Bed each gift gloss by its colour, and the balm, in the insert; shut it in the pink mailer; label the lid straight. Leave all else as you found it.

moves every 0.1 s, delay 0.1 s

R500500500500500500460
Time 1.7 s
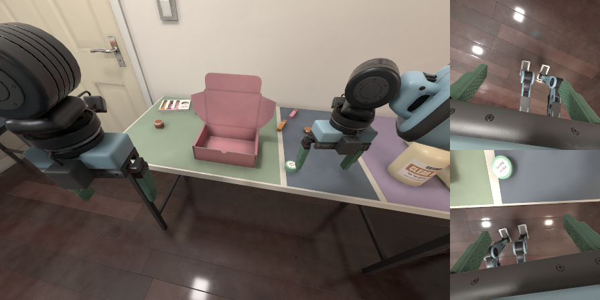C543 R562582321500600499600500498110e621537270 L451569289500600500600500499110e377526271 E501543

R497503510500502500460
R492506527500505500460
R489510538500507500469
R488511540501508499500
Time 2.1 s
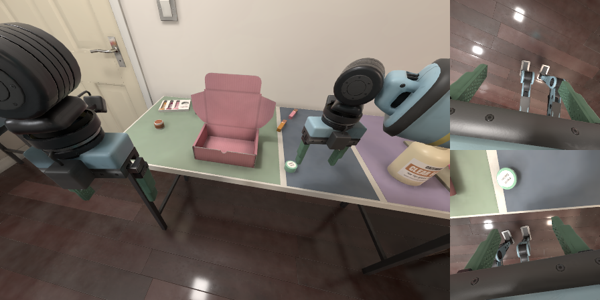C543 R559585330499600499600501492064e615538276 L451569289500600500600500499110e378526271 E501543

R490519532501508499500
R494531520501508500500e486512511
R498529509501506500500e495510504
R500513503
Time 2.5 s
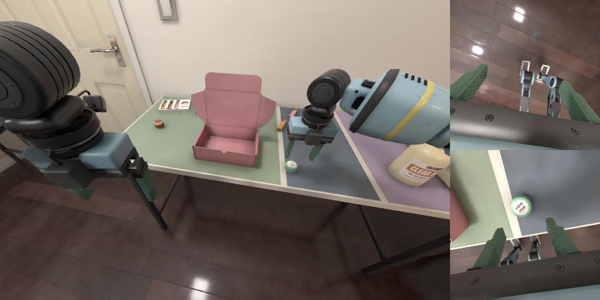C543 R556595339500600499598500481062e608542281 L451568289500600500600500498110e377526271 E501543

hold
R500501499
hold
hold
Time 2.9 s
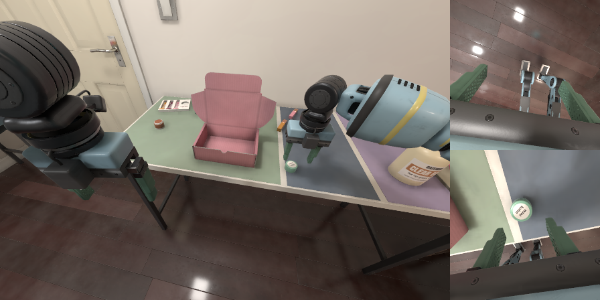C543 R556595340500600500598500481062e608542281 L451568289500600500600500498110e378526271 E501543

R500513507
R499526513
R499531510499499500500
R500525504
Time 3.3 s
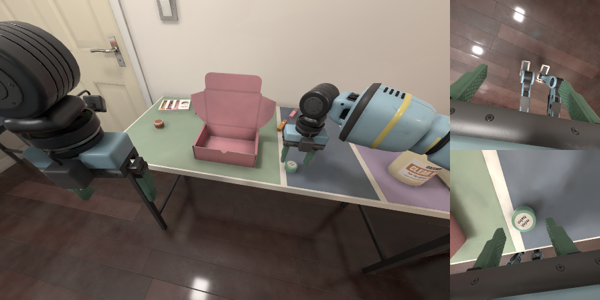C543 R556604343500600499598500481062e605546283 L451568289500600500600500498110e378526271 E501543

R500513500
hold
R500500500
R500500501500501500475
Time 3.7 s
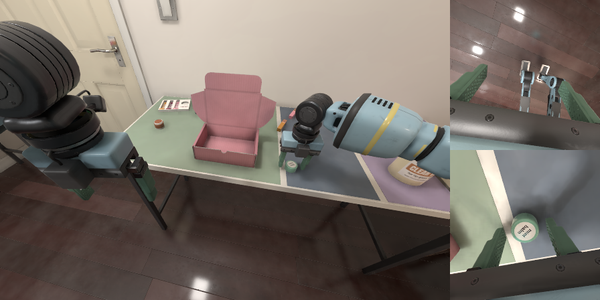C543 R555608343500600500598500482062e605548283 L451568289500600500600500498110e378526271 E501543

hold
R500500500
hold
hold
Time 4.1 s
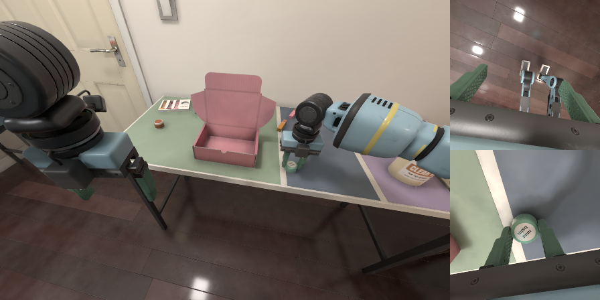C543 R555608343500600499598500481039e605548283 L451568289500600500600500498110e378526271 E501543

hold
R500497500500499500497e501503499 L500497500e500503503
R500489501501499500497e499510497 L500490500e502508506
R500480501501500500497e496511496 L500483500e504508507
R500475501e493508496 L500477500e505503507
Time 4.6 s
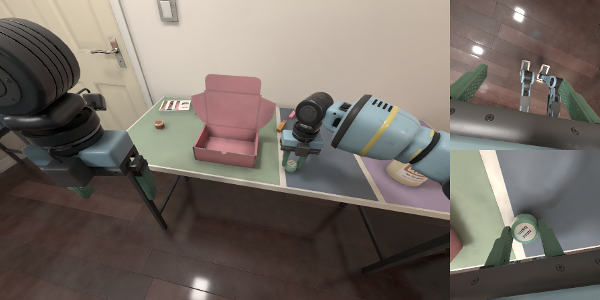C543 R556607345500600500598500481039e604555283 L451568290500600500600500498110e378533274 E501543

R500474500e491505497 L500475500e506499506
R500476500e490504497 L500476500e507497505
R500482500e489504497 L500482500e506499504
R500492500e488507496 L500491500e505502502
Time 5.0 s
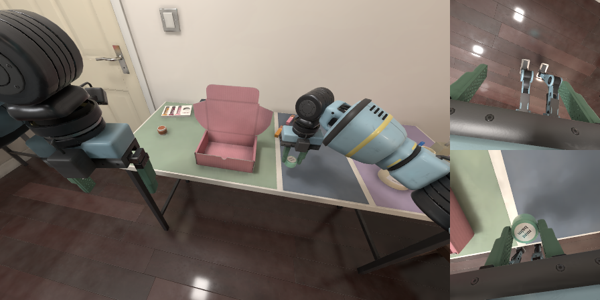C543 R556605347499600500598501482039e600566284 L451567293500600500600500498110e381541278 E501543

R500500500e490509497 Le503505502
Re495507499
hold
hold
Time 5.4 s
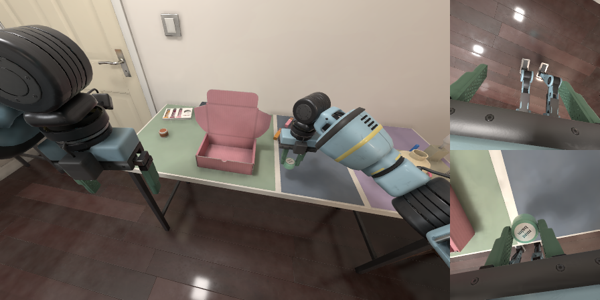C543 R556609348500600500598500482039e597571284 L451569294500600500600500498110e382545279 E501543

R500498500
R504490501e504489502
R512473505e510472504
R518460507e512462505
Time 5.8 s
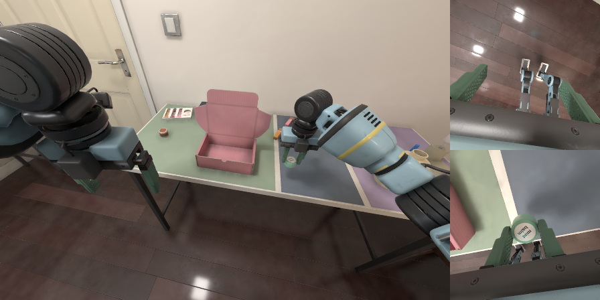C543 R558603349500600500598500482039e600566285 L451569294500600500600500498110e382545279 E501543

R520457507e510462504
R519458507e507463503
R519458508499501500500e504462502
R519457508e502462500
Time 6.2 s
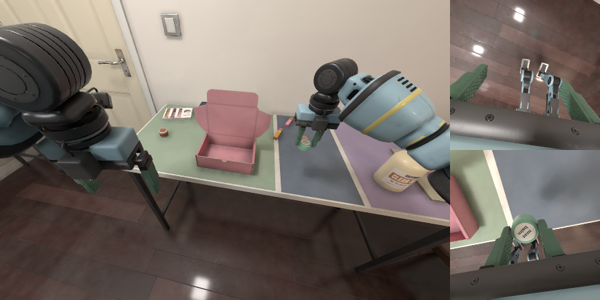C543 R565587352500600500598500482039e603554286 L451569294500600500600500498110e382545279 E501543

R519457507e499465501
R519457507e497466500
R518459508e493468501
R514467506
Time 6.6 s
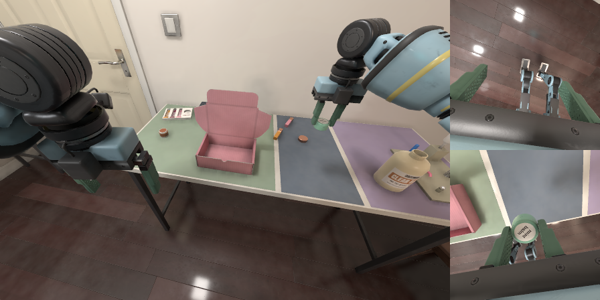C543 R574566355499600499598500481039e602535286 L451569294500600500600500498110e382545279 E501543

R507485502
R502496501
L500500500
hold
B502501501
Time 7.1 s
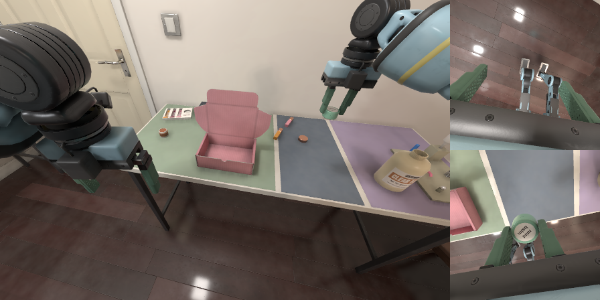C543 R576562356500600499598500481039e600532286 L451569294500600500600500498110e382545279 E501543

B507504504
B515508507
B523513511
B530517515
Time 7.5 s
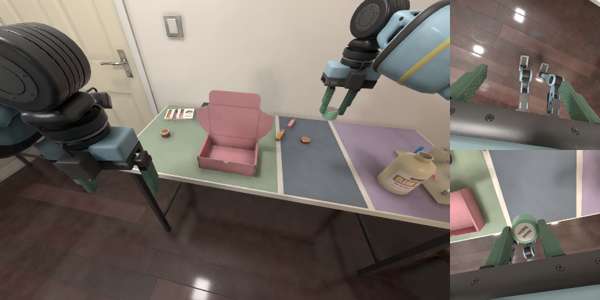C543 R576562356500600500598500481039e599532289 L451569294500600500600500499110e380545281 E501543

B537521519
B543525522
B548528524
B552530527
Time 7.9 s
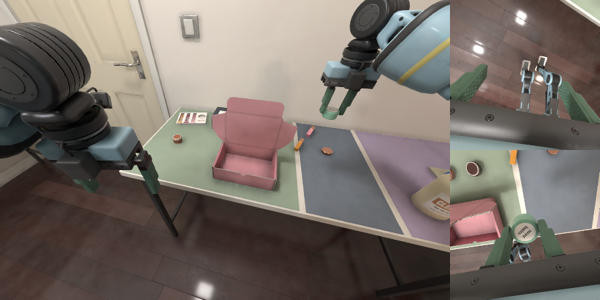C543 R576562356500600500598500481039e598532290 L451569294500600500600500499110e379545281 E501543

B556532529
B559534530
B560535530
B561535531
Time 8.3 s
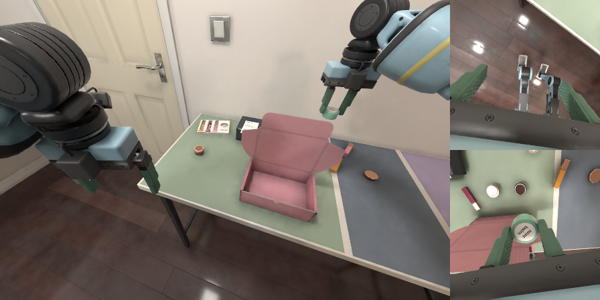C543 R576562356500600499598500481039e597532291 L451569294500600500600500498110e379545281 E501543

B560535531
B558534530
B556533529
R500499499 B553531527
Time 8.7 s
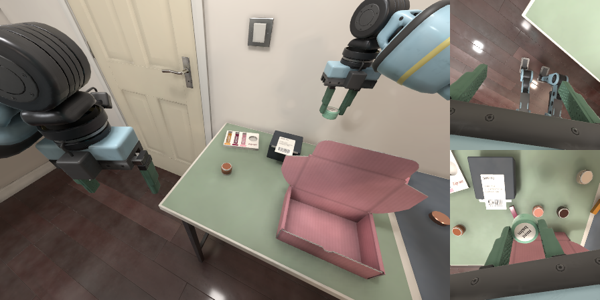C543 R576562356500600499598500481039e598532290 L451569293500600500600500498110e379545281 E501543

B548528524
B543524522
B537521519
B531517516
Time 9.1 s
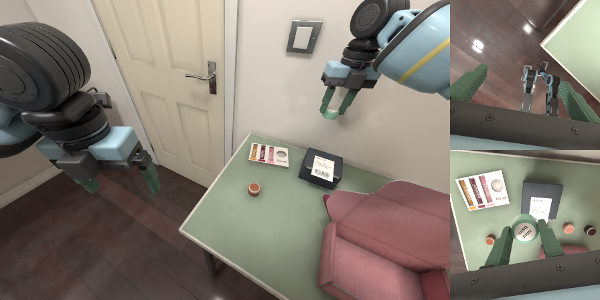C543 R576562356500600499598500481039e599532289 L451569293500600500600500498110e381545280 E501543

B523513512
B516509508
B508505504
hold
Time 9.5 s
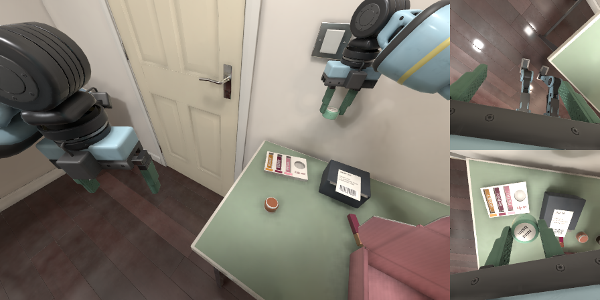C543 R576562356500600499598500481039e600532286 L451569293500600500600500498110e382545279 E501543

hold
hold
hold
hold
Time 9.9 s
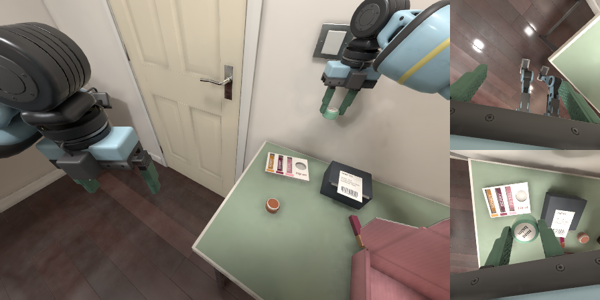C543 R576562356500600500598500481039e600532287 L451569294500600500600500498110e382545280 E501543

hold
hold
R504479493494501505500e494482499 Le500499500
R508460487489501509500e486468499
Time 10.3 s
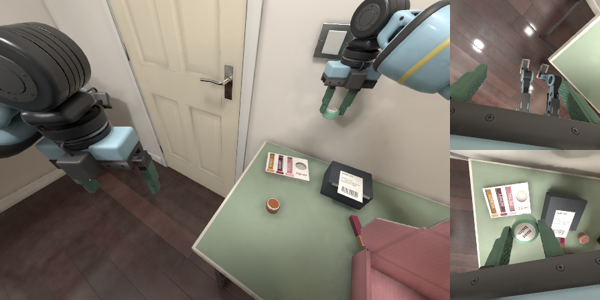C543 R576562356499600498598501481039e600529286 L451569294500600500600500498110e382544279 E501543

R508459486491501509500e488468497
R506473487493501506500e492473495
R506479488494501505500e493474494
R506483488494501505500e494476493
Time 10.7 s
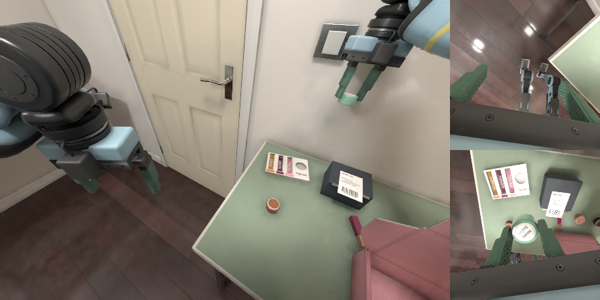C543 R580546350487598486597509479039e595517285 L451569294500600500600500498110e382544279 E501543

R506505483493502506500e514491489
R504532479493503507500e535510486
R502550480493503507500e539524486
R500553484495503507500e533525488
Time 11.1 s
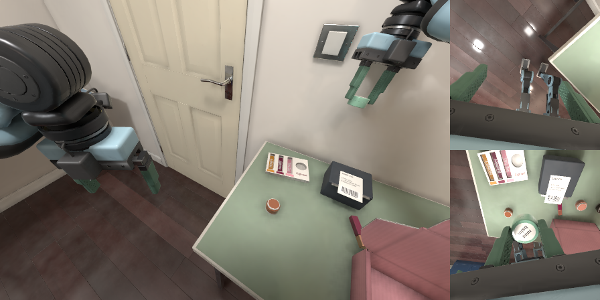C543 R582549344479595478596515475039e602516281 L451569294500600500600500498110e382545279 E501543

R497553488498503505500
R497554491501502504500
R496554497504502503500
R495553504506503502500
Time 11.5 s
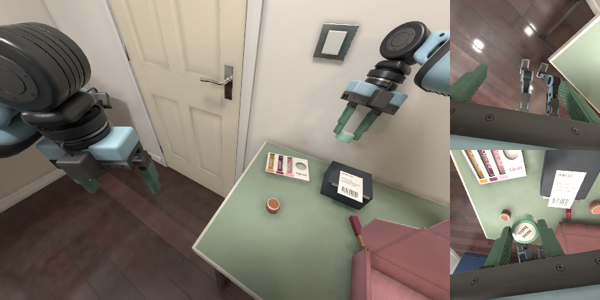C543 R581572338471593475593521471039e615527276 L451569294500600500600500498110e382544279 E501543

R493548516508503500500e502517503
R490542529510502499500e490513510
R489540535512502498500
R490541536513502497500
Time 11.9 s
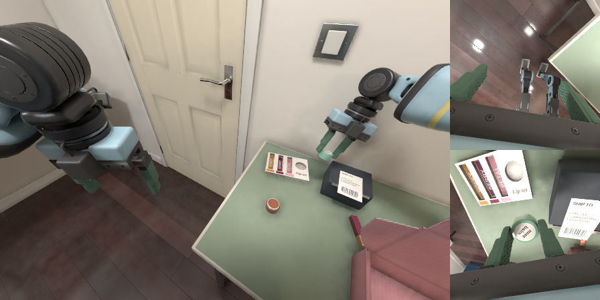C543 R578594345470594487592525470039e615535277 L451569294500600500600500498110e382544279 E501543

R494544528513502497500
R496543517512501498500
R499528507508501499500
R500510502
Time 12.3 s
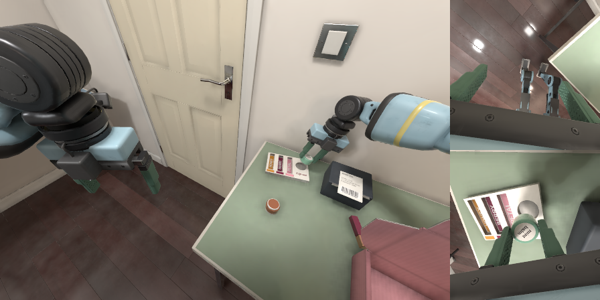C543 R574614356473596506592528472039e612545280 L451569294500600500600500498110e382544279 E501543

hold
hold
R499505501
R497509502501501499500e496500504
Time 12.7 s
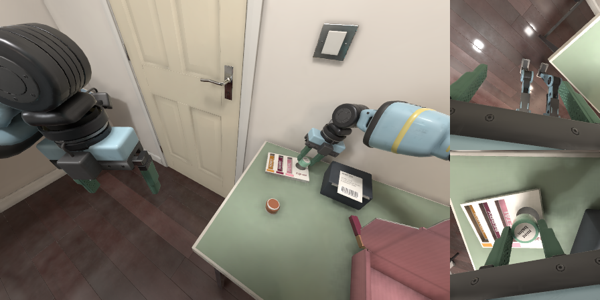C543 R575615357473596508592528472039e612545280 L451569294500600500600500498110e382544279 E501543

R498509501
R499505501
R502504499
R503501499
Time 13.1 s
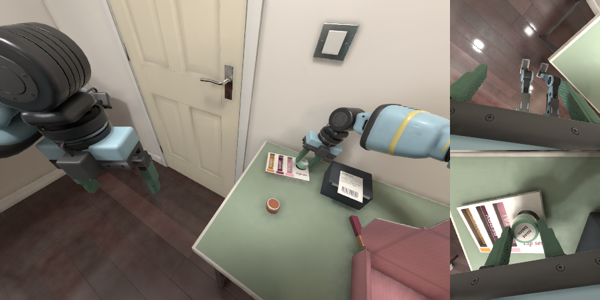C543 R574618357474596509592527472039e612546281 L451569294500600500600500498110e382544279 E501543

R504500499
R503500499
R502500499499500497500
R501501500498500494500
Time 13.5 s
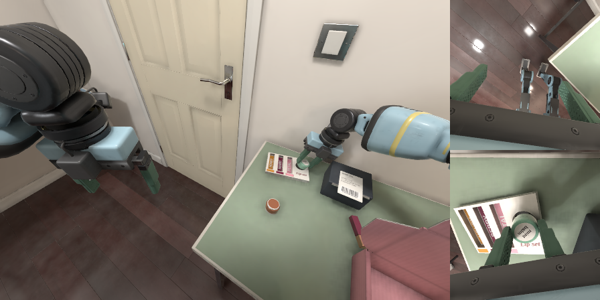C543 R575619357475596509592527472039e612545280 L451569294500600500600500498110e382544279 E501543

R499503501496500489500
R498504501495500486500
R498506501495500485500
R499507501496500487507
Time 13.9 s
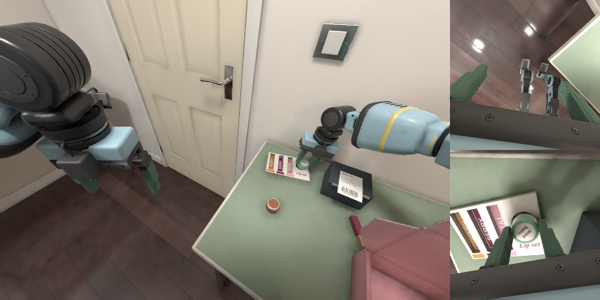C543 R575620357488599504595512471039e607544284 L451569294500600500600500498110e382544279 E501543

R499505500498500493500
hold
hold
hold
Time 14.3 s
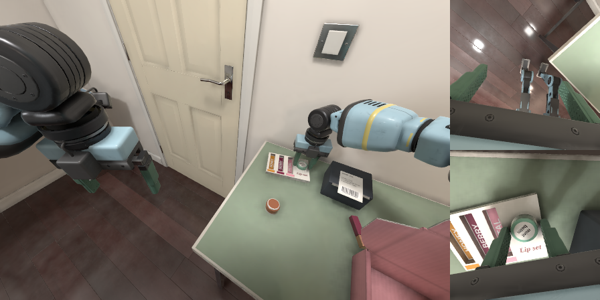C543 R574622357500600500595500470046e601544287 L451569294500600500600500498110e382544279 E501543

hold
R501483499500501500500
R503467496500502500492e508477494
R510459486500504500500e520471485
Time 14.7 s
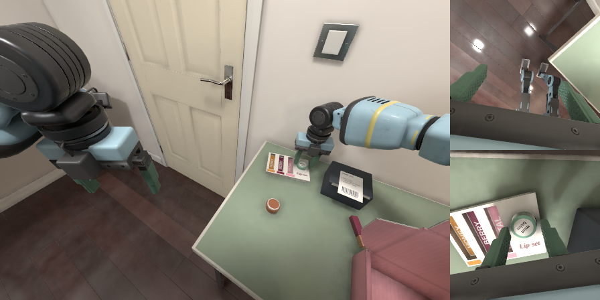C543 R575614356500600501595500469038e603539286 L451569294500600500600500498110e382544279 E501543

R517462474500506500500
R525469466500507500500
R529476462500506500500
R532484459499506500500
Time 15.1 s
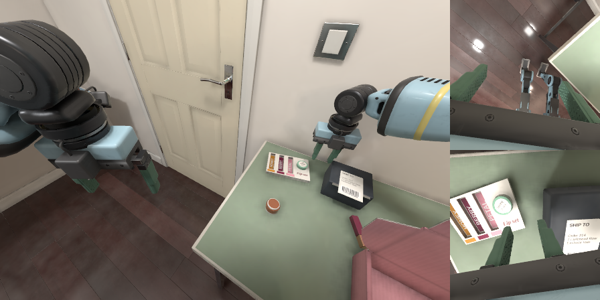C543 R585600343501600501592500460038e618530274 L451568293500600500600500498110e382544279 E501543

R534490460499506501500e536495459
R536495461500507501500e533499458
R538499462500507500500e530503457
R539504463499506500500
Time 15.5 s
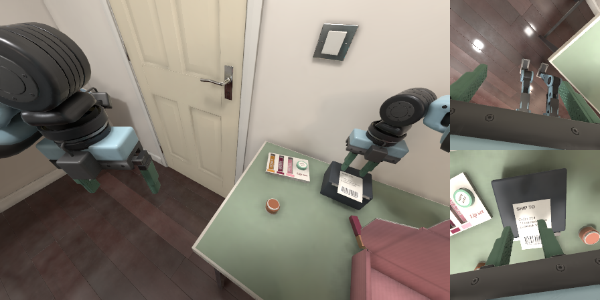C543 R601598326500600501587500452038e633530256 L451569294500600500600500498110e382544279 E501543

R540505465499506500500
R541507466500506500500
R541509466500506500500
R541510466500507500500
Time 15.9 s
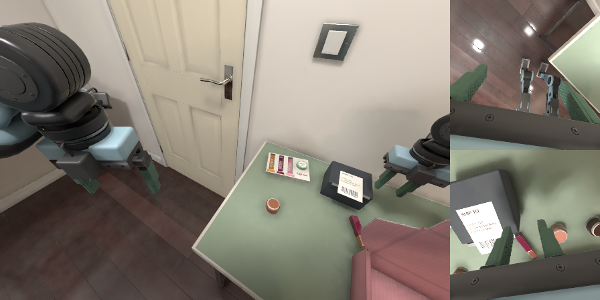C543 R619601311500600501583501444038e642537237 L451569294500600500600500498110e382544279 E501543

R541510467499507500500
R541509467499506499500
R541508465500506499500
R540507464500506500500
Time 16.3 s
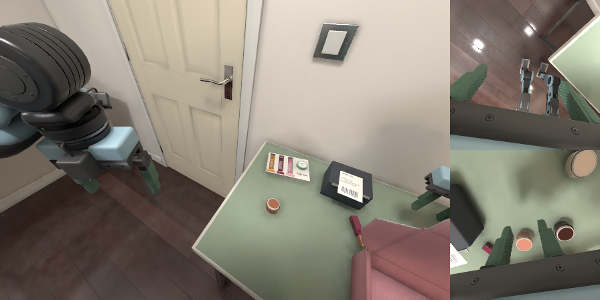C543 R634604299501600501578500437038e645543223 L451569294500600500600500498110e382544279 E501543

R540505463499507500500
R539503463499507500500
R537501462500506500500
R536499460500506499500e494516467
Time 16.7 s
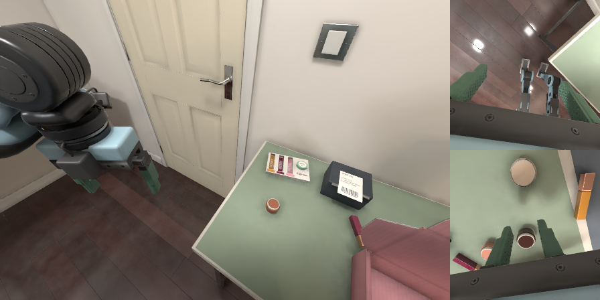C543 R654606280500600501570501429038e644553202 L451569294500600500600500498110e382544279 E501543

R534500459499507499500e492517468
R531509462499507500500
R527517468500506500500
R516514480
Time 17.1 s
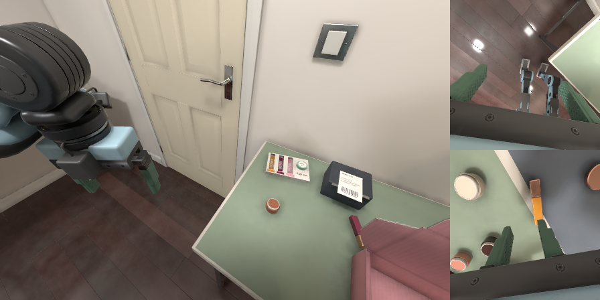C543 R667609264500600501563500422038e641558190 L451569294500600500600500498110e382544279 E501543

hold
R500500501
hold
hold
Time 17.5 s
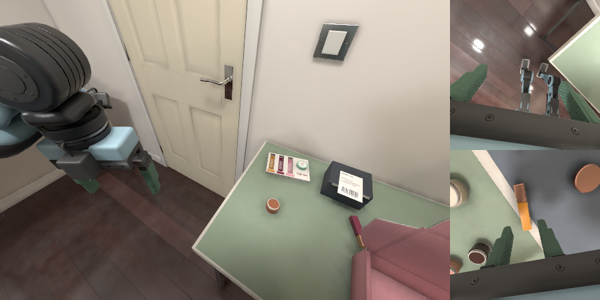C543 R669611263500600501563500422038e641559189 L451569294500600500600500498110e382544279 E501543

hold
R506514504499503500500
R511528508499505501500
R509531506e503500511
R502525502e500504503
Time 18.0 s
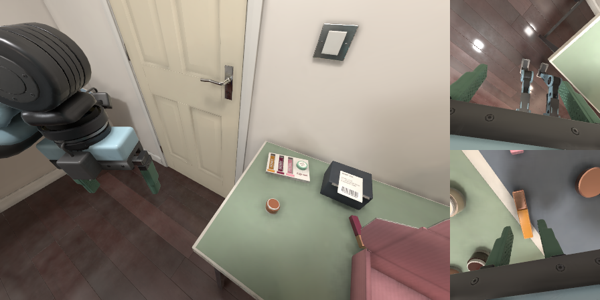C543 R672618265500600499559500419038e642558193 L451569294500600500600500498110e382544279 E501543

R499514500
hold
R500500500
R500500500500501500477
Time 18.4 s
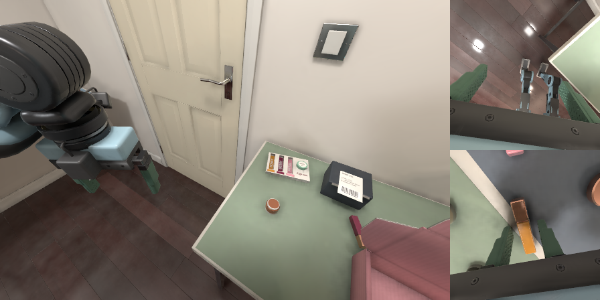C543 R672623265500600500559500419038e642558193 L451569294500600500600500498110e382544279 E501543

hold
hold
hold
hold
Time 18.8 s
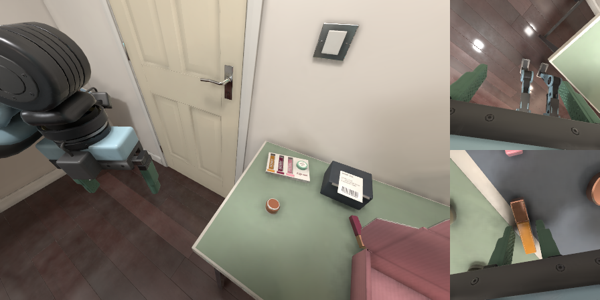C543 R672623265500600499558500419019e642558193 L451569294500600500600500498110e382544279 E501543

hold
R500500500500500500496
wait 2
R492485509501498501500
R482471519503496503500
R472469528503495505500
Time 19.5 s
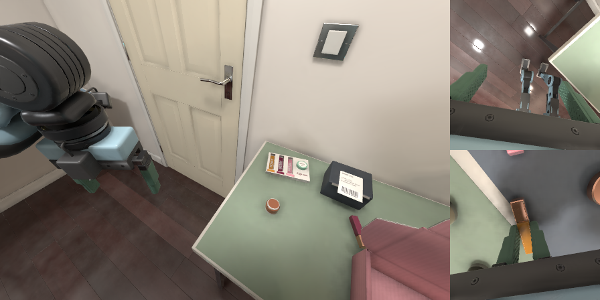C543 R670621266499600500559501419017e642558194 L451569294500600500600500498110e382544279 E501543

R466476533503495506500
R464479536504495506500
R463481537504494506500
R463482536504494506500
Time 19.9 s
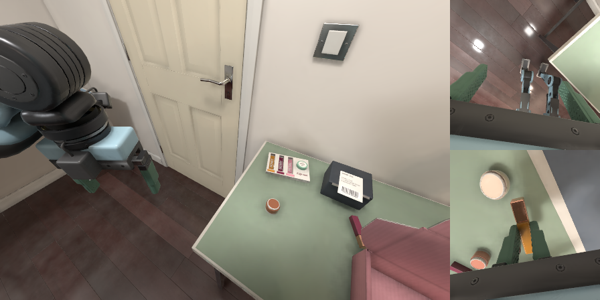C543 R655608282490599506565511425017e645553203 L451569294500600500600500498110e382544279 E501543

R461483536504495506500
R460485536505495505500
R460486535505494505500
R459487532504495504500
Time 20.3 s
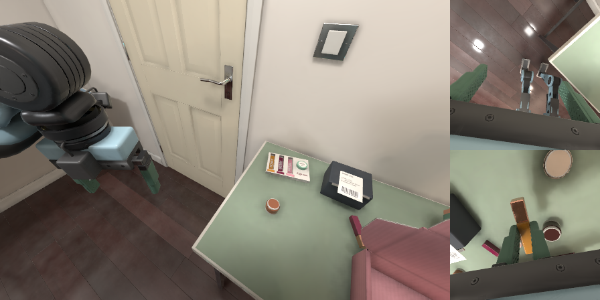C543 R638602297482598511570520432017e646547215 L451569294500600500600500498110e382544279 E501543

R456489531504495504500
R454493529504494503500
R453495527504494503500
R454497527503495502500
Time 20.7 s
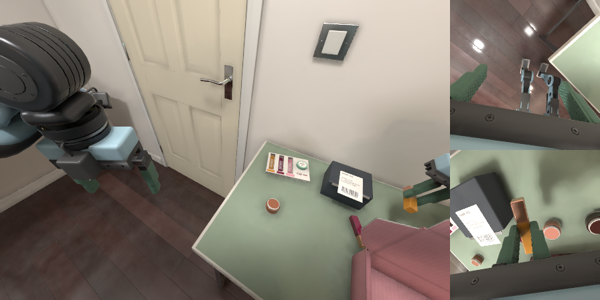C543 R618598310476596514575527439017e644542227 L451569294500600500600500498110e382544279 E501543

R454499528503495502500e491486534
R455501530503495501500e489486536
R457501531504495501500e486486538
R458503532503495500500
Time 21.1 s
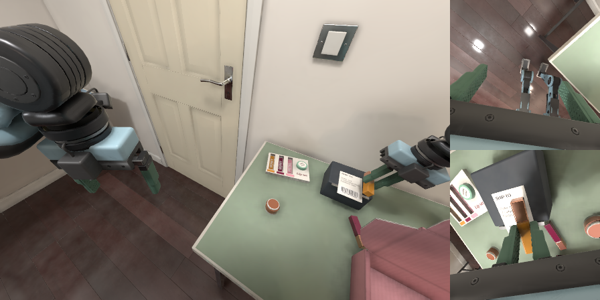C543 R598598323473595516578531446017e640536243 L451569294500600500600500498110e382544279 E501543

R458502534503494500500
R458504534502494499500
R460503535503495499500
R461504535503495498500e469496541
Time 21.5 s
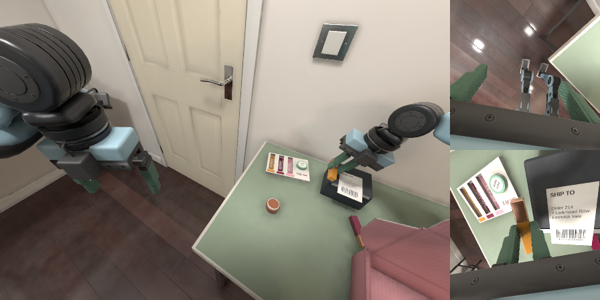C543 R580599337472595517583533454017e629534262 L451569294500600500600500498110e382544279 E501543

R460505535502494498500e466496539
R461506535502494498500e462500540
R461508536502495498500
R462513535501495497500
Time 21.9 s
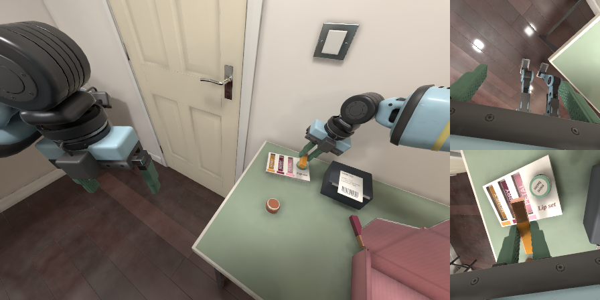C543 R562601352473595517587532462017e613534279 L451569294500600500600500499110e382544279 E501543

R465518532501494497500
R472527525501495497500
R482533517501496497500
R492523508
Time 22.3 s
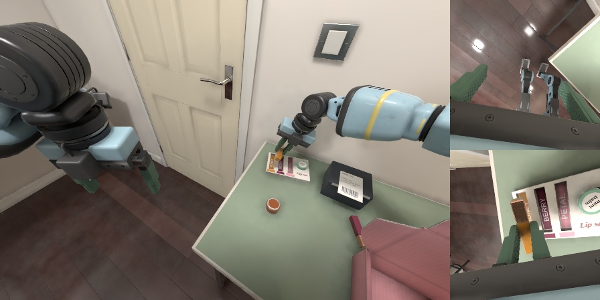C543 R548611364476596516591528469017e596542289 L451569294500600500600500498110e382544279 E501543

R498508503
hold
hold
R501507497500499500500e501500500
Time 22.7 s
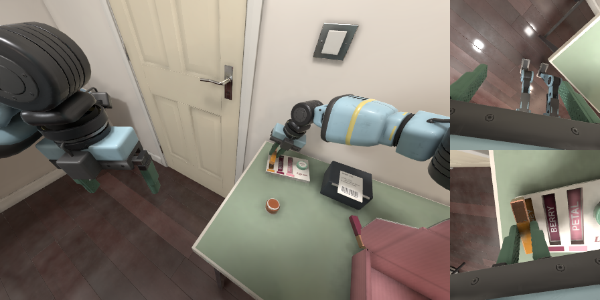C543 R547615366476596516592528471017e595543290 L451569294500600500600500498110e382544279 E501543

R501513496e502503499
R501512497e501505500
R500508499e499502500
R500504499e501499498
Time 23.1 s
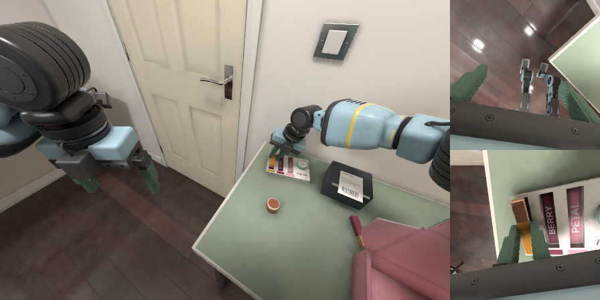C543 R547619365476596516592528471017e595544290 L451569293500600500600500498110e382544279 E501543

R499501497e502499499
R499501496
R499501496499500500500
R500502498496499501500
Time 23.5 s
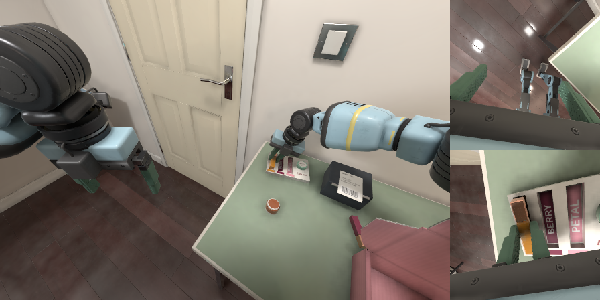C543 R546620364476596516592528471017e596544290 L451569294500600500600500498110e382544279 E501543

R501503500493498502500
R502503500494498502500
R502501499
R502500500499500497500
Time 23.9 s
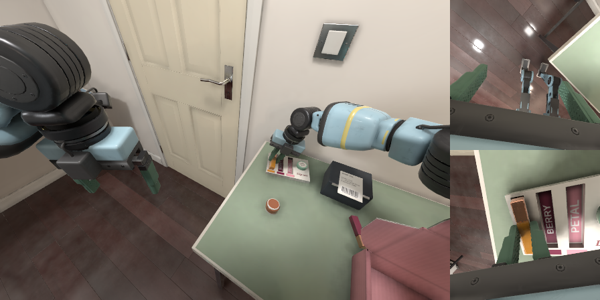C543 R547621363474596508592528471017e594547291 L451569294500600500600500498110e382544279 E501543

R501500501499500494500
R499501501497500489500
R499502501495500485500
R499503501495500485500
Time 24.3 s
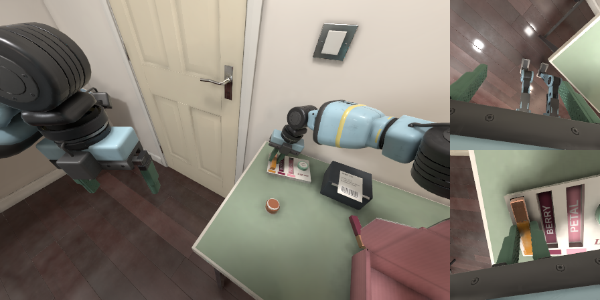C543 R547621363485599505594516471017e585546294 L451569294500600500600500498110e382544279 E501543

R499505500496500487510
R500504500498500493508
R500502500
hold
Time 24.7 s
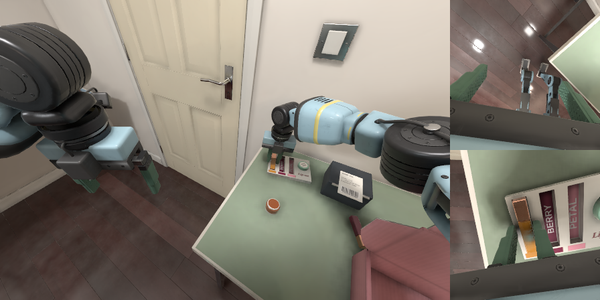C543 R547623363500600500596500470025e578546295 L451569294500600500600500498110e382544279 E501543

hold
hold
R503485498500501500500
R508470495500502500500e515477497
R521465489500504500500e528469491
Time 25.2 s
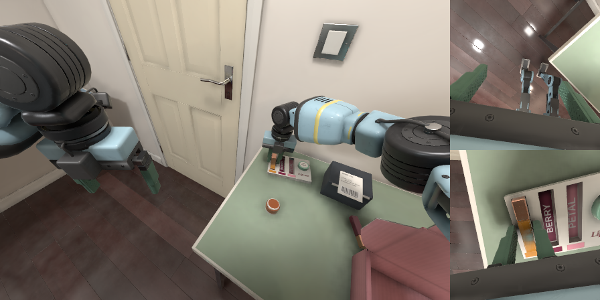C543 R548618363500600500595500470025e582541294 L451569293500600500600500498110e382544279 E501543

R533471480500505499513
R542477476500505499500
R545484475500505500500
R546488474499505500500
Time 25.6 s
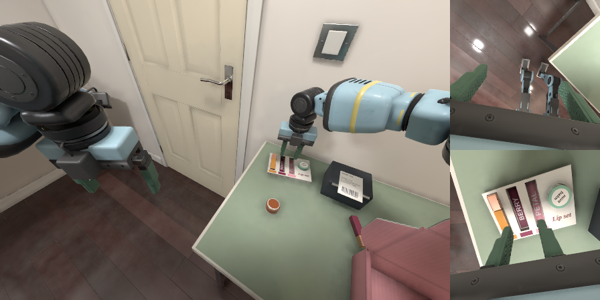C543 R560608356501600501593499464038e595533289 L451569294500600500600500498110e382544279 E501543

R545490474499505499500e539489473
R545492474500505499500e537490471
R545492474500506500500e536492468
R546494473499506500500
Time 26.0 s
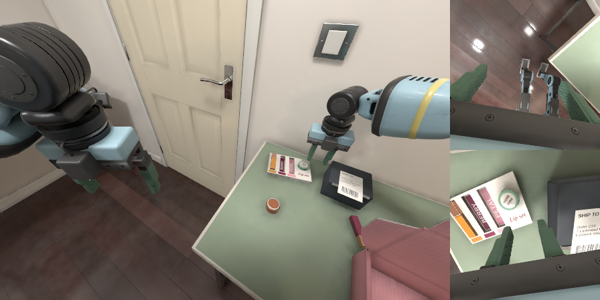C543 R583603344502600501590498456038e617528274 L451569294500600500600500498110e382545279 E501543

R546496472499505499500
R546496473500505499500e533511464
R546499472500505500500e530513464
R545501472500505500500e525508464
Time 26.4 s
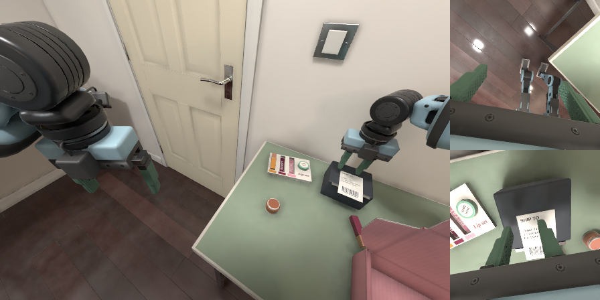C543 R603601332503600500586498449038e631531258 L451569294500600500600500498110e382544279 E501543

R544503472500505500500e522509464
R544505472500506500500e521517463
R545508471500506499500
R545509471500505499500
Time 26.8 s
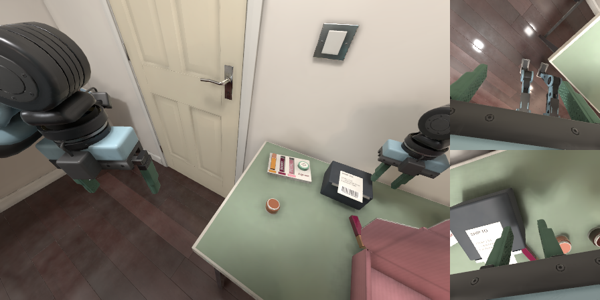C543 R622602320502600501581498442038e640537242 L451569294500600500600500498110e382544279 E501543

R545507473500505500500
R545505474500505500500
R546505474499505500500
R547504474499505500500
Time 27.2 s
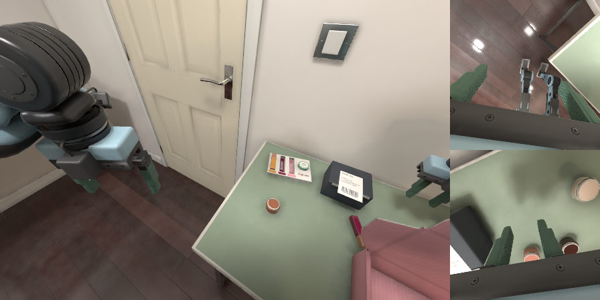C543 R642605308503600500577498436038e644542229 L451569294500600500600500498110e382544279 E501543

R547503475500506500500
R548502476500506500500
R548502476500505500500
R548502476500505501500
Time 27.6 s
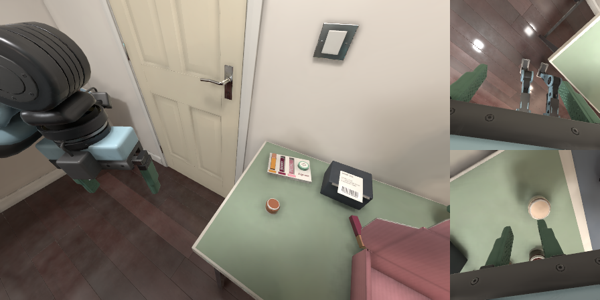C543 R663606297502600500571499430038e645545220 L451569294500600500600500498110e382544279 E501543

R548502476500505501500
R548503477500505500500
R548505477500506500500
R546510477499506500500
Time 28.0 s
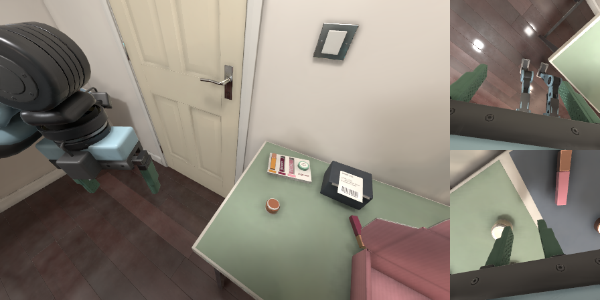C543 R681607288500600500566500425038e645546219 L451569294500600500600500498110e382544279 E501543

R541513480499505500500
R526510488
R509503496
hold
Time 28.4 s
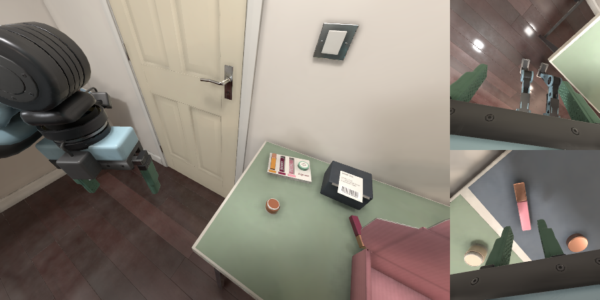C543 R697612280499600500561500421038e645546224 L451569293500600500600500498110e382544279 E501543

hold
hold
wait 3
R501500500
hold
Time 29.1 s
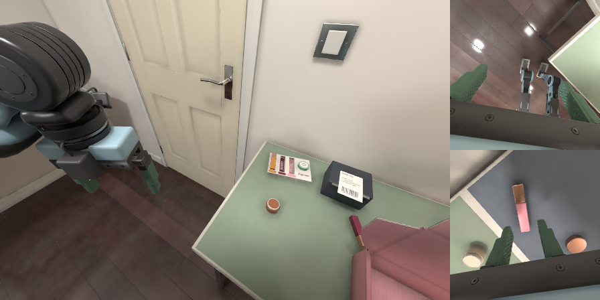C543 R698611280500600500561500421038e645546224 L451569294500600500600500498110e382544279 E501543

R500500500
hold
R502507503500503500500
R507519508500507500500
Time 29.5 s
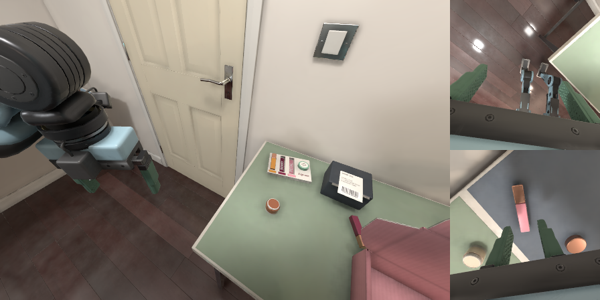C543 R698612281500600500560500420038e645546226 L451569294500600500600500498110e382544279 E501543

R508527508500507499500
R505526504
R502518500
R500508500
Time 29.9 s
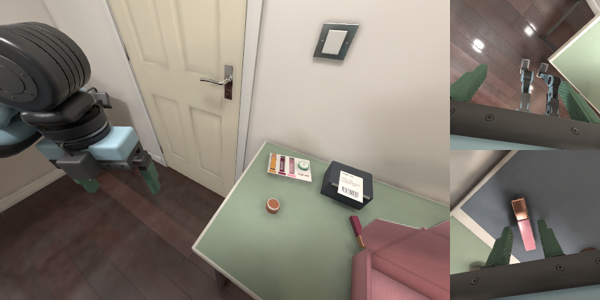C543 R700623283500600500555500416038e643548234 L451569293500600500600500498110e382544279 E501543

R500502500
hold
R500499500500500500477
hold
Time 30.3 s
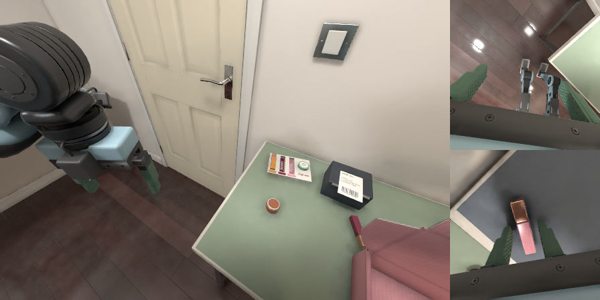C543 R700623283500600500555500416038e643549234 L451569294500600500600500498110e382544279 E501543

R500500500
hold
R500501500500500500496
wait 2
R496480502502498504500
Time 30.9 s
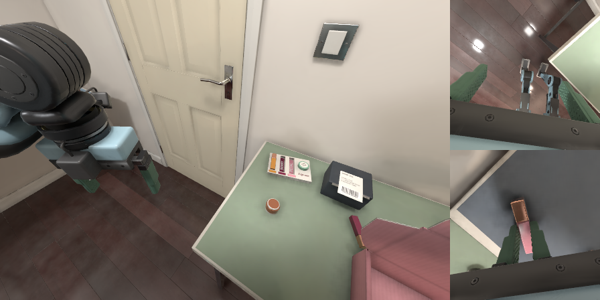C543 R700623283500600500555500416017e643549234 L451569294500600500600500498110e382544279 E501543

R490460504504497507500
R476456506505496509500
R461465509506494511500
R451479512506494511500
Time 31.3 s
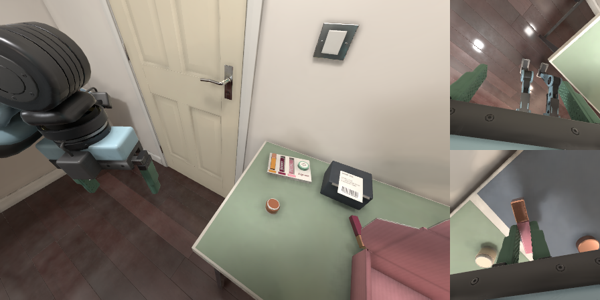C543 R693608285490599506558511420017e645545225 L451569294500600500600500498110e382544279 E501543

R446491514506494511500
R444498517506494511500
R444500520506494511500
R446499524506494510500
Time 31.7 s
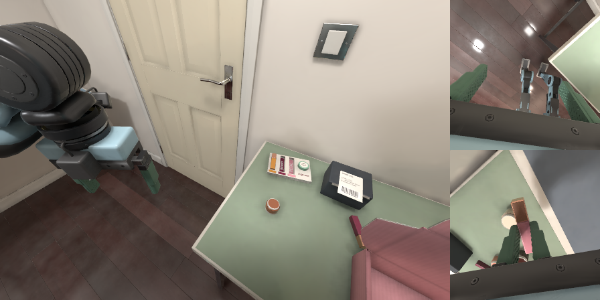C543 R670604291474596513563527427017e646546217 L451569294500600500600500498110e382544279 E501543

R448498528506494508500
R451497531506495507500
R453495533506495506500
R456494535506495505500
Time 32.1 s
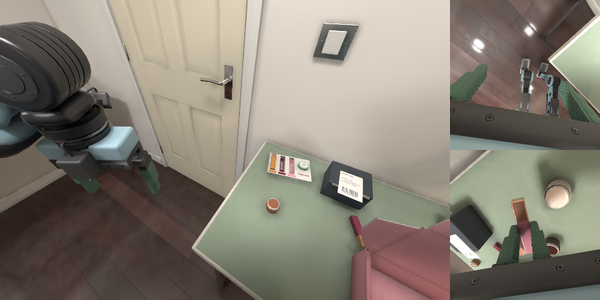C543 R649603303462591518565540435017e645546220 L451569294500600500600500498110e382544279 E501543

R457493536506495504500e497494524 Le500500501
R458493537505495503500e496492528
R460491538505495502500e495492530
R461494537504495500500e492494532
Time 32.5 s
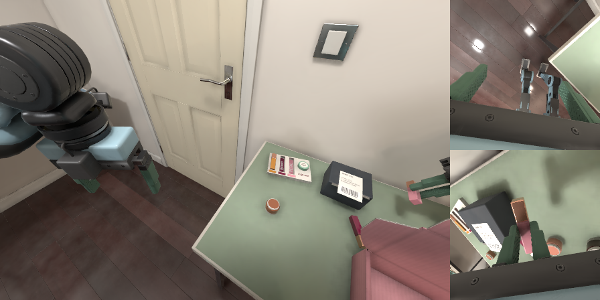C543 R630600319456587522567548443017e644543232 L451569294500600500600500498110e382545279 E501543

R461493538504495499500e491492534
R460494537503494498500
R459495536503495497500
R458497534503495496500
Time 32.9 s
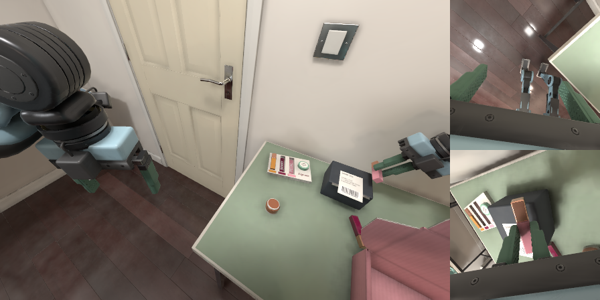C543 R613597335456587522572549452017e638539247 L451569293500600500600500498110e382544279 E501543

R458498532503494495500
R456500530502494494500e478492537
R455503528501495493500e475491536
R454506524501495493500e474493534
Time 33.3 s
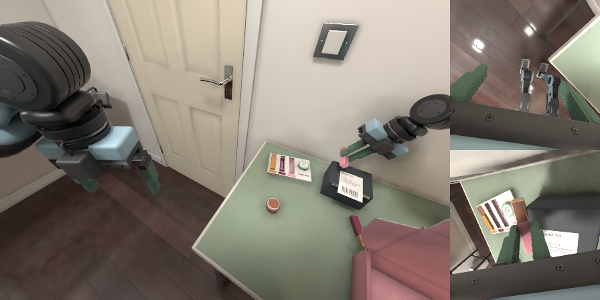C543 R593597349461590522580544459017e629537263 L451569294500600500600500498110e382545279 E501543

R453511519501494493500e472496533
R453516517500494492500e469498532
R457521515500494492500e468501530
R467532511500495492500e471508526
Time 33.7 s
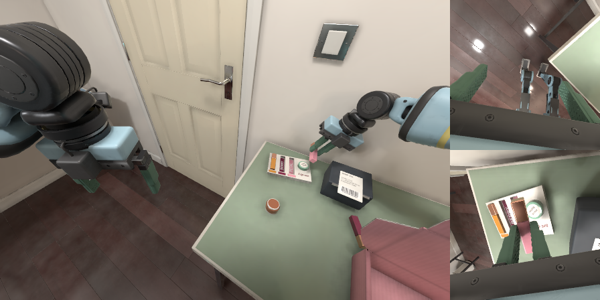C543 R573603357470594519588535467017e616536277 L451569294500600500600500498110e382545279 E501543

R479537507499495494500e477512518
R491526503499497497500e487510510
Re496503503
hold
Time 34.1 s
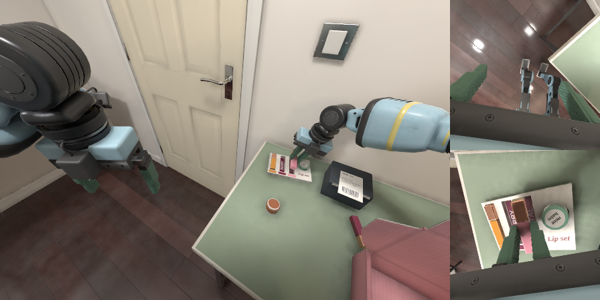C543 R565615359476596516592528472017e609539282 L451569293500600500600500498110e382544279 E501543

hold
R500505499
R501510499500500499500
R501511499
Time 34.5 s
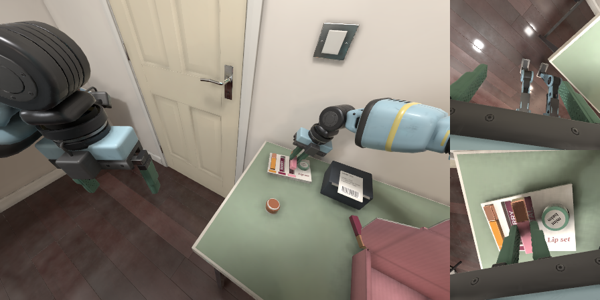C543 R565615359476596517592528472017e609540282 L451569293500600500600500498110e382544279 E501543

R500507500
R500504498
R499501497
R499500496
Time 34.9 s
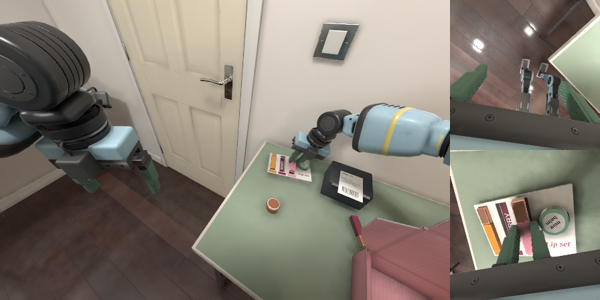C543 R565619358477596517592527472017e609541282 L451569293500600500600500498110e382544279 E501543

R499500496499499501500
R501502498495498502500
R502503500492498502500
R501502501
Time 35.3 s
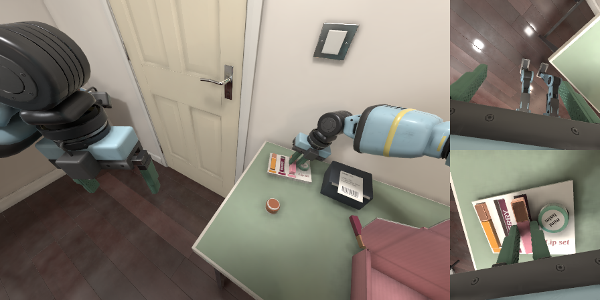C543 R565619357475596512592528472017e608543283 L451569293500600500600500498110e382544279 E501543

R502501500498500500500
R502500499499500498500
R500501500498500494500
R499501501497500489500
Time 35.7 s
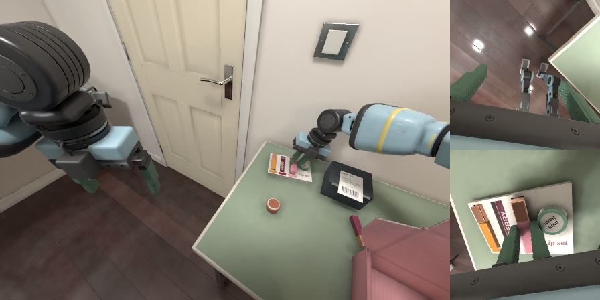C543 R566620357476597508593525471017e606543285 L451569293500600500600500498110e382544279 E501543

R498502501496500485500
R499503501495500485500
R500505500496500488510
R500504500498500493508
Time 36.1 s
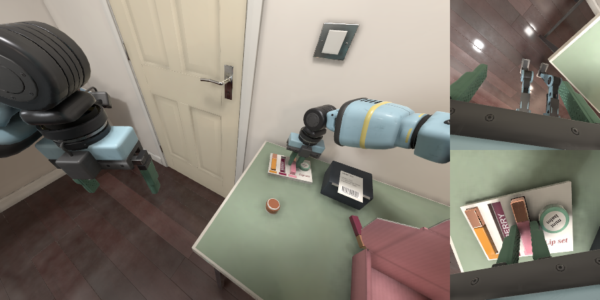C543 R565621358494600502595506471017e598541289 L451569293500600500600500498110e382544279 E501543

hold
hold
hold
hold
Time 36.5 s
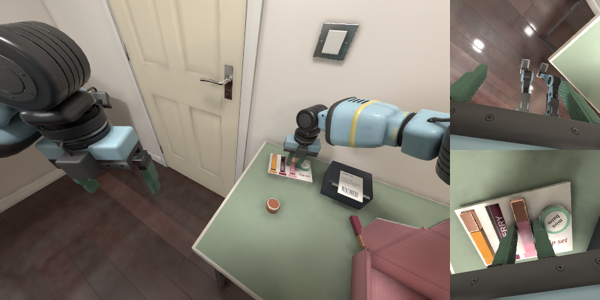C543 R565622358500600500596500471025e595541290 L451569293500600500600500498110e382544279 E501543

hold
hold
hold
R499501500
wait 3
R500485500500499500500e500489499 L505511515497495500460e502493502
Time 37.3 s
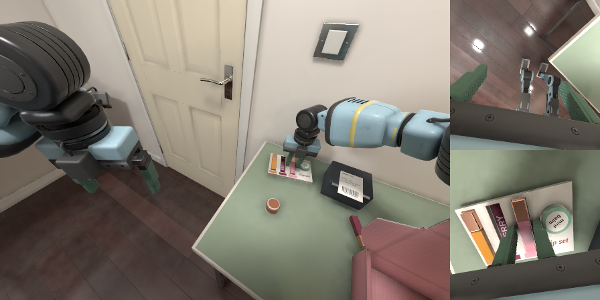C543 R565622358500600500596500471025e595541290 L451569293500600500600500498110e382544279 E501543

R500469500500497500500e502481498 L510522531494489500460e506487505
R498458502500493500500e502477497 L512526538493486499460e511488508
R496456501499490500500 L512525538494487499460e514498511
R491453503500489500500 L512525538494487498465e519506514
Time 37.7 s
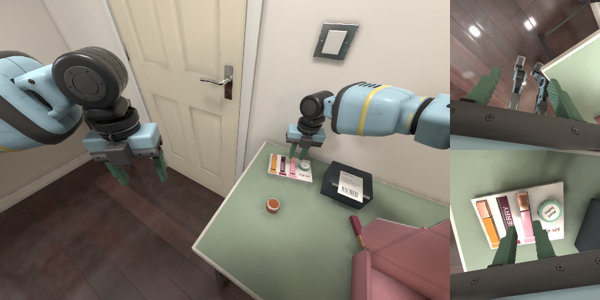C543 R564606358500600500598500480025e596532289 L456578308501600490599501516058e386541283 E501543

R488454504500489499500 L513526537494487498500
R486454505500489499500 L513526538494487498500
R487458505499490500500 L513526538494487498500
R492474503499494500500 L514526538494486497500
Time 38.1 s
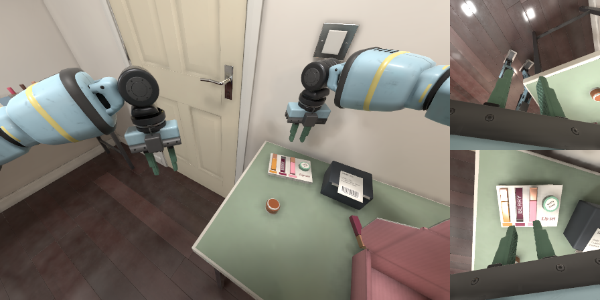C543 R559588359501600501600499494025e593526289 L461588322506598482595501532038e393545287 E501543

R497491501500498500500 L513524535495487497500
L508515522497492498500
R501500500 L504506508
hold
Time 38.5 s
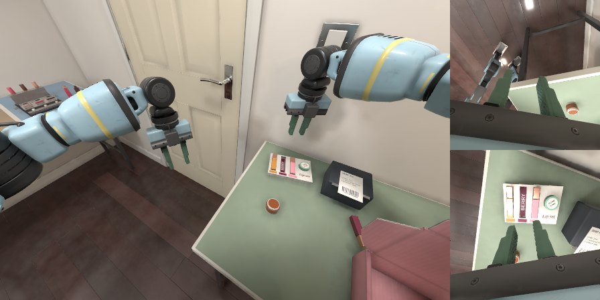C543 R558584360500600500600500498025e590524289 L465596334512597477589500546038e403550292 E501543

hold
hold
L500500500 B500497493
B499492482
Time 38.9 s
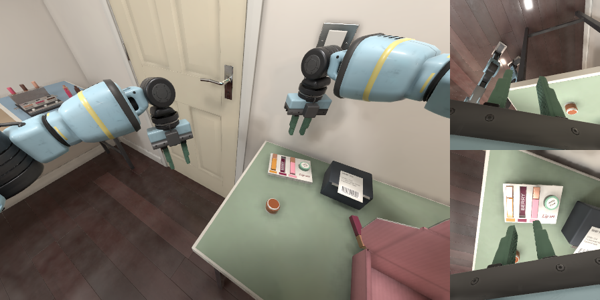C543 R558584360500600500600500498025e590524289 L465596334512597477589500546038e403550292 E501543

B498487469
B498482458
B498478447
B497474438
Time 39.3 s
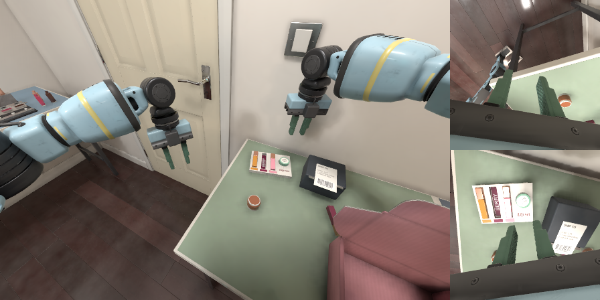C543 R558584360500600500600500498025e588524291 L465596334512597477589500546038e400550291 E501543

B496471431
B495470427
B495469424
B495468424
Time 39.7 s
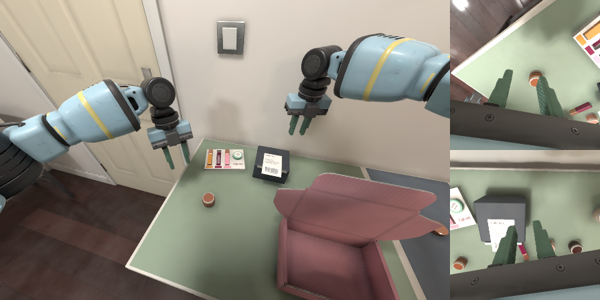C543 R558584360500600500600500498025e590524289 L465596334512597477589500546038e403550292 E501543

B496469424
B496471428
B496473435
B497476443
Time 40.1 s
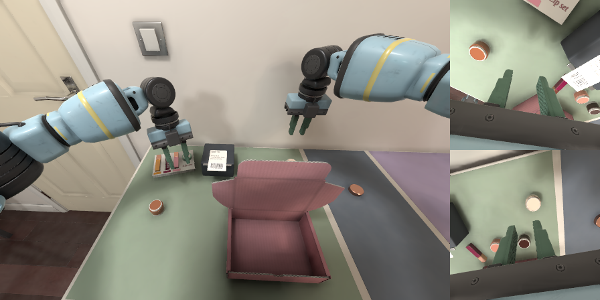C543 R558584360500600500600500498025e590524289 L465596333512597477589500546038e403550292 E501543

B498480453
B498485463
B499490475
B499495488
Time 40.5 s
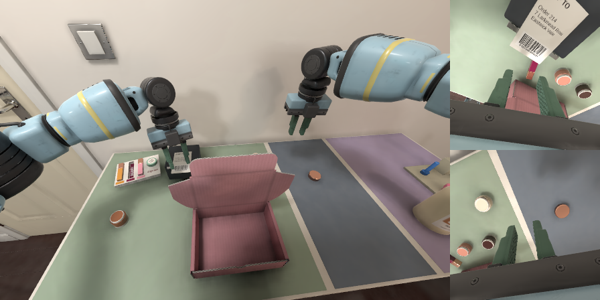C543 R558584360500600500600500498025e589524290 L465596333512597477589500546038e401550291 E501543

hold
hold
hold
hold
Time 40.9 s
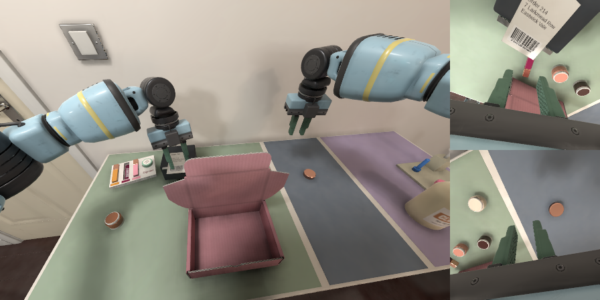C543 R558584360500600500600500498025e591524289 L465596334512597477589500546038e403550292 E501543

hold
hold
hold
L513509487
L524520476
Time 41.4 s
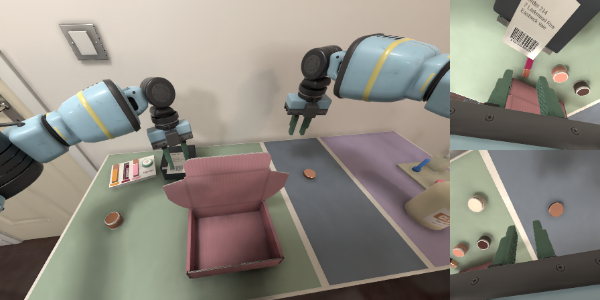C543 R558584360500600500600500498025e591524289 L465596333512597477589500546038e403551292 E501543

L521533479
L511538489
L504527495
L501509499
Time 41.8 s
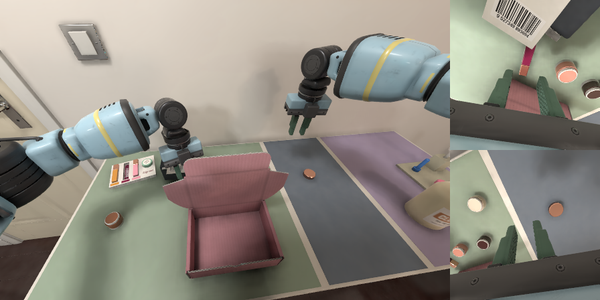C543 R558584360500600500600500498025e591524289 L473610325512597477589500546038e404558292 E501543

hold
hold
L501515499500501500500
L503529497
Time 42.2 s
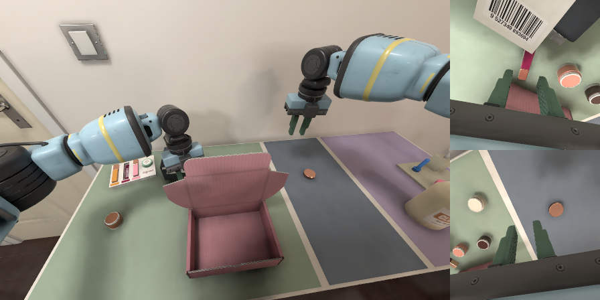C543 R558584360500600500600500498025e591524289 L473611325512597477589500546038e405560292 E501543

L502532497499501500500e504512499
L500525499
L500514501
hold
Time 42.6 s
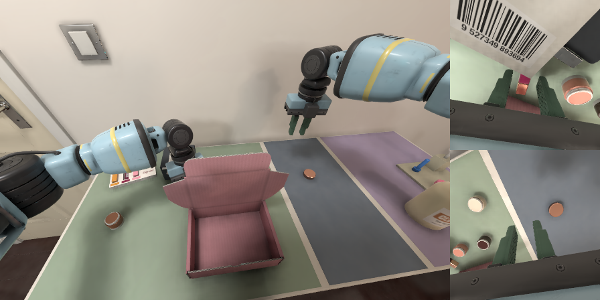C543 R558584360500600500600500498025e591524289 L474623324512596476589500545038e406564291 E501543

hold
L500499500501500500477
L500500500
hold
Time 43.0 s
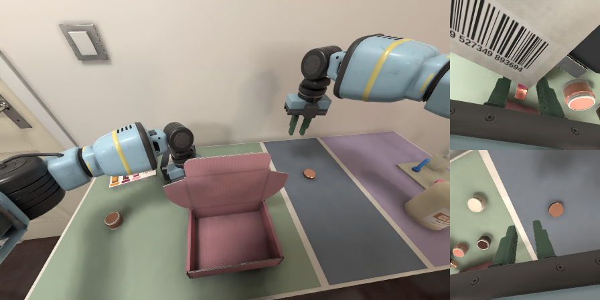C543 R558584360500600500600500498025e591524289 L474624325512597477589500545030e406564291 E501543

hold
hold
hold
L493482497499501499496
L483464494
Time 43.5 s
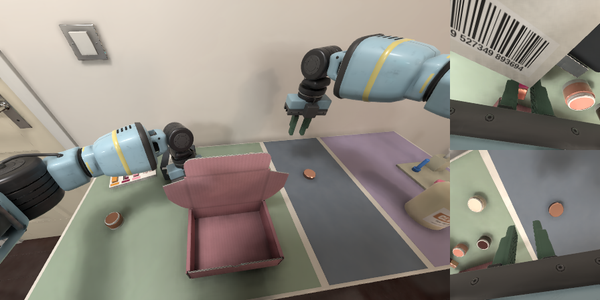C543 R558584360500600500600500498025e591524289 L474624325512597477589500545017e406564291 E501543

L470463490499501498500
L460473486499501497500
L453479485499501497500e456488475
L451483484500501497500
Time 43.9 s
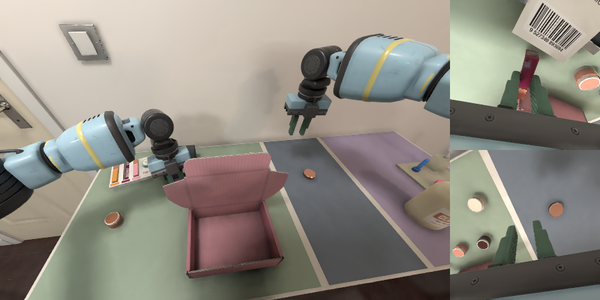C543 R558584360500600500600500498025e591524289 L459609320515596476590497543017e388557283 E501543

L451487483500501497500
L452491486500501497500
L454498504502501497500
L457504522503501497500
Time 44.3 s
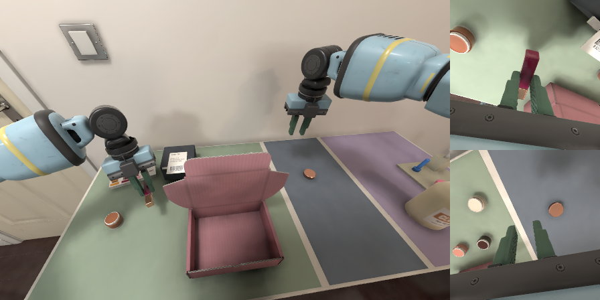C543 R558584360500600500600500498025e591524289 L441604314519595476590493542017e376555273 E501543

L460507534503501496500
L462508538504501496500e501499501
L463507539506500497500
L463507540507500497500
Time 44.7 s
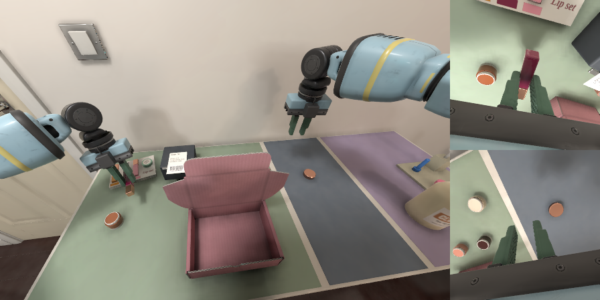C543 R558584360500600500600500498025e591524289 L421607329525595481590484540017e373555270 E501543

L464509540507501497500
L466510540507501497500
L470515536506501497500
L476519529506501498500
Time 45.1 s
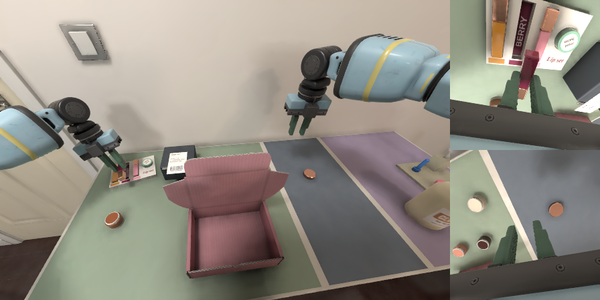C543 R558584360500600500600500498025e591524289 L406611345530595490590476537017e379557276 E501543

L486514517504500499500
hold
hold
hold
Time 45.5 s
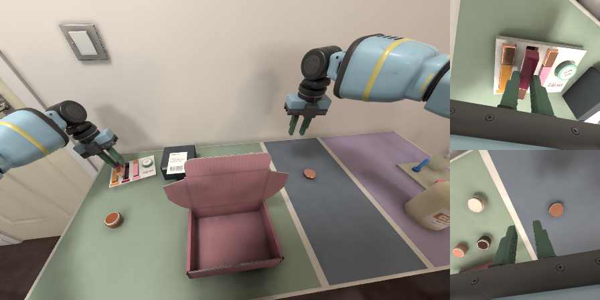C543 R558584360500600500600500498025e591524289 L401615351532595494589472536017e382559278 E501543

L505505501
L508510501
L507510501
L503507500
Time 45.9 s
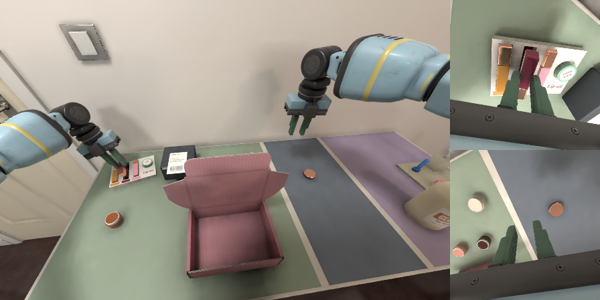C543 R558584360500600500600500498025e591524289 L403618352531595494589473536017e383560278 E501543

L501504499
L501501497
L501500496
L501500496499500499500
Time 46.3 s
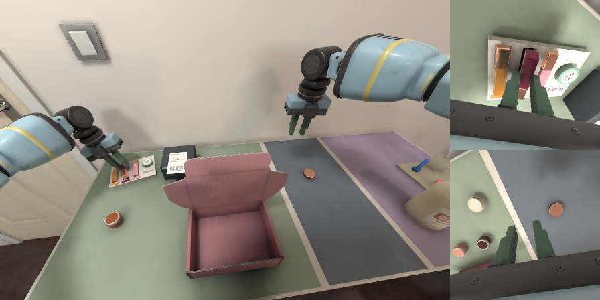C543 R558584360500600500600500498025e591524289 L404619351531595494589473536017e382561277 E501543

L500502498496501498500
L500503500493502497500
L499502500494502498500
L498501500498501500500
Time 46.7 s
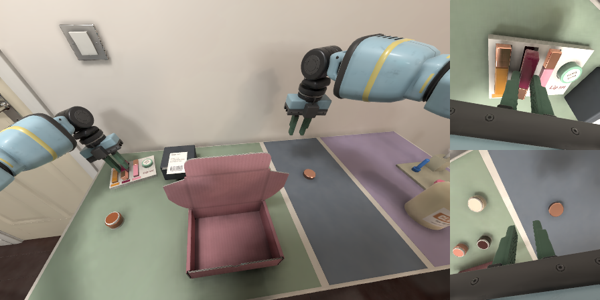C543 R558584360500600500600500498025e591524289 L404620350534593488589472536017e385561280 E501543

L498500499499500503500
L499500500498500506500
L501501501496500511500
L502502501494500514500
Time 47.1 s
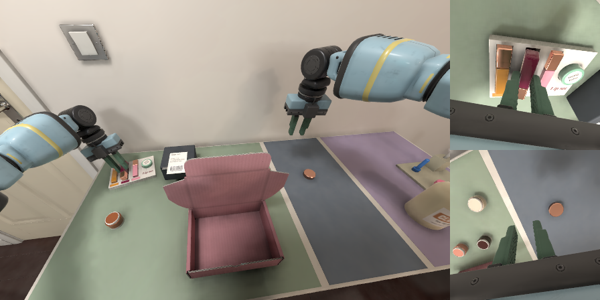C543 R558584360500600500600500498025e591524289 L403620350530594485590477537017e388561282 E501543

L502504501494500514500
L501505500495500512510
L501503500497500507508
hold
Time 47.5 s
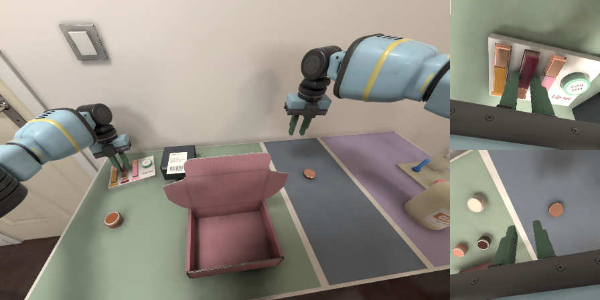C543 R558584360500600500600500498025e590524289 L404622350510597476593499538027e395559287 E501543

hold
hold
hold
L500486501502500500500e491490496
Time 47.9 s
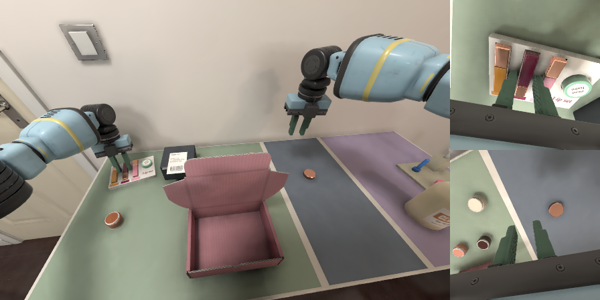C543 R558584360500600500600500498025e591524289 L404622351510597476593500538025e395559287 E501543

L500471500505500501540e480484491
L500462497509500501540e469482482
L500464492512500501540e463485474
L499486491514499501540e464494470
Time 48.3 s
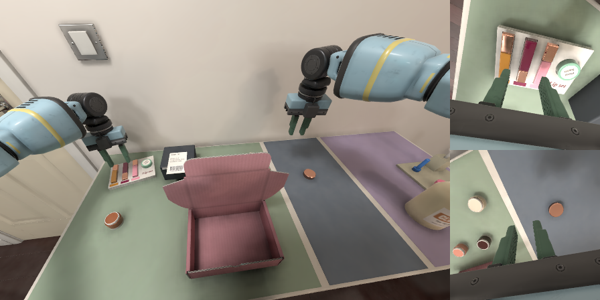C543 R558584360500600500600500498025e591524289 L404608349508599488593497537059e383552280 E501543

L500512492515499501540
L501519494510500500534
L501508498
hold
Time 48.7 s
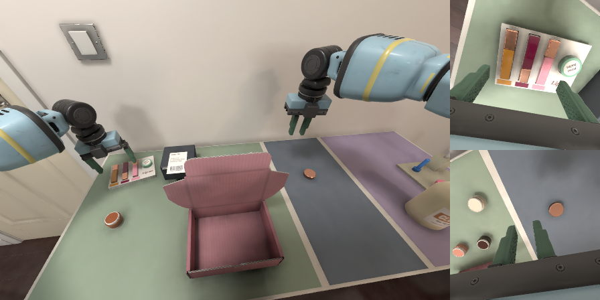C543 R558584360500600500600500498025e591524289 L404612346507600503593492537108e375554272 E501543

L500500501500500500500
L500501500
L500512500
L500525500
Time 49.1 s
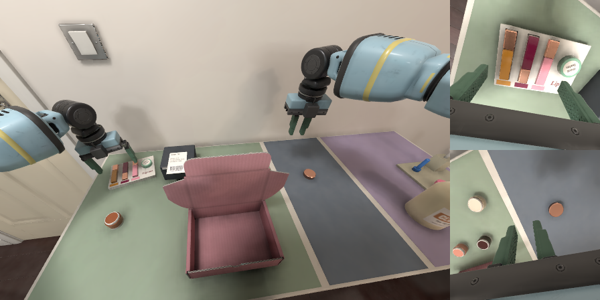C543 R558584360500600500600500498025e591524289 L404614347507600503592492537108e375555272 E501543

L500528500
L500523500
L500513500
L500505500
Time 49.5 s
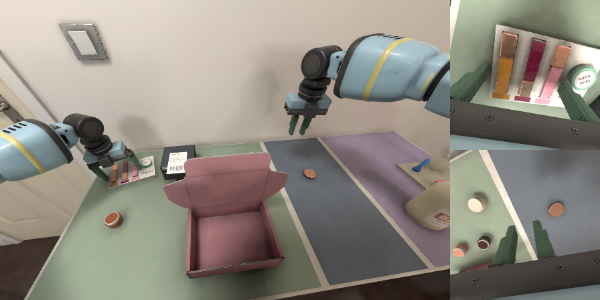C543 R558584360500600500600500498025e591524289 L404624346508600503592492537108e376559272 E501543

hold
L500500500500500501487
hold
hold
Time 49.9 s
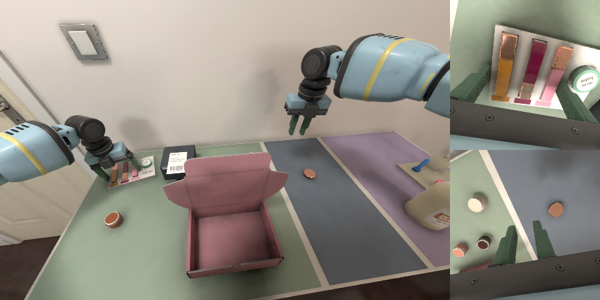C543 R558584360500600500600500498025e591524289 L404624347507600503593493537098e376559272 E501543

hold
hold
hold
L500500500500500500506 E499504
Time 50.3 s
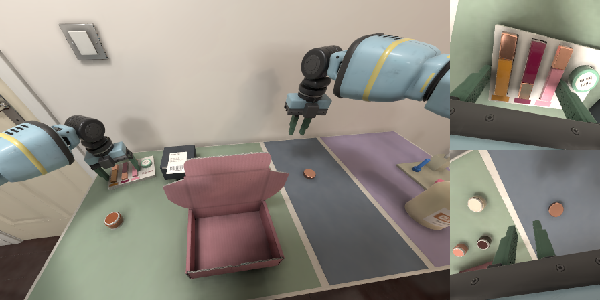C543 R558584360500600500600500498025e591524289 L404624347507600503593492537098e376559272 E501543

E498516
E496529
E496530
hold
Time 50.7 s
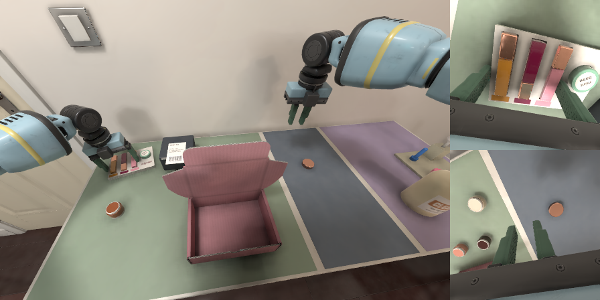C548 R556582362500600500600500499025e590522291 L402622346507600503592492538098e375557271 E500548

hold
hold
hold
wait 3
L501487495499501500500
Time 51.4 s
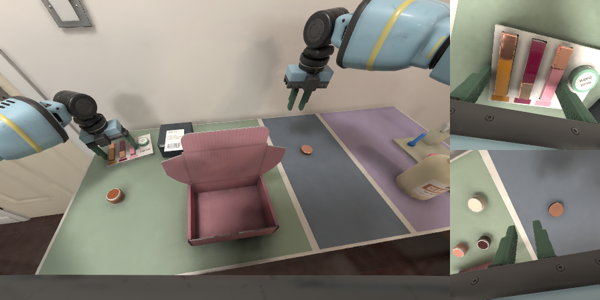C550 R556581362500600500600500499025e590522292 L402621346507600503592492539098e375556271 E500550

L502474488499503500500
L503469474499506500500
L504472460498510499500e478485474
L505473453497512499500e478484472
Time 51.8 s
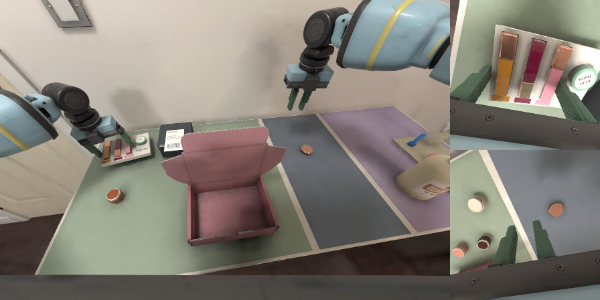C550 R556581362500600500600500499025e590521292 L403611338507600502594493533097e369551264 E500550

L508475451497512499500
L514480451496511499500
L519483451496510499500
L525490452496508499500
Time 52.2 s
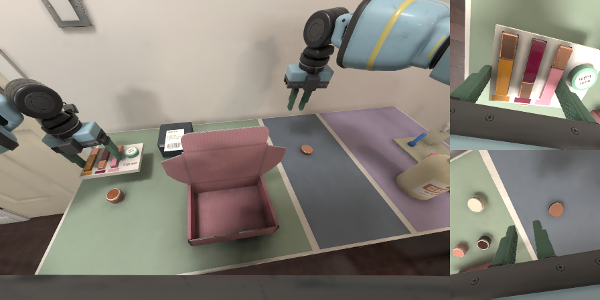C550 R556581362500600500600500499025e590521292 L407601317508600496598493516097e362547253 E500550

L529495454496507499500
L531497455496507499500
L532497455496507499500
L533497455496507499500e500497500
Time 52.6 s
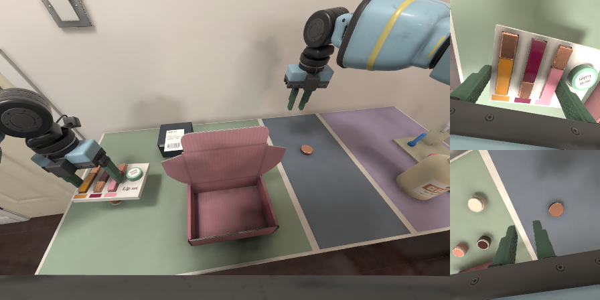C550 R556581362500600500600500499025e590522292 L419599297507599490600493506097e360547249 E500550

L534497457496507500500
L540497465498505499500
L547498474
L552498486502499499500
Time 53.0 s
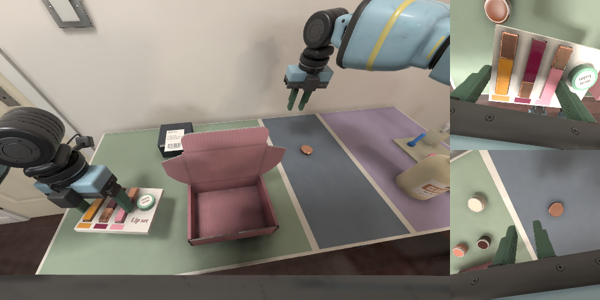C550 R556581362500600500600500499025e590522292 L435598281507599486600493498097e363548256 E500550

L554497496504497500500e533503549
L555497502504496500500e540501551
L555498503504495499500e544502547
L555500504504495499500e549503543
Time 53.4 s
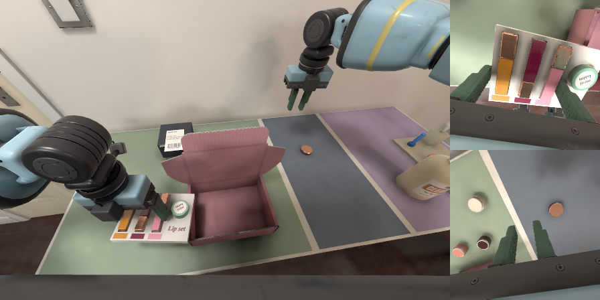C550 R556581362500600500600500499025e590522292 L455597279506599491600494501097e375549273 E500550

L554502506504496499500e551503538
L553505508503496500500e553504533
L553507510503495500500e554503528
L553507511503495500500e554504522
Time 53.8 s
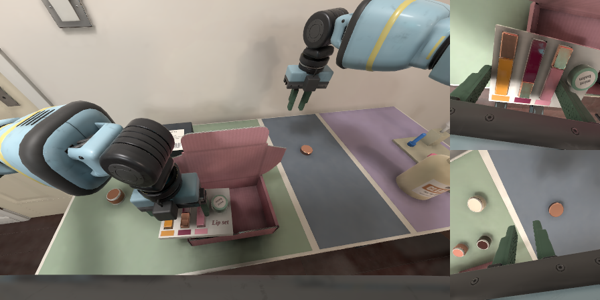C550 R556581362500600500600500499025e590522292 L481599282507600497599493508097e404550293 E500550

L549506510503496499500e548503516
L530504506502497499500e529502508
L510502502
hold
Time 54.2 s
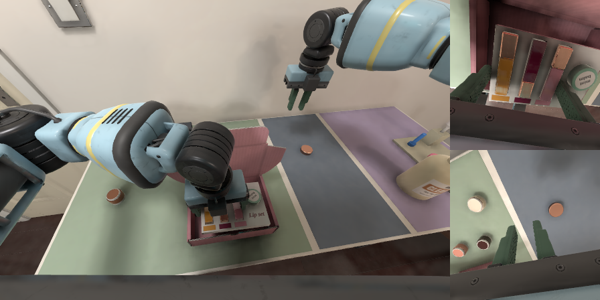C550 R556581362500600500600500499025e589522292 L497601285507600501599493514097e417551297 E500550

hold
hold
hold
L498516506
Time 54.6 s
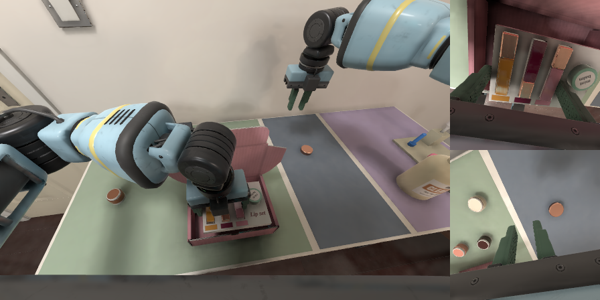C550 R556581362500600500600500499025e590522292 L498601285507600501599492514097e417551297 E500550

L496533512501499500500
L497539509
L498535504
L499527500
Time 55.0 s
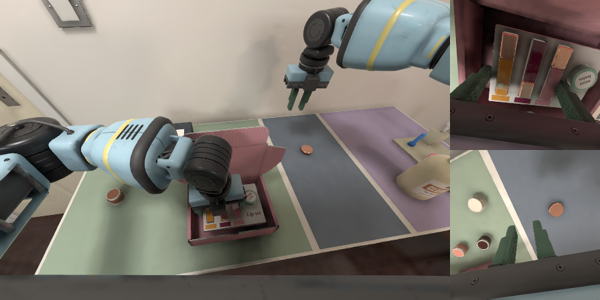C550 R556581362500600500600500499025e590522292 L497612288507600501599492515097e416558295 E500550

L500518500500500500510
L500508500500500500506
hold
L500501500500500500500
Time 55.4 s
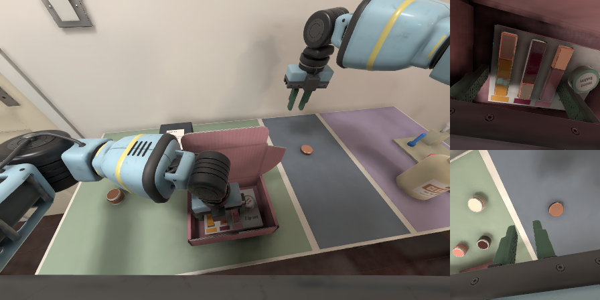C550 R556581362500600500600500499025e590522292 L497620288508600502599492515104e416563294 E500550

hold
hold
R500495501502493500511 L500480500e500487503
R500490501504485500500 L500460499500501500500e501474506
R500487501506483501500 L500455499501506501500e502472506
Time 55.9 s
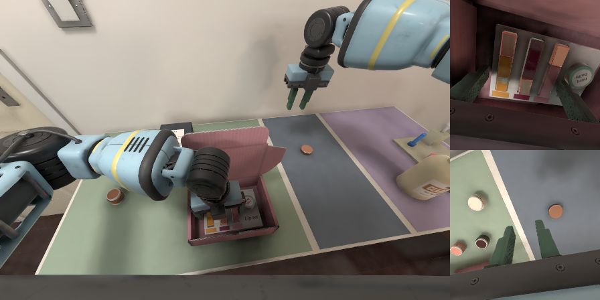C550 R556579362500600503599500510036e591520291 L497612288508600502599492514103e415557295 E500550

R499489501506483501500 L498464498501511502460
R499488502505482501500 L495470498501516502460
R499489501504483502500 L490476496501518502460
R499488501505483502500 L486479494501519502460
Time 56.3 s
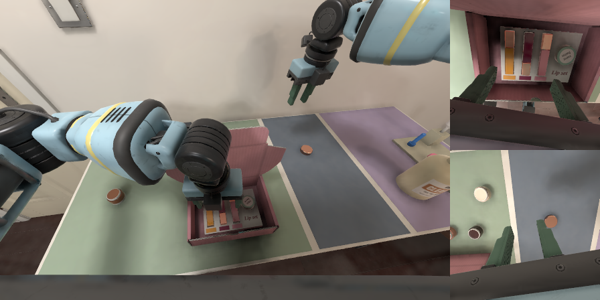C550 R555574363496599511594500535036e595519289 L494599287506600502600494493068e415549296 E500550

R499488501505483502500 L483481492502519502468
R498488501505483503500 L483481492502519502500
R498489501504483503500e507496495 L483482492502519502500
R499489500504483503500e508498495 L483482492502519502500
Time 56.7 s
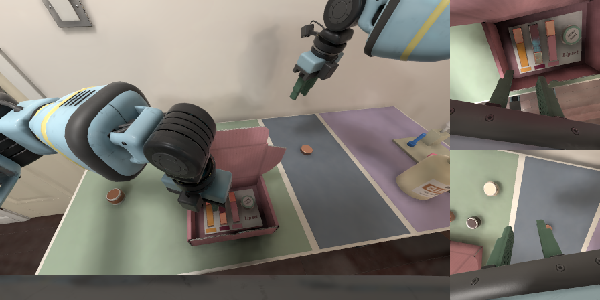C550 R555569363489598516581500558036e599518287 L487590284504600504593498464036e409544295 E500550

R499489500504484503500e508501496 L484484492502517501500
R499493500502490502500e504501498 L490489495502511501500
hold
hold
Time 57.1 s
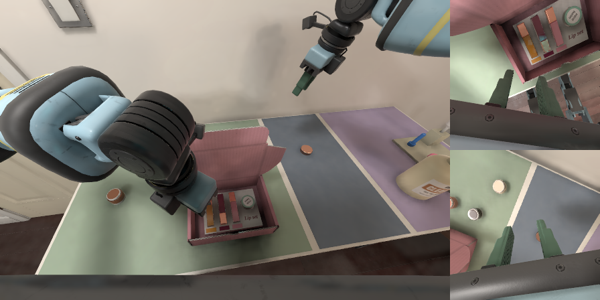C550 R554566363483597517571500570036e601518286 L482586282503600506586500449036e405541294 E500550

R500501500500500500500
B499500500
B493499503
L500500500 B481496508
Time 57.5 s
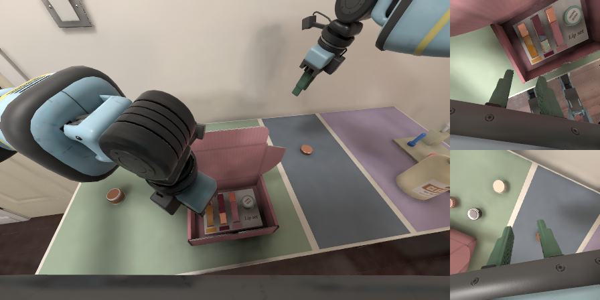C550 R554566363483597517571500570036e601518286 L482586282503600506586500449036e406541294 E500550

B467492513
R501497496 B456489517
B447487521
B441486523
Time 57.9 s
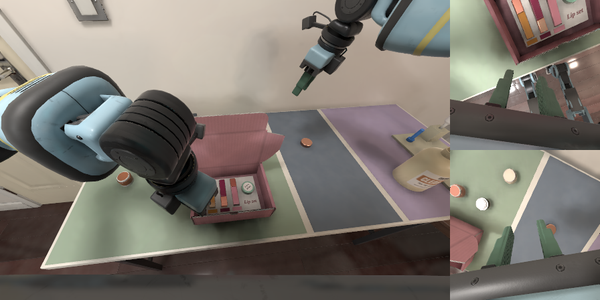C550 R554566363483597517571500570036e601518286 L482586282503600506586500449036e406541294 E500550

B440486524
B441486523
B446487521
B453489518
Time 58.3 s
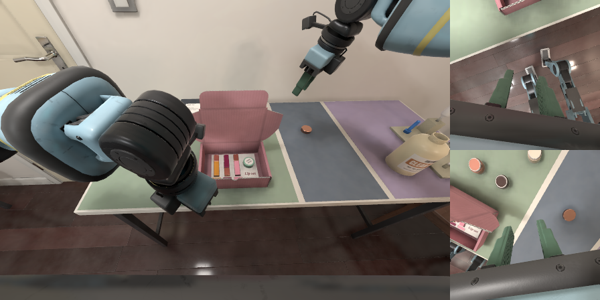C550 R554566364483597517571500570036e601518288 L482586282503600506586500449036e406541298 E500550

B464491514
B477494510
B491498505
hold
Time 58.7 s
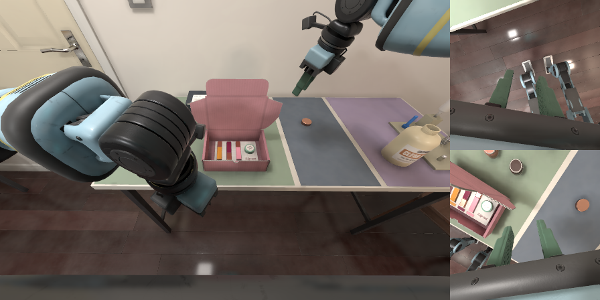C550 R554566364483597518571500570036e601518287 L482586282503600506586501449036e405541295 E500550

hold
hold
hold
hold
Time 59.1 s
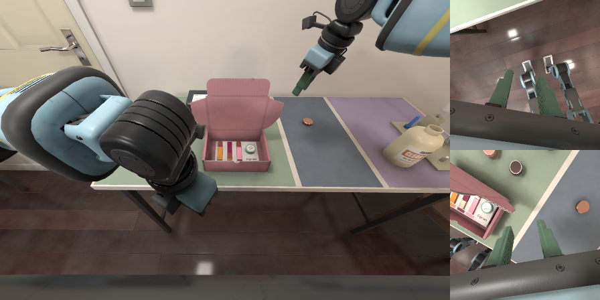C550 R554566363483597517571500570036e601518286 L482586282503600506586500449036e406541294 E500550

hold
hold
R503503501502493502500 L494496522502507498500
R507506502503486503500 L488492543505515497500
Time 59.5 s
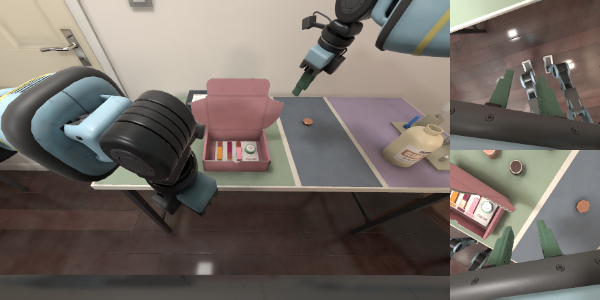C550 R555567364481597518569500573036e602519285 L482585285504600507584500446036e403541293 E500550

R508509503503483504500 L485490552506517496500
R506509502503482504500 L485491552506517495500
R502510501503482505500 L485490552505518495500
R497511500502483505500 L486490551505518495500e485500491
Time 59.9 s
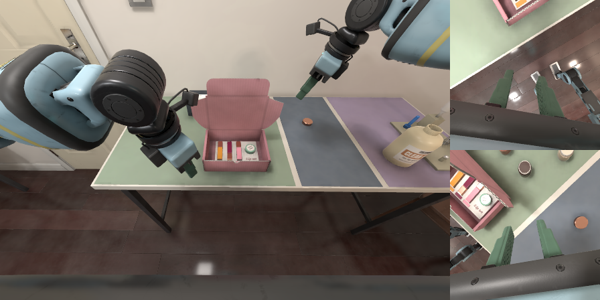C550 R557570364472595516550500587036e605523285 L476582305513598512570500428036e395542289 E500550

R494512500502483505500 L487490551505518495500e488501493
R493512499502483505500 L486490551505518494500e494502496
R492511499501483505500 L487490551504518494500e497502498
R492511499501483505500 L487490550504517494500
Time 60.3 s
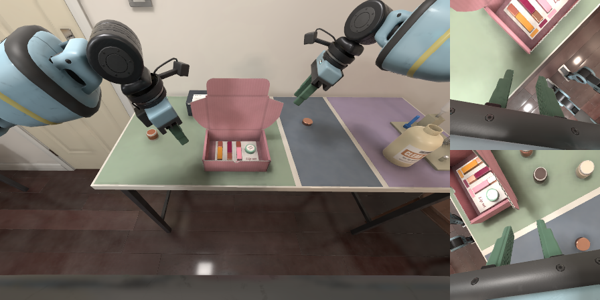C550 R554575364460591509523500597036e605530287 L470577330526596513545499411036e390543286 E500550

R493511499501483505500 L487491550503517494500
R494511498500484505500 L487491549503518493500
R496507499500490503500 L488492546503517493500
L490495544502516494500
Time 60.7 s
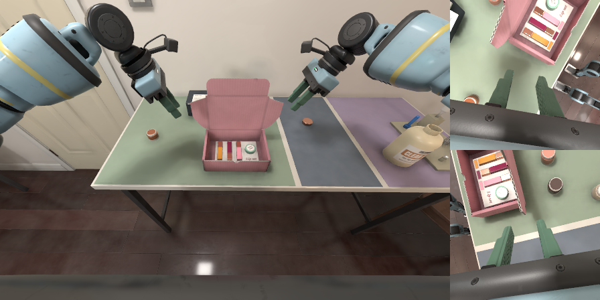C550 R552580363453588501502500600036e602535289 L464573351538592508521500402036e396544289 E500550

L498508538501516494500
L509523531501517494500
R500500500500500500500 L510524519501512496500
R500500500 L506511507501505498500
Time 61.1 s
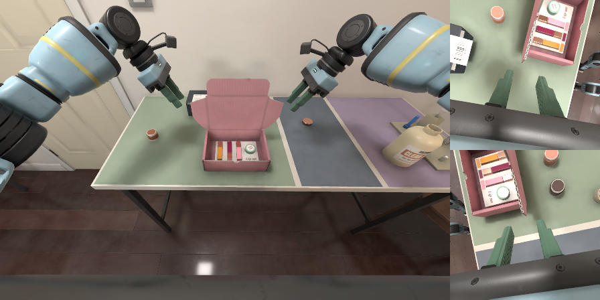C550 R552580363453588501502500600036e602535289 L465579364547588499499499400036e410546295 E500550

hold
hold
R495503500500500506500 L506505500500500494500
R490506501500499511500e502510500 L511510500500500489500
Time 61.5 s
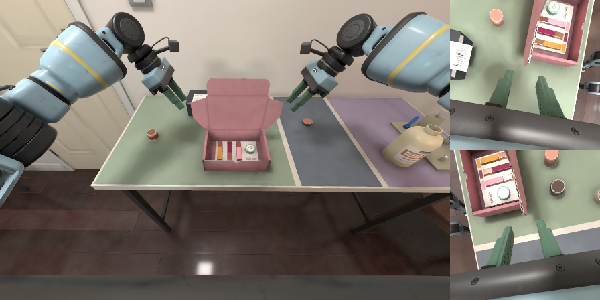C550 R551580364450587501502500600036e602536289 L467580365550587499498500400036e410548295 E500550

R488509501500499513500e503513499 L513513500500499487500
R486508501501499513500 L513511500500499487500
R485514500500500508500 L515516499500500492500e500514498
R484516500500500503500 L516517499e504508500
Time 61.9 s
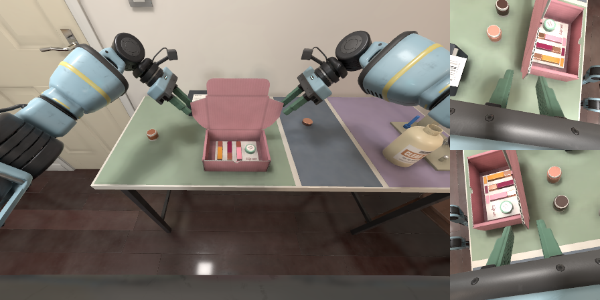C550 R546583364437577500500500600036e603541289 L471585365563577500499500400036e409554294 E500550

R489512500 L511512499
hold
R500500500 L500500500
R500500499500500500464 L500500500500500500464
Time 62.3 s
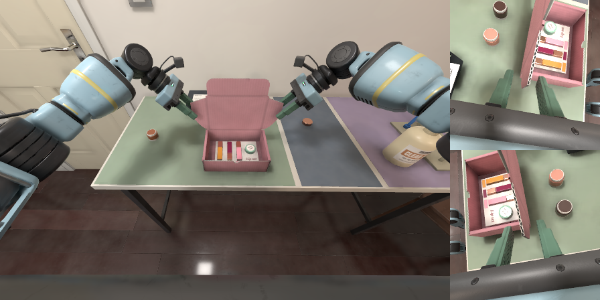C550 R542587364436577500500500600036e602544290 L475589364564577500499500400036e410556294 E500550

hold
hold
hold
hold
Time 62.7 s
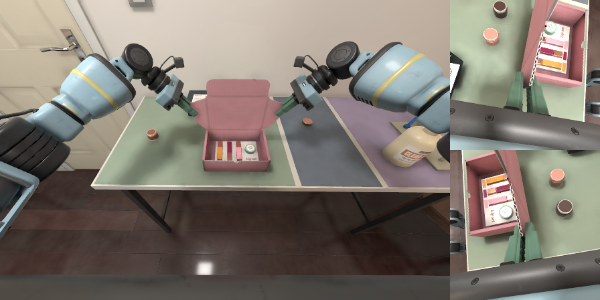C550 R542587364436577500500500600002e602544289 L475589364564577500499500400002e410556294 E500550

hold
R500500500500501500500 L499500500500498500500
R500500498501508500500 L499500498501492500500
R500500495502515500500 L500500495501486500500
R499500492502518500500 L500500493501482500500
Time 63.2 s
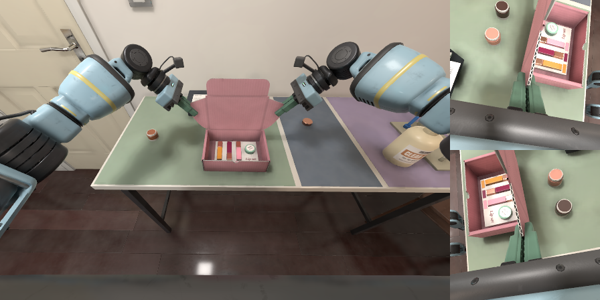C550 R542587363436577504505500600002e604543288 L475589364564577503504501400002e407557293 E500550

R499500492502518501500e524492484 L501500493501481500500
R498500492502518501500 L501501493501482500500
R498500492502518501500 L501501493501482500500
R497500493502518501500 L502501494501481500500
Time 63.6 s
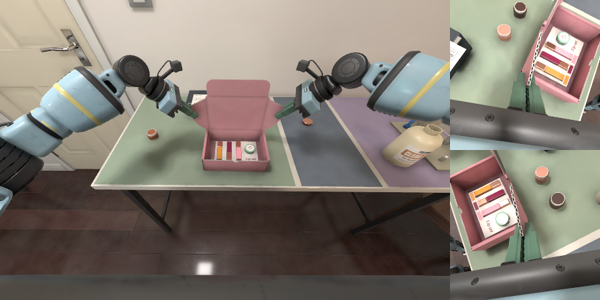C550 R542588360440576525535497594002e617540279 L476589361561576524533503406002e395560287 E500550

R497500494501518501500 L502501494501481500500e487495493
R496500494501518501500 L503501494501482500500
R495500493501518502500e504483494 L503501494501482500500e497497499
R495500493501518502500 L504501494501482500500
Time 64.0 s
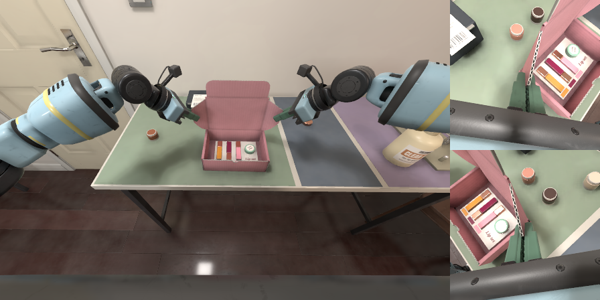C550 R541588357449575542559495581002e620534276 L477589358553574542558505418002e390559284 E500550

R495500494501518502500 L504501494501482499500
R494501494502518502500 L505502495501482499500
R494501495501517502500 L505502496501482499500
R494500496501517502500e494500506 L506502495500482499500
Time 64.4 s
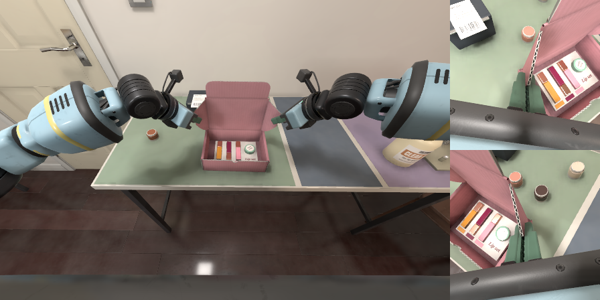C550 R539588355461573557579495561002e619531276 L479589355541572556578505437002e392561284 E500550

R494500496502518502500e493501508 L506502496501482499500
R493501497502518502500 L506502496501482499500
R493501497502518502500 L506503496501482499500
R494501497504517502500 L506503495503483499500
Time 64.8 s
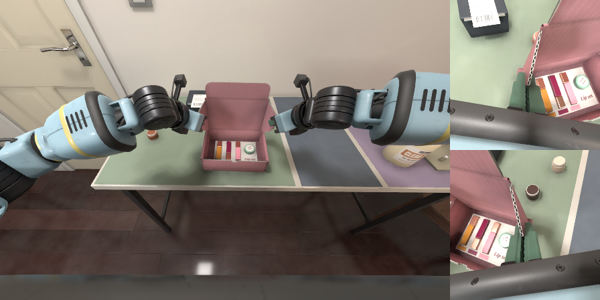C550 R537588353474571566591495541002e617532278 L480590354527570566591504458002e396563286 E500550

R494502496506517503500 L506504494505484499500
R494503496507517503500e486510512 L507505494506484498500e518509506
R494503495507516503500e483509513 L507505495507484498500
R495504495508514503500e483512512 L506506495508485498500
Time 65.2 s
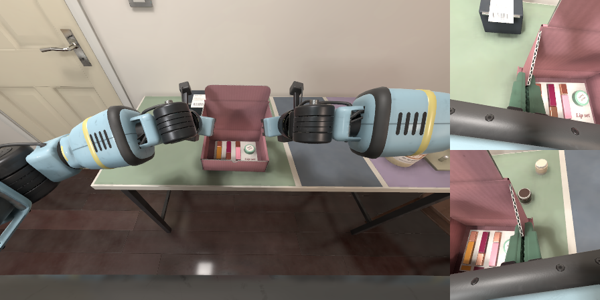C550 R534589351492563577599497513002e609536285 L483591352510563577599502486002e405568289 E500550

R495505495510513503500e484515511 L505507494509487498500
R497507493513509503500e490518507 L503509492513492499500
R498509492517504502500e493521504 L502511491516496500500
R499511491518501501500e496523502 L500514491518498501500
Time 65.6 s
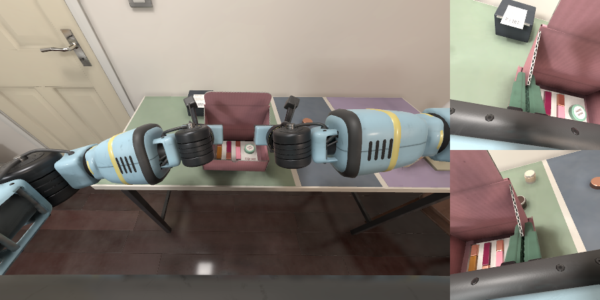C550 R533592349502552586600500497002e605542288 L485592349500551586600499501002e409572289 E500550

R499510492518500500500e494523502 L500512492518499501500
R499512492518500500500e493524502 L500514493518500502500
R499510493517500500500 L500513494517500502500
R499507496510499500500 L500510497510500502500
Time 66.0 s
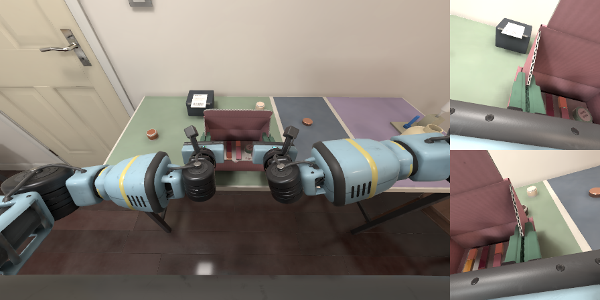C550 R532596345503526596600501496002e602551289 L485597346499526596600497502002e409579286 E500550

R499502498504499500500 L500505499
R499499500
hold
R499500500500500501511 L500503501
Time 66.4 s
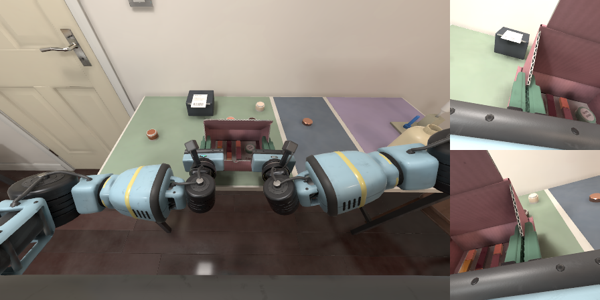C550 R532598344503517598600501497002e601555289 L485599344499517599600497502002e409582284 E500550

R499499500
hold
hold
R500500497
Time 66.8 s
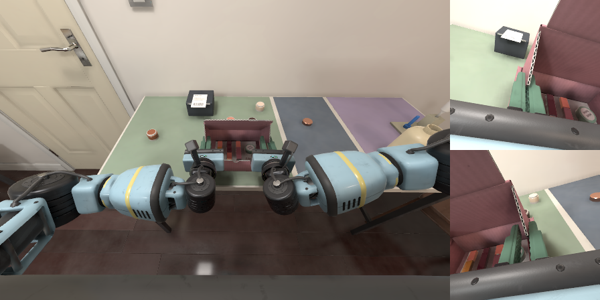C550 R532598344503517598600502496013e601555289 L485599344499518598600497501002e409582284 E500550

R500502478497500500500e502501499
R502504461493499499500e507501496
R516497473492494496500e526487486
R530490496493489493500e545470474
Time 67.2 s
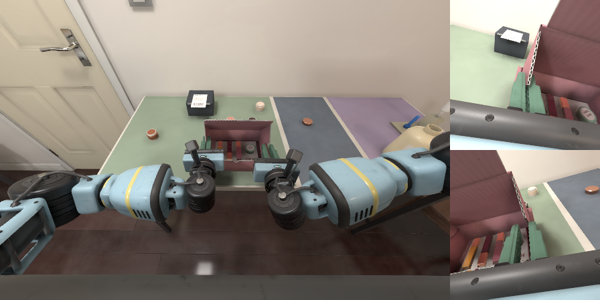C550 R533599334501524597600501499013e603556288 L485599344499518598600497501002e409582284 E500550

R528485510494486491500e544463471 L500501501500499501500
R517483513494485491500e534465473
R510482513493484490500e527467474
R509482513493484490540e523473474
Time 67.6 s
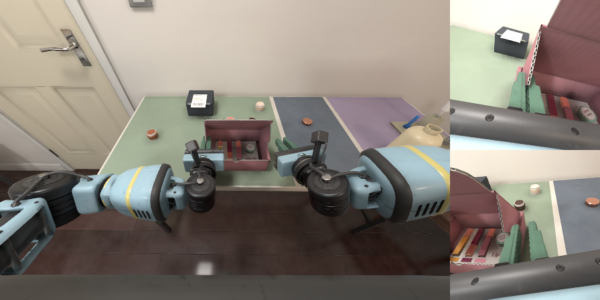C550 R543591338483535592596487523013e622539274 L485599345499517598600497501002e409582284 E500550

R507482512493485491540e520479476
R505482511493485491540e515482479 Le500500500
R502480510493484491540e510480483
R500481509494484491534e505479488
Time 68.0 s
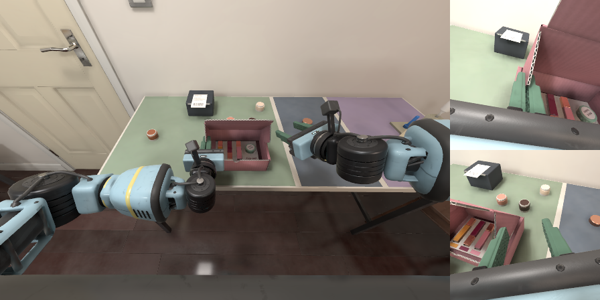C550 R546583343468547582586478546066e629530265 L485599345499517598600498501002e409582284 E500550

R499481508494484491500e501478492
R498482507493484491500e498477495
R498482506494486492500e493473498
R499484506495487492500e489470500
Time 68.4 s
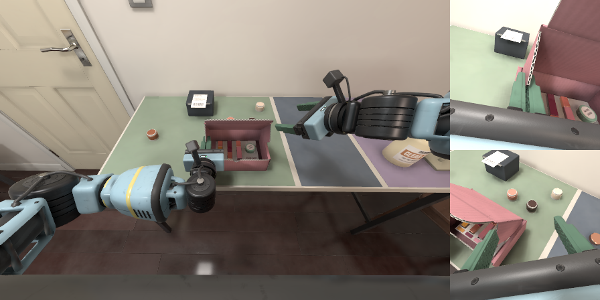C550 R545574346458559569570473566086e628520263 L485599345499517598600498501002e409582284 E500550

R499486506495488492500e489474501
R498486505495488493500e491485503
R497487505494488492500e495499506
R494487504494487491500e495508511
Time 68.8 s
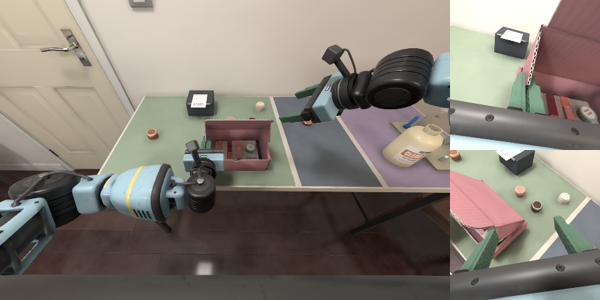C550 R545568348454567558556471578086e625513263 L485599345499517598600498501002e409582284 E500550

R489489503493485491500e490507516
R476491503493484491500
R462493502494484491500
R453497500494484491500
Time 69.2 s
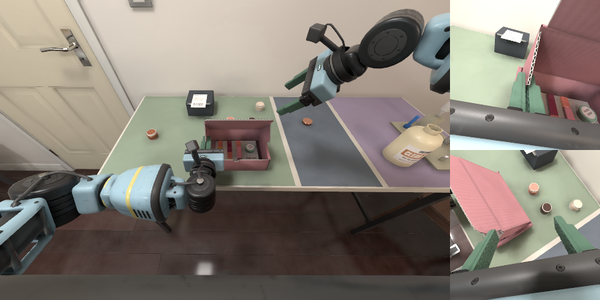C550 R534563349452579538530475592086e615514274 L485599345499517598600498501002e409582284 E500550

R449500499494484491500e453491532
R447502499494485490500e447492531
R449503499493486491500e446497528
R467514494490490495500
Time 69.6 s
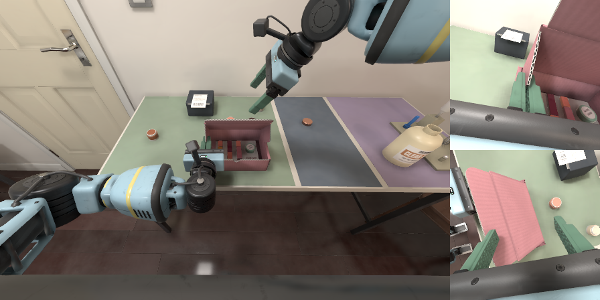C550 R512564349457589518505482598086e594511287 L485599345499517598600498501002e409582284 E500550

R487524490486496498500
R498531489484500500500
R498534490484501500500
R496536493484501500500e487524511
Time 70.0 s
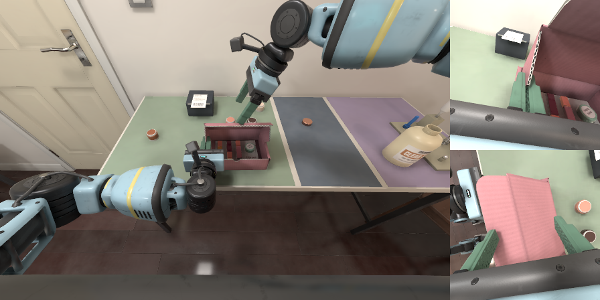C550 R508575344458591496501505600086e587520293 L485600345498516599600498502002e409582284 E500550

R495534498485501500500e483522510
R496530503488501500500
R498527507491501500485
R499519508
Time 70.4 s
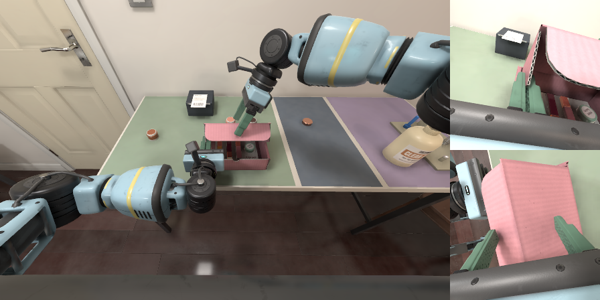C550 R507585343458588479501524597086e581527296 L485600345498516599600498502002e409582284 E500550

R500512506502501500500
R500505505
R501504503
hold
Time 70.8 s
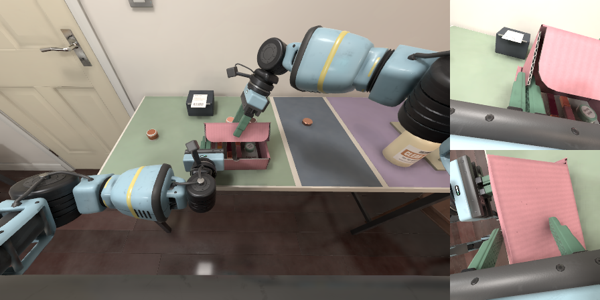C550 R506589345458588478501525597071e578531297 L485599345498517599600498502002e409582284 E500550

hold
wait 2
R501502502501501500491 L501500499500500500511
hold
hold
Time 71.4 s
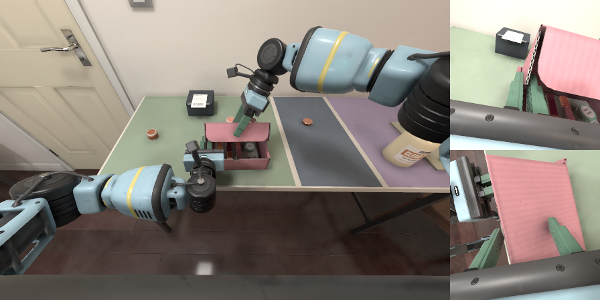C550 R506589345457588478501524597064e578531297 L485599345498517599600498502013e409582284 E500550

hold
L500501490498500500500
L501503469495500500500e498505496
L492504461494496500500e497508494
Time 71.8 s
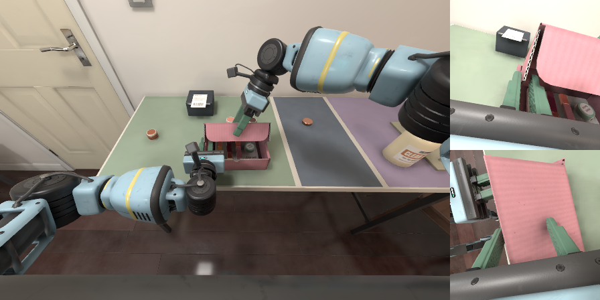C550 R506589345458588479501524597064e578531297 L485600339498520598600498502013e409583283 E500550

L473500475497489500500e494506493
L467497492499486500500e492503495
L480497499500491500500
hold
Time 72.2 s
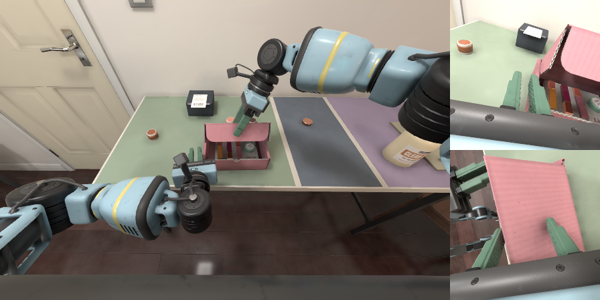C550 R506589345458588479501524597063e579531297 L475599332485523596599498516013e407585282 E500550

L499500501
hold
R501504499504500499500
R501510495510500500500
R501514492514500500496
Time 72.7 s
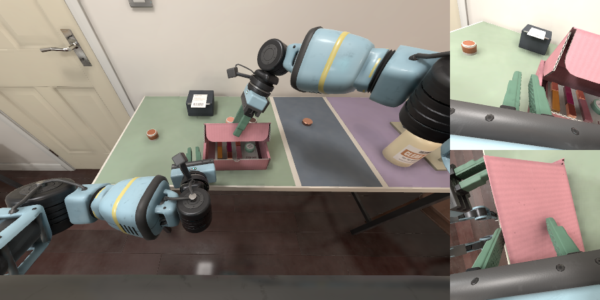C550 R506590345458589482501520598063e582530296 L475599332484523596599498517013e407585282 E500550

R501516491516500501500e524489491 Le499500500
R501517491516500501500
R501518491515500500500
R501518492515500500500
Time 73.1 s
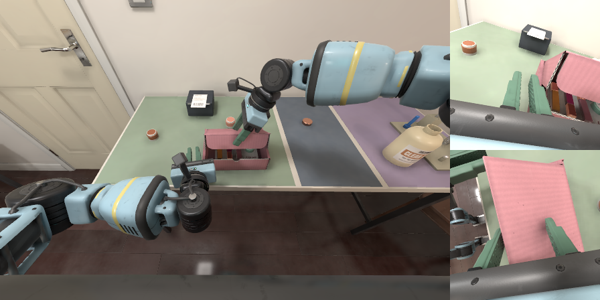C550 R506595342457590502501499600061e589526294 L475599332484523596599498517013e406585282 E500550

R501519493515500501500
R501515494511500501500
R501509496505500500500
hold
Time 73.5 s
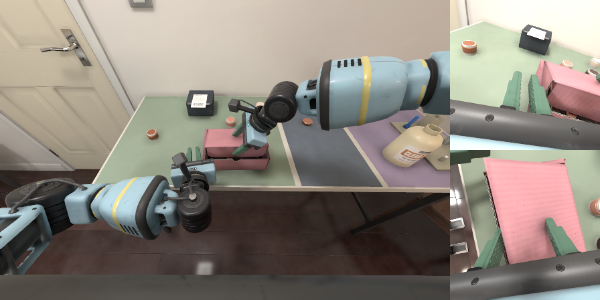C550 R507602340456587522502476597061e592522291 L475599332484523596599498517013e407585282 E500550

hold
R501504497491498498500
R501505494484497497525
R501507495483498498500e492514506
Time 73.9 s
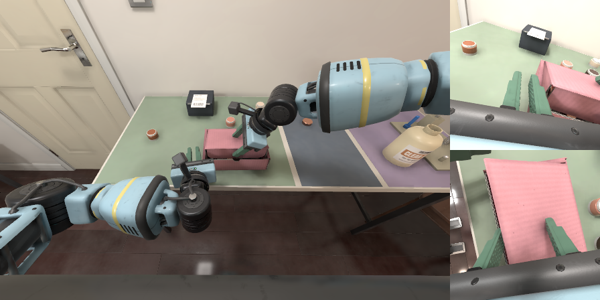C550 R507602339457589516500482598061e592525292 L475599332484523596599498517013e407585282 E500550

R500508498486499500500e492514506
R500506500489500500500
R501507500492500499500
R501506501494500500500
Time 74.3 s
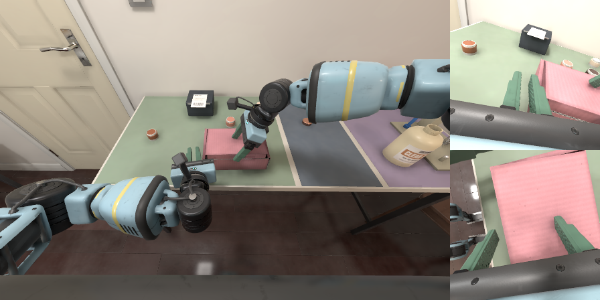C550 R506603338458591499498501600086e589529294 L475599332484523596599498517013e407585282 E500550

R501507501496500500500
hold
hold
hold
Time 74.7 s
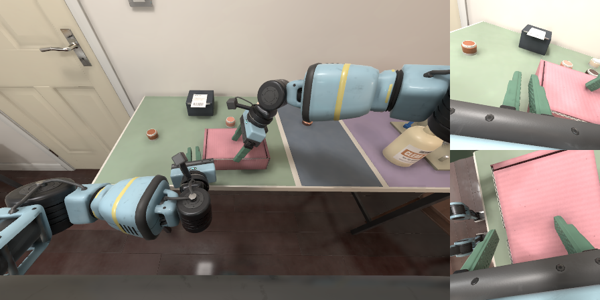C550 R506605338458591495497505600085e588531295 L475599332484523596599498517013e407585282 E500550

R501490501499501500500 L499494508498504507517
R501477501500503499460 L498488516497507514500
R501469500500508498460 L498485520497508516500
R502470497500514496460e501469493 L498486519497508516500e492475508
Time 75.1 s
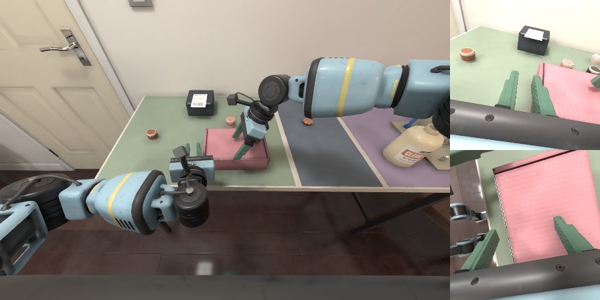C550 R507599338459591496501505600070e589526293 L474596336487524596599512510030e404579284 E500550

R504474491500517496460e502465490 L498488520497508516500e492475508
R505477485500517496460 L498491522498508517500e492477506
R508485479499517495465 L497495523498508517500e493480505
R508488475499517495500e507475487 L497495523499508517500
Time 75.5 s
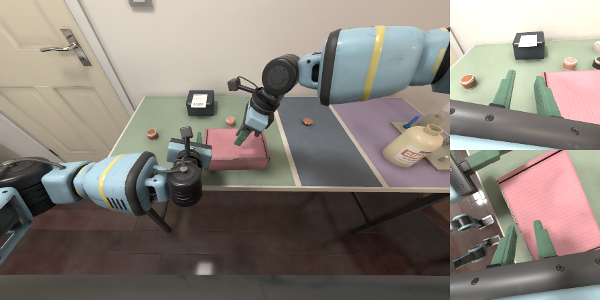C550 R509588333465594505525504597013e590512288 L474592346493524597593536498030e401569287 E500550

R509493473498517495500e511486489 L497499523499508517500
R509492473498517496500e512492491 L498499523499508516500
R509492472498517496500e513496492 L498501523499507516500
R509491473498517496500e510494492 L497501523500507517500
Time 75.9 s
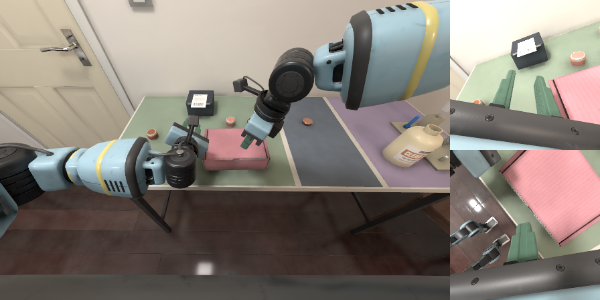C550 R513585321474596511549503587000e595507284 L473591356498524597581558487030e399562288 E500550

R509492473497517496500e508496494 L497502523500508517500
R508492475497516496500e506494494 L497502523500508517500
R506495484498510497500e503496496 L497501524500507517500
L497500523501507516500
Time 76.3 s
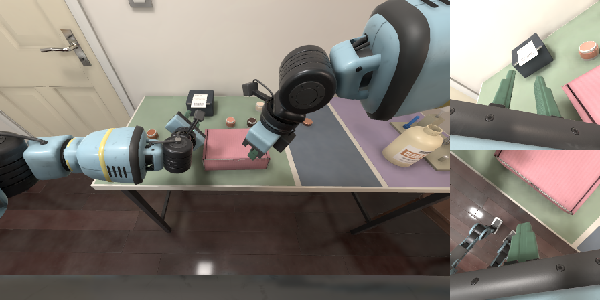C550 R516581311483598514568502573000e598505281 L471592366503524597561576479030e400556290 E500550

L497498523501508516500
L496497523501508517500
L495496523502508517500
L496497522503509516500e503486503
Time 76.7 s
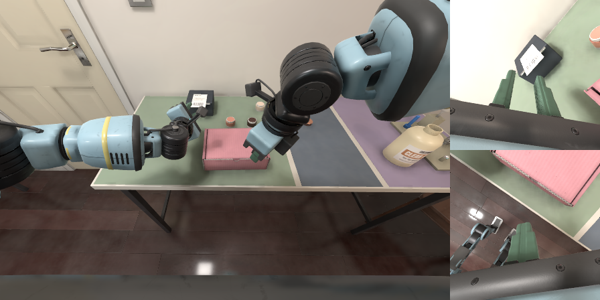C550 R517581310483598513569502572000e598505281 L470591376508523597537589475030e400551291 E500550

L498503522503509516500
L500509521503508516500
R500501500 L502515519503508516500
L503516516503508515500
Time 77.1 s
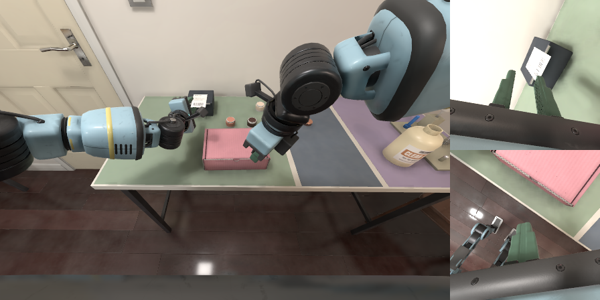C550 R517581310483598513569502572000e598505282 L469593386515521597512597477030e404550293 E500550

L502510509502505509500
L501504502501502503500
hold
hold
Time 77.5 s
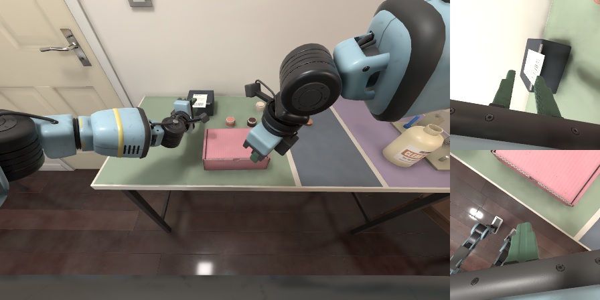C550 R517581310483598513569502572000e598505282 L470597389519521596499598479030e406551293 E500550

L502514511500499499500
L503526521
L503521525e524516505
L501506523e520506505
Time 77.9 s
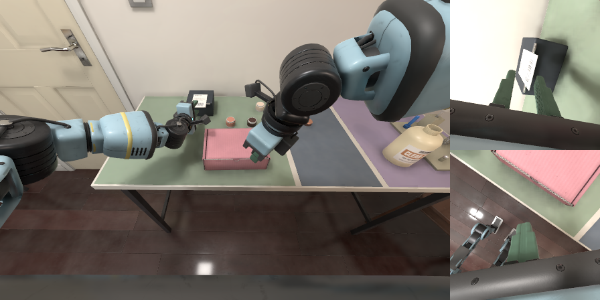C550 R517581310483598513569502572000e598505281 L471604395518521596500598479030e413557295 E500550

L500499514
hold
hold
L500500500500500500470
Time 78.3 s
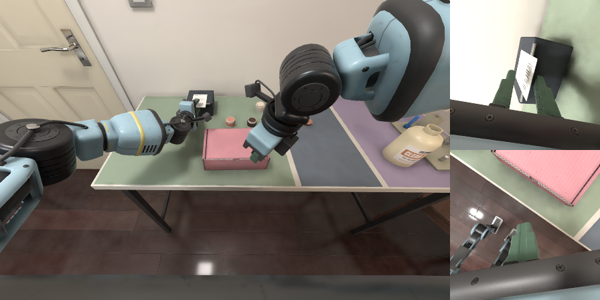C550 R517581310483598513569502572000e598505282 L471604400518520596500598479030e415557296 E500550

hold
hold
hold
hold
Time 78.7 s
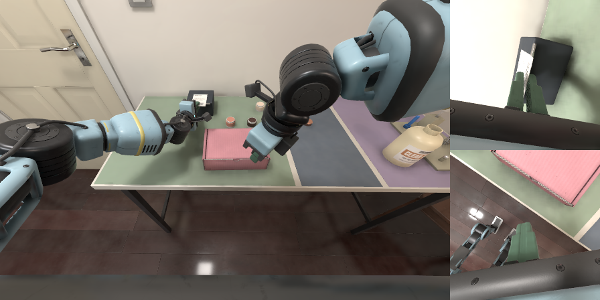C550 R517581310483598513569502572000e598505282 L471604400518520596500598479000e415557296 E500550

hold
hold
hold
L500487500
L501474499
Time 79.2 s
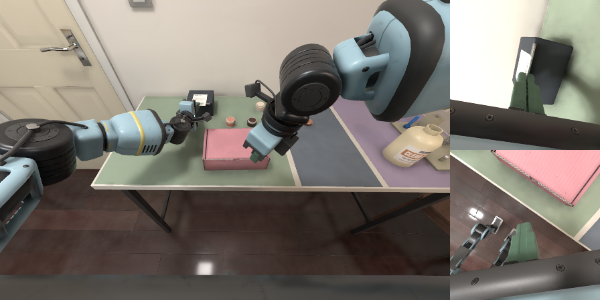C550 R517581310483598513569502572000e598505282 L471604400518521596500598479000e415556296 E500550

L502466492
R499500502500501500500 L504468483e485474498
R497500516499507499500 L510474470e485475497
R495501532498514497500 L518482458500499499500e487481496
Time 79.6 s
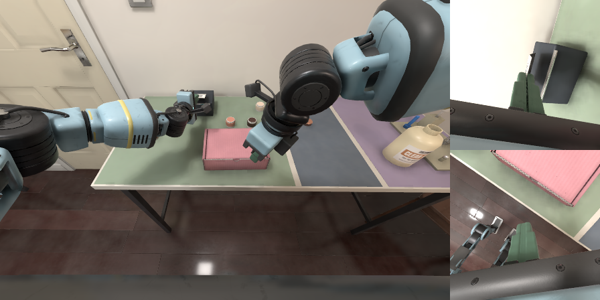C550 R517581310483598513570502572000e597505282 L472592396518520596500598479000e410548295 E500550

R493502539497517496500 L527490456e499490500
R493502540496518497500 L534497459500499500500e511497504
R494502540496518497500 L538501458e515502505
R494502540497517497500 L535504456e516505505
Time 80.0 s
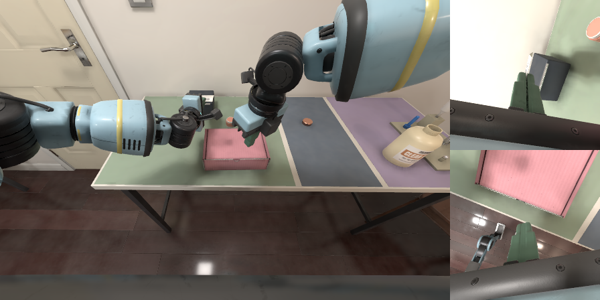C550 R514582328491599511586502551000e584507288 L484586376517520596501598479000e411543296 E500550

R493501539497517497500 L531506454500499500500e518506505
R492502539496517498500 L529507453e520508505
R493504539496517498500 L527507453e521511504
R494508537496517498500 L526510453500499500500e524513504
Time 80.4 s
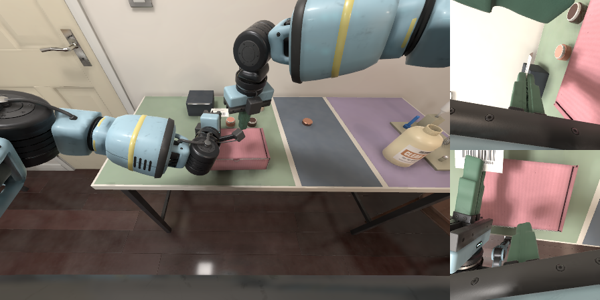C550 R510583344497600506596501527000e569514294 L497589356516521597501598479000e419547298 E500550

R495518528497518498500 L526515458e529516504
R497528517497516499500 L525520467
R499521509498510499500 L517514482
L505505495
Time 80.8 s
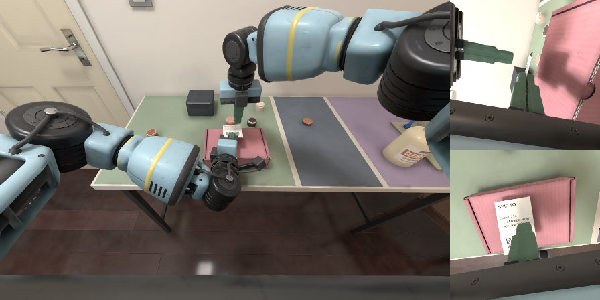C550 R508591354500600500600500504000e559523297 L508595339516521597501598479000e430553299 E500550

hold
hold
L500510497
R500504501 L500519494
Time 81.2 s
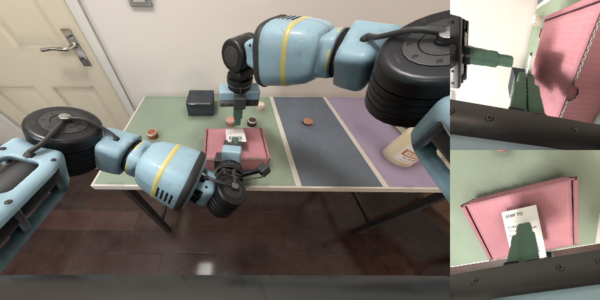C550 R508591355501600500600499502000e558523297 L508596339515520597501598479000e430555299 E500550

R496523504500501501500 L500520495
R493541506 L500516498
R495540505e489523502 L500509500
R498526503 Le502499500
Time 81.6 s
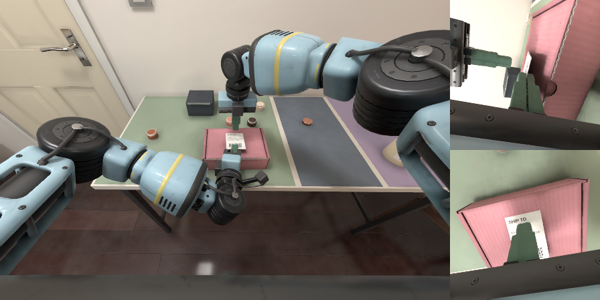C550 R506603356500600500600500501000e555532298 L508604337515521597501598479000e431560298 E500550

R500511500 L500500500
L500500500
hold
hold
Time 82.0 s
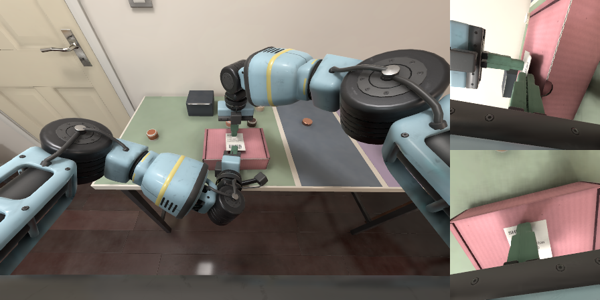C550 R506607357500600500600500502000e554533299 L508604337515520597501598479000e432559298 E500550

L500498500
L500497500500500500513
L500497500
L500497498
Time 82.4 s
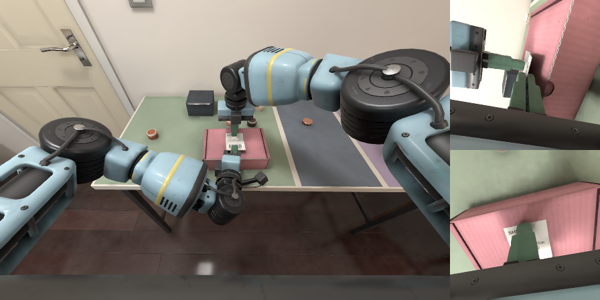C550 R506607357500600500600500502000e554533299 L508604337515520597501598479008e431559298 E500550

L500498488
L498497480
L489489480e491493501
R500503499 L478479484e481484501
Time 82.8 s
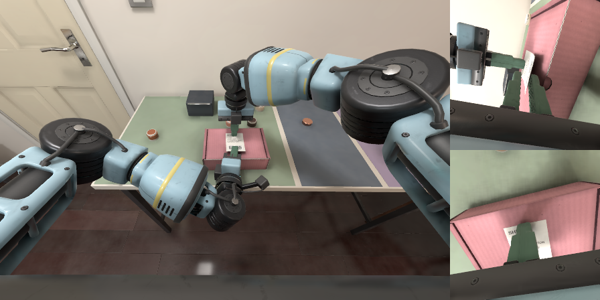C550 R506607357500600501600500502000e554533299 L507602331516521597501598479013e430558298 E500550

R500498500 L472473487e474480500
R500493497 L473473489500500500537
R500492482 L483482493
R501497468
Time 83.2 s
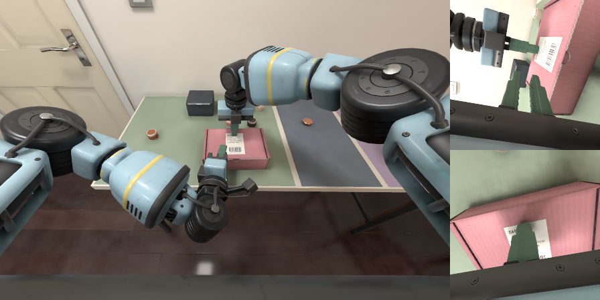C550 R506605356500600500600500501000e557530298 L496591326516521597501598479030e420551297 E500550

R501506475 L500499500
R500511491500500501500
R499509499
R500503500
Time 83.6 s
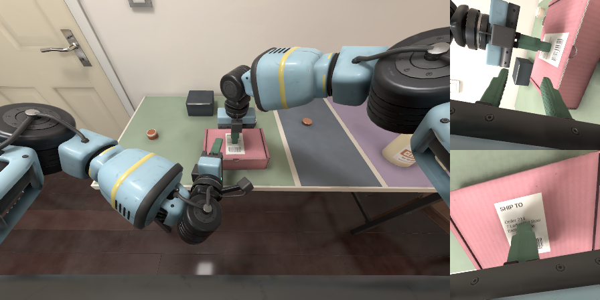C550 R506607348499600501600500501000e562528298 L496590325516521597501598479050e420551298 E500550

R500497500
R500492497
R500492483
R500497470e512482496
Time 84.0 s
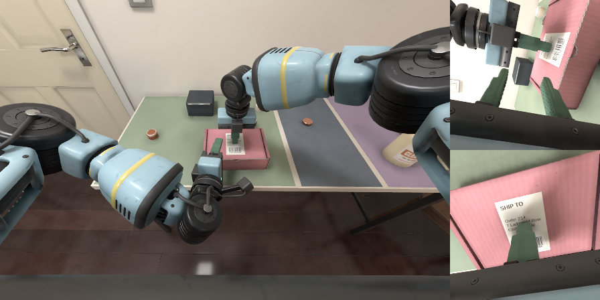C550 R506605346499600501600501501000e564525297 L496591325516521597501598479050e420551297 E500550

R500506476
R500511491 L500500500
R500508500
hold
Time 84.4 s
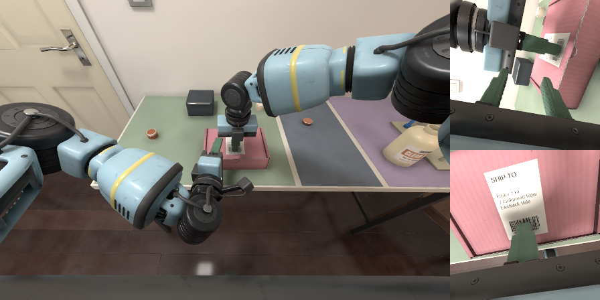C550 R506607338500600501600500501000e566522297 L496590325516521597501598479050e420551298 E500550

hold
R505482501500500500540 L489494497500500500510
R512463501500500500540 L478488494e479487496
R519453500500500500540 L473484491e474484494
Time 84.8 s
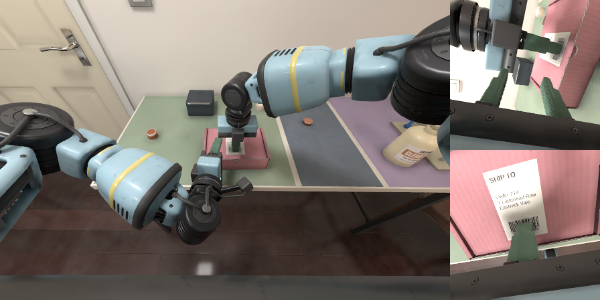C550 R508602338499600501600501501007e569518295 L493588324516521597501598479060e415548296 E500550

R525456499500500500540 L473484491e473486492
R528458500500500500531 L473485492e471486491
R527461500 L475486493
R516476500 L484491495
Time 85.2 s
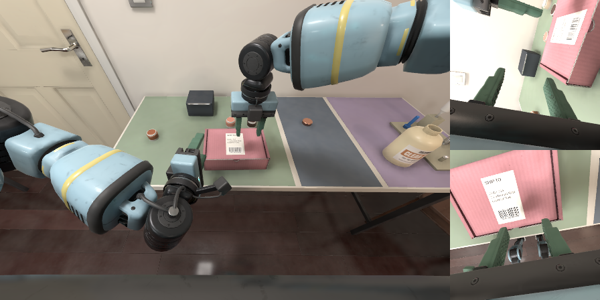C550 R519583339499600501600501501060e580509290 L481582321516521597501598479060e403543293 E500550

R505492500
hold
hold
R500500500
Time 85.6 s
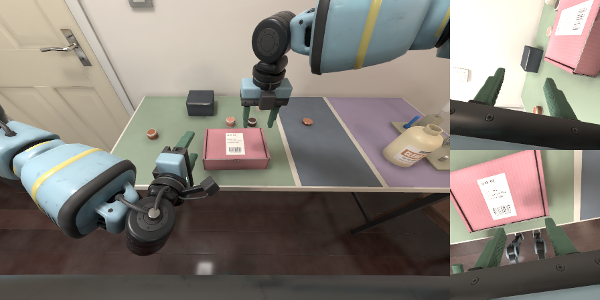C550 R522579338499600501600501501060e581508290 L478580320516521597501598479060e402542292 E500550

hold
hold
hold
hold
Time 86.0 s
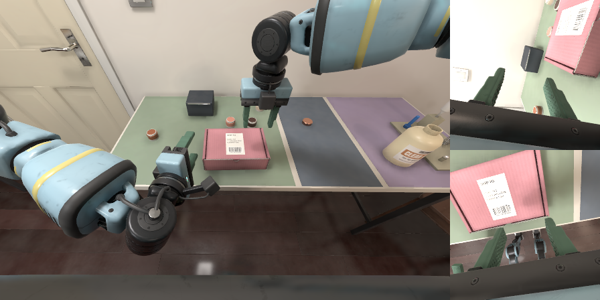C550 R522579338500600501600500501060e581508290 L478580320516521597501598479060e402542292 E500550

hold
hold
hold
hold
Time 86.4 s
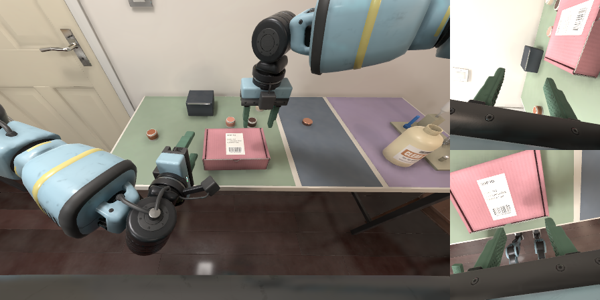C550 R522579339500600501600500501060e581508290 L478580320516521597501598479060e402542292 E500550

done
